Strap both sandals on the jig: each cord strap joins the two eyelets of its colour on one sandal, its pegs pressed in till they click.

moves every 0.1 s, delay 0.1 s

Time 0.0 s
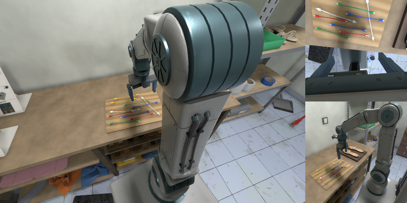C548 R488613365500600500587500549110e512518289 E471548

hold
E505500
E519502
E539504
E563506
E588508
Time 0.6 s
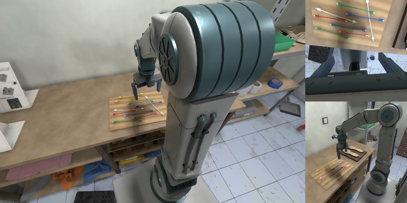C548 R496613366500600500590500543110e516518288 E474549

E611510
E631512
E649514
E664515
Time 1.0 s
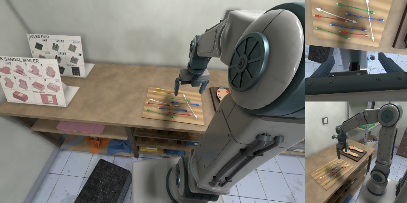C551 R560612352500600500600500494110e540517274 E503551

E675516
E682517
E686517
E685517
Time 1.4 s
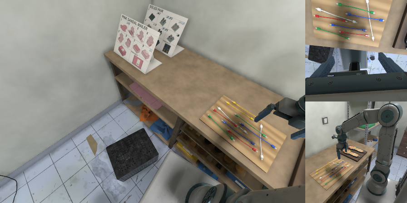C554 R618612292500600500576500436110e556516242 E540555

E681517
E672516
E660515
E645513
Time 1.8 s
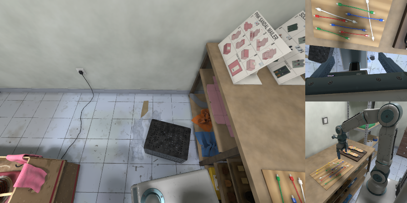C559 R620610183500600500500500400110e542515198 E590559

E626512
E605510
E581508
E556505
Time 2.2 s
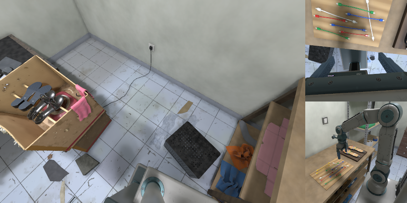C562 R576610129500600500449500414110e516514182 E620562

hold
hold
hold
hold
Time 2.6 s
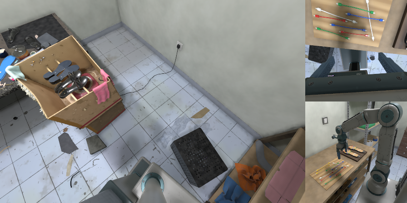C563 R559610120500600500437500422110e508514181 E629563

hold
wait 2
B499500499
B492500495
B481500488
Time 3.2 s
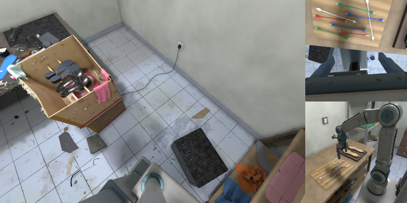C563 R559610119500600500437500422110e508514181 E629563

B468501480
B457501472
R496500501 B447502467
B440502464
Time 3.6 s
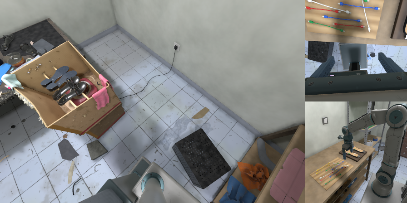C562 R558610120499600500437500422110e508514181 E629563

B436502461
B434502461
B435503459
B437502461
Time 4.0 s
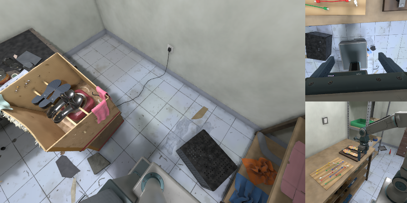C562 R559610119500600500437500422110e510514179 E629563

B441502463
B448502470
R500500500 B458502474
B469501482
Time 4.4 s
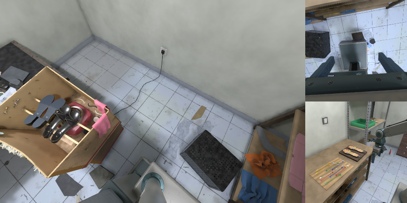C563 R559609119500600500437500422110e510514179 E629563

B481501491
hold
hold
hold
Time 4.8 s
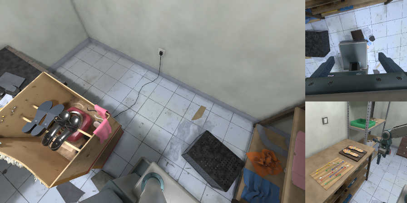C563 R559610119500600500437500422110e508514181 E629563

hold
hold
R501500500
hold
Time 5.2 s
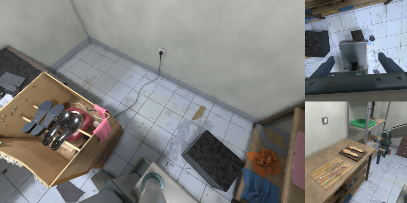C563 R559610119500600500437500422110e508514181 E629563

hold
B500500500
E495499
E480497
E458494
E432491
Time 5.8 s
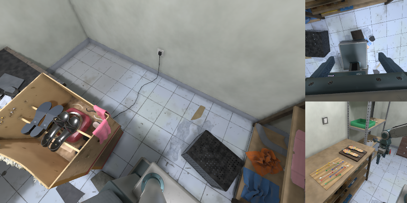C562 R564610122500600500440500420110e510514181 E626563

E406487
E382483
E361480
E344478
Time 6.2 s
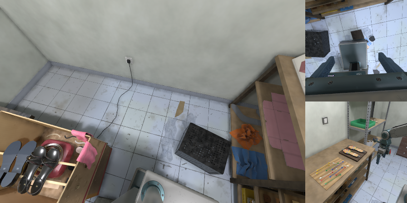C559 R604610155500600500477500403110e531515189 E604559

E331476
E322475
E318474
E318474
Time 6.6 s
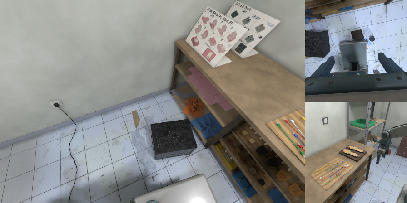C553 R631612243500600500546500411110e555516220 E562554

E324475
E334477
E348479
E366481
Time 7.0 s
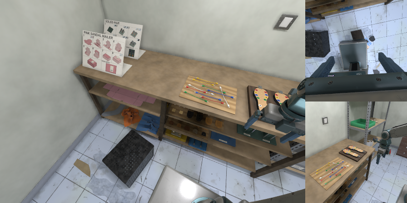C547 R591614329500600500594500466110e550518260 E520548

E388484
E413487
E440491
hold
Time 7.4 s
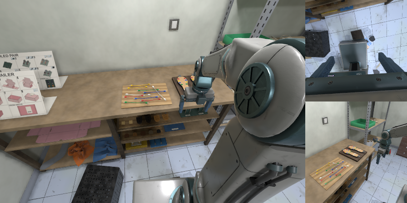C543 R542615358500600500600500509110e534519278 E495544

hold
hold
hold
hold
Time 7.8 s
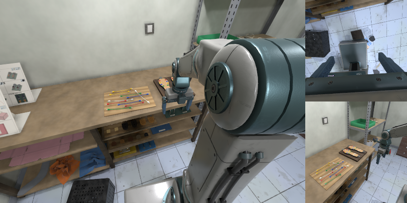C542 R527615362500600500598500521110e528519282 E488543

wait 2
B501500498
B506500490
B514500476
B524499459
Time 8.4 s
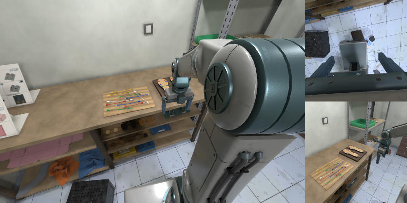C542 R527615362500600500598500521110e528519282 E488543

R501501502 B532498444
B538497434
R501500501 B543497429
R501500500 B545496426
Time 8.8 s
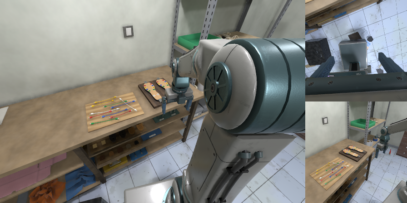C542 R527615362500600500598500521110e528519280 E488543

B545496425
B543496428
B539497437
B533497446
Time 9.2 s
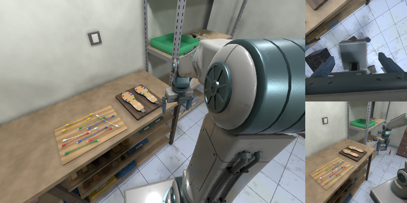C543 R527615361500600500598500521110e528519281 E488543

B526498458
R500499499 B518498472
B509499488
R499499499 B503499498
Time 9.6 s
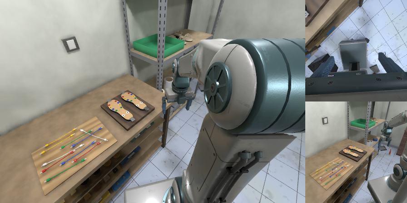C543 R527615361500600500598500521110e528519281 E488543

B500499503
B501499504
B503499506
B505499508
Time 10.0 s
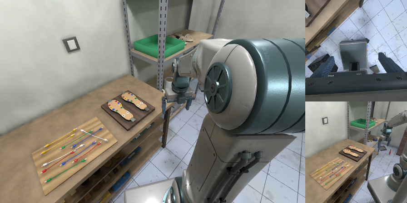C542 R527615362500600500598500521110e528519282 E488543

B505499511
B506499512
B506499514
B507499516
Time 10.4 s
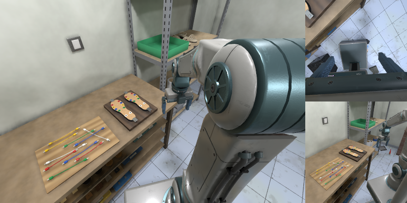C542 R527615362500600500598500521110e528519282 E488543

B507499517
B508499518
B508499518
B509499519
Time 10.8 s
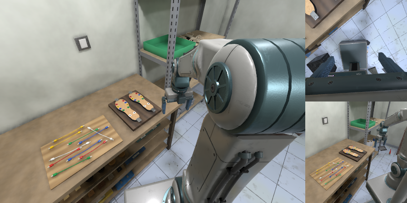C542 R527615362500600500598500521110e528519282 E488543

B509499520
R499500500 B509499521
B508499521
B508499519
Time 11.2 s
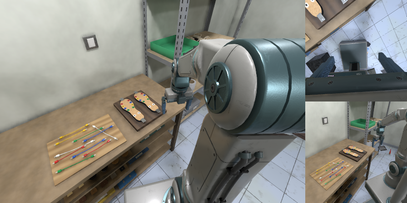C542 R527615362500600500598500521110e528519282 E488543

R501500500 B507499518
B507499516
B507499517
B507499518
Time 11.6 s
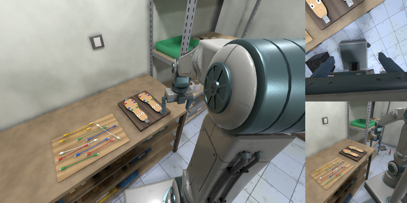C542 R527615362500600500598500521110e528519282 E488543

B507499520
B506499517
B504499513
B502499509
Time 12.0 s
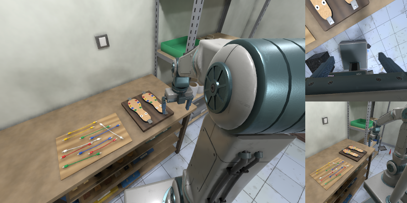C543 R527615362500600500598500521110e528519282 E488543

hold
B501499503
B506499511
B514500528
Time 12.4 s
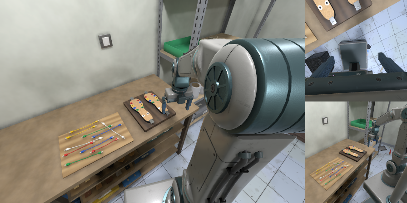C542 R527615362500600500598500521110e528519282 E488543

R499501501 B522500550
B528501568
R498500500 B532502579
B534503587
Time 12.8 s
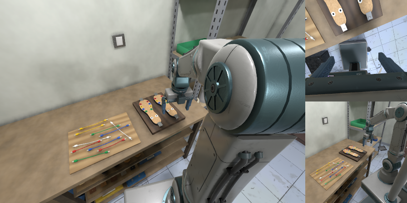C543 R528615361500600500598500521110e530519281 E488543

B533503583
B530503575
B526502563
B519502548
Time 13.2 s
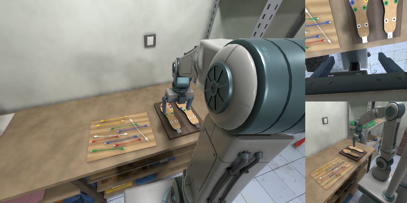C543 R528615361500600500598500521110e531519280 E488543

B512501529
R499499497
R499500498
hold
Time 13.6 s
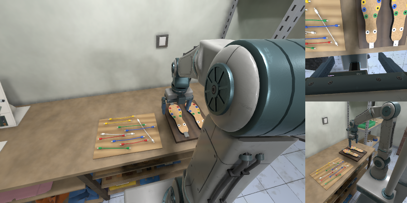C543 R527615361500600500598500521110e529519280 E488543

hold
hold
hold
hold
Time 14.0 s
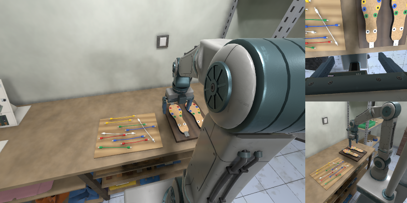C542 R529615362500600500598500521110e531519282 E488543

hold
hold
R482510493499489493460 B500500500
R462519488498477486460
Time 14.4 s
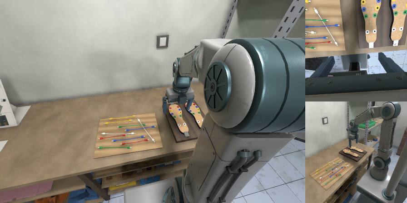C542 R526616361504600499596497526108e530520283 E488543

R447526484496470481460
R442527482494467479460
R440529481491466479460
R440529482489467479483
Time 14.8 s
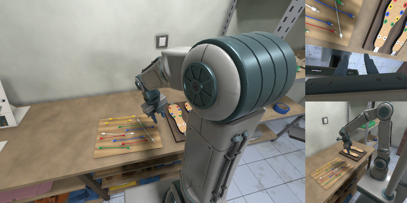C542 R505626355530596499575477563029e525520289 E488543

R441529481486469479500
R441528481484470479500
R442530482481472479500
R445532482480474480500
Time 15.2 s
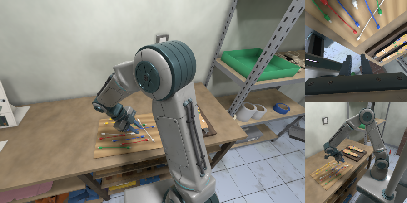C542 R480637347558581501530478593022e506529309 E488543

R457539485482479483500
R471543489485485487500
R488543494491492493500
R499538498496497498500
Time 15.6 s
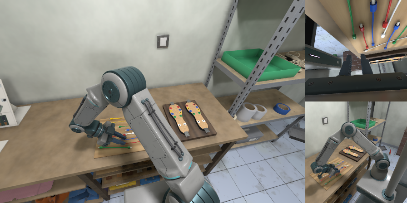C542 R463654342576565501500498600022e482550324 E488543

R503522500499500500500
R502508500
hold
hold
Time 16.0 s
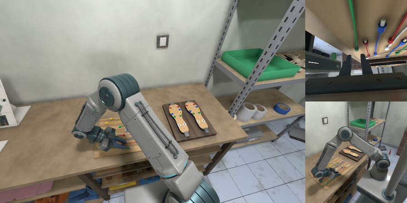C542 R463662341576564500499500600022e476558328 E488543

R505508501500500500500
R510516502500500499500
R510518502
R506515501500500499500
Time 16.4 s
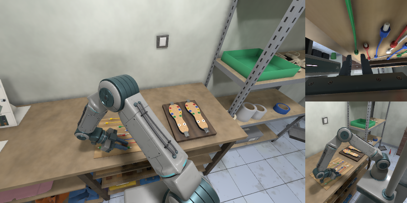C542 R465666342577564500499500600022e476559329 E488543

R503509500
hold
hold
hold
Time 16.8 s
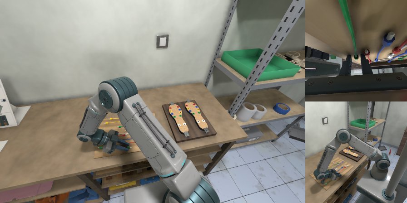C542 R466669342578563501499500600022e474562330 E488543

R501501500500500501478
hold
hold
hold
R500490500500500502500
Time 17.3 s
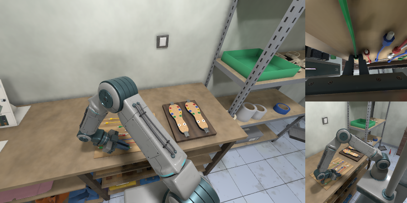C542 R466669342577563501499500600011e475561330 E488543

R498469500500500506500
R493449500500500515500
R486438500499499528500
R489434503499498536500
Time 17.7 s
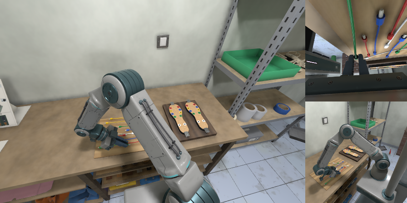C542 R464654342566575501499500600011e490543322 E488543

R502435509499498539500
R523449518499497535500
R545470526499497526500
R558486530499497517500
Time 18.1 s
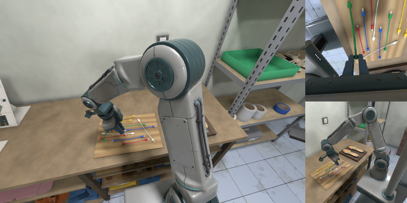C542 R465631346525597501495500600011e513526305 E488543

R563494531499497513500
R564496531499497512500
R565497530499497511500
R566497531499497511500
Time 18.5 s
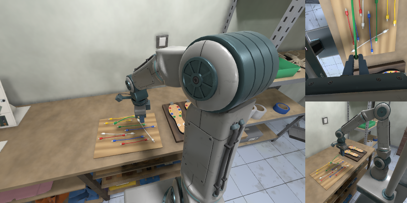C542 R490627359502600500492500600011e526521294 E488543

R566497531499497511500
R566497531499497512500
R565497531498497512500
R565497531498497511500
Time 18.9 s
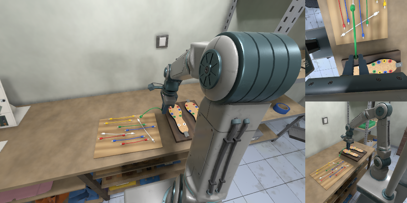C542 R517625371485599498488500599011e534522298 E488543

R565497531499497511500
R565497530499497512500
R564497529498497512500e543524533
R564498529498497512500
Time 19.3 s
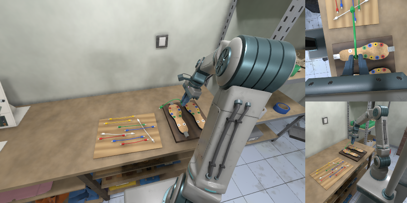C543 R547624386466594494483500599011e552531314 E488543

R563498528498497512500
R556510524498498513500
R547530520498499515500
R532548514497499515500
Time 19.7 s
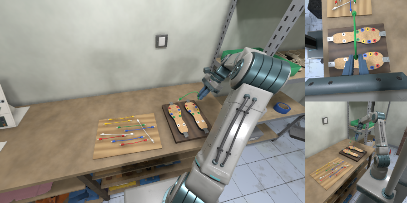C543 R572626397450586489479500598011e572550328 E488543

R514555506498500512500
R502553500499500507500
R499544498
R499531499
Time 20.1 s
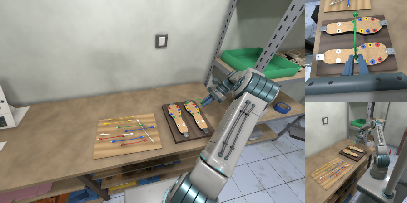C543 R578648399437576486479500598011e582566335 E488543

R499514499500500500500
R500503499
hold
hold
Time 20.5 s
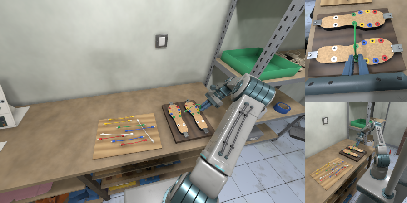C543 R578654399437576486479500598011e582568336 E488543

hold
hold
R500500498
hold
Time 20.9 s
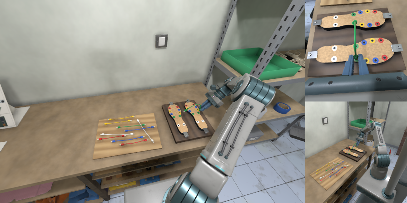C543 R578654399437576486479500598011e582568336 E488543

hold
hold
R500505500
R499510500
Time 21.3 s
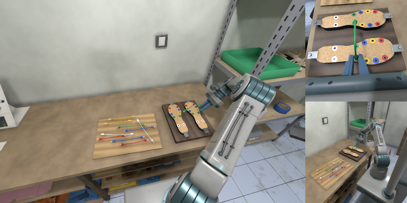C543 R578654399437576486479500598011e582568336 E488543

R499511499
R500509499
R500507499
R500506499
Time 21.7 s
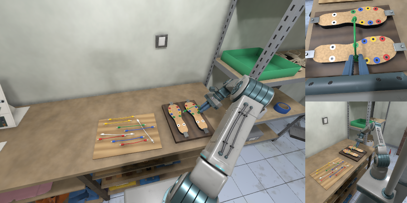C543 R577657399437576486479500598011e583570336 E488543

hold
hold
hold
hold
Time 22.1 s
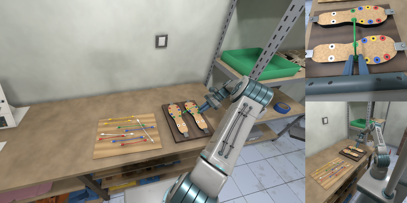C543 R577658400437576486479500598011e583570337 E488543

hold
hold
hold
hold
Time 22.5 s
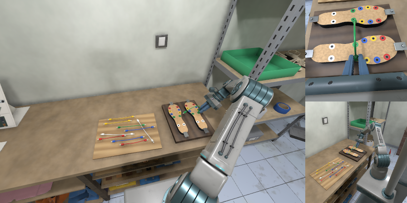C543 R577658400437576486479500598011e583570337 E488543

hold
hold
hold
R500504499
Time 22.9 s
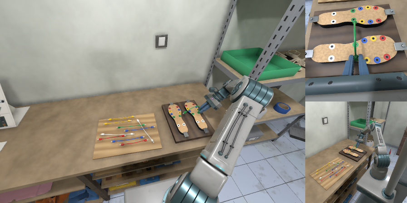C543 R577658400437576486479500598011e583570337 E488543

R501506499500500501500
R501509499
R501513499
R501516499500500498500
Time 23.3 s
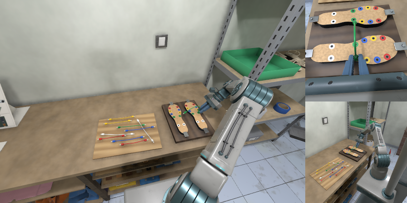C543 R577659400435575486479500598011e584572337 E488543

R502514499500500497500
R502514499500500497500
hold
hold
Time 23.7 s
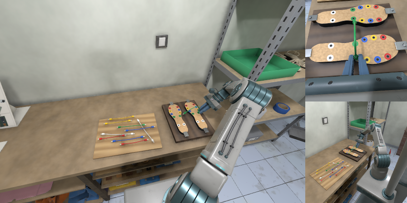C542 R578660401436576487479499598011e585573339 E488543

hold
hold
hold
hold
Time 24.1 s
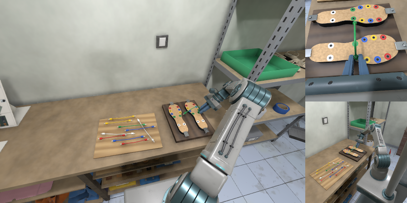C542 R579660402436576487479499598011e586573340 E488543

R501506499499500499500
R501500499499500500500
R501498499
hold
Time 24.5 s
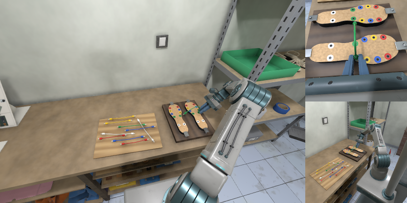C543 R578660400435575485478500598011e584573338 E488543

hold
hold
R501498499
R501498499500500501510
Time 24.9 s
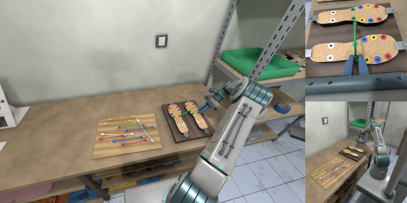C543 R577660399436576486479500598011e583571337 E488543

R501498499500500501507
hold
hold
R503498499
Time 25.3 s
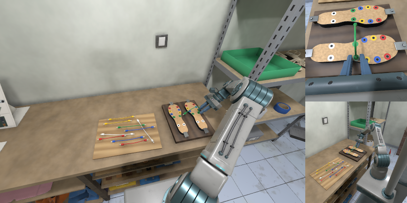C543 R577659399436575486479500598018e584572337 E488543

R511484501
R518467503500501499512
R515450502497505498500
R507445500492511495500
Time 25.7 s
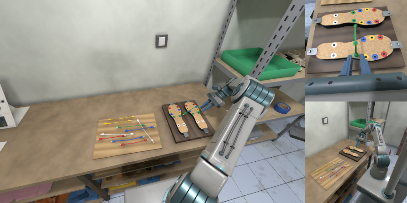C543 R581652400436575486479500598020e584570336 E488543

R497461498483523490500
R490482498475535486500
R487495498473541484500
R487499497474542484500
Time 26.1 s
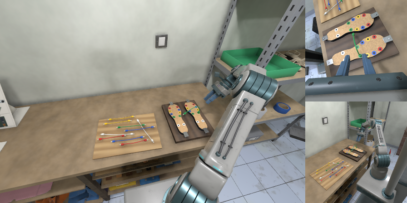C543 R581636400442581488512523596030e576559333 E488543

R487501496476544484500
R488501497478545484500
R488500497480546484500
R488500497482547485500e465486501
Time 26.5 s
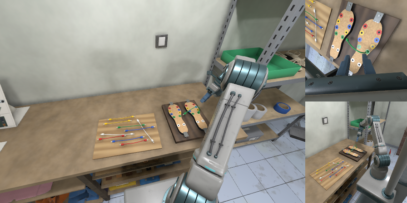C543 R575635399458590491577541548030e559547332 E488543

R488501497484548486500e465488501
R488501497485548486500
R488500497487549486500
R488500497489550487500
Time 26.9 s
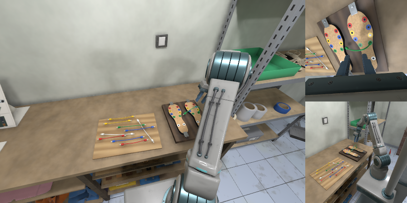C543 R571635399471595494595528486030e548543331 E488543

R488500496492550488500
R488501496493550488500
R485504496495551488500
R481509496497548489500
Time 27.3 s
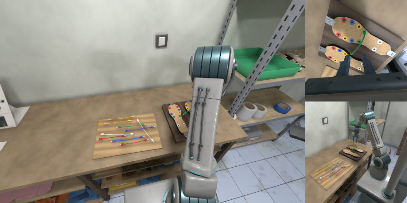C543 R565635397486599497563507423030e535538329 E488543

R476516495499533492500
R475520495500518496500
R484515496
R495506498500502500500
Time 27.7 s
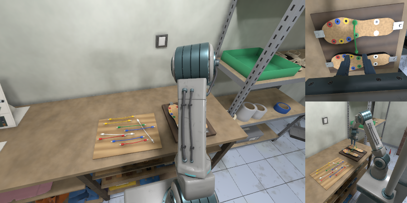C543 R555642396497600499516500401030e523537327 E488543

hold
R501500499500500500500
R500503499500500503496
R499516499498499514500
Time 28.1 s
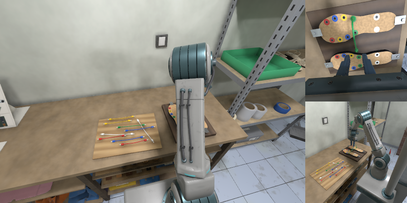C543 R554642396497600499516500401030e523537328 E488543

R499529499496499524500
R502532499496499524500
R502527500497500519500
R500523500498500515500
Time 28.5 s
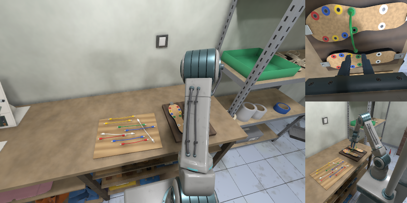C543 R554651396472596495517500401026e535544337 E488543

R498519498499500511500
R500511498500500506500
hold
R501500499500500501500
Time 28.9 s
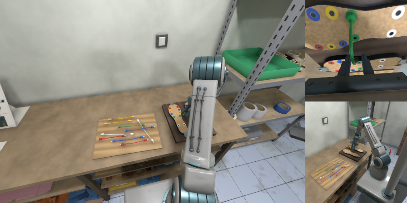C543 R553659395457590493517500401026e542551341 E488543

hold
R501501499
hold
R500500499500500500474
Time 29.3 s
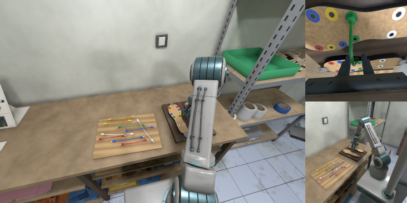C543 R554659395456589493517500401026e542551342 E488543

hold
hold
hold
hold
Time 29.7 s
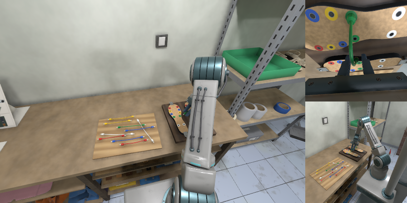C543 R554659395456589492517500401018e542551342 E488543

hold
hold
R505493499502499489500
R511481501505498474500
R519476501507498461500
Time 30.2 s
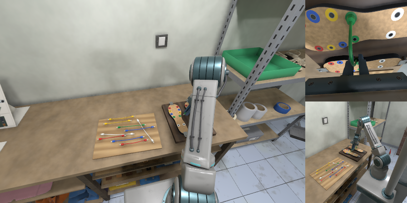C543 R554659395461592493517500402011e540550340 E488543

R530481502508498455500
R532493504508498460500
R526506504506498472500
R516510503503499484500
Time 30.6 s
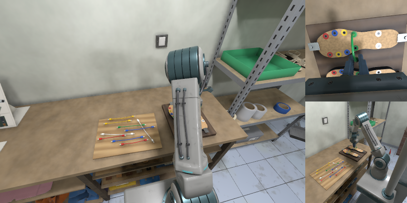C543 R565651397516599503520500402011e520542333 E488543

R508506502
R503502500
hold
hold
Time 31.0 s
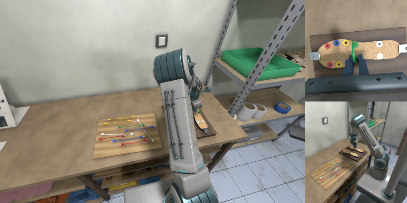C543 R569654397530595506521499402011e513544334 E488543

hold
hold
R500505499
R499509499501500501500
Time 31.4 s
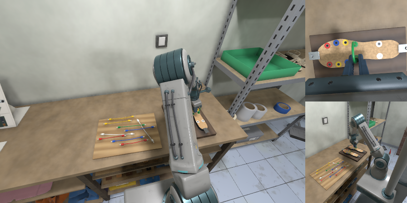C543 R569654397529595506521499402011e513544334 E488543

R499510500
R501509500
R501510499
R501511499
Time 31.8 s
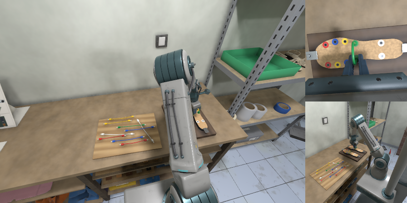C543 R568658397529596506521500402011e514546336 E488543

R501514499
R501516499
R501514499
hold
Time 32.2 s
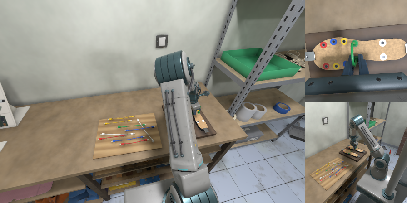C543 R569660399529595508521501402011e515547339 E488543

hold
R501506499
R501500499
R501498499
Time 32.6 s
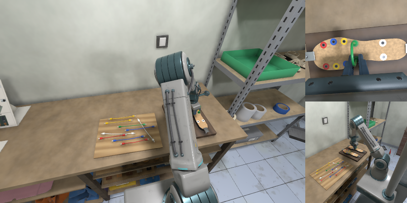C542 R570660399529595507521501402011e516547340 E488543

hold
hold
R500498499501500499510
R500498499501500499507
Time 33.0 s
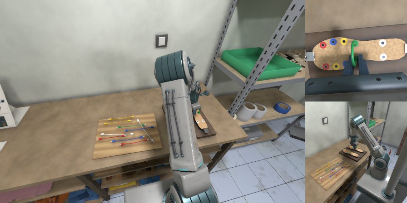C543 R568660397528596506521500402011e514547337 E488543

hold
hold
R499492498
R495475498
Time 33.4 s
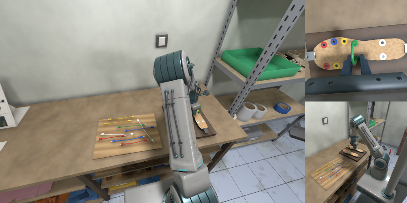C543 R568659397529595507521500402018e514546337 E488543

R491458497500500501500
R487447497500500502500e494480473
R475453494499500506504e496481473
R455471490498500513500
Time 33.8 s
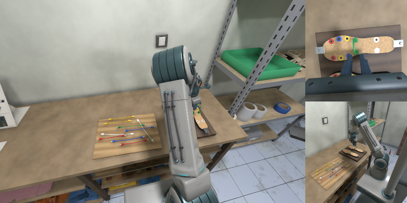C543 R563641397527596507521501402018e512537324 E488543

R440489488497501518500
R434499487496501520500
R433503487496501520500
R433503487497501521500
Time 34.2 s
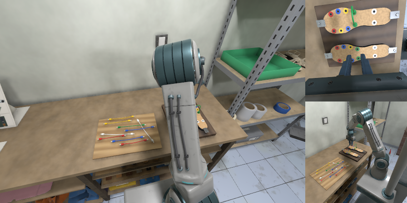C543 R538636392502600502520502402022e513532317 E488543

R432503487497501521500
R432504486496501521500
R432504487496501521500
R433503487496501521500
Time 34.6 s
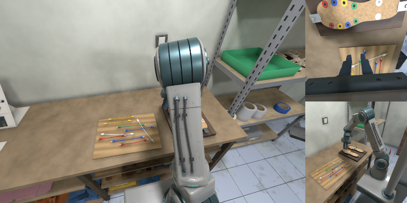C543 R510637387473596498518503402022e514531315 E488543

R433503487496501521500
R433504487496501521500
R434504487496502521500e490508511
R435504487496502521500
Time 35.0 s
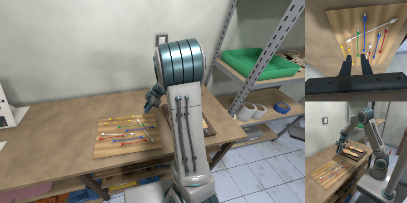C543 R485637383450586494516502401022e513532317 E488543

R437510488496501519500
R444520490496501517500
R457531493497501514500
R474541496499501509500
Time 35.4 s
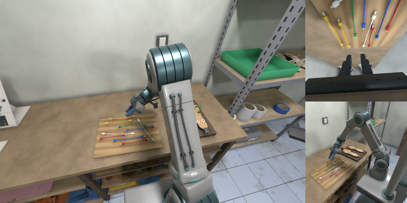C542 R457643378427568490514500401022e508539328 E488543

R486544498
R493542499
R497531499500500501500
R500515499
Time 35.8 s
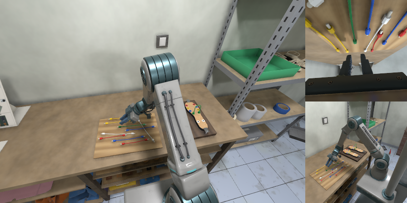C542 R451658377424564490514501401022e505547336 E488543

hold
R502500500
hold
hold
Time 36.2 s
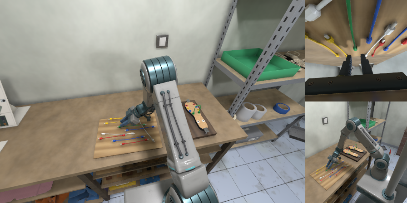C542 R450662377423563490514501401022e505549339 E488543

hold
hold
R502500501
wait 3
R497509499499501500500
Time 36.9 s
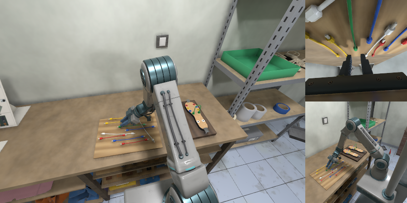C542 R451662378423563490514501401022e505549339 E488543

R493517499499502500500
R493519499
R496515499
R499509499
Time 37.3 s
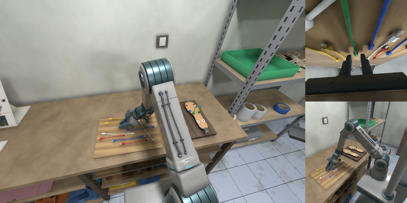C542 R448667377423563491512500401022e503553341 E488543

hold
hold
R501501500
R500500500
hold
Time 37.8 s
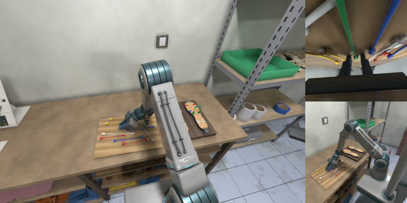C542 R448669377423563491512500401022e503554342 E488543

R500501500
hold
hold
R501502500500500500478
hold
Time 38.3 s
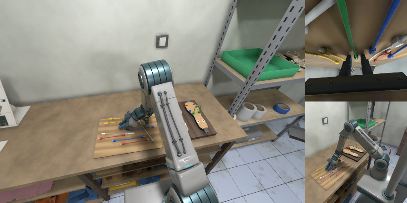C542 R447669377423563491512500401022e503554342 E488543

hold
hold
R501498500
R503482500500500497500e495485484
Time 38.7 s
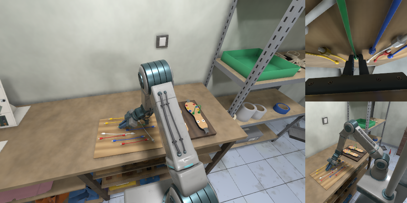C542 R447669377423563491512500401011e503554343 E488543

R505461500501500492500
R511446499503499481500
R517440499504498470500
R525439501505499465500
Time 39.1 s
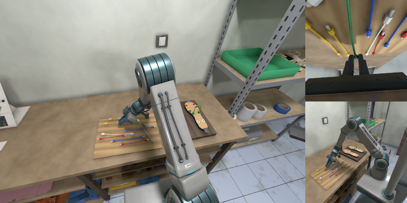C543 R449655376432573491512500401011e501543328 E488543

R532443503506499464500
R546455507505499466500
R560469512504499470500
R569483516503499475500
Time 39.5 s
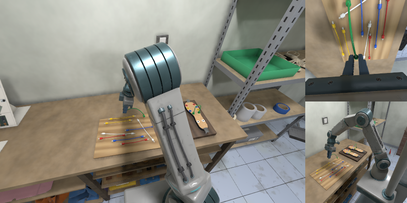C542 R463631379475597497514501401011e501531309 E488543

R572490514503498478500e497499495
R570494511503498479500
R568495510503498480500
R568495511503498480500
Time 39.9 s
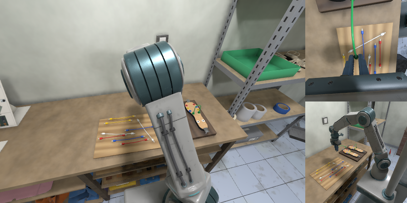C542 R494625385511599502517501401011e501529305 E488543

R569495512503498480500
R568498512504498479500
R566504511504498478500
R554523509504498478500
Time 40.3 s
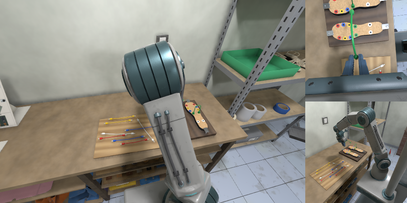C542 R522623390538592508519501402011e499531307 E488543

R538543506503498479500
R519553503503499484500
R507553501502499490500
R502547499
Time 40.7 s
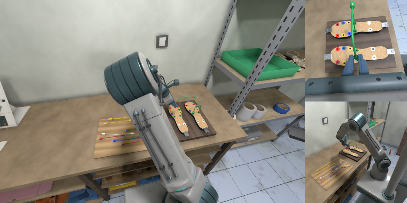C542 R535640392560579513521500402011e484543317 E488543

R502538499500500499500
R503522499
hold
hold
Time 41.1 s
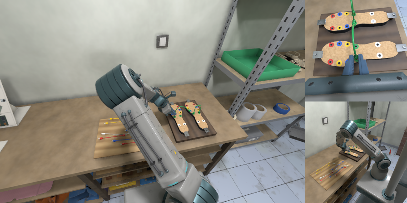C542 R536653392562577514521500402011e480549321 E488543

hold
R501501500
hold
hold
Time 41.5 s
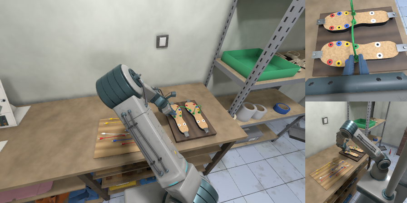C542 R536653392562577514521500402011e480549321 E488543

R501504500500500499500
R501509500
R501511501500500499500
R502510500
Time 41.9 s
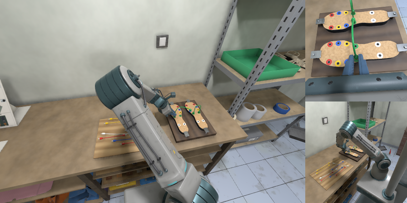C542 R535654392563577514521500402011e478551322 E488543

R501508500
R501506500
R501505500
hold
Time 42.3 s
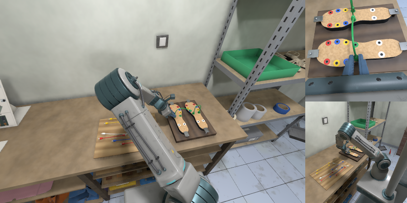C542 R536657392563576514521500402011e477553324 E488543

hold
hold
hold
hold
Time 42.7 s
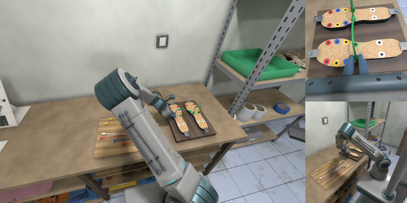C542 R536658392564576514521500402011e477553324 E488543

hold
hold
hold
hold
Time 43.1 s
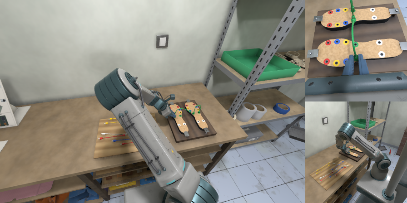C542 R536657392563576514521500402011e477553324 E488543

hold
R501506500
R501509500500500501500
R501514500500500502500
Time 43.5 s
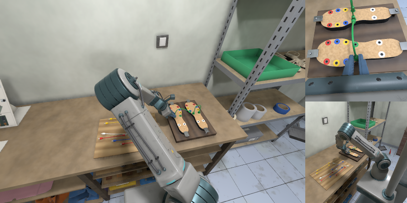C542 R536658392564576514521500402011e477553324 E488543

R501517500499500503500
R500514500499500503500
R500514500
hold
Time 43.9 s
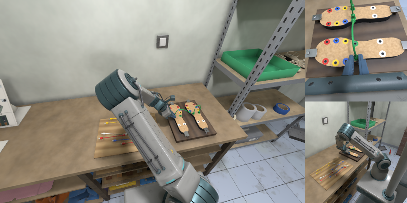C542 R536659393563576514521500402011e477555326 E488543

hold
hold
hold
hold
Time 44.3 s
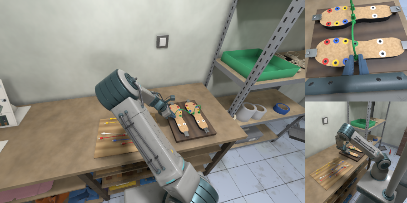C542 R536659393563576514521501402011e477555326 E488543

hold
hold
hold
R501507500499500502500
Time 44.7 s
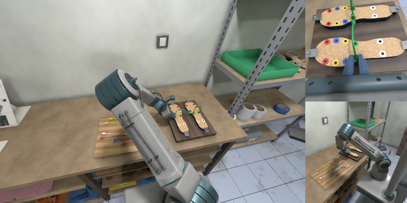C542 R536659393563576514521501402011e477555326 E488543

R501500500500500501500
R501499500500500500500
hold
hold
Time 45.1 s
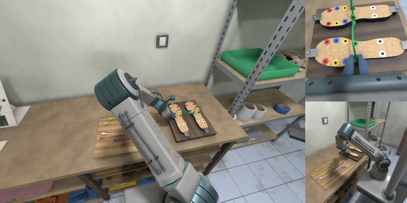C542 R536659392563576514521500402011e476554324 E488543

R501499500500500500510
R501499500500500500507
hold
hold
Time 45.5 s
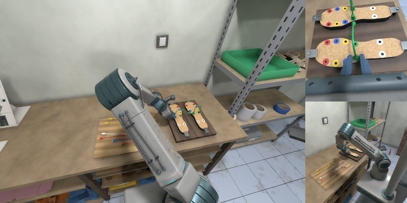C542 R536659392563576514521500402018e477554324 E488543

R499498499
R491486498
R484470496500499500512
R486453497497496500500
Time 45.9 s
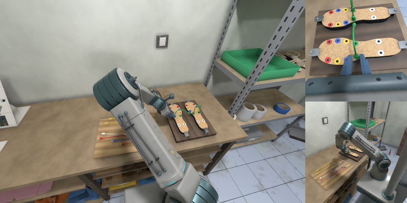C542 R533654391563576514521500402020e477552322 E488543

R494445498492491501500
R504459500482478502500
R511480502473466503500
R514495503470460503500
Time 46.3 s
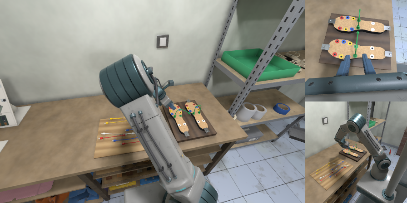C542 R531636391558580514543484411030e488539313 E488543

R514500503471458504500
R514501502473457504500
R513500503474456504500
R512501503475455505500
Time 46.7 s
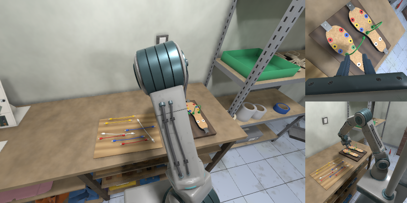C542 R537635392546588511585460465030e504532314 E488543

R513501503477454506500
R513501502479453506500
R513500502481452506500
R513501502483451507500
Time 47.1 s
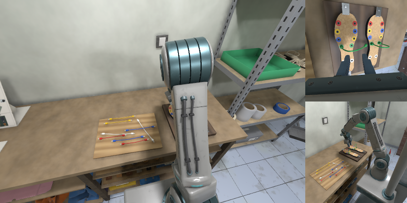C543 R542635393531595507583470547030e520530316 E488543

R513500502485451507500
R513499501487451507500
R513500500488450507500
R515502500490449508500
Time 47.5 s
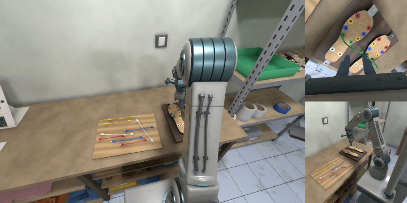C543 R546636393518598504540489591030e527530315 E488543

R519505502492452508500
R526513504495466506500
R528519505497480504500
R519515503499491502500
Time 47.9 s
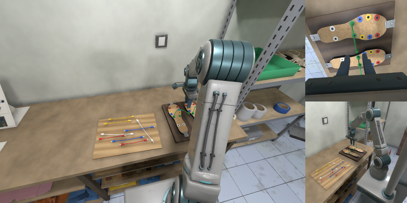C543 R554639394507600501484500599030e538532319 E488543

hold
hold
hold
R502516499503500488496
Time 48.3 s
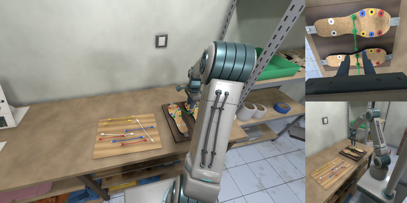C543 R557641395506600501479500598030e541534321 E488543

R502531499505500477500
R498533500505500477500
R500528500504500482500
R502524499503500486500
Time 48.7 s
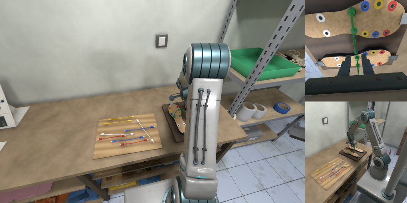C543 R558652395532595507479500598026e532536326 E488543

R502522499503500488500
R501513499e477511511
R500504499501500497500e488506506
R501500499
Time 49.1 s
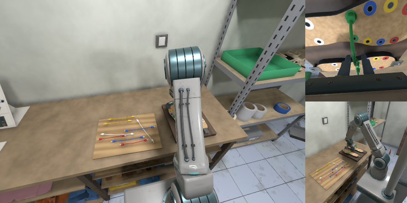C543 R558659395545589510479500598026e519541332 E488543

hold
R501500499500500500474
hold
hold
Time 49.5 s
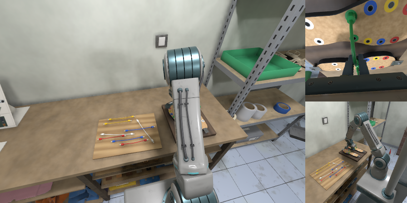C543 R558659395545589510479500598011e519541332 E488543

hold
R499499499499500503500
R495490497496500516500e526492493
R489480496493500530500e543488486
R480479494492500540500e554492488
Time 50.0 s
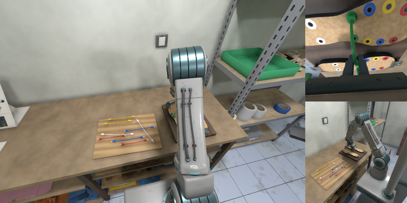C543 R557657394532595506479501598011e529538328 E488543

R471485494492500544500e556502496
R471496495493500538500
R477508496495500527500
R485510497497500515500
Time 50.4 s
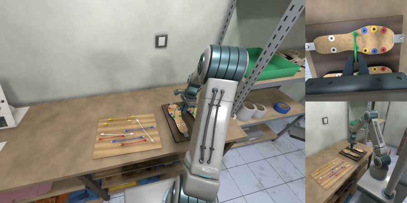C543 R547652393483598496479500598011e544538327 E488543

hold
hold
hold
R500501499
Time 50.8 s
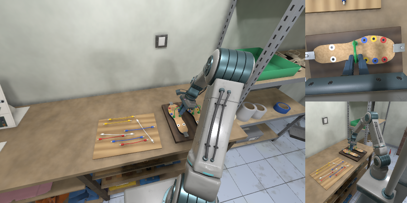C543 R543654392470595493479500598011e549541329 E488543

hold
hold
R500501498
hold
hold
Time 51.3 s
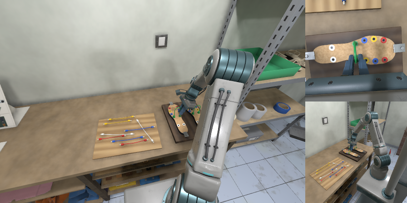C543 R543655392470595493479500598011e549541329 E488543

R500504500
R501509500
R501511499
R501510499501500500500
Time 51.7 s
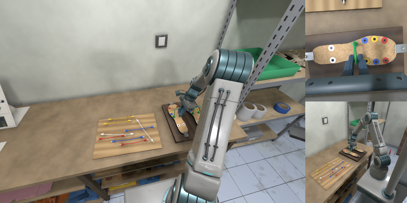C543 R543657392470595493479500598011e549542331 E488543

R500510499
R500511499
R500514499
R500516499
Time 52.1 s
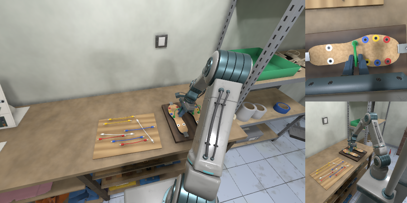C543 R543660392470595494479499598011e550543332 E488543

R501514499
hold
R501514499
hold
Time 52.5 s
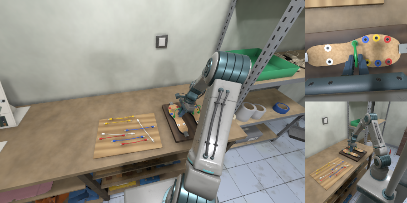C542 R544661394471595495479499598011e552544335 E488543

R501513499
R501507499
R500501499
R500499499
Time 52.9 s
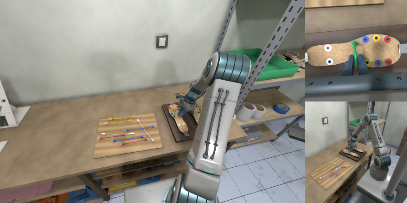C542 R544660394470595494479499598011e552544334 E488543

hold
hold
R500499499501500499510
R501499499500500500507
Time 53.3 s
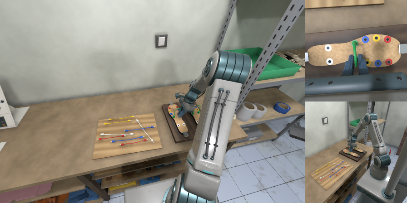C543 R543661392470595494479500598011e550544332 E488543

hold
R501500499
R503491500
R507475501
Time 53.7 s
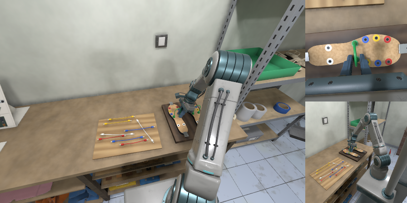C543 R543660392470595493479500598018e550544332 E488543

R506458500501500499500
R501446497501500498500
R483451492500501492504
R459470484500502484500
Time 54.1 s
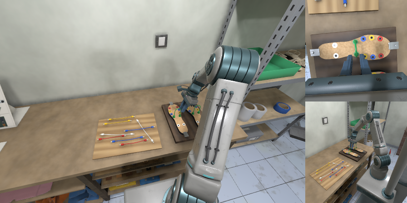C543 R544641392473596495480500598018e544534321 E488543

R440489478501502478500
R435499476502503475500
R436503476503503475500
R436504477503503476500
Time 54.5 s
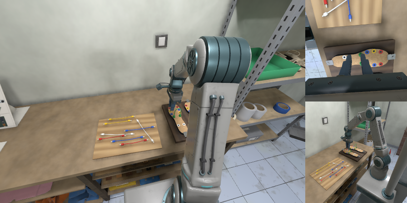C543 R520636384505600497484504599022e524528312 E488543

R437504477503503476500
R438504477503503476500
R438504478503503476500
R438504478504503476500
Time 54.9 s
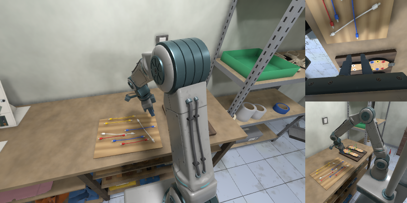C542 R497637376535594500488504599022e511530314 E488543

R440509478504503476500
R445518479504503478500
R459530484503502483500
R478541490502501490500
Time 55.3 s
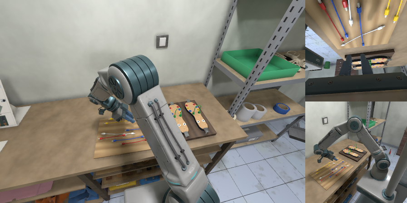C542 R469643366568573504494501600022e481547320 E488543

R495545495501501496500
R504542499
R505530500500500500500
R503514500
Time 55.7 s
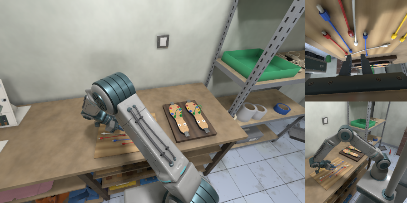C542 R466658364573569504495500600022e474556323 E488543

hold
hold
R500501500
hold
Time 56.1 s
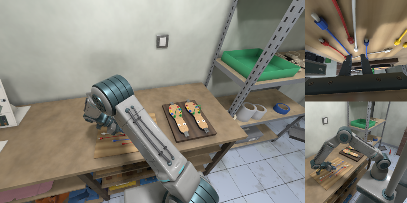C542 R466662364573569504495500600022e473558324 E488543

R504505500500501498500
R509513501500503495500e486518503
R510519502500504494500e485523505
R507518501500502496500
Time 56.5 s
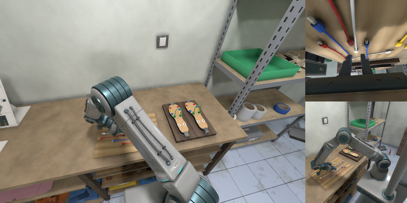C542 R468665365576565502497500600022e469563326 E488543

R504512500500501498500
hold
R502504499
hold
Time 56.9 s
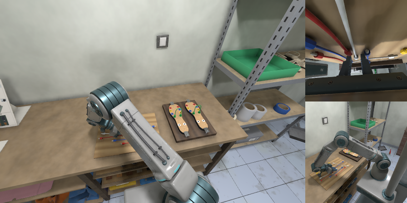C542 R469668365578562501499500600022e468565327 E488543

hold
R501502500
R502501500
hold
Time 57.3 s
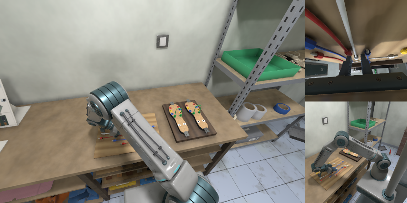C542 R469668365578562501499500600022e468565326 E488543

R502502500
hold
hold
R501502500500500501478
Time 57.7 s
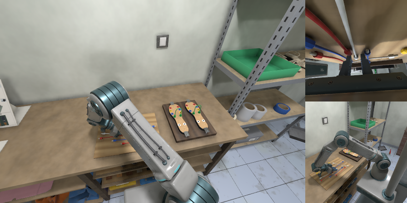C542 R470668365578563501499500600022e468565327 E488543

hold
hold
hold
R500491499500500502500
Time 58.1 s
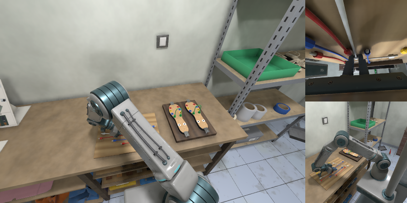C542 R469668365578563501499500600011e468565327 E488543

R498471499499499505500
R493451500499499512500
R487440500500499522500
R485435500500499530500
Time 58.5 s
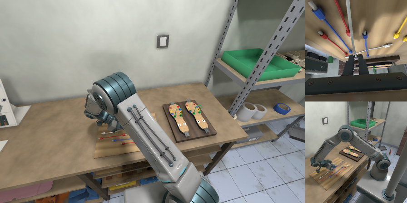C542 R466651365565576502497500600011e480549321 E488543

R487433500499499534500
R505441503498498533500
R532457507498497530500
R554474510498497524500
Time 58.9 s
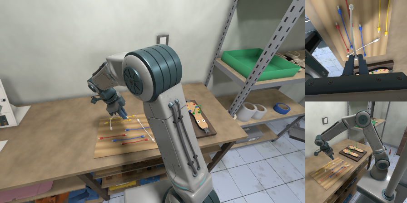C542 R468627366524597501494500600011e508528307 E488543

R565489511499498518500
R568498511499498513500
R568500510499497512500
R568499510498496512500
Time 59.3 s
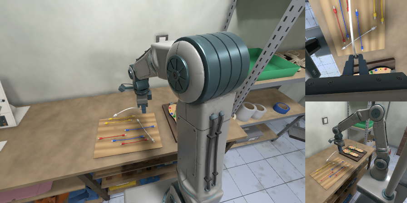C542 R492623370503600500492500600011e520523299 E488543

R568499510498497512500
R569500511499497512500
R569500511499497512500
R569500510498497512500
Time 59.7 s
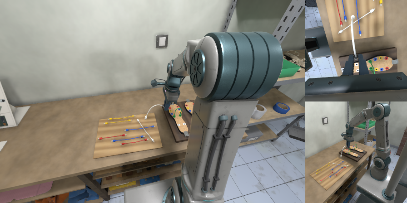C542 R521623374485599498487500599011e529522298 E488543

R569500510498497512500
R569500511498497512500
R569500511498497512500
R569501510498497513500
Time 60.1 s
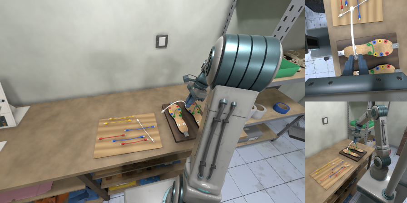C543 R553623379465594493483500599011e543528311 E488543

R568503509498497513500
R559514506498497514500
R545533504497498516500e545542540
R529549503497499515500
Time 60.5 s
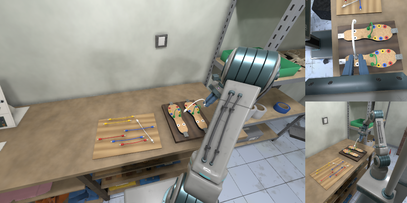C543 R575627382449586489479500598011e556537321 E488543

R513556501498500511500
R502551499499500506500
R499542498
R500529499500500501500
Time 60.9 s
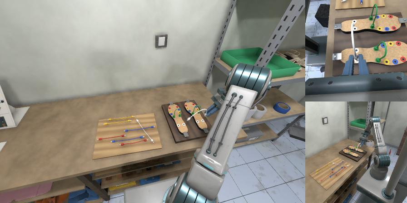C543 R580649382438577486478500598011e569553333 E488543

R500513499
R500503499
hold
hold
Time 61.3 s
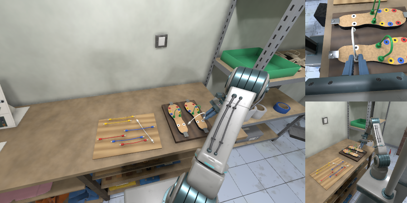C543 R580654382437576486478500598011e572557335 E488543

hold
hold
R501499499
hold
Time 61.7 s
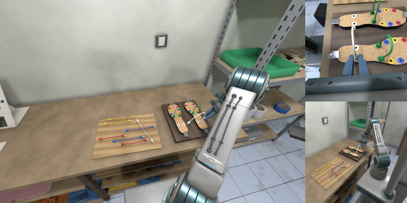C543 R580654382437577486478500598011e571557335 E488543

hold
R500500499
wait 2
R500504500
R499508500
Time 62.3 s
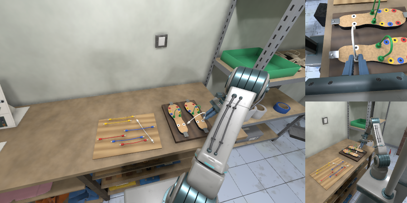C543 R580654382437577486478500598011e571557335 E488543

R499511500
R500510499
R501510499
R501511499
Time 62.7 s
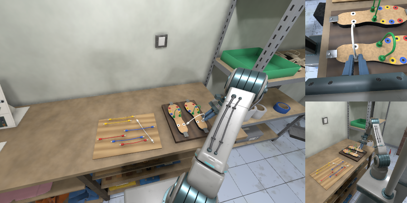C543 R580657382437576486478500598011e572559336 E488543

R501515499500500498500
R501518499500500497500
R501516499
hold
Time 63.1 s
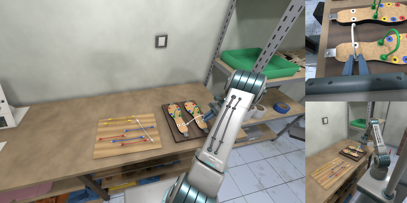C543 R580660383437576486478500598011e573560338 E488543

hold
R501506500500500500500
R501499500499500501500
R501498499
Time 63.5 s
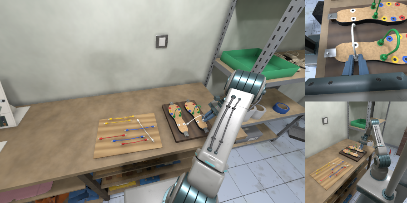C542 R581659384437577486479500598011e575561339 E488543

hold
R501498499
hold
R501498499501500500510
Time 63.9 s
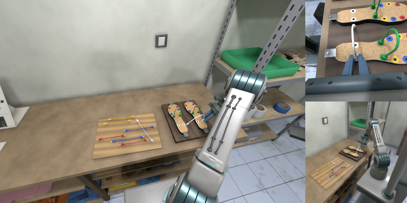C543 R580660382437576485478501598011e573560337 E488543

R501498499501500501507e497501503
Re498503504
hold
R502499500
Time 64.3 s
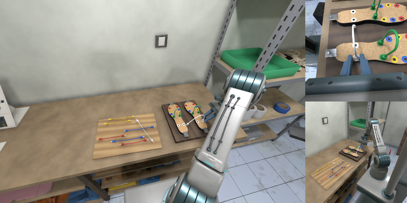C543 R580659382437576486478500598018e572560337 E488543

R509486501
R516472503499500499500
R516455502498502498500
R509447500496506497512
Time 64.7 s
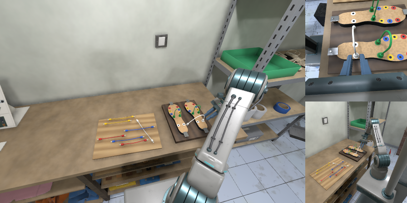C543 R583653383437576486478501598018e572559336 E488543

R499457498488518491500
R491475498480531486500
R487490497477538483500
R487498496478540483500
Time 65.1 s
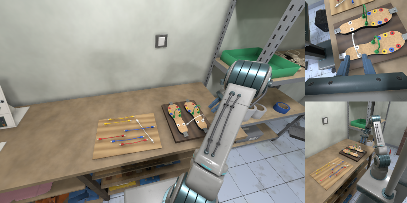C543 R584636383444582488505518598030e564549331 E488543

R487501496480541483500e464484498
R487501496481542483500
R486500496483543484500
R487500496486544484500
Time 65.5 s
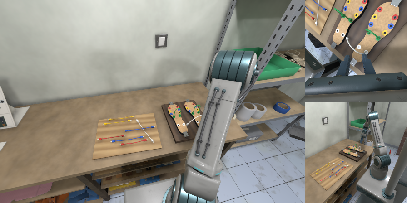C543 R578635382459591491564535568030e550541329 E488543

R488500496488545484500
R487500496489545485500
R487500496492546486500e467492493
R487500496494547486500
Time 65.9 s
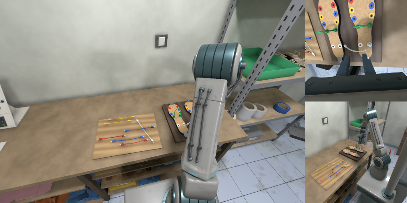C543 R572635381477597495597524507030e537535324 E488543

R487501496496547487500
R487501496498547487500
R488500496500547487500
R486501496503547488500e464500492
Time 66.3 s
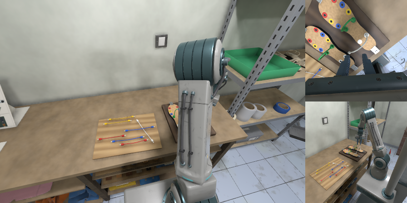C543 R567635379494600499582504442030e523532319 E488543

R480509495505544489500
R474518493505539491500
R474524493503525494500
R478525494502511498500
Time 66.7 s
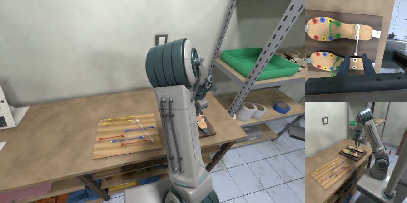C543 R558639378511599503531499405030e508532316 E488543

R488517496
hold
hold
hold
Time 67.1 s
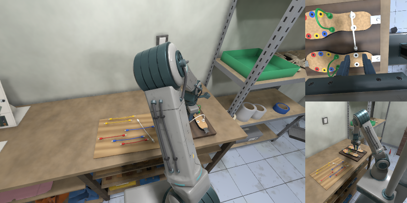C542 R553645377514599504522501402030e505534319 E488543

hold
hold
R502514499497499511496e512507518
R504527499494499522500
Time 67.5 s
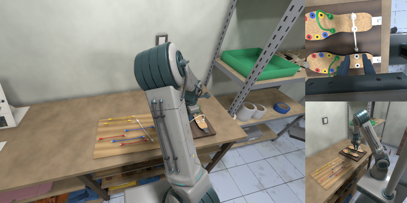C543 R553646377513599503522500402030e504534318 E488543

R506531501494499525500
R507528503495499521500
R506526502496500517500
R503523500498500514500
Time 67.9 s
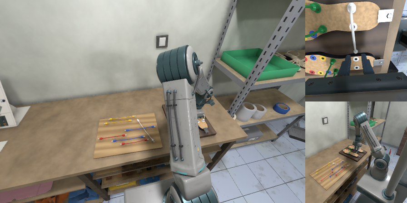C542 R555657378483598495524499403026e518542334 E488543

R500514497499500509500
hold
hold
hold
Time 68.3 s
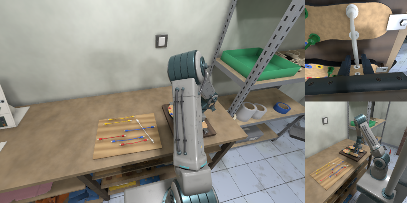C543 R555663377470595492524499403026e524547339 E488543

hold
hold
R501501499500500500474
hold
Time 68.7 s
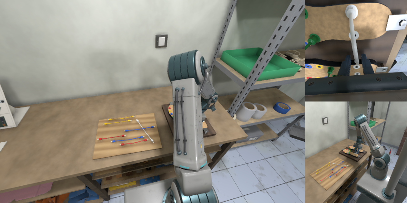C543 R555663377470595492524500403021e524547339 E488543

hold
hold
R502496500501500497500
R507481501503500488500
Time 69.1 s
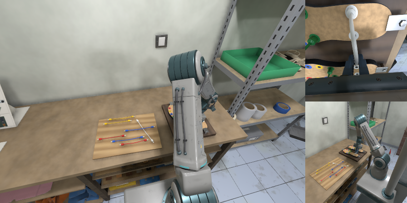C543 R555663377472596493524500403011e523546338 E488543

R514467502506501477500
R528467504508501465500e453485471
R540478508509501461500e448500484
R536495509507501469500
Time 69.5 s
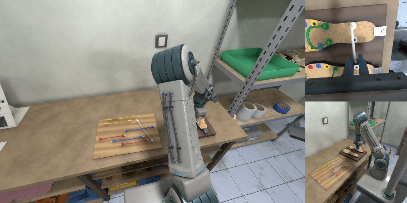C543 R566651379514599503522500403011e508540328 E488543

R526509507505501480500
R516511505502500490500
hold
R503501499
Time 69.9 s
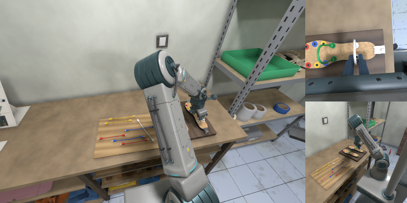C543 R573653382533594507522500402011e503544332 E488543

hold
hold
R499499498
R500501499
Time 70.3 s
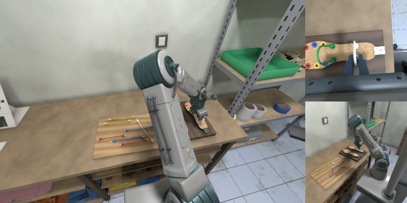C543 R572653381533594507522500402011e501544330 E488543

R501502499
R501501499
hold
hold
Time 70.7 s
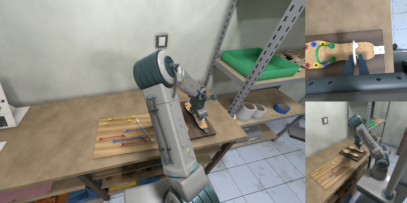C543 R572653381532594507522500402011e501544330 E488543

R502504500501500500500
R502507500
R502508500501500500500
R502507500
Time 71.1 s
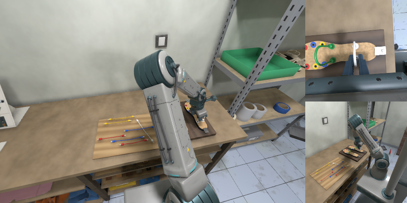C543 R572655381533594508522500402011e501544330 E488543

R501507499
R500507499
R500508499
R501510499
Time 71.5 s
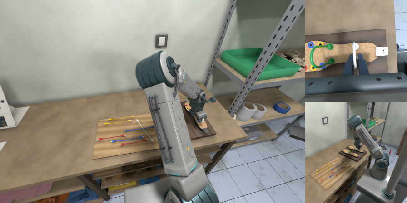C543 R572658381533594508522501402011e502545332 E488543

R501514499
R500517499
hold
R500513499
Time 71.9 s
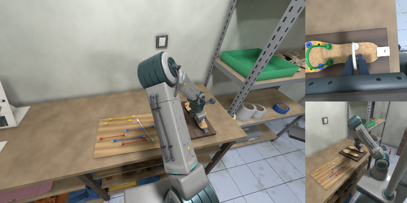C542 R574660383534594510522502402011e505546336 E488543

hold
hold
R500505500
R500499500
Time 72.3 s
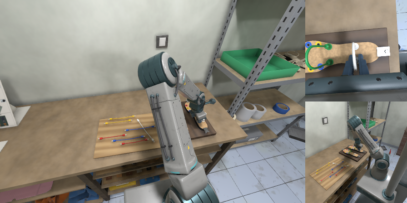C542 R574660382533594509522501402011e504547336 E488543

R501498500
R501498499
hold
hold
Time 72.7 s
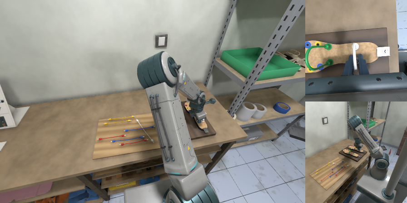C543 R572660381532594507522500402011e503546333 E488543

R500498499501500500510
R500498499501500500507
hold
hold
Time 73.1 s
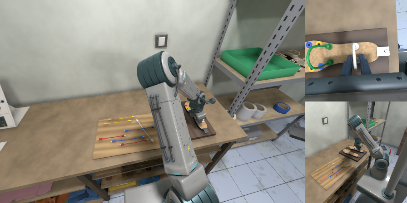C543 R572659381532594509522501402018e503546333 E488543

R498491499
R494474498
R488457497500500501504
R484446498499500502500
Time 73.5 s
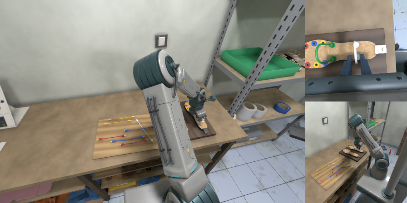C543 R570652380532594509522501402020e501543329 E488543

R472452500498500506500
R452472503497500512500
R437491505496501516500
R431500507496501518500e495498493
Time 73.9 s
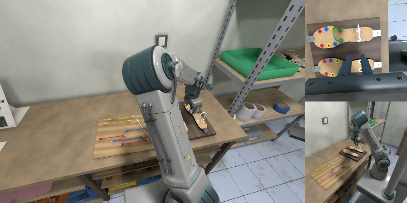C542 R551635382518598505521501402022e498535316 E488543

R431503508496500518500e495500497
R432504508496500519500e497501498
R432504508496500519500e497501500
R431503506496501519500e496502502
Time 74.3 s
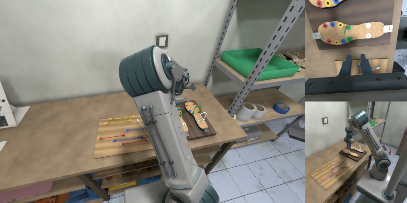C542 R522636386492600500521501402022e497535315 E488543

R430503506496501519500e495504504
R429503506496500519500e494506506
R429504506496500519500e493508508
R430504507497501519500e492509510
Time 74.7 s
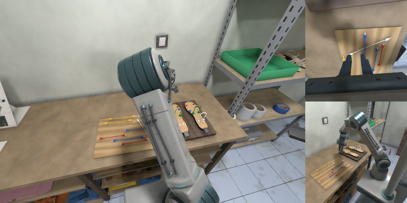C542 R496637388470595495520501402022e496537317 E488543

R430503508497501519500e491511511
R430503507496500519500e489514513
R430503507496500519500e488516514
R430503507496501519500e487518515
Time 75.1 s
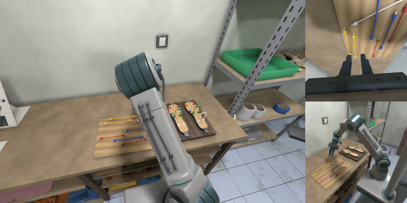C542 R467638391446584490520500402022e492541322 E488543

R433508506496501518500e486521517
R438517506497501517500e485526519
R451529505498501514500e484529521
R468541502499501509500
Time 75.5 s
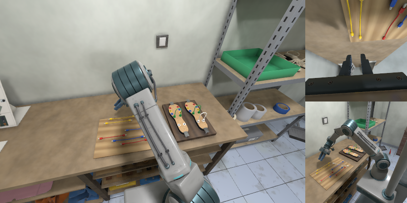C542 R437644393427566486519500402022e485553331 E488543

R483545501499501504500
R493544501
R498532500
R500515500
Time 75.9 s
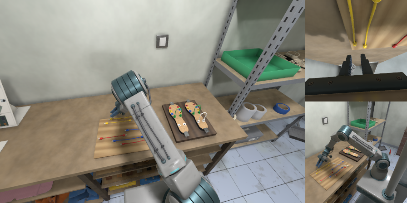C542 R432660393424564485519499402022e482562337 E488543

hold
hold
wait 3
R502501501
R503501502
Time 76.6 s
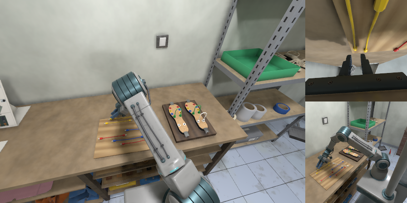C542 R432662393424564486518500402022e482564338 E488543

hold
hold
hold
R496509499500501501500
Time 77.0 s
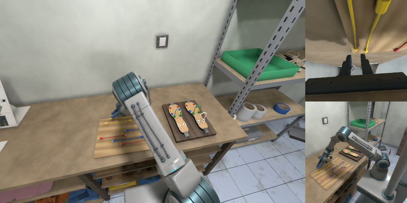C542 R433662394424564486518500402022e482564339 E488543

R493517498
R493520498500501501500e490513502
R496515499
R499509499
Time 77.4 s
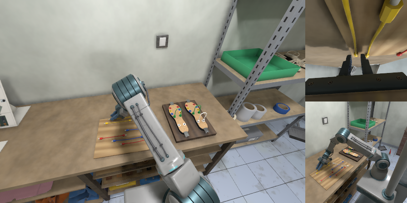C542 R430668393423563487517500401022e479569340 E488543

hold
hold
R501503500500501499478
hold
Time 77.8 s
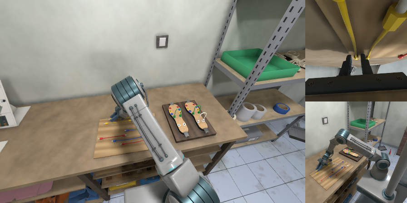C542 R429669393423562487517500401022e479569341 E488543

hold
hold
R502493500500500498500
R504474500501500495500
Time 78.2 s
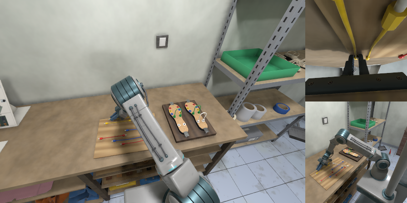C542 R429669394423563487516500401011e479569340 E488543

R508454501502500486500
R514442501504500475500e489462454
R522440503506500467500e484468449
R530441503506501464500e484477454
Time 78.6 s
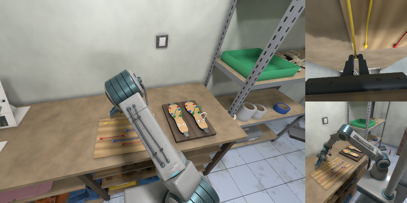C543 R432653394437577489516499401011e478557328 E488543

R541450505505502466500e487487467
R553464508504502470500
R563477509503502475500
R568486508503502479500
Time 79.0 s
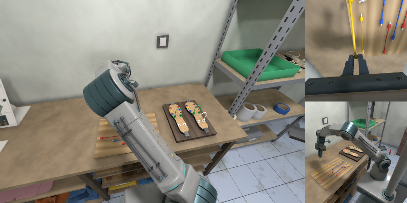C542 R449632396479598497514500401011e475549315 E488543

R569492507502502482500
R568495508502502483500e497502500
R568495508502502483500e495505501
R567495507502502483500
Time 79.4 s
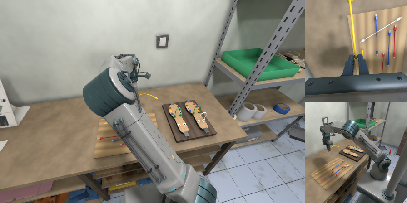C542 R477627399506600501511500401011e475547314 E488543

R567494507501502482500
R567494507501501482500
R567496507501501482500
R567500507501502482500
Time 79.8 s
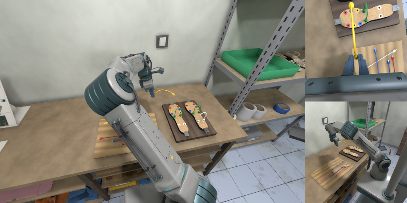C542 R504624402530595502508500400011e475549316 E488543

R558514507501502482500
R543535505501501481500e474538515
R525549502501500483500
R510553500501500488500
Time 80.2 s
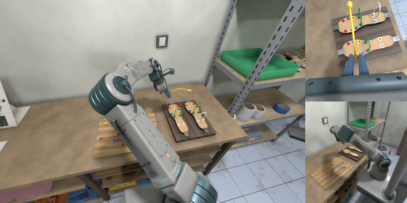C542 R527630405554584503506499400011e470558323 E488543

R502548499501500494500
R500541499
R501529500
R502514500500500500500
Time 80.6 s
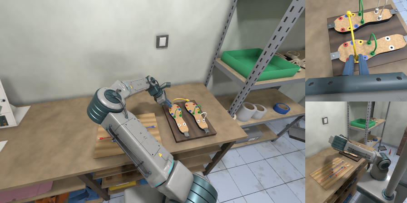C542 R530650405564577503506500400011e463573327 E488543

hold
hold
hold
hold
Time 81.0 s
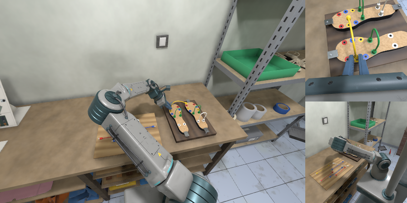C542 R530653405564577503506500400011e463575328 E488543

hold
R501505499501500500500
R501509499
R501510499
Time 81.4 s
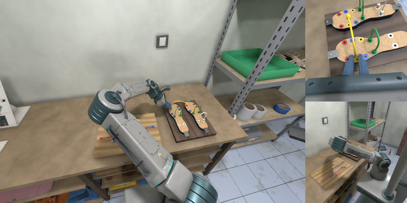C542 R530654405564577504506500400011e463575328 E488543

R501510500
R501511500
R500512500
R500514500500500501500
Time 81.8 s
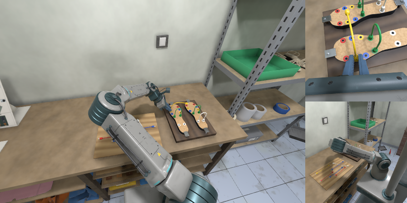C542 R530658405564577504506500400011e462578329 E488543

R500516500500500503500
R500514500
hold
hold
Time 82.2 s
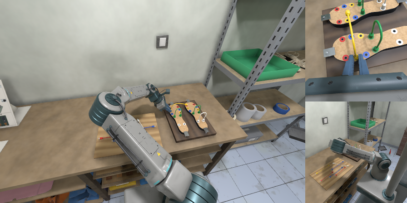C542 R530659406564577505506501400011e462578330 E488543

hold
hold
hold
hold
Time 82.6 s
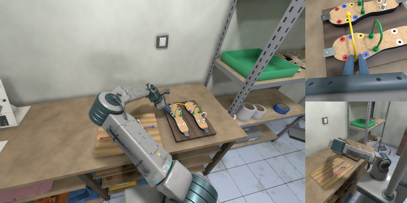C542 R530659406564577505506501400011e462578330 E488543

hold
hold
hold
hold
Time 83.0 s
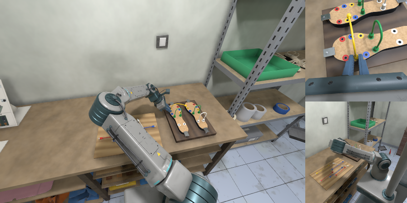C542 R530659406564577505506501400011e462578330 E488543

hold
R501506500500500502500
R501500500500500500500
R501499500
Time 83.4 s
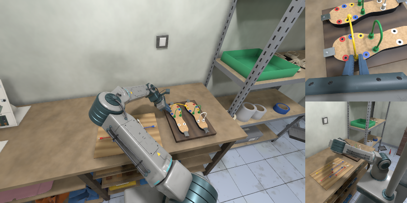C542 R530659405564577505506501400011e462578330 E488543

hold
hold
hold
R501499500500500500510
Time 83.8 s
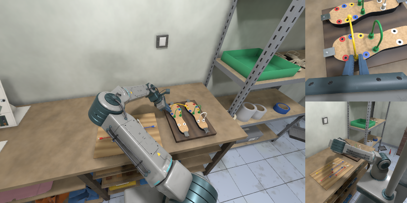C542 R530659405564577504506501400011e462577329 E488543

R501499500500500500507
hold
hold
R499499500
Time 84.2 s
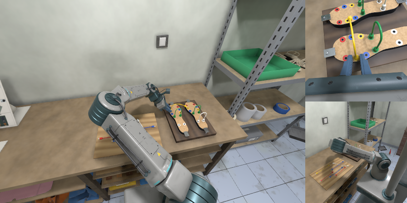C542 R530659405564577504506501400018e462577329 E488543

R491486499
R484471499
R485455499498497500500
R493447499494492501512
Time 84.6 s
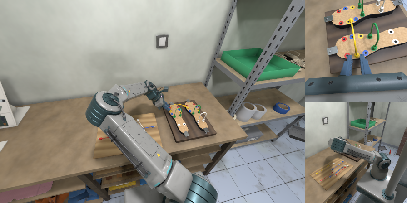C542 R526653405564577505506501400018e461574326 E488543

R504459500484481503500
R513478501475469504500
R517494503471462504500
R516500502471460504500e530475506
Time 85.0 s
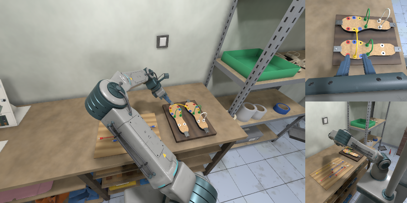C542 R527636405560580504532481407030e470559323 E488543

R515502501472460504500e530478505
R515501502474459505500e533479504
R515501502475458505500
R515501502475457505500
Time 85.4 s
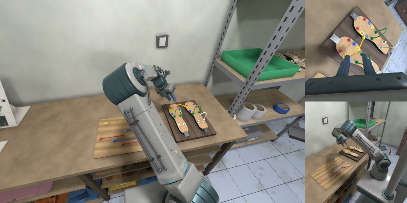C542 R533636406552585504577455455030e484549326 E488543

R515502502476457505500
R515501502478457505500
R515501501479456505500
R515501501480455505500
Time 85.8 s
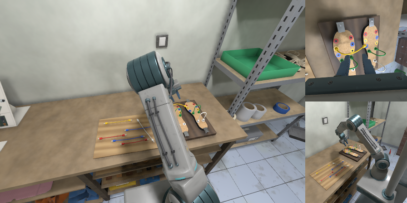C542 R539636406544590504587457525030e499542328 E488543

R515501501481454505500
R515500500483454505500
R514500499484454505500
R513500499485454505500
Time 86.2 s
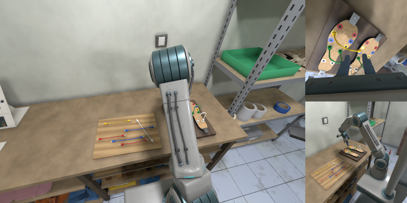C543 R544637406533594504544481587030e515538327 E488543

R514501500487457504500
R514501501489462504500e519500504
R509500500493476503500
hold
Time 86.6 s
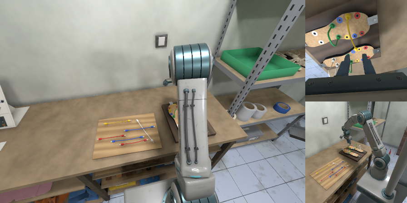C543 R549637406526596504493498600030e523537327 E488543

R500501499500499500500
hold
R501503499501500498496
R504516499502501488500
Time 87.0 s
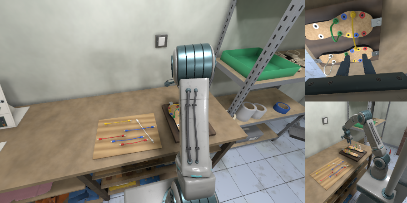C543 R550637406525597503485500599030e524537328 E488543

R506529500503501478500
R505533501503500477500
R506528500503500481500
R507523499503500485500
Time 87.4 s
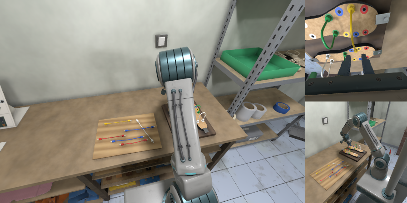C543 R552648407550586507486501599026e509545334 E488543

R505520499502500488500
R503513500501500493500
hold
R502500499
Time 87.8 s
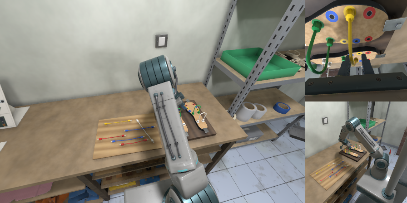C543 R554655407562578508486500599026e502550337 E488543

hold
hold
hold
hold
R500501498
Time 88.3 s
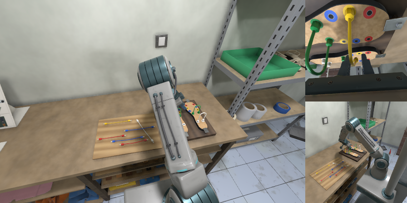C543 R554655407562578508486500599026e502550337 E488543

hold
hold
hold
R501500499500500500474
hold
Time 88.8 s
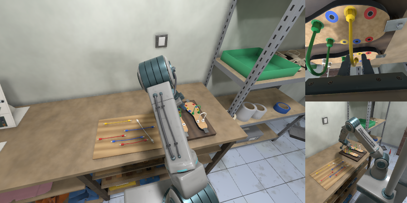C543 R554655407562578508486500599026e502550337 E488543

hold
hold
R499495499499501508500
R497486498497502522500
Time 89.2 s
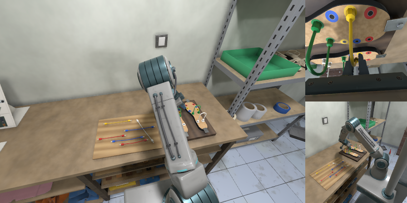C543 R554655407562578508486500599011e502550337 E488543

R498480493496503534500
R497481486496504542500
R492489483496504545500
R484500485497503545500
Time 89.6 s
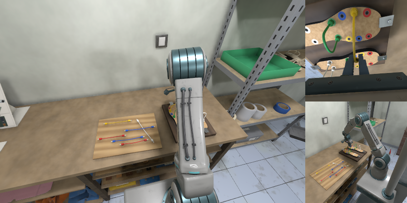C543 R552649404525597502490501600011e526540332 E488543

R480511491498502537500e547511505
R484519496499502524500e529515512
R490518498499501512500
R496509498
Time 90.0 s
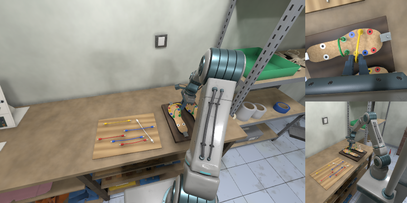C543 R545653400472596498494500600011e547543332 E488543

R499502499
R500500499
hold
R500503499501500501500
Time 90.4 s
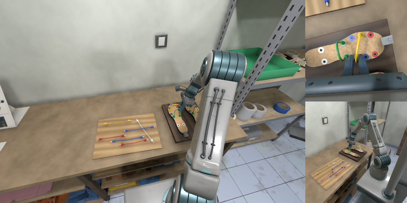C543 R544655400471596498494500600011e547543333 E488543

R500507499
R501510499
R501510499
R500510499
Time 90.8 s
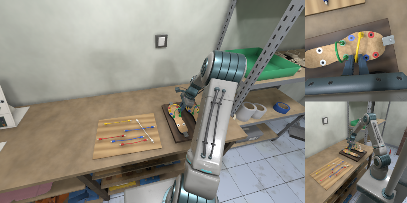C543 R544657400470595499494500600011e548544334 E488543

R500510499
R500513499
R500516499500500499500
R500517499
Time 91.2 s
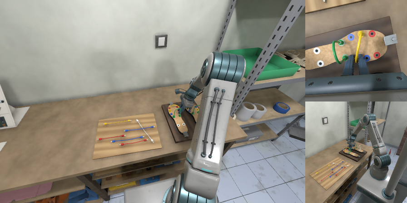C543 R544660400470595499494499600011e549546336 E488543

R501514499
hold
R501514499
hold
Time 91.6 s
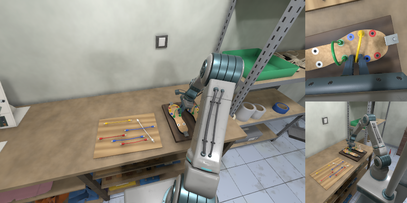C542 R545661402471596500494499600011e550547338 E488543

R500510499
R500503499
R500499499
R500499499500500501500
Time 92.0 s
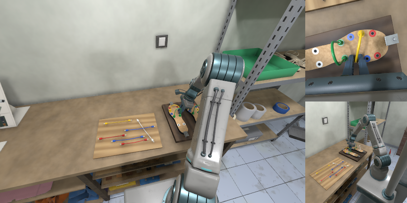C542 R545660401471596499494499600011e550546337 E488543

hold
R500499499
hold
R500499499500500500510
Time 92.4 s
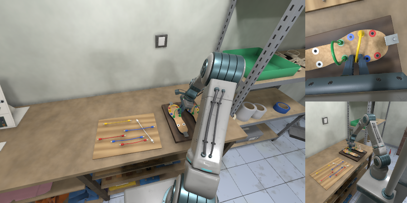C543 R544661400470595499494499600011e548546335 E488543

R500499499500500500507
hold
hold
R504491499
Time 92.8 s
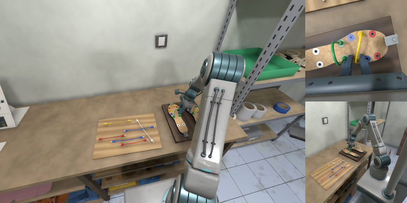C543 R544660400470596499494499600018e548546335 E488543

R508474500
R506456499501500499504
R498444498501500497500
R478451496501499491500
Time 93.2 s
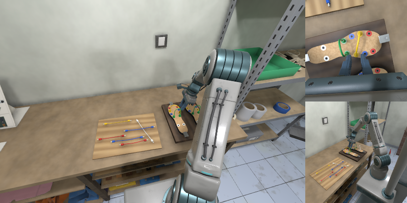C543 R545647399471596500494499600022e547541330 E488543

R454472493502498483500
R435491491503497478500
R429500490504497476500
R430503490504497476500
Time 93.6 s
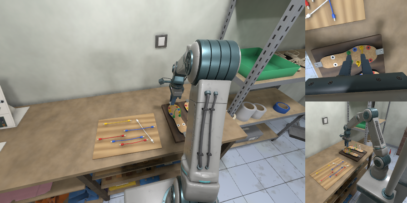C543 R525636397496600503491497600022e532532320 E488543

R431504490504497476500
R430504489504497475500
R430503490504498475500e436520504
R431503490503498476500
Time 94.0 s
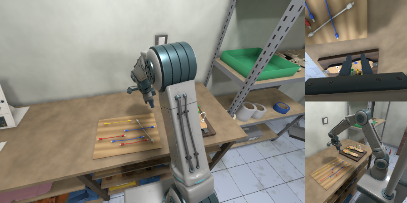C543 R496637393532594509485496599022e509534319 E488543

R431504490502498476500
R435509491502498476500
R440517493502498477500
R455529494502498482500
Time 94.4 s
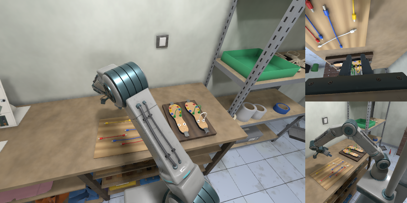C542 R468640391562577513481498598022e483547323 E488543

R475541496501499489500
R494546500500500495500
R504543502
R505531501
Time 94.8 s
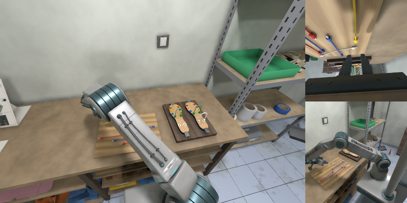C542 R458656390573566515480500598022e467567326 E488543

R503515500
hold
hold
R506509501501502498500
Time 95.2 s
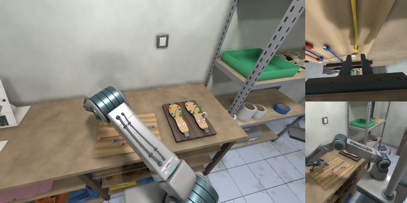C542 R459662390573567515480500598022e465571328 E488543

R510518503501503495500
R509520503500503495500
R506515501
R504508500
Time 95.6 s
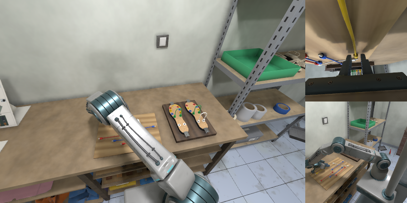C542 R462668391577562513484500599022e463578330 E488543

hold
hold
hold
R501504499500500500478
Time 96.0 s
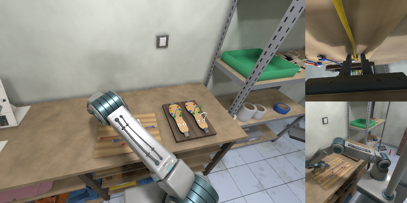C542 R462668391577562513484500599022e463578331 E488543

hold
hold
hold
R501500499499500502500
R499483499499500505500
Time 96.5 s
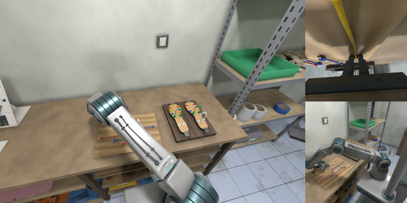C542 R462668391578562513484500599011e463578331 E488543

R496462499498500509500
R490444498497500521500
R487438497495501532500
R496436499494502538500
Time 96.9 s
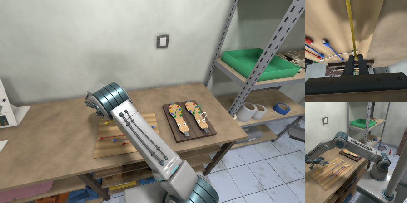C542 R459652390562578511484500599011e477556327 E488543

R512441501494502538500
R536458505495502531500
R556477508496501523500
R565490510497501516500
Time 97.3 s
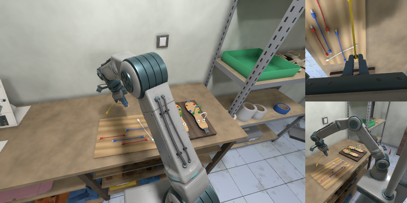C542 R467630391519598503486500599011e504536322 E488543

R567494510498501513500e538485492
R567496510499502512500
R567496510499502512500
R567495509498501512500
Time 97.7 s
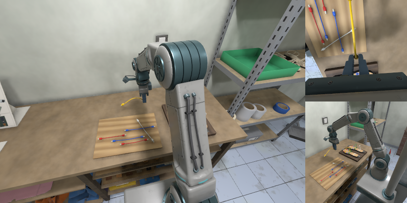C542 R491628395501600500488500599011e517532319 E488543

R568495509498501512500
R568496510499501512500
R568496510499501512500
R567496510499501512500
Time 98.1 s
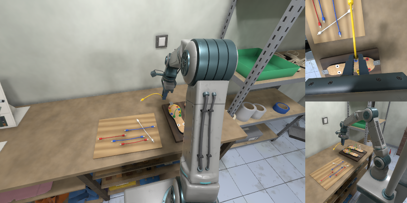C542 R519626399483599498490500599011e531531320 E488543

R567495509499502511500
R566494508499502511500
R566495508500501512500
R568499509500501513500
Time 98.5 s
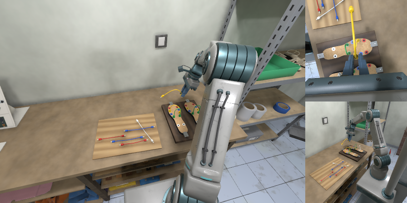C543 R550624403465593497492500600011e550539326 E488543

R566505509499502514500
R553523507499501515500
R538542504499501516500e541549525
R519553502499501513500
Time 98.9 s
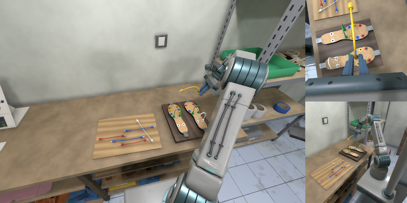C543 R573627406448585497494500600011e565551333 E488543

R506553500500500508500
R499545499500500504500
R499536499
R500521499
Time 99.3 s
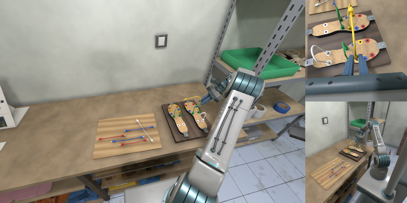C543 R578648407437577496494500600011e575566340 E488543

hold
hold
hold
hold
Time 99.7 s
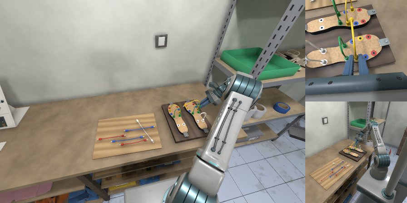C543 R578653407437577496494500600011e576568341 E488543

hold
R500501499
R500505499
R500509499
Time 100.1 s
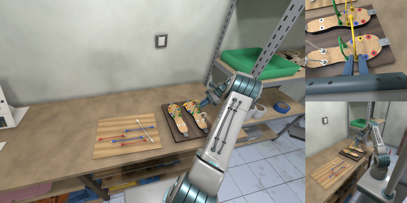C543 R578654407437577496494500600011e576568341 E488543

R500511499
R501510499
R501510499501500500500
R501511499
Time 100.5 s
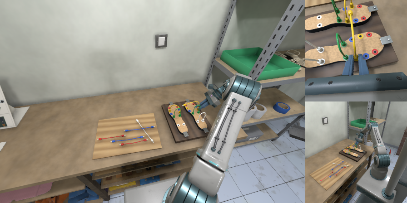C543 R578658407436577496494500600011e577570342 E488543

R501515499500500498500
R501518499
R501518499499500497500
hold
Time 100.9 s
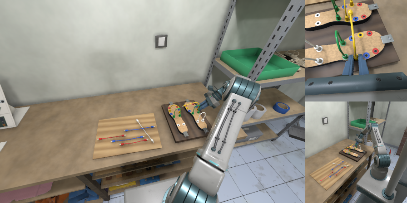C543 R578660408436577497494499600011e578572343 E488543

hold
R502514499499500498500
hold
hold
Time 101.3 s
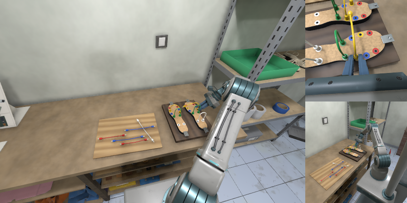C542 R579660409437578497494499600011e579572344 E488543

hold
hold
hold
hold
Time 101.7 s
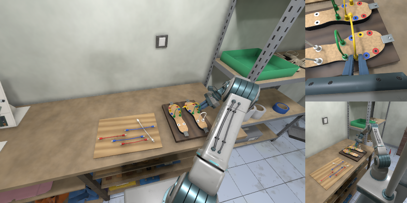C542 R579660409437578497494499600011e579572345 E488543

hold
hold
hold
R501506499499500499500
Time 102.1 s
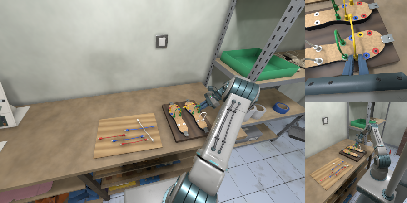C542 R579660409437578497494499600011e579572345 E488543

R501500499499500501500
R501499499
hold
R501499499
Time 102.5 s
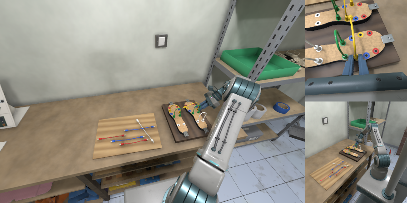C543 R577660407436577496494500600011e577571342 E488543

hold
hold
R501499499500500500510
R501499499500500500507
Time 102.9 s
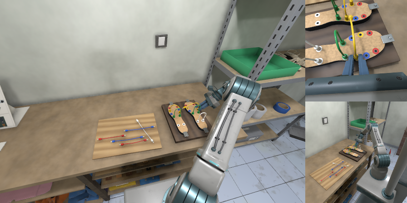C543 R578660407436577496494500600011e577571342 E488543

hold
hold
R504494499
R513480500
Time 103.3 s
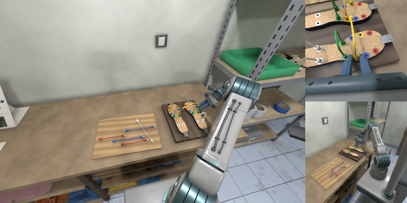C543 R578659407436577496494500600018e577571342 E488543

R518463500499502500500
R514448500497504499500
R504448499491512497512
R496465499481525494500e479479500
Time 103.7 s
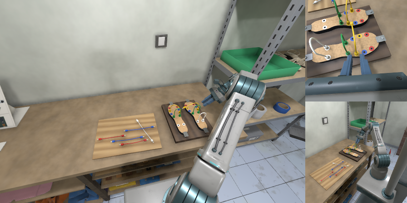C543 R583645407437577497497502600018e577567339 E488543

R491485498473535493500e474483504
R489496499471539492500
R489499499472541491500
R489500498474542491500
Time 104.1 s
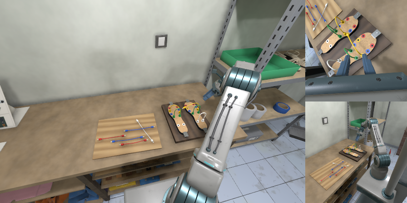C543 R580636407443582497542532585030e568559339 E488543

R489501498475543491500
R489501498476543491500
R489500498477543492500
R489500498478544492500
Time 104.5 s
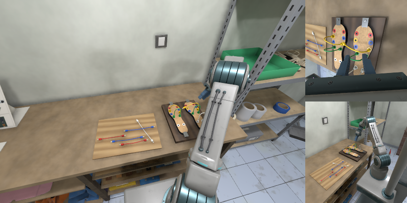C543 R576636407453588498584545529030e557553339 E488543

R490500498479545492500
R489500498480546492500
R489501498482546491500e470497504
R489501498483546491500
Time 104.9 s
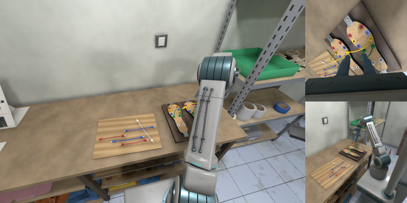C543 R570635406464593497581530449030e543549340 E488543

R488500498484547492500
R488501498486548492500
R484504498488542493500
R475507497492531495500
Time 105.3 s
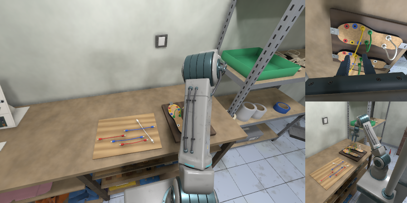C543 R565636406474597498531506405030e531547339 E488543

R476508497496518497500
R487505498498508498500
hold
hold
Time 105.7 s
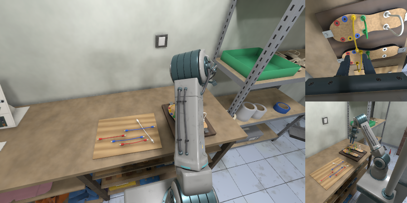C543 R557638405478597498508500400030e526546338 E488543

hold
R496514497500498510496
R492527496499497519500
R494531497498498519500
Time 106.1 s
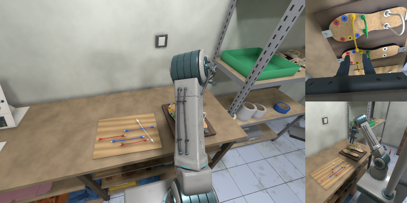C543 R556641405469595497510500400026e531549342 E488543

R496526499499499514500
R495522499499500511500
R495518498499500508500
R498512498500500505500e503512509
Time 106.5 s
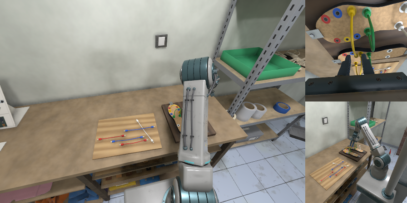C543 R554652404451587494511500401026e538556347 E488543

Re499506505
R499501498
hold
R501500500500500500474
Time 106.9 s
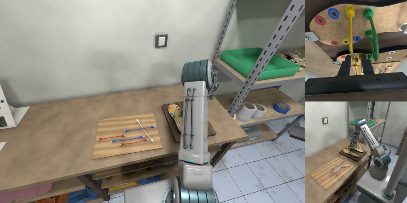C543 R553654404448585494511500401026e537557348 E488543

R501500499
R501500499
hold
R501498499500500497500
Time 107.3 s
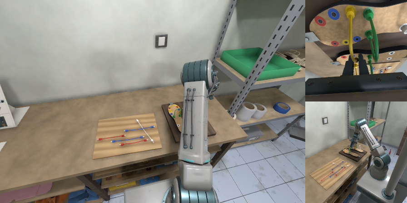C543 R553654404448585494511500401011e537557348 E488543

R502491500501501485500
R503482501503501471500
R504479507504502461500
R506484513504502457500
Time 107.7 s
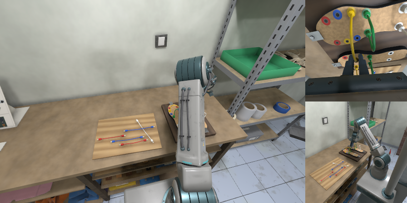C543 R554651404467594496510500401011e528552344 E488543

R512497515503502456500
R516508512503502458500
R515516507503501469500
R511519502502500482500
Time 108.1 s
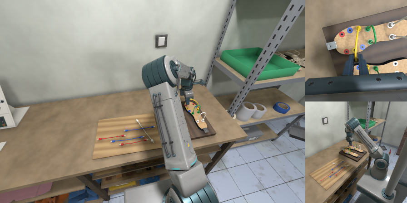C543 R559649410526596501506499400011e502554341 E488543

R508514499501500492500
hold
R501501499
hold
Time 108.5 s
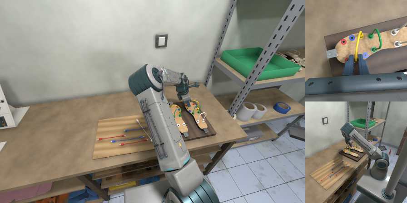C543 R561654410542591502506500400011e494560342 E488543

R501501499
R501505499
R501508498
R500510498
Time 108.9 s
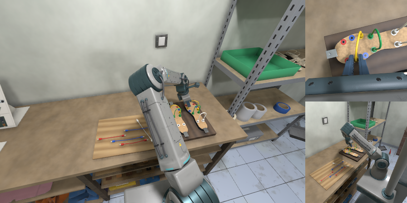C543 R562655410542591502506500400011e494561343 E488543

R500510499
R501510499
R501511499
R501515499500500501500
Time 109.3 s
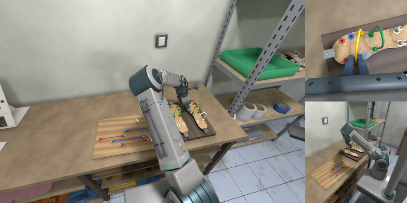C543 R562658410542591503506500400011e494562344 E488543

R501518499
R501518499
hold
hold
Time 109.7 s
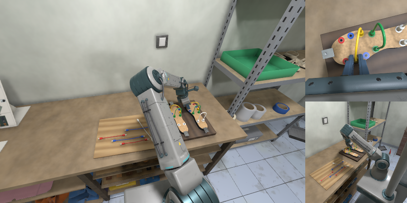C542 R563660412543590504506501400011e496564348 E488543

R500506499
R501500499
R501499499499500501500
hold
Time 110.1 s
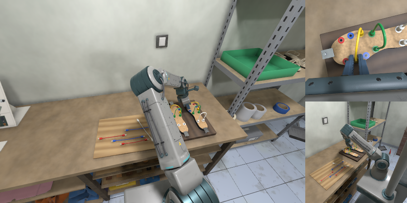C542 R563660411542591503506500400011e496563346 E488543

hold
R500499499501500499510
R501499499500500499507
R501499499500500500500
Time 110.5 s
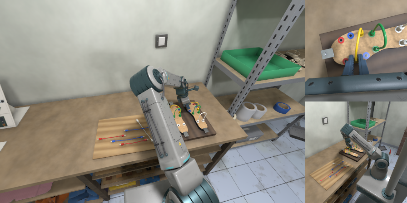C543 R562660410542591502506500400019e494563344 E488543

hold
R497491499e495499497
R491474498
R485456497500500501504
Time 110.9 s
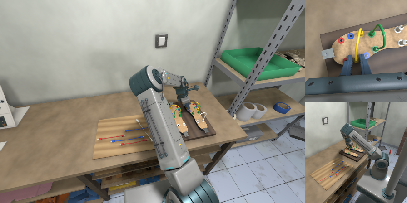C543 R561658410542591502506500400018e493563344 E488543

R483445494500500503500
R473452486499500508500
R456472476497499515500
R443490468496499520500
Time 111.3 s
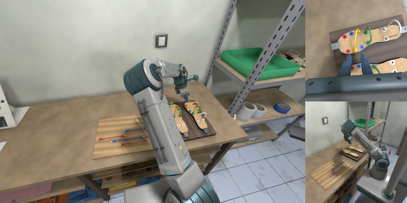C543 R550637406534594502506500400022e493547330 E488543

R438499466496498521500
R437502465497498522500
R436503465497499523500e509481476
R436503465497499523500
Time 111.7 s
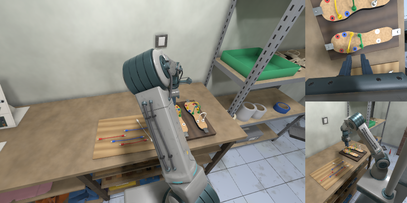C543 R528636394508600498510497400022e496539320 E488543

R436503466497499523500
R438503466497499523500
R439504466497498523500
R439504467497498523500
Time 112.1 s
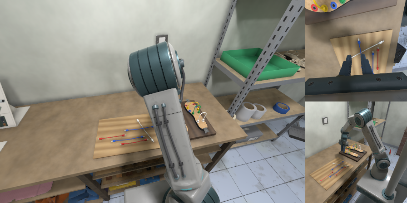C542 R498637379472596494513497401022e504531311 E488543

R439503467497499523500
R438503466497499523500e499498494
R438503466497499523500e494501498
R439508468498499522500e489505504
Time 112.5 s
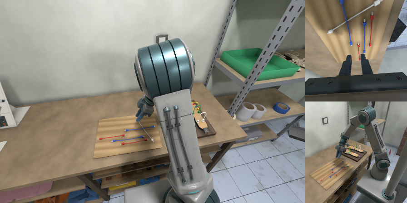C542 R475638367447584490515498401022e505529308 E488543

R444517470498500520500
R455529476498500516500
R471540485499500510500
R484546493500500505500
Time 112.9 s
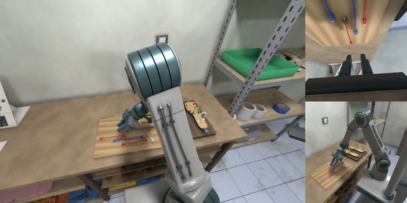C542 R452644354426566487517499401022e499533313 E488543

R493544497
R498532499500501501500
R501516500
hold
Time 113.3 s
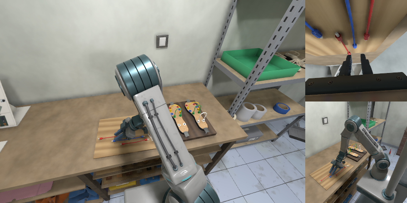C542 R447662352423562487517500401022e490545325 E488543

hold
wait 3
R501500501
hold
hold
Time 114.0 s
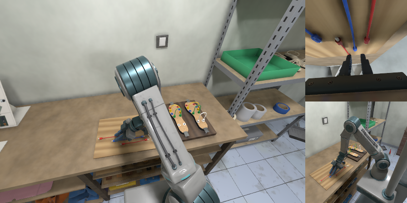C542 R447662353423562487517500401022e490545325 E488543

hold
R497508499e489508502
R493517499
R493519499500499500500
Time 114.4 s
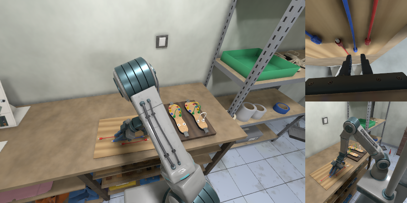C542 R446664353423562487517500401022e489546326 E488543

R496515500
R499508500
R501503500
hold
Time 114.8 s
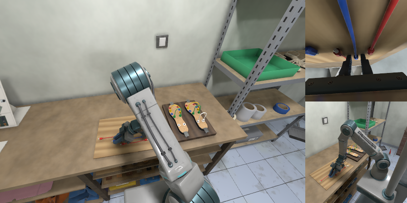C542 R444669353423562487517500402022e485551329 E488543

hold
R501503500500500499478
hold
hold
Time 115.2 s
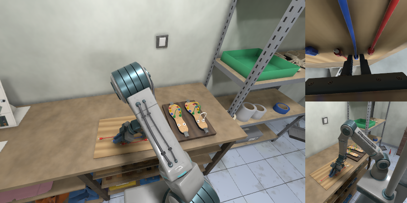C542 R444669353423562486517500402011e485551329 E488543

hold
R501499499
R503483500500500497500
R505463500501500493500
R511448500503499483500
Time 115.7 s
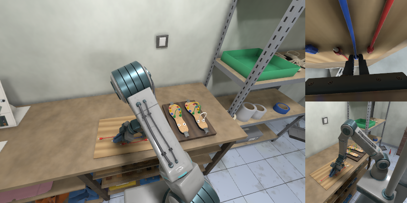C542 R445666352424563486517500402011e487548326 E488543

R517443501504498474500
R521443505506498470500e525462435
R524446508507499471500e519475446
R532453515507499471500
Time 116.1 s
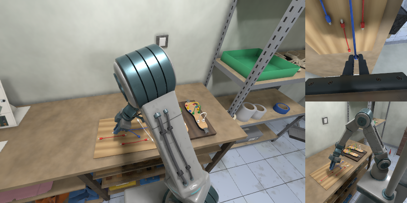C542 R451641354452587490519500402011e500527297 E488543

R544462522506499472500
R553475528505498475500
R558487532504497478500
R559494533504497481500
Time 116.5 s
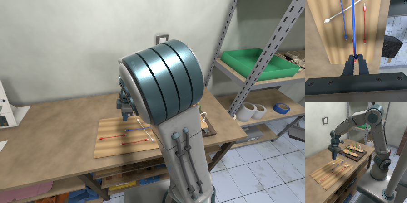C542 R467627361483599497521500402011e503525292 E488543

R559496534504497482500
R560496533504497482500
R560497533505498482500
R559497533505498483500
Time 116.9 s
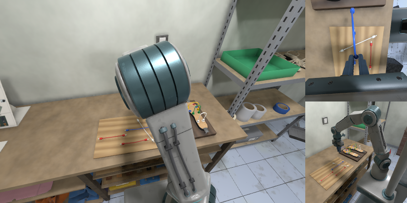C542 R494624377513599503526500403011e499528298 E488543

R559496533505497483500e483512516
R559499534505497482500
R559503533505497482500
R550517528506497482500
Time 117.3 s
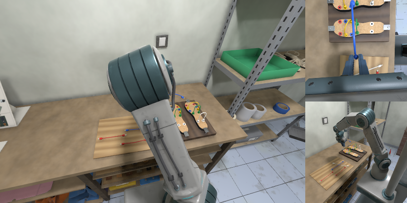C542 R515623389533594510529500404011e494531303 E488543

R537538520506498481500
R520551511505499484500
R507554504503499489500
R502548500502499494500
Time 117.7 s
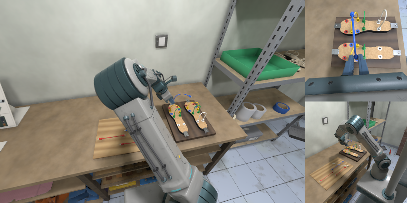C543 R531638398557580518531500405011e478547316 E488543

R501541499501500498500
R502527500
R502512499
R502503499
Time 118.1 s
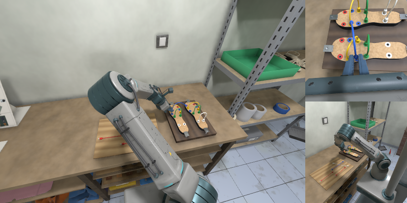C542 R532652398560578519531500405011e474554321 E488543

hold
hold
hold
hold
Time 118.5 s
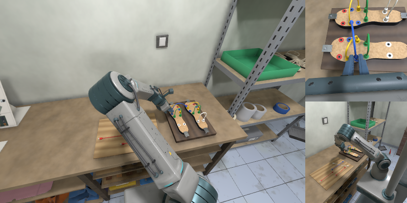C542 R532653398559578519531500405011e473554321 E488543

hold
R501501500
R501505499501500499500
R501509499
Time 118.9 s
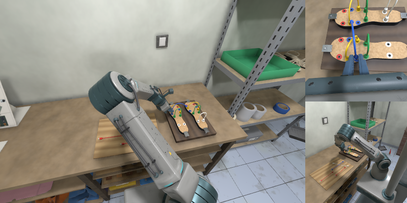C542 R532653398559578519531500405011e473554321 E488543

R501511499500500499500
R501510500
R501510500
R501511500
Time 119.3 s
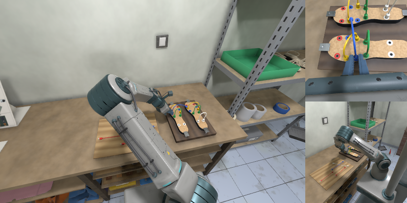C542 R532657398560577520531500405011e471557322 E488543

R501515500500500502500
R501517500499500503500
R500516500
R500513499
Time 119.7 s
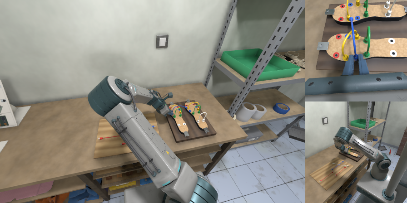C542 R532659399560577520531501405011e471559324 E488543

hold
hold
hold
hold
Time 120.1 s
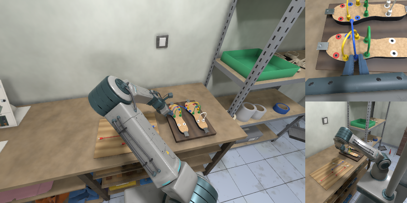C542 R532659399560577521531501405011e471559324 E488543

hold
hold
R500506500498500501500
R500500500499500500500
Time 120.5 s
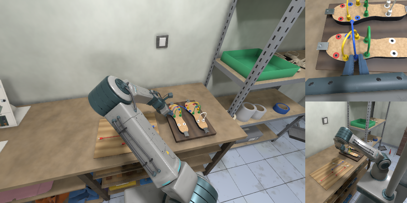C542 R532659399560577521531501405011e471559324 E488543

R500498500
hold
hold
R501498499500500499510
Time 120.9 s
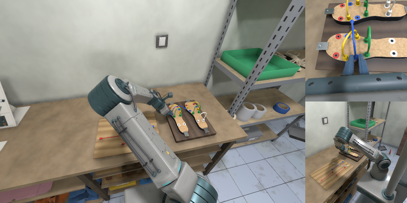C542 R532659398560578520531500405011e471558323 E488543

R500498499500500499507
hold
R501501500
R497493499
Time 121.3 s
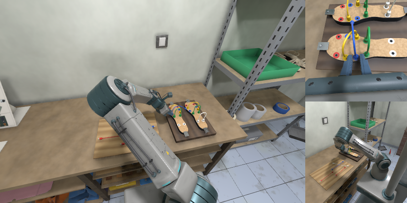C542 R531658398561577520531500405018e470559323 E488543

R488478496
R485460494498497500512
R490446495494493500500
R499450499487484501500
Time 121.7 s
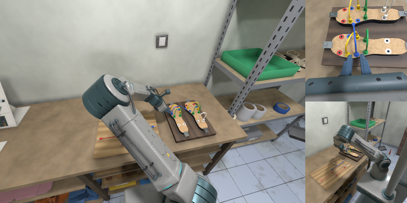C542 R527649396560577520533499406018e471553316 E488543

R509471503477471501500
R514489505471462500500
R515498505470458501500
R514500505472456502500
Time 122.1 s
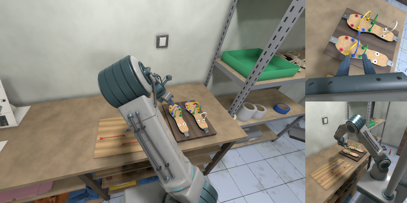C542 R530635397551584517570470435030e493537315 E488543

R514500505473455502500
R513500505475454503500
R512501505477453504500
R513501504479452504500
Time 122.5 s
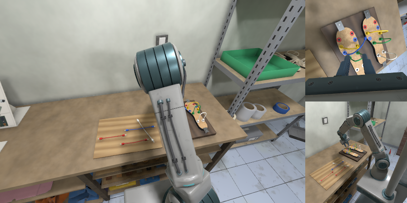C542 R534635399540591513592460496030e506534318 E488543

R513501504481451504500
R513500504482451505500
R513499504484451506500
R513499503486450507500
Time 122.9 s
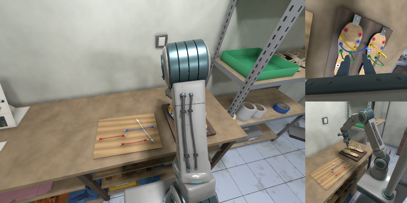C543 R539635401526596508571475566030e519533321 E488543

R512499502488449507500
R514501503490449508500
R519505505492449508500
R524511508494458507500
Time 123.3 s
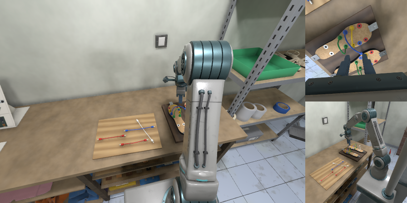C543 R545635402509600503499497600030e535535324 E488543

R528518510497473505500
R523518507499487503500
R512510503
hold
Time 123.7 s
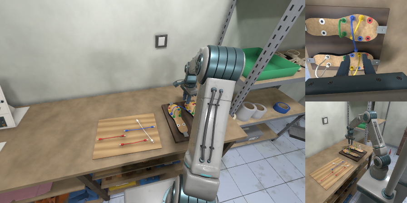C543 R554641405502600500466500594030e542539329 E488543

hold
hold
hold
R501500499
R501500498
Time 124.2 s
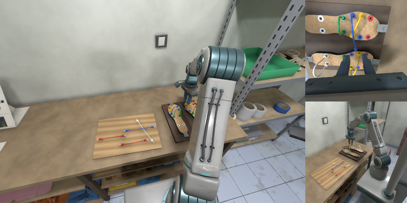C543 R555642406502600501465500594030e542539329 E488543

hold
hold
hold
R500515499503500491496
R500530498506501483500
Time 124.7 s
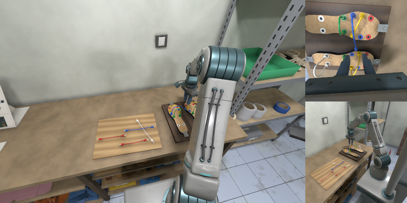C543 R555642406502600501465500594030e542539329 E488543

R497532498507501483500e467505511
R499526499506500487500
R501523499504500490500
R501521499503500492500
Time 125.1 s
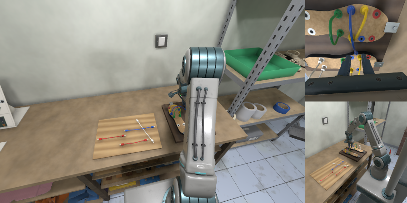C543 R554653405524597509466500594026e531540332 E488543

R500513499
hold
hold
hold
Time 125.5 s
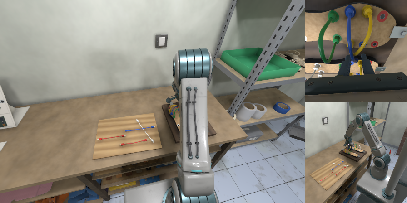C543 R554659405530595511466500594026e526543335 E488543

R501500499500500499474
hold
R500500499500500500500
hold
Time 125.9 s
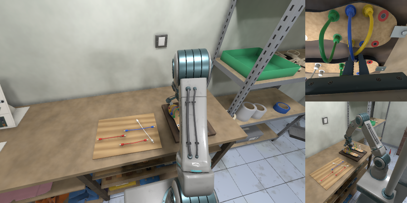C543 R555659405531594511466500594011e526543335 E488543

R500497499499500503500
R499482499495500514500e526496494
R496465500490499526500
R487469503486499539500
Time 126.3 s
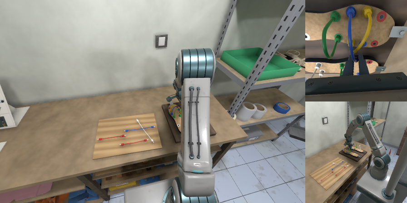C543 R554656405524597508466500594011e531542333 E488543

R477485506483498546500
R477506505487498538500
R482520500492499524500
R488517496497499512500
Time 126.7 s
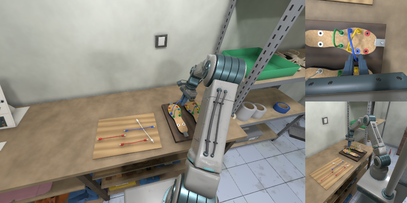C543 R546650407470595488464501593011e552550338 E488543

R495507497499500504500
hold
R501500499500500500500
hold
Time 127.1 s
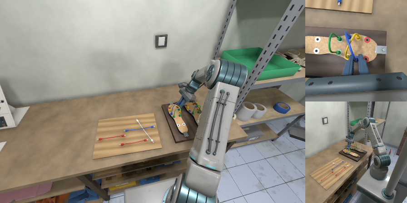C543 R544654406461591485464500593011e556554340 E488543

hold
R501505499
R501509499500500499500
R501511499
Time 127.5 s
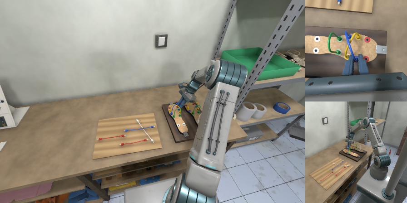C543 R544655406461591485463500593011e557554341 E488543

R500510499
R500510499
R501511499
R501513499
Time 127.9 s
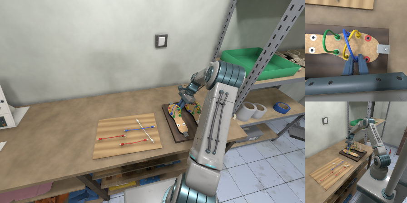C543 R544659406461591485464500593011e557556342 E488543

R501516499500500499500
R501514499
hold
R501513499500500499500
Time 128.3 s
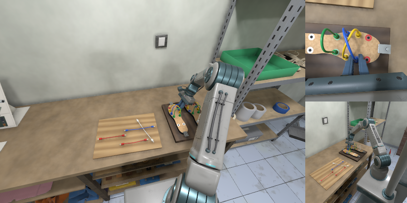C542 R544660408462591485464500593011e558557345 E488543

hold
hold
R501506499499500500500
R501500499
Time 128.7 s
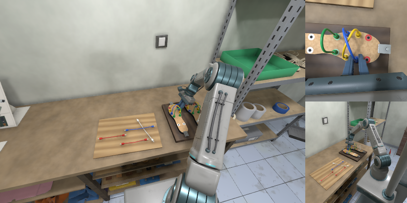C542 R545660408462591486464500593011e558558345 E488543

R501499499
R501498499
R501498499501500500500
hold
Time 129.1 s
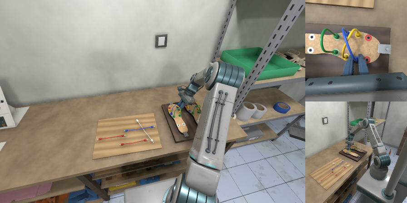C543 R544660406462591484463501593011e557557342 E488543

hold
R501498499500500500510
R501498499500500500507
hold
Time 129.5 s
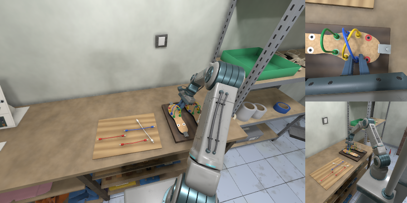C543 R544660406461591485463500593018e557556342 E488543

hold
R501498499
R506484501
R510467503501500499504
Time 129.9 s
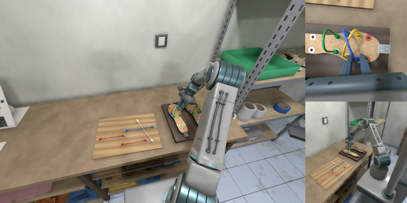C543 R545657406461591484463500593018e557556341 E488543

R506450500501500497500
R494445493501501492500
R471461481504503479500
R451483470507504468500
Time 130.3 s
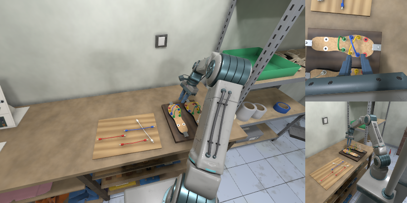C543 R544639405470594487465502594022e553547335 E488543

R443496465508504464500
R446502466509504464500
R449505468509504466500
R449505469510505466500
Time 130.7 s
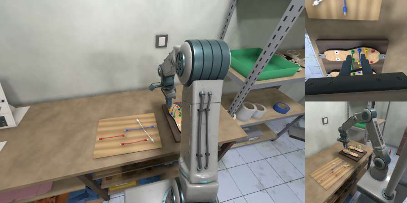C542 R522637392520598500473506596022e527532321 E488543

R450509470510505466500
R451517470511504467500
R460528474510503472500
R476539483507502481500
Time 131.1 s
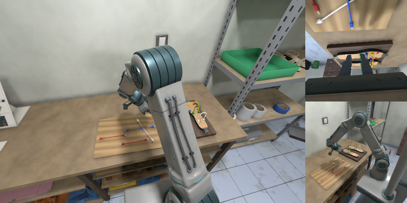C542 R499643379567574512481502598022e496538320 E488543

R492545492503501491500
R502544498501501497500
R505533499
R503517500
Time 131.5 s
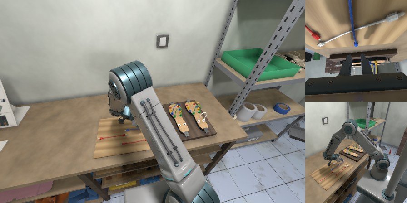C542 R498660377573567513483500599022e485550327 E488543

hold
hold
hold
hold
hold
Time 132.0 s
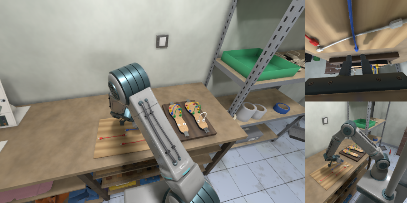C542 R498661377573567513483500599022e484550327 E488543

R501501501
hold
hold
hold
R505509501
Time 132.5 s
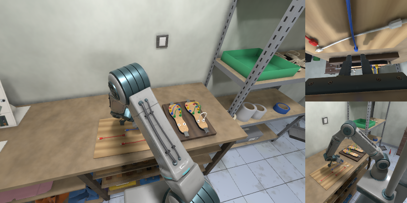C542 R498662377573567513483500599022e484550328 E488543

R510517502500500499500
R510519502
R506515501
R503509500
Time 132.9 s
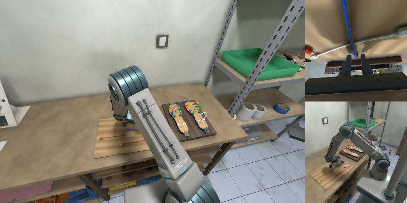C542 R500668378574566513483500599022e483554330 E488543

hold
R501503500
hold
R501503500500500500478
hold
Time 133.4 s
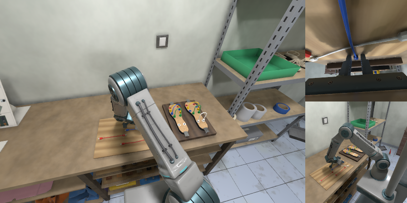C542 R501668378574566513483500599022e482555331 E488543

hold
hold
R500500499
R499483499499500504500
R496461499498499509500
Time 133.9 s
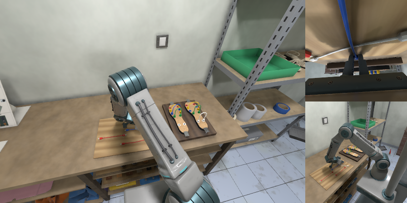C542 R501668378574566513483500599011e482555331 E488543

R491444498497499518500
R486438497495499527500
R489435500494499534500
R499437504493499536500
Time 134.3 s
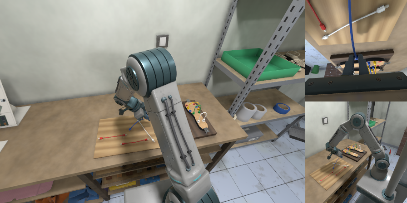C542 R496644377551586510481500598011e500537320 E488543

R522452513493498532500
R543470522494497527500
R557485528495497522500
R562493528496498518500
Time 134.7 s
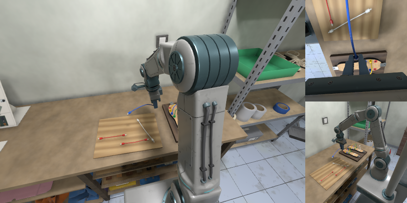C542 R507626383509600502478500598011e522526308 E488543

R563497528496497516500
R562498528497497515500
R562497528497497515500
R562497527496497515500
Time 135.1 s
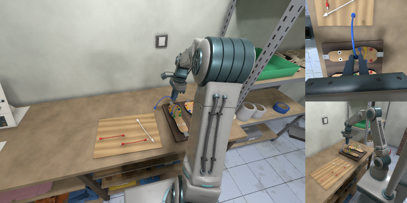C542 R532625395485599496475500597011e535529316 E488543

R562496526496497515500
R561496525496498515500
R560498524496498515500
R559505524496498515500
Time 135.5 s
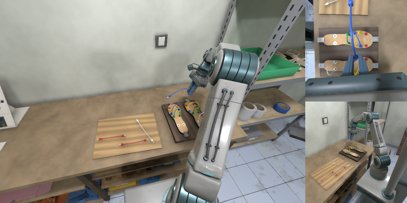C543 R558623406464593489471500596011e551541329 E488543

R549523520495498516500
R535542514495499517500
R518553507496499514500
R507554501497500509500
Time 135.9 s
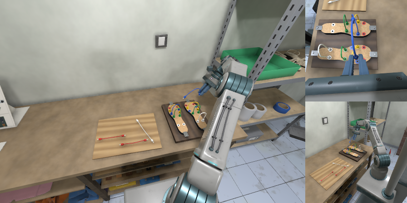C543 R576635414444581482469500595011e570568344 E488543

R499546499498500504500
R499537499
R500522499
R500509498
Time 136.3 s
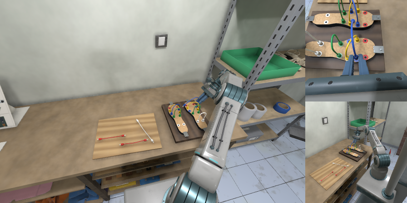C543 R577653414439577479468500595011e576583349 E488543

hold
hold
hold
hold
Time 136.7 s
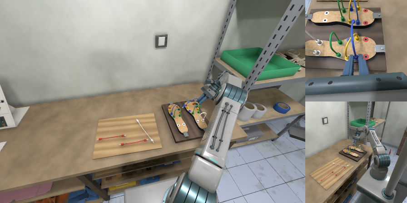C543 R577654414440577480468500595011e576583349 E488543

hold
R500499498
hold
hold
hold
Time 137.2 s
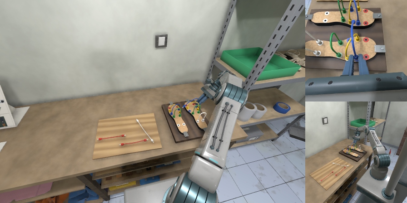C543 R577653414440577480468500595011e576583349 E488543

R499505499
R499509500
R499511500
R500510499
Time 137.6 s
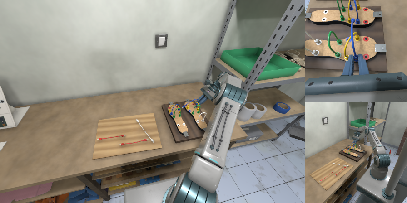C543 R576656414440577480468500595011e576584349 E488543

R500510498
R500511499
R501515499500500499500
R501518499500500497500
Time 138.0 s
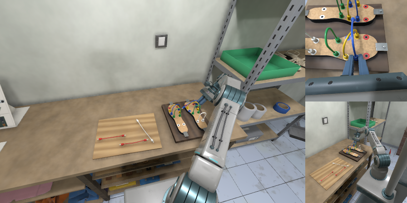C543 R576659414439577480468500595011e576586351 E488543

R501518499
hold
hold
hold
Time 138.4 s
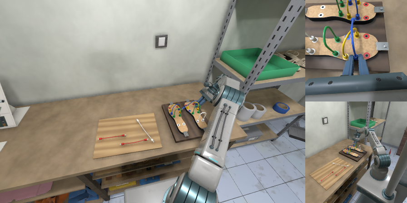C542 R577660415441578480468500595011e577587352 E488543

hold
hold
R501506499499500500500
R501500499499500501500
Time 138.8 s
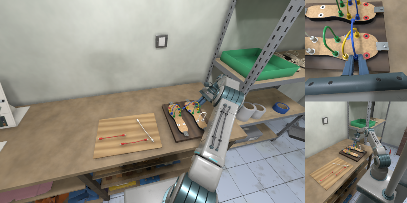C542 R577659416441578480468500595011e577587352 E488543

R501498499
hold
hold
R500498499500500501510
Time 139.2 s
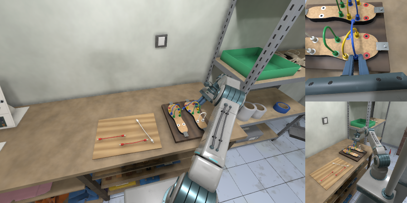C543 R576659414440577479468501595011e576586350 E488543

R501498499500500501507
hold
hold
R505493500
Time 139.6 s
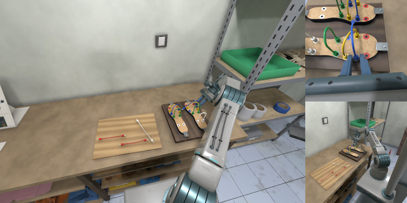C543 R576659414440577479468501595018e576586350 E488543

R514478503
R517460504499502499512
R511446502496506497500
R502449499490515492500
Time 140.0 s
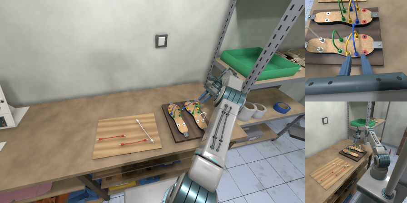C543 R581647415440577479470502595030e577587350 E488543

R494468497482528486500
R489487496477538483500e476462496
R488497496477542482500e472464496
R488500495478543482500
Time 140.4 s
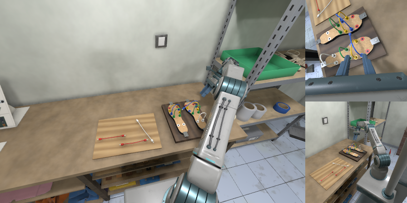C543 R578635415450585483524533591030e568570347 E488543

R488501495480544482500
R488500495481545483500
R488500495483546483500
R489500495485547484500
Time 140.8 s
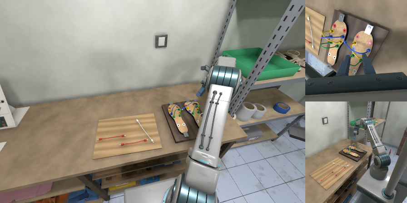C543 R574635413461591487576540552030e559561345 E488543

R488500495486548485500
R488500495488548486500
R488501496490549486500
R489500495491549486500e464490497
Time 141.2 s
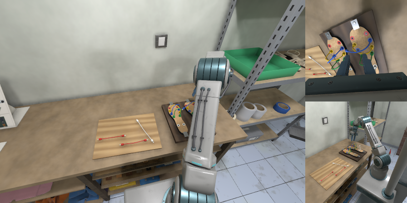C543 R568635411476597493594521473030e542550341 E488543

R488500495493550487500
R486501495495550488500
R485503494497550488500
R480510493498542491500
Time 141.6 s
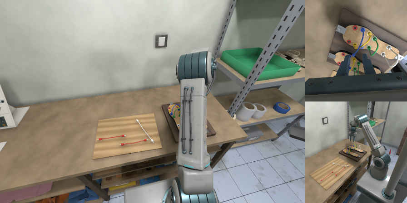C543 R563636410489599496561504421030e531547339 E488543

R474517491500527494500
R478517491500514497500
R489509495
hold
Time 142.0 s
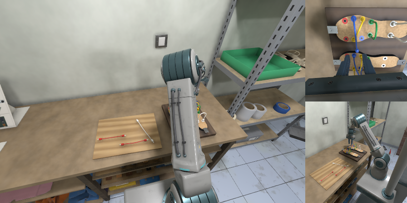C543 R554641407496600499529500404030e519545337 E488543

hold
hold
R499514497497498510496
R498528496494497518500
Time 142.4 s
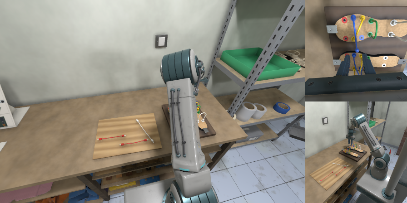C543 R553643407491600497531500405028e521546339 E488543

R501532498494498518500
R501527500496499514500
R500523499497499510500
R498518497498499508500
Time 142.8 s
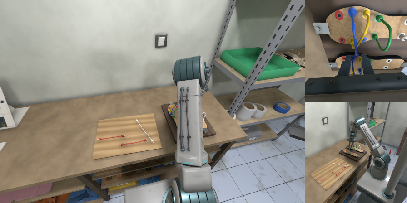C543 R553654406472595490533499405026e529553345 E488543

R500511498
R502504499
hold
hold
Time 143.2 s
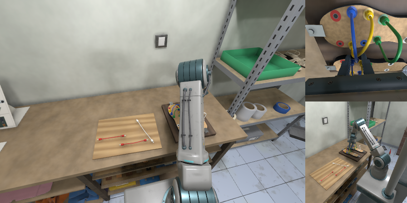C543 R553658406467594488533500406026e533557348 E488543

R501500499500500500474
hold
hold
hold
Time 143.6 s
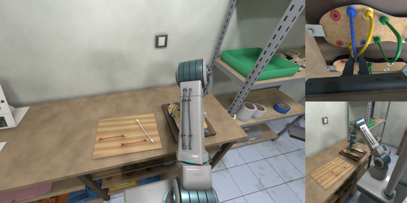C543 R553658406467594488533500406011e533557348 E488543

R501497499501500498500
R504481499505500485500
R508466497511499469500e449467469
R515471492515497458500
R523488490516497454500e437481467
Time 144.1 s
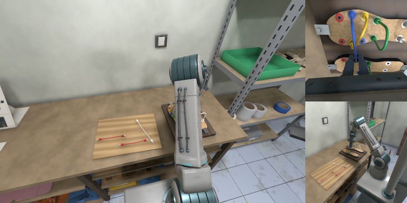C543 R554651405488599495533500406011e523549341 E488543

R524507496513498464500e453500486
R519520503509498478500e468515505
R514520505504499490500
hold
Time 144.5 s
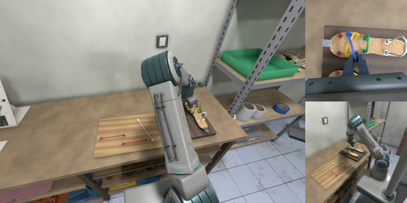C542 R564651405537592514536500407011e506547337 E488543

R503501499
hold
R497498497501500499500
hold
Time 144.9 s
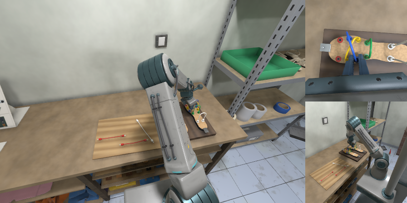C543 R564654404539591515537500407011e502548335 E488543

R502501500500500500500
R502503500
R500506499
R498507498
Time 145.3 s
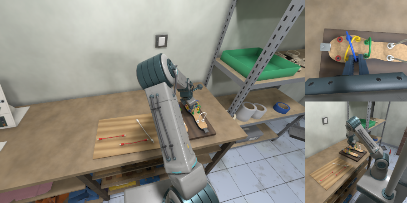C543 R564654404540591515537500407011e502548335 E488543

R498507498
R500506499
R501507499
R501508499
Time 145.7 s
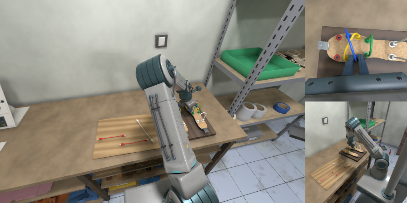C543 R563657404540591515537500407011e501550336 E488543

R500509499
R500513499
R499516498
R499518498
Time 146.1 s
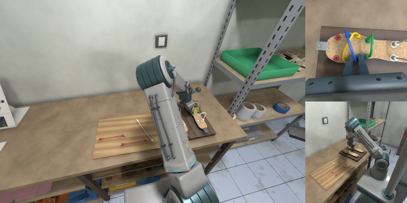C543 R564658405540590516537501407011e501551338 E488543

R500518498497500502500
R500516499
hold
hold
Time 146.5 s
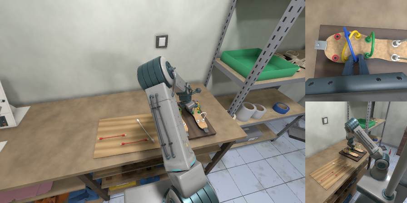C542 R565660406540590516537500407011e503552341 E488543

hold
hold
R500507499496500507500
R499502498494500512500
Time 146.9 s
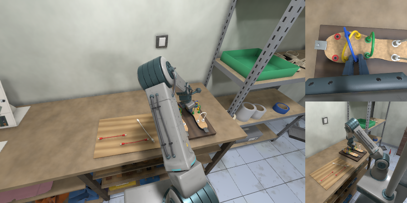C542 R565660406540590516537500407011e503552341 E488543

R499502498496500510500
R499503498
R499503498500500500500
hold
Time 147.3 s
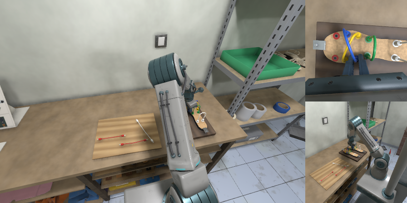C543 R563660404529595511537500407011e509549339 E488543

hold
R499502498
R499500498499500500510
R499500498499500500507
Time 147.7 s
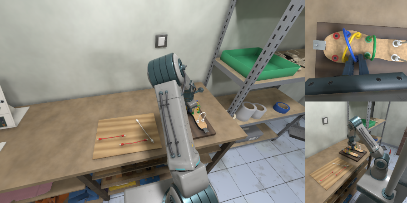C543 R563660404530595511537500407011e509549339 E488543

R499500499500500501500
R500500499
R501498499
R499490498499500503500
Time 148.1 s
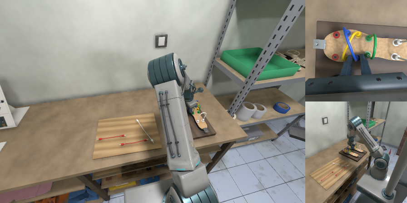C543 R563660404529595511537499407018e509549339 E488543

R498482498498500506500
R499485498498500507500
R500494499498500507500
R500500500498500505500
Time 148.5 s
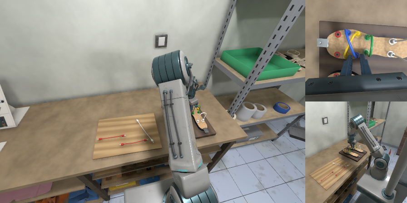C543 R562655403522597508537500407018e514545336 E488543

hold
hold
R501500499501500500482
hold
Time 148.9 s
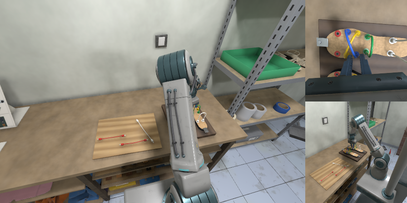C543 R562655404519598507537500407018e516545337 E488543

hold
hold
R501501499
R501504499
R501509499
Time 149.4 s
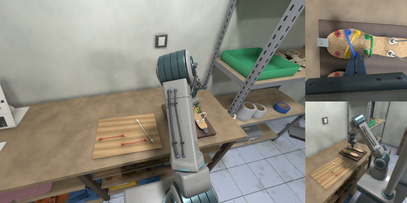C543 R562655404519598508537500407003e516545337 E488543

R500514499
R500519499
R500517499
hold
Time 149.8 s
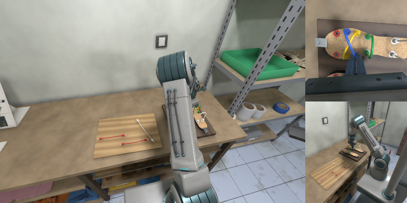C542 R563657405520598509537501407003e517547340 E488543

R501514500
R501514500
hold
R501513500
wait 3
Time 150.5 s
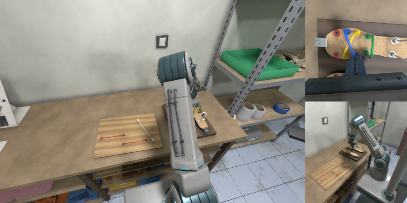C542 R564657405520598509537501407003e518547341 E488543

R501506500
R501500500
R501499499
hold
R500502499
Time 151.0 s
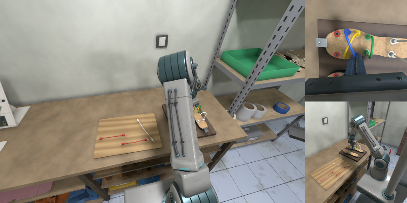C543 R563656404519598508537500407003e517546339 E488543

hold
R500502499500500500515
hold
hold
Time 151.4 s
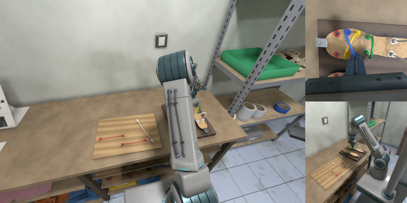C543 R562656404519598507537500407006e516546338 E488543

R500500499
R499497499
R498483498
R495467497500500500504
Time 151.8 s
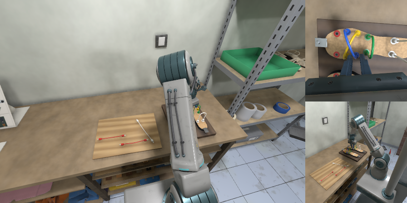C543 R562656404519598507537500407018e516546337 E488543

R489454493500500502500
R482452489499501505500
R468467480497502510500
R452486472496502515500
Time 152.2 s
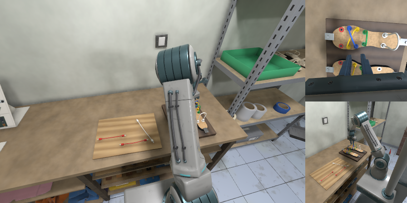C543 R557639401515599507536501407022e515538327 E488543

R443498467496502518500
R442502466495502518500
R442503466495503518500
R442504467495503518500
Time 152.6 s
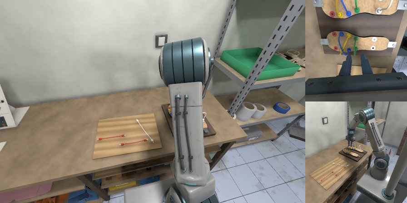C543 R535636389492600501533504406022e516531316 E488543

R442503466495502519500
R441503466494502519500
R442503466494502519500
R442503466494502518500
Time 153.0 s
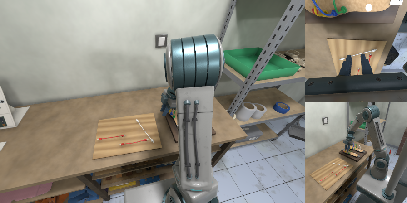C543 R507637373464593494528504404022e518527308 E488543

R443503467494502518500
R443504467494502519500e493500499
R444504468493503519500
R445506468493502518500
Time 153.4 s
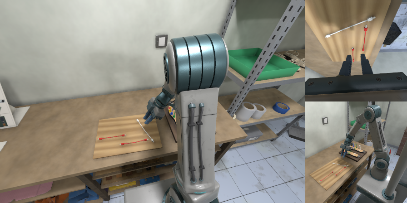C542 R484638360441580488524503403022e517526308 E488543

R450515471494502516500
R458526476495502513500
R471537484497501509500
R483543491499501505500
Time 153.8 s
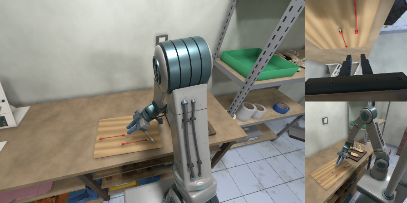C542 R465643350427566484522500402022e513530314 E488543

R492543496
R497536498499500501500
R499522499
hold
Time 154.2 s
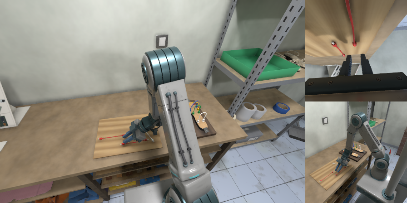C542 R460661347424562483521499402022e506542330 E488543

hold
hold
hold
hold
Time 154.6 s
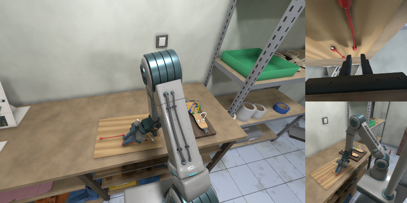C542 R460662347424562483521500402022e506542330 E488543

R502500501
hold
hold
hold
R497509500501501500500e490506504
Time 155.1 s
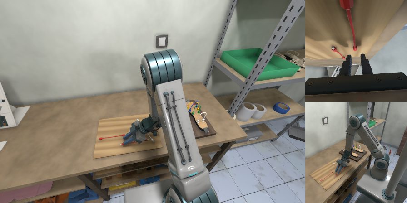C542 R460662348424562483521500402022e506542330 E488543

R493517499
R493519499
R497515500500500499500
R500508500
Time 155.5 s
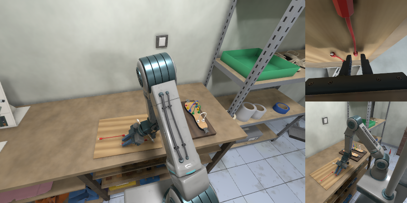C542 R457668347424563484520500402022e502547335 E488543

hold
hold
R501502500500500500478
hold
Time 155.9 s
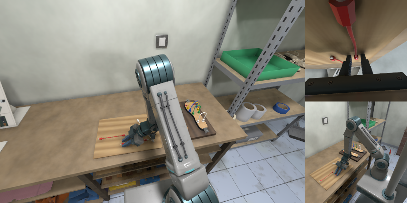C542 R457669348424563484521500402022e501547335 E488543

hold
hold
R501499500500501499500
R503481500501501495500
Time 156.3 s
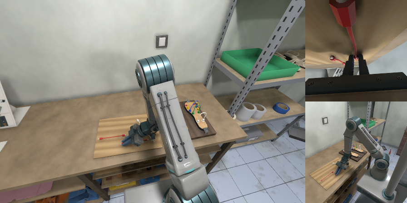C542 R457669348424563484520500402011e502547335 E488543

R506461500502500490500
R510453500504499482500
R513456501505499475500
R515458503506500472500
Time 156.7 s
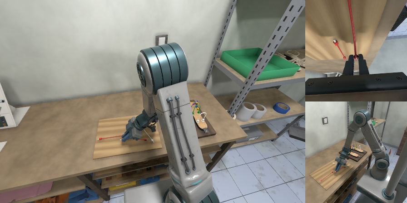C543 R460654347437577487520500402011e505534318 E488543

R521459511506501471500
R529462520506501471500e505488461
R538467530506501472500
R545476539506501475500
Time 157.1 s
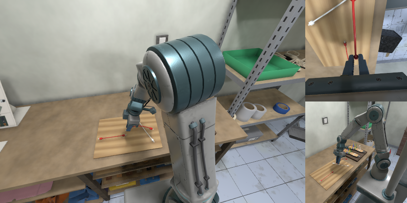C542 R472635355477597496519500402011e511523294 E488543

R550484547504501478500
R552490549503501480500
R552491549503501481500
R552491549503500481500
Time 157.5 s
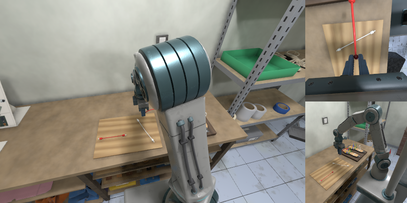C542 R492629375506600501518500402011e506526300 E488543

R551491550503500482500
R551491549503501482500
R552492549504501481500
R551494549504500481500
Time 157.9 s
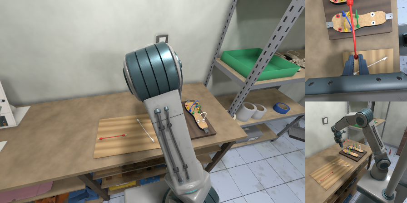C542 R513625396532595506517500401011e498533312 E488543

R547505545503500481500
R539526536503501479500
R526545524503500481500
R512554511502499486500
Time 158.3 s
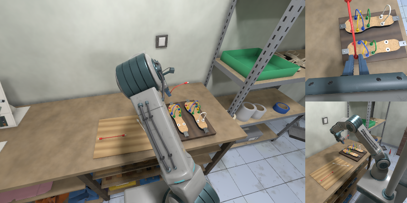C543 R528633411556582509516500401011e488547326 E488543

R504552501502499492500
R501545497501500496500
R500531496
R500516497
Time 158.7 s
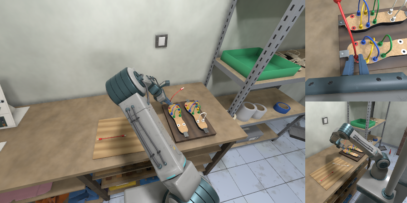C543 R528652411563577510516500401011e479558331 E488543

hold
hold
hold
hold
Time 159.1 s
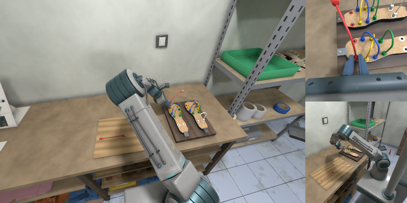C542 R529653411563577511516500401011e480559333 E488543

R503501501
R504501501
R503501501
hold
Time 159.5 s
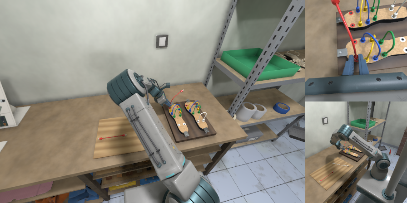C542 R530653412563577510516500401011e480559333 E488543

hold
hold
R500504498
R500509498501500499500
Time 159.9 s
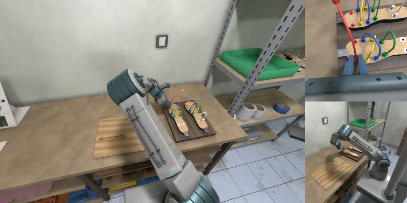C542 R530653412563577510516500401011e480559333 E488543

R500511499
R501510500
R501510500
R501511500
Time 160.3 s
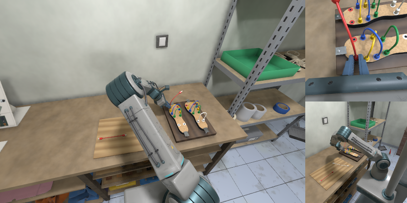C542 R530657412564576511516501401011e479562335 E488543

R501514500500500502500
R501517500499500503500
R500516500
hold
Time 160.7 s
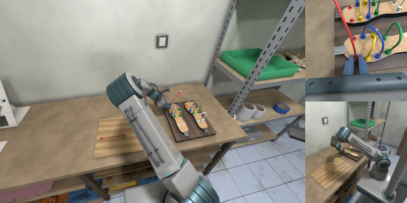C542 R530659413564576511516501401011e478564337 E488543

hold
hold
hold
hold
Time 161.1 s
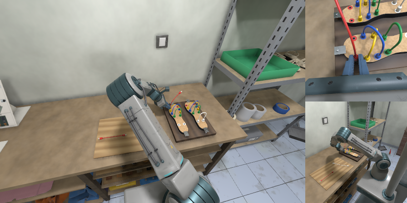C542 R530659413564576511516501401011e478564337 E488543

hold
hold
hold
hold
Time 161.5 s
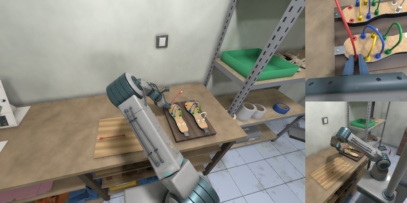C542 R530659413564576511516501401011e478564337 E488543

hold
hold
hold
R500506499499500502500
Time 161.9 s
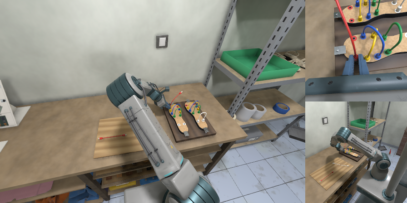C542 R530659413564576511516501401011e478564337 E488543

R500501499499500501500
R500499499
R500499499500500500500
hold
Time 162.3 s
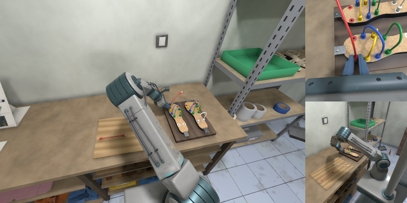C543 R529659411563577511516500401011e478563334 E488543

hold
R500499499500500500510
R500499499500500500507
hold
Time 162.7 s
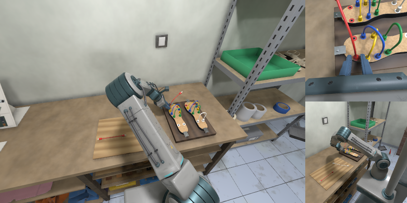C543 R529659411563577510516500401019e477563334 E488543

hold
R500498499
R493486498
R486470498
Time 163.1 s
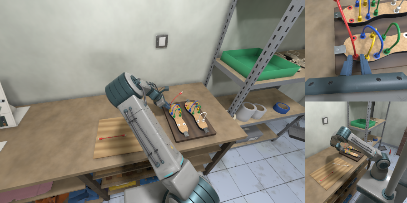C542 R528656411564576510516500401018e478562333 E488543

R487451498
R493439499500498500512
R498435499495493498500
R500441500489485496500
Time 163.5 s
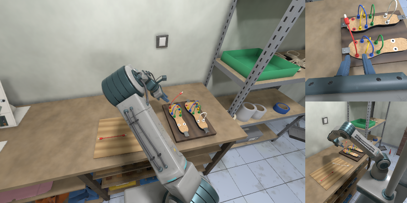C542 R524636411563576512519500402030e480553327 E488543

R502462501481474492500
R504484500475465489500
R505498501471462486500
R505501501470462485500
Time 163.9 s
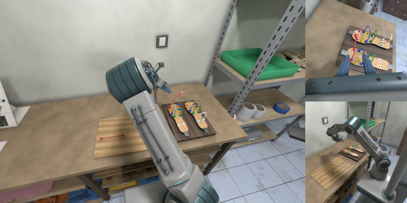C542 R524622411567572516553468422030e486544321 E488543

R504501501469462485500
R504501500468463484500
R505501500467464483500
R504501501467465482500
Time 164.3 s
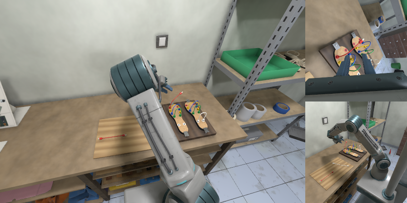C542 R526622411572565523569430482030e489542321 E488543

R504500501467467481500
R505501500466468480500
R505501501465469480500
R505501501465470479500
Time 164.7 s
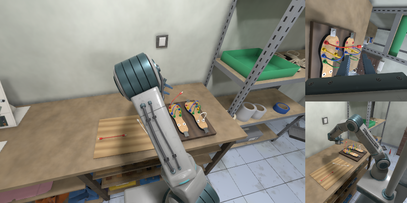C542 R528622411577556530533424556030e492541321 E488543

R505500501465471478500
R505501500464472477500
R505501500463473477500
R506503501464475477500
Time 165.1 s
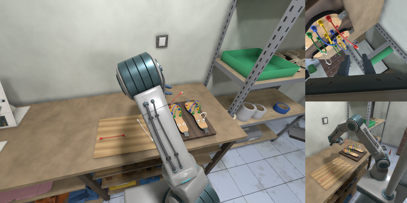C542 R529622412581547536482463591030e493541322 E488543

R509509501471480481500
R511516502479486485500
R508513502488493492500
hold
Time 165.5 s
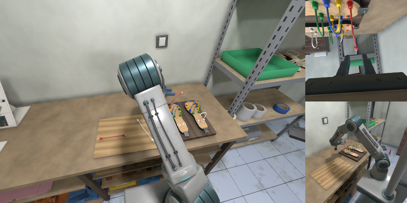C542 R533627412583541539457500590030e492544325 E488543

R501500499500500500500
hold
R503501500501500499496
R514507506504501494500
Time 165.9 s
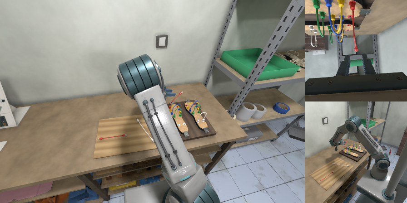C542 R533627413583540539457500590026e492544325 E488543

R524512511506501488500
R525514512506501487500
R522511510505501490500
R520510508504500492500
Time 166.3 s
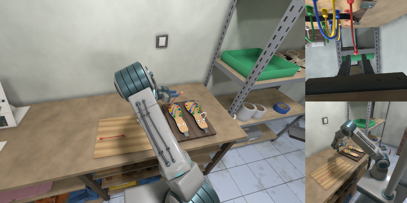C542 R541631416588525540459500591026e487552331 E488543

R518509507503500494500
R511506503
hold
R501500499
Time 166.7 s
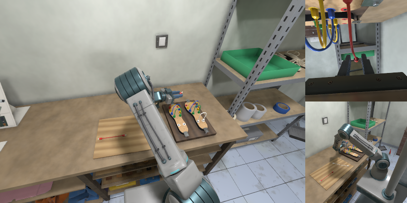C543 R546634419590517540459500591026e484559336 E488543

hold
hold
hold
R500499498500500499500
R499499497
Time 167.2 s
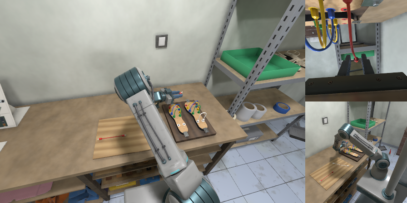C543 R546634418590517541459500591026e484559336 E488543

R499500497500500500500
R501500498
hold
hold
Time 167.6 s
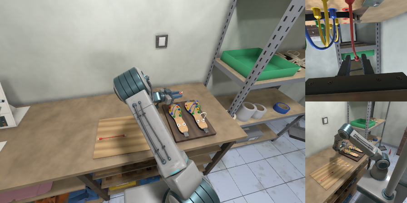C542 R545634418590517541459500591026e484559336 E488543

R503500502
hold
R502500501
hold
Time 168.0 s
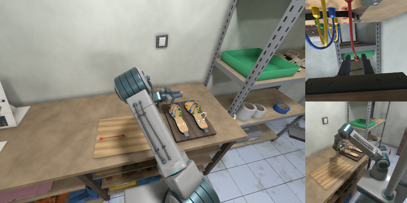C542 R546634419590517540459500591026e484559336 E488543

hold
hold
R501500499500500500474
hold
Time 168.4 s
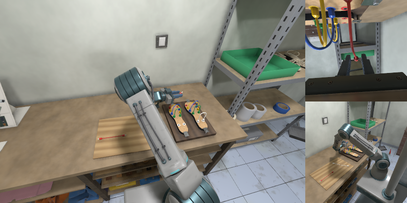C543 R546634419590517541459500591023e484559336 E488543

hold
hold
R502501499497501508500
R502503497490503523500
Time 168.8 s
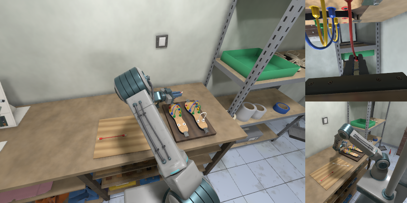C542 R546634419590518540459500591010e485559336 E488543

R502504495485504536500
R502504495483504542500
R502504496483504544500
R501504496484505545500
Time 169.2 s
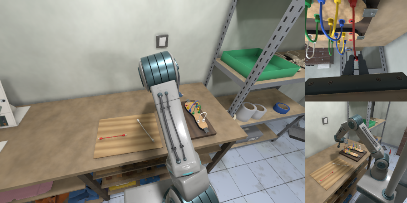C542 R547636417565573523465501594010e511541332 E488543

R501504496485505546500
R500504495485504546500
R499507495486504546500
R497512494487505547500
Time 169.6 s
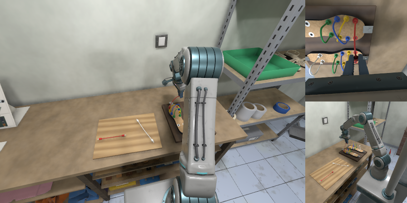C543 R545639414507600501471501596010e537542333 E488543

R495517495487505547500
R496523497488504547500
R497528498491504540500
R496529497494503527500
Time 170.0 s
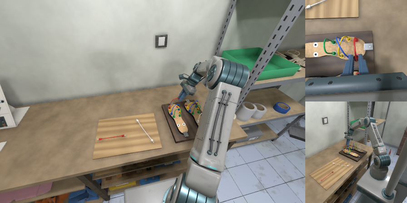C543 R543647413447584488477500597011e562559342 E488543

R495522497497501514500
R497512498
hold
hold
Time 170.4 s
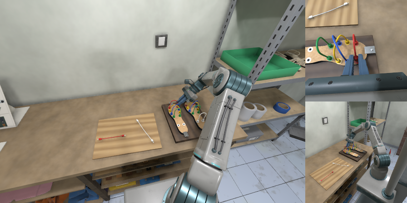C543 R542653413437576486478500598011e568566344 E488543

hold
R500502499496500514500
R501502499493500526500
R504503500495500522500
R503501500498500509500
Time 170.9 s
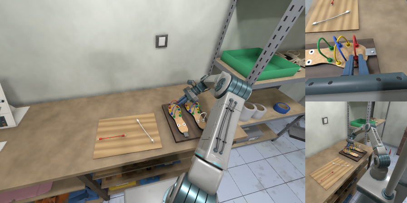C543 R542654413424563482478501598011e574575347 E488543

R498499498
hold
hold
hold
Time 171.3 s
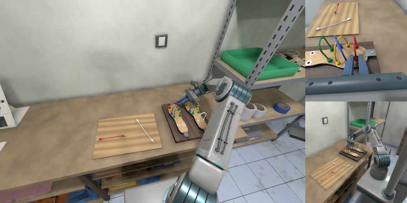C543 R542654413420557481478501598011e575579347 E488543

hold
R500501500
hold
hold
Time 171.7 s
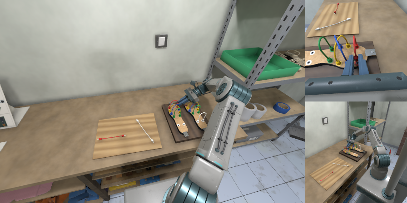C543 R542654413420557481478501598011e575579347 E488543

hold
R500503499
R500506499
R500509499
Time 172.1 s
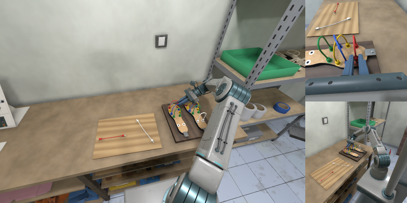C543 R542655413420557481478501598011e575579348 E488543

R500510499
R500511499
R500512499
R501515499501500500500
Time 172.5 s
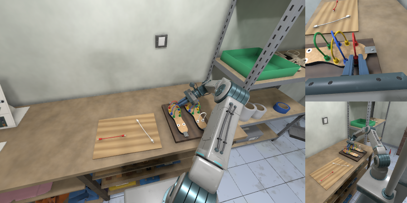C543 R542658414420557481478501598011e575581349 E488543

R501519499501500499500
R501518498
R500515498500500499500
hold
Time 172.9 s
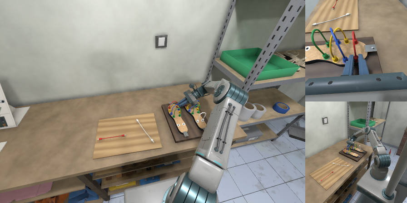C542 R543659415420558482478500598010e576583350 E488543

hold
R500506499499500501500
R500500498499500502500
R500498498
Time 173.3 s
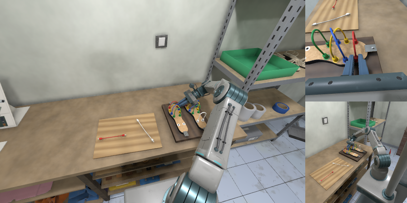C543 R543659414421558481478501597010e576582350 E488543

R499498498
hold
R499498498
R499498498500500503510
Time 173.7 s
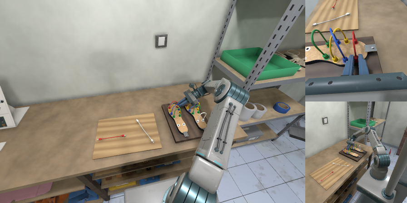C543 R542659413421558481478502598011e575581348 E488543

R499498498500500503507
hold
hold
R503499500
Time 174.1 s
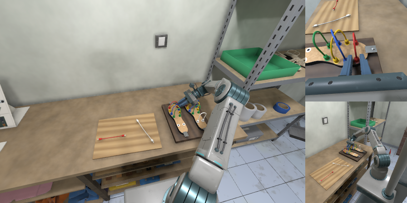C543 R542659413420557481478502598018e576581348 E488543

R512489502
R522476504
R520458502499501500500
R508447495496501496505e489470492
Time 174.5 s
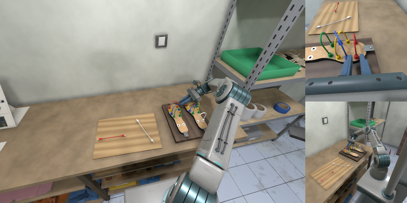C543 R548652414420557481478502598018e576581348 E488543

R486456479487504483500
R468474464478507471500
R458491455474510463500
R456500453475511460500
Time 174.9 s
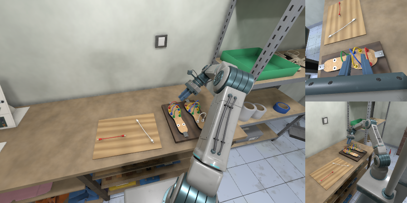C543 R538636402442576470495533594023e559555340 E488543

R456504452477513458500
R456504452479514457500
R456504452482515456500
R456504452485514455500
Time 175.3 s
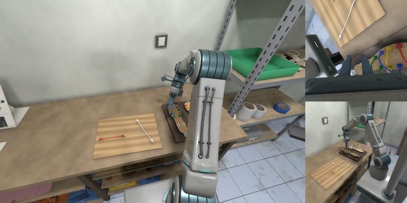C543 R522637385479587454534550580023e539544335 E488543

R456504452488514454500
R457505453490513454500
R461515456493512457500
R468525461496509463500
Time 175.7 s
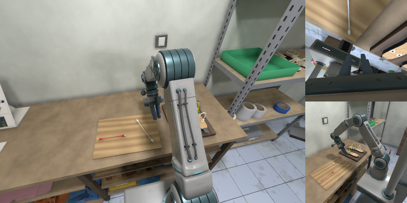C543 R502640364529574439578519560023e508543333 E488543

R481536472498506475500
R493543484499503487500
R502543493500502495500
R504536496
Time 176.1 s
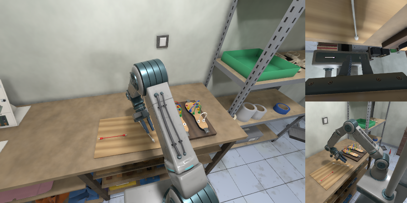C542 R497655356543564436583500555023e498552338 E488543

R503521498
R501507499500500501500
R500500499
hold
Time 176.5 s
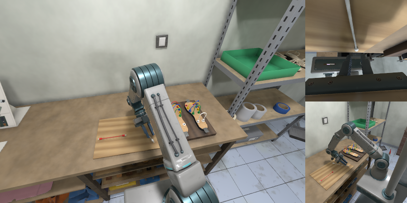C543 R497662355543564436584500555023e495557341 E488543

R501502498
R504509496
R507516494
R507517495499499500500
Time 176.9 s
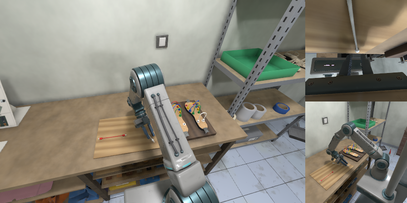C542 R499665354543564436584500555023e496558343 E488543

R504514497
R501509498500500500500
hold
hold
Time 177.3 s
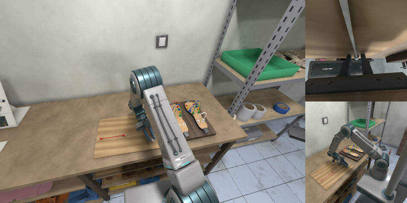C542 R499669353543563435583500555023e495560344 E488543

hold
R501502500500500500478
hold
hold
R501502500501500501500
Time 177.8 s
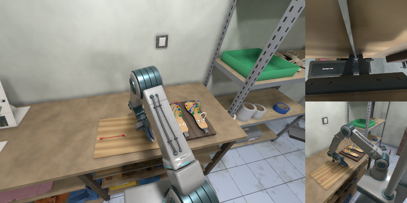C542 R500669353543563435583500555011e495561344 E488543

R501491501502501502500
R499471503505502503500
R496450507511506507500
R493438512520512511500
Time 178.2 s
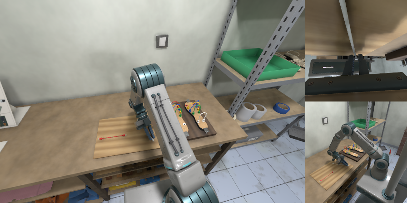C543 R499664353541566437584500554011e497556341 E488543

R492434516527517513500
R493433517531521513500
R499442516530529509500
R509456514526538505500
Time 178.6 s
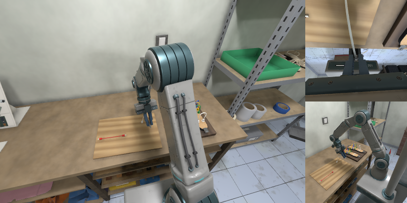C543 R495637360515590459594499533011e511532317 E488543

R519473512520544501500
R526486510515548498500
R528493508512549496500
R530495508511549494500
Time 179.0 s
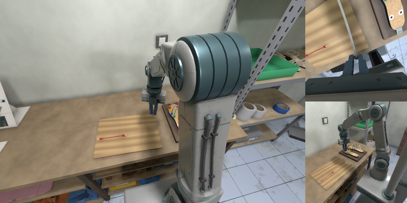C542 R502623365497599487596499472011e521523298 E488543

R533496508511549491500
R537497509511548487500
R544500511511544480500
R554503514512539472500
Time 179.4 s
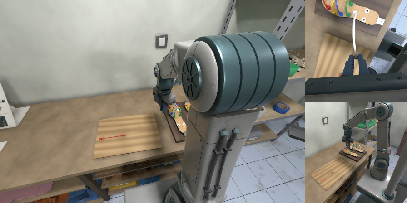C542 R515621369507600503554499416011e524521291 E488543

R554516514510531467500
R544536511507521467500
R528551508504511473500
R513556503502504482500
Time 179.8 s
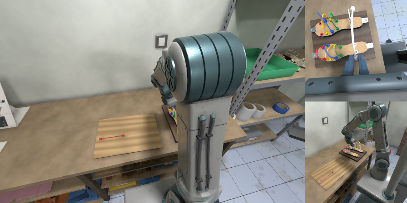C542 R536628374550587504510500400011e516524302 E488543

R504553500501501491500
R501545499
R501531499500500499500
R501514499
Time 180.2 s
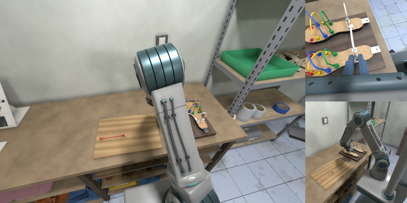C542 R539651375564577504506500400011e501537321 E488543

R501504499
hold
hold
hold
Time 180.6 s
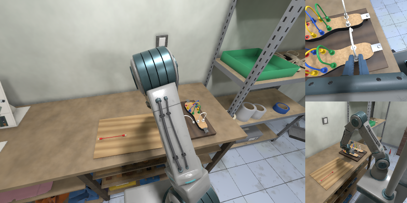C542 R539653375564576504506500400011e501537321 E488543

R501500500
R502500501
hold
hold
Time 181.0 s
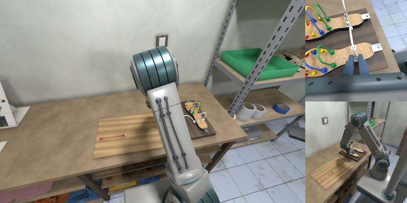C542 R539653375564576504506500400011e501537321 E488543

hold
hold
R501505501
R502509501501500500500
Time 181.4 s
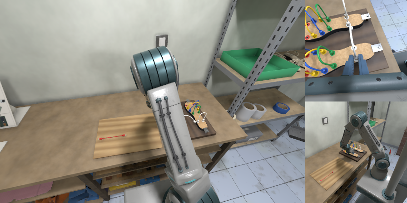C542 R540653375564576504506500400011e501538322 E488543

R502511500
R501510499
R501510500
R501511500
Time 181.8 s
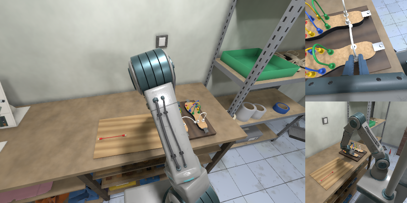C542 R540657375565576504506501400011e499539324 E488543

R501513500500500502500
R500516500500500503500
R499513500
R499513500
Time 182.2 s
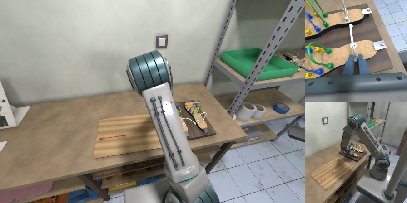C542 R540660376565576505505502400011e497541326 E488543

hold
hold
R500506500499500502500
R500500500500500501500
R500499500
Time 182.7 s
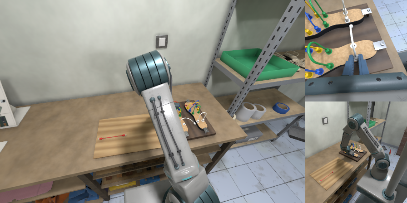C542 R540659375565576504505501400011e497541325 E488543

R500498500
hold
R500498500500499500500
hold
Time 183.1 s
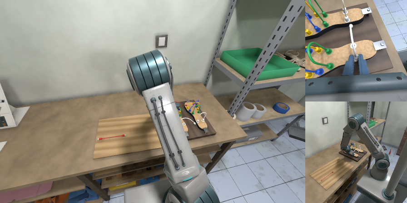C542 R540659375564577504505501400011e498541325 E488543

R500498500500500499510
R500498500500500499507
hold
hold
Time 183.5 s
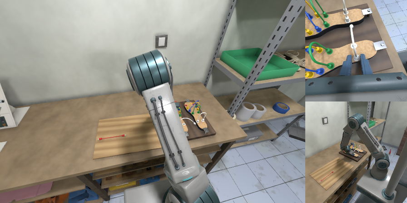C542 R539659375565576504506501400018e497541324 E488543

R500499500
R492487500
R485471499
R486454498498497501500
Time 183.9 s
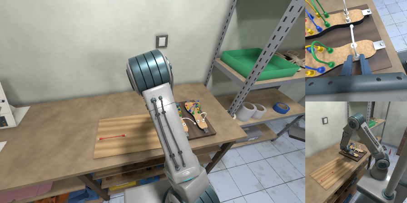C543 R537655375565576504506501400018e499537320 E488543

R493446498494492502512
R503458499484481506500
R511477501475469509500
R516492503472461510500
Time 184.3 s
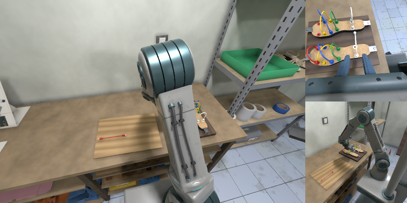C542 R535636375559580504526486404030e512528309 E488543

R516498502473459510500
R515501501475458510500
R513501501477456511500
R514500500479455511500
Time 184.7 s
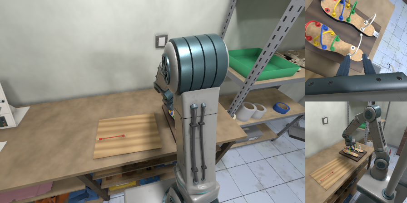C543 R541635375544590503577464447030e521526306 E488543

R515500501481454511500
R515500502483454511500
R515500502485453511500
R515500502488452512500
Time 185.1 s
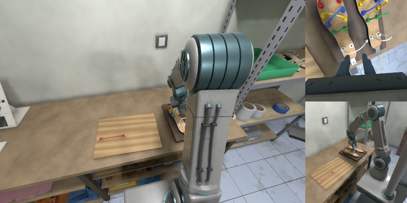C542 R547635376527596501595473516030e529525306 E488543

R514501501490452512500
R514501501492452512500
R514500501494451512500
R514499500496451512500
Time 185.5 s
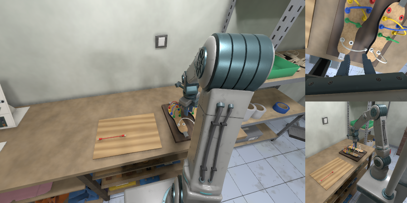C543 R551635377511599500571492570030e534525306 E488543

R515501500498451512500
R520509501501454512500
R527517502502459511500
R529524502502474507500
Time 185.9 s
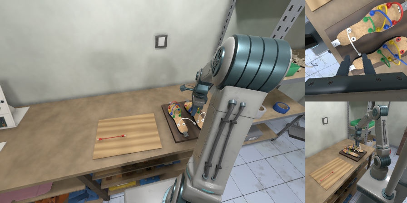C543 R558637377494600499509502600030e544527308 E488543

R526526503501489503500
R515517501
R505505499501499499500
hold
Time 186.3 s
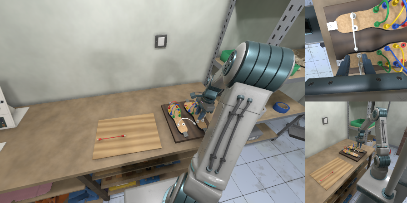C543 R567646378487599498485500599030e552532314 E488543

R500500499500500500500
hold
hold
hold
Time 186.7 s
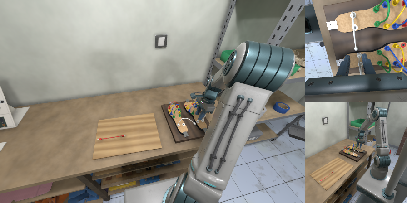C543 R567646378488599498485500599030e552532314 E488543

hold
R501500498
hold
hold
hold
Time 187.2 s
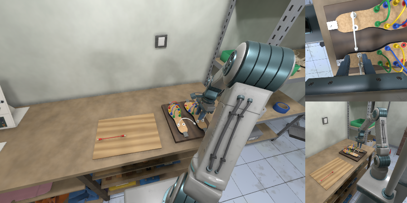C543 R567646378488599498485500599030e552532314 E488543

R498516499503506487496
R496530498507511475500
R493532499508509475500
R495527500507505481500
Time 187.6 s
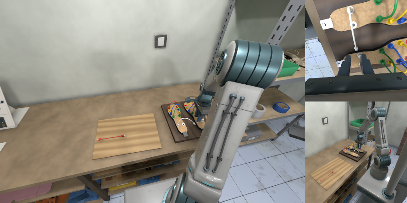C543 R566654377510599504494497600026e542531318 E488543

R498524500505503485500
R498522500503502488500
R499513500502501493500
hold
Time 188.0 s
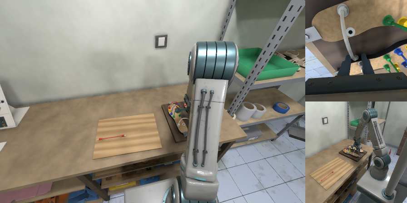C543 R565662378529595509497492600026e532534324 E488543

hold
hold
hold
hold
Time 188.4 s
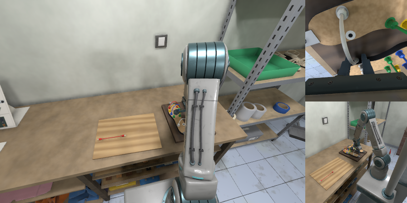C543 R564663377531595510497491600026e529535325 E488543

R501500499500500500474
hold
hold
hold
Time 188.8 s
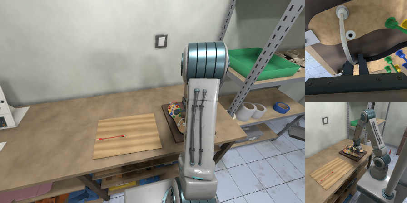C543 R565663377531595509497491600011e529535325 E488543

R498494499499498505500
R494480498497495514500e530489479
R491470496496493522500e535487471
R479473495493490529500e538494478
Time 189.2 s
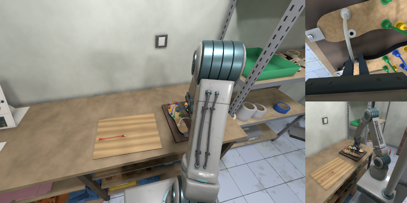C543 R562657377514599507493494600011e538531317 E488543

R466479495491488535500e540503492
R464490497491490534500
R470504498494493527500
R480511498496496516500
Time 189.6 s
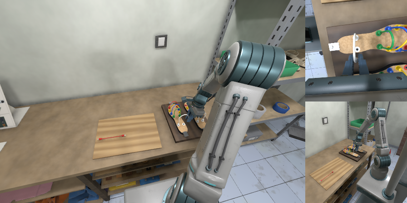C543 R550651376474596496481499598011e550532316 E488543

R491506498498498507500
R497501498
hold
hold
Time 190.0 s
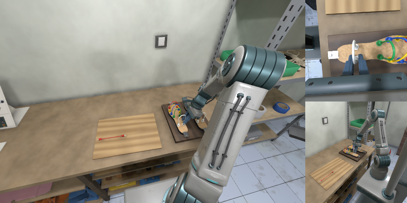C543 R546654375464593492478500598011e555536319 E488543

hold
R501504499500500499500
R502509500499500499500
R501511500
R500510500
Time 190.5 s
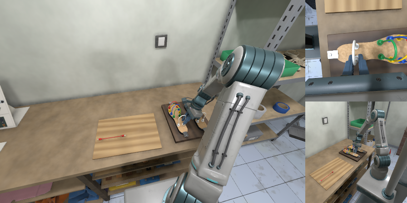C543 R547656375465593492479501598011e555537321 E488543

R500509499
R501510499
R501514499
R501517499500500499500
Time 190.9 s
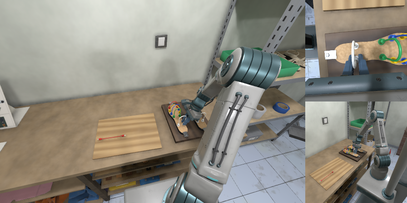C543 R547659376465593492478501598011e557538323 E488543

R501516499
hold
hold
R501505499
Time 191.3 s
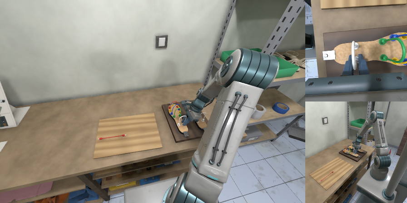C542 R548661377466594492478500598011e558539326 E488543

R501499499499500500500
R501498499
hold
hold
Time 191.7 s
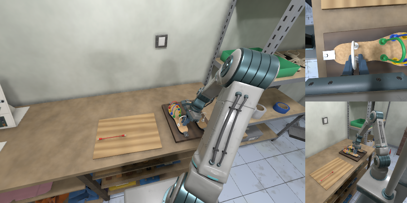C543 R546660375465593491478501598011e557539323 E488543

R501498499500500500510
R501498499500500500507
R501498499
hold
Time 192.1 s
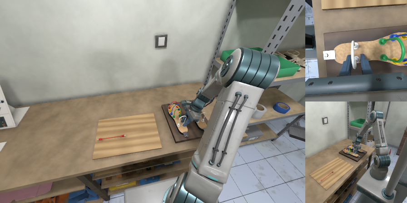C543 R546660375466593491478501598018e556539323 E488543

R503491500
R508476501
R508459501
R502446499501500498500
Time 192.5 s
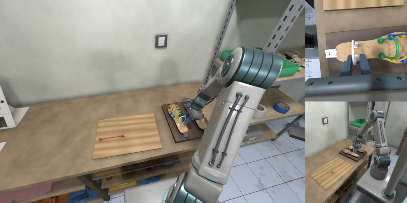C543 R548655376466594491478501598018e556537320 E488543

R483451496502500493504
R457470492503500485500
R439489489504500480500
R434498489504500478500
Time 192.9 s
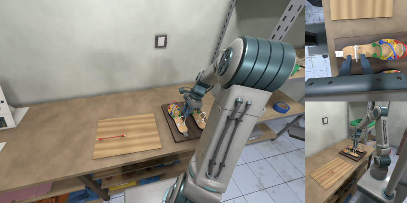C543 R537636374480598494479501598022e539526305 E488543

R434502488504500478500
R434503489505500478500
R435503489505501478500
R435503489505501478500
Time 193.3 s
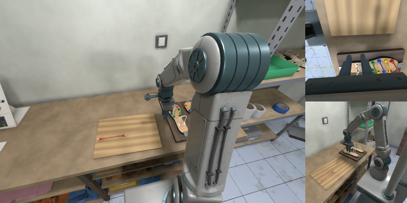C542 R513636371509600500479502598022e528524304 E488543

R435504489505501478500
R434503489505500478500
R434503489505500479500
R435503488505501479500
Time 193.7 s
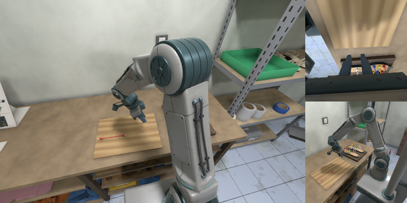C542 R485637366541591507480502598022e510530313 E488543

R438509489505501479500
R444518490505500480500
R459530493504500484500
R479541496502500491500
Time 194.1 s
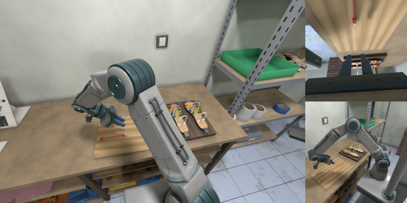C542 R458641362567574513480500598022e484546321 E488543

R495545499501500496500
R504541501
R505529501
R504514501
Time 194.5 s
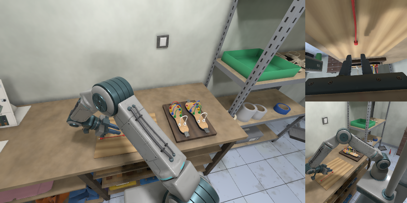C542 R453658361573566515481500598022e471561326 E488543

hold
hold
hold
hold
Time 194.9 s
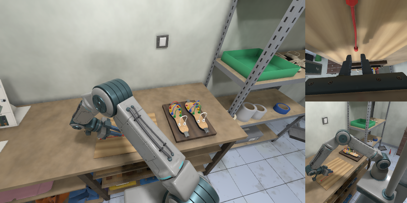C542 R453662361573567515481500598022e471562327 E488543

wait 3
R505509502500502498500
R510517503500503496500
R509520503
R506515501501501499500
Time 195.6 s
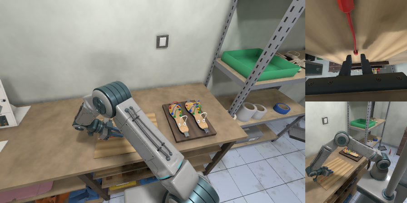C542 R456667362576564513483501599022e469567329 E488543

R503508500
hold
hold
R501502500500500500478
hold
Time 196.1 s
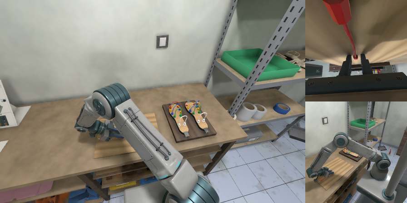C542 R456669362576563513484500599022e468568329 E488543

hold
hold
R501499499499500501500
R499481499499500505500
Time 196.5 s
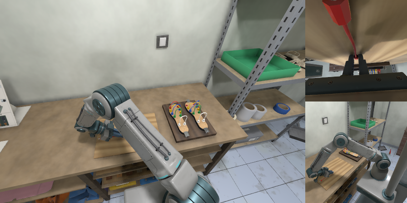C542 R456669362576563513484500599011e468568329 E488543

R496459499498500512500
R491441498496500526500
R490436499493501538500
R507440508493501542500
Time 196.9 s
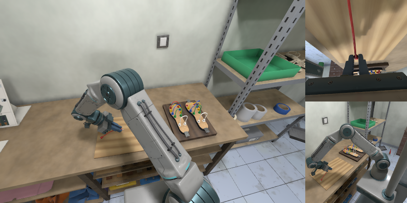C542 R453647362551586508484500599011e488545323 E488543

R530451518494501538500
R549469526495501528500
R559485530497501518500
R562493531498501512500
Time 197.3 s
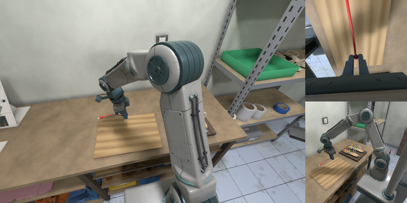C542 R467633370513599502485500599011e511531316 E488543

R562494530498500511500
R563494529498500511500
R564494530499501511500
R565493531499501511500
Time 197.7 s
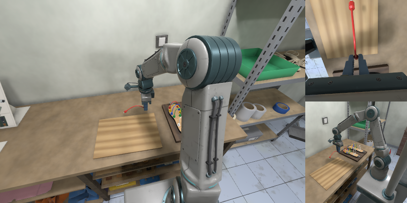C542 R493630382496600499486500599011e527528314 E488543

R565494531499500511500
R564494531499500511500
R564494530498501511500
R565494530498501511500
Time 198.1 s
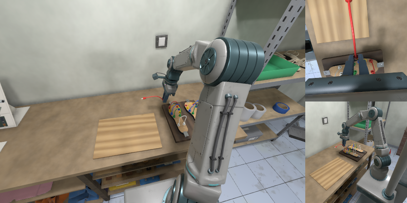C542 R520628395480598497487500599011e540531318 E488543

R564494529499501511500
R563493528499501511500
R563493528499500512500
R565496530499501512500
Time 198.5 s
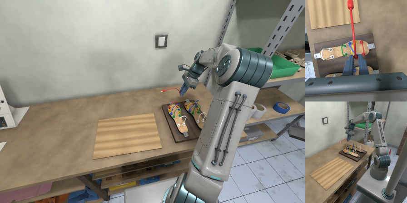C543 R549624409461592495488500599011e560544329 E488543

R564501529499501513500
R553518524499501514500
R540538518499501516500
R522552510499500514500
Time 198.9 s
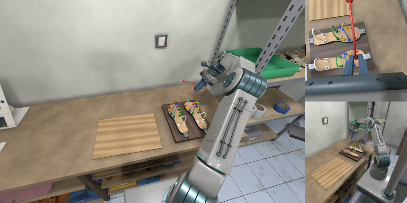C543 R570629419446584494489500599011e572561338 E488543

R507555503499500510500
R499548499
R499538499500500501500
R500522499
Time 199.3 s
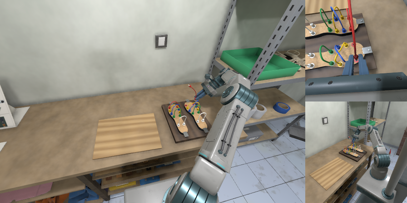C543 R574650420436576493489500599011e581581345 E488543

R500508499
hold
hold
hold
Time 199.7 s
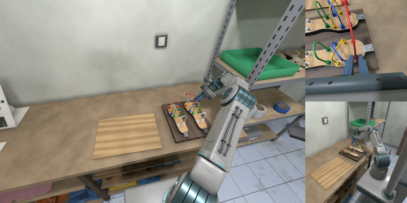C543 R574654421436577493489500599011e582583345 E488543

hold
R500500498
hold
R500500498
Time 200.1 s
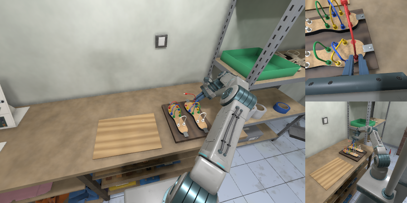C543 R574654420436577493489500599011e582583345 E488543

hold
R500500499
hold
hold
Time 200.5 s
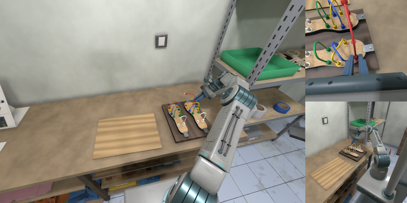C543 R574654420436577493489500599011e582583345 E488543

R500505499
R499509499499500501500
R499511499
R500510499
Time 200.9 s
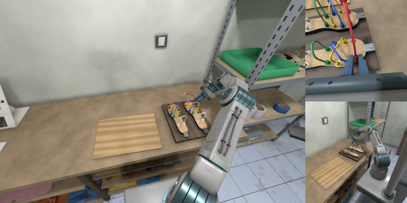C543 R573656420435576492489501599011e582584346 E488543

R500509499
R501511499501500499500
R501514499501500498500
R501517499500500497500
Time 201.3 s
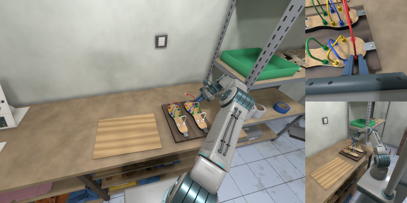C543 R573660421436576493488500599011e582587347 E488543

R501514499
hold
hold
hold
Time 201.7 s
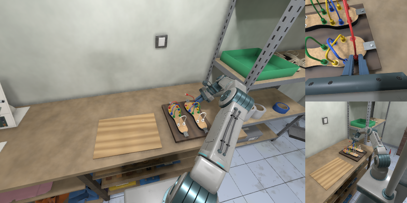C542 R574660422436576493489499599011e583587348 E488543

hold
R501514499
hold
hold
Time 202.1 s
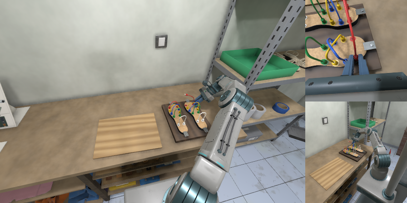C542 R574660422436576493489499599011e583588348 E488543

hold
hold
hold
hold
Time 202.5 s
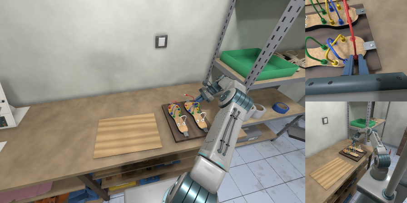C542 R574660422436576493489499599011e583588349 E488543

R501506499499500499500
R501500499499500500500
R501498499
hold
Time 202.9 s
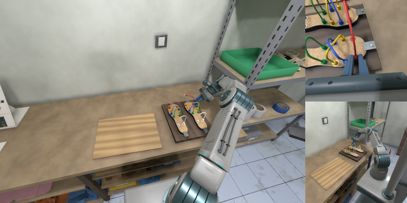C543 R573660421435576492488501599011e582587347 E488543

hold
hold
hold
hold
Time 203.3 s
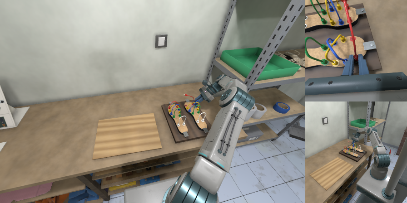C543 R573660420436576492488501599011e582586346 E488543

R501498499500500501510
R501498499500500501507
hold
hold
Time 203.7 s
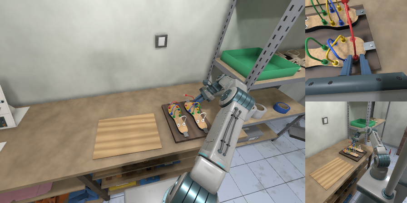C543 R573659420436576492488501599018e582586346 E488543

R502499499
R510486500
R517471501
R515453500
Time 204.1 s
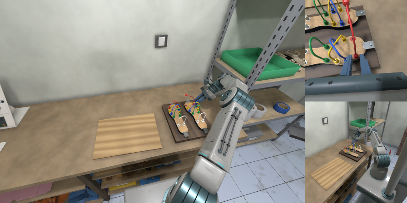C543 R576655421435576492488501599018e582587346 E488543

R509442499499502500512
R504439499493509501500
R502446498486517502500
R499467498477526504500
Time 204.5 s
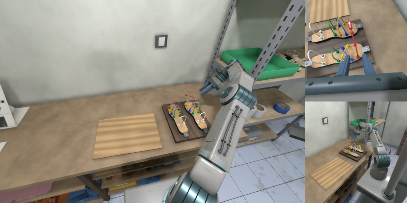C543 R580631421434575493497507600030e581582345 E488543

R496487497470533505500
R495499497466536505500
R496500496465535505500
R495501496463534506500
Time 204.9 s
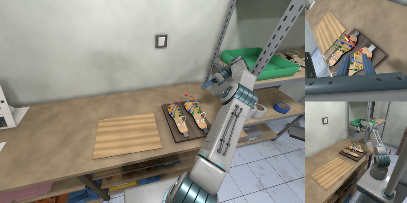C543 R578625420426567495544554572030e581580344 E488543

R495501496462533506500
R495501497462532506500
R496500497462531506500
R496500496460529506500
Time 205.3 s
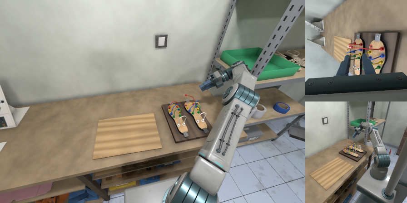C543 R576626419419559497558580516030e582580344 E488543

R496500496459528507500
R495501497459527507500
R496500497458526507500
R495500496457525507500
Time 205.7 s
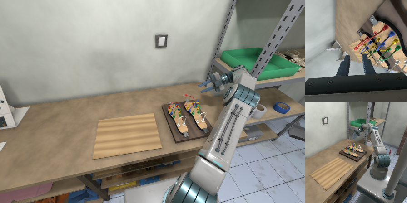C543 R574626418412548499539569439030e582580344 E488543

R494502496458523508500
R492509494466518506500
R490515493475512505500
R492511495487506503500
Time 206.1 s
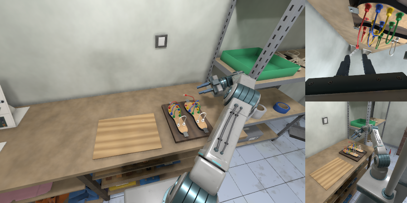C543 R571628417409541501515535407030e582579343 E488543

R497505498496502501500
hold
hold
R486506500493496505496
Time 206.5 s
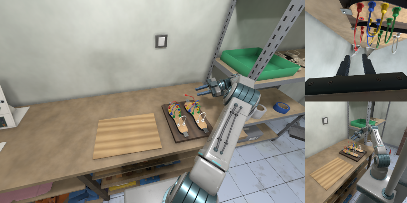C543 R570630416408539501511528405030e581579343 E488543

R472512501487493510500
R468515502488493511500
R473511500493495509500
R477509498496498507500
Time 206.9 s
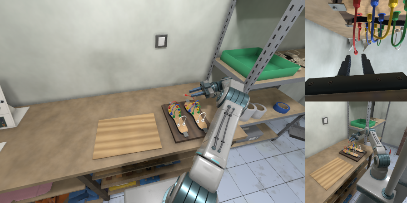C543 R558635417404525488517515402026e579589349 E488543

R481509497498499506500
R490506497
R497502498500500502500
hold
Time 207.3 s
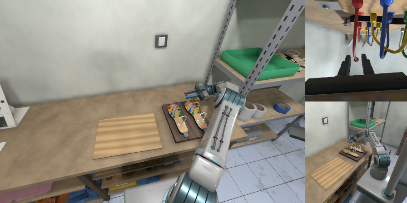C543 R553638416403520486517514402026e578590350 E488543

R501500499
R501500499500500500474
hold
hold
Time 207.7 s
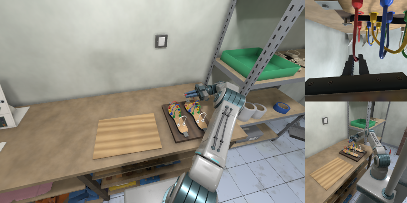C543 R553638416403519486516514402010e578590350 E488543

hold
R500501499501501497500
R499504500502504482500
R498507500502507466500
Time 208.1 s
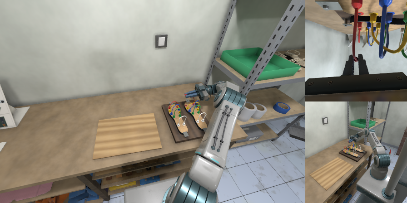C543 R553638416404523488516514402010e578589350 E488543

R498509500503508455500
R499511500503508450500
R500511500502508448500
R501510500501508448500
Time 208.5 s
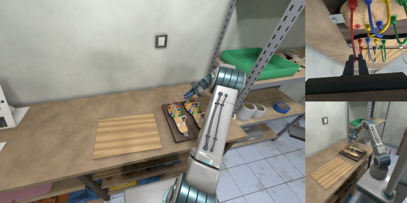C543 R552642417437577499511508401010e562562345 E488543

R505511500501507449500
R509511500500507449500
R512511500499506448500
R513511500499505450500
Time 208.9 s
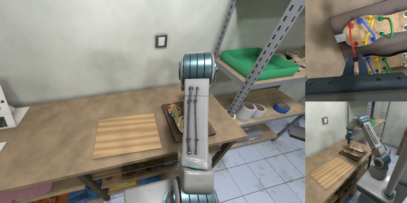C543 R555647417505600503505503400010e532547340 E488543

R511516501499503461500
R509519501499502475500
R507515500499501487500
hold
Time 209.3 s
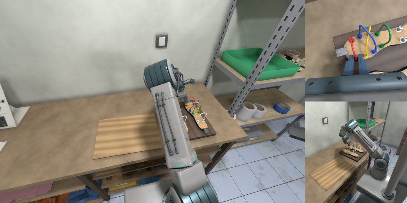C543 R560653417553585500501500400010e504558345 E488543

R501501498
hold
hold
hold
R501505499
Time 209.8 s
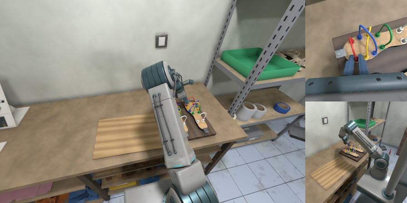C543 R560654417553585500501500400010e503558345 E488543

R501509499
R501511499
R501510499501500500500
R501509498
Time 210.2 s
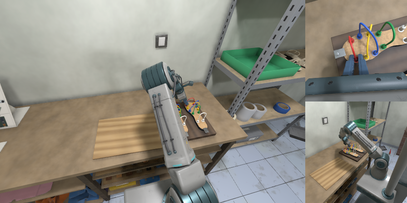C543 R560657417553585500501499400010e503560347 E488543

R500510499
R500514499500500501500
R500516499
R500514499499500502500
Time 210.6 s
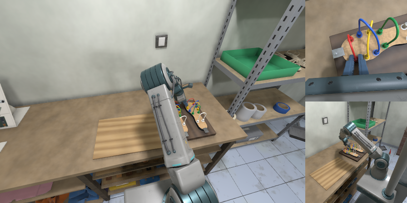C543 R560660418553584501501501400010e503562348 E488543

hold
hold
hold
R500506499
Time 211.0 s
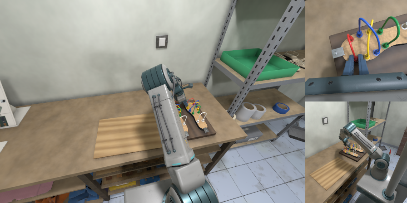C542 R561660419553584501501501400010e504563350 E488543

R500500499499501501500
R500498499
R500498499500500500500
hold
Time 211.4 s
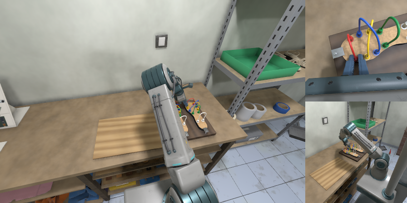C543 R560660417553585499500499400010e503562347 E488543

R500498499
R500498499500500500510
R500498499500500500508
hold
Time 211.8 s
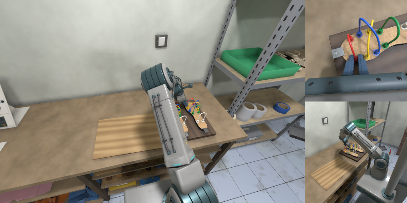C543 R560659417553585500501500400018e503561347 E488543

hold
R500498499
R493485499
R487468499
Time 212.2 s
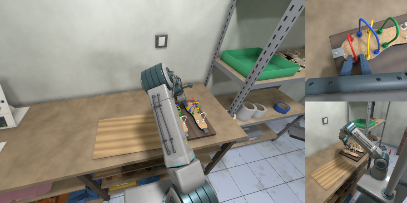C543 R560659417553585500501500400018e503561347 E488543

R486449498
R488440494500499502540
R479444483499496506540
R466455470498493511540
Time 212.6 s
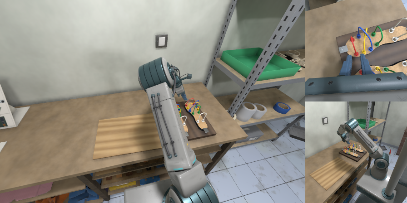C543 R553637415551586501502500400051e503547334 E488543

R456468461498491514540
R454477457498490515535
R459484462498491514500
R468488470499492511500
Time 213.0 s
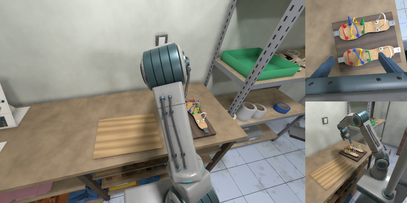C543 R535624400533594505516499401110e508531315 E488543

R482495484499496507500
R495500495499499503500
hold
hold
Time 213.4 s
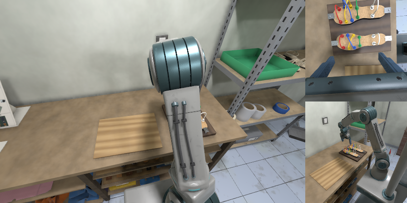C542 R529621395525597506521500402110e511529312 E488543

hold
hold
R499499497
R500499497
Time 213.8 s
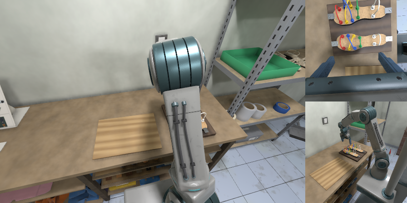C543 R528622394525597505521500402110e510529310 E488543

hold
hold
R502501501
hold
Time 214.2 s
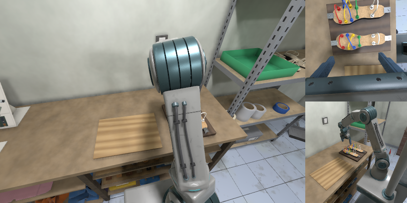C542 R529621395525597505521500402110e511529312 E488543

hold
hold
hold
hold
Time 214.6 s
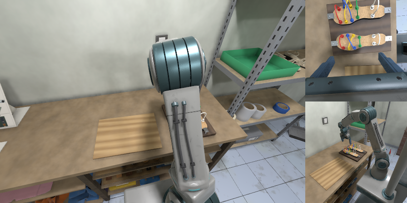C543 R528621394525597505521500402110e511529311 E488543

hold
hold
hold
hold
hold
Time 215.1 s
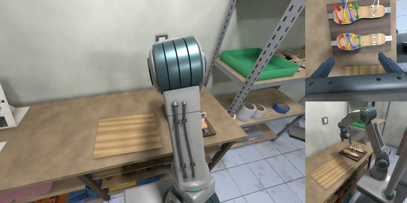C543 R528621394525597505521500402110e511529311 E488543

hold
hold
hold
hold
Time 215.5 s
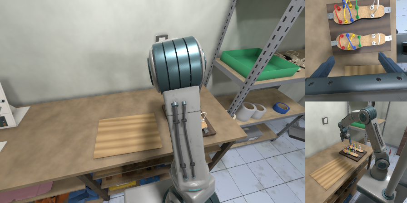C542 R529621395525597505521500402110e511529311 E488543

done
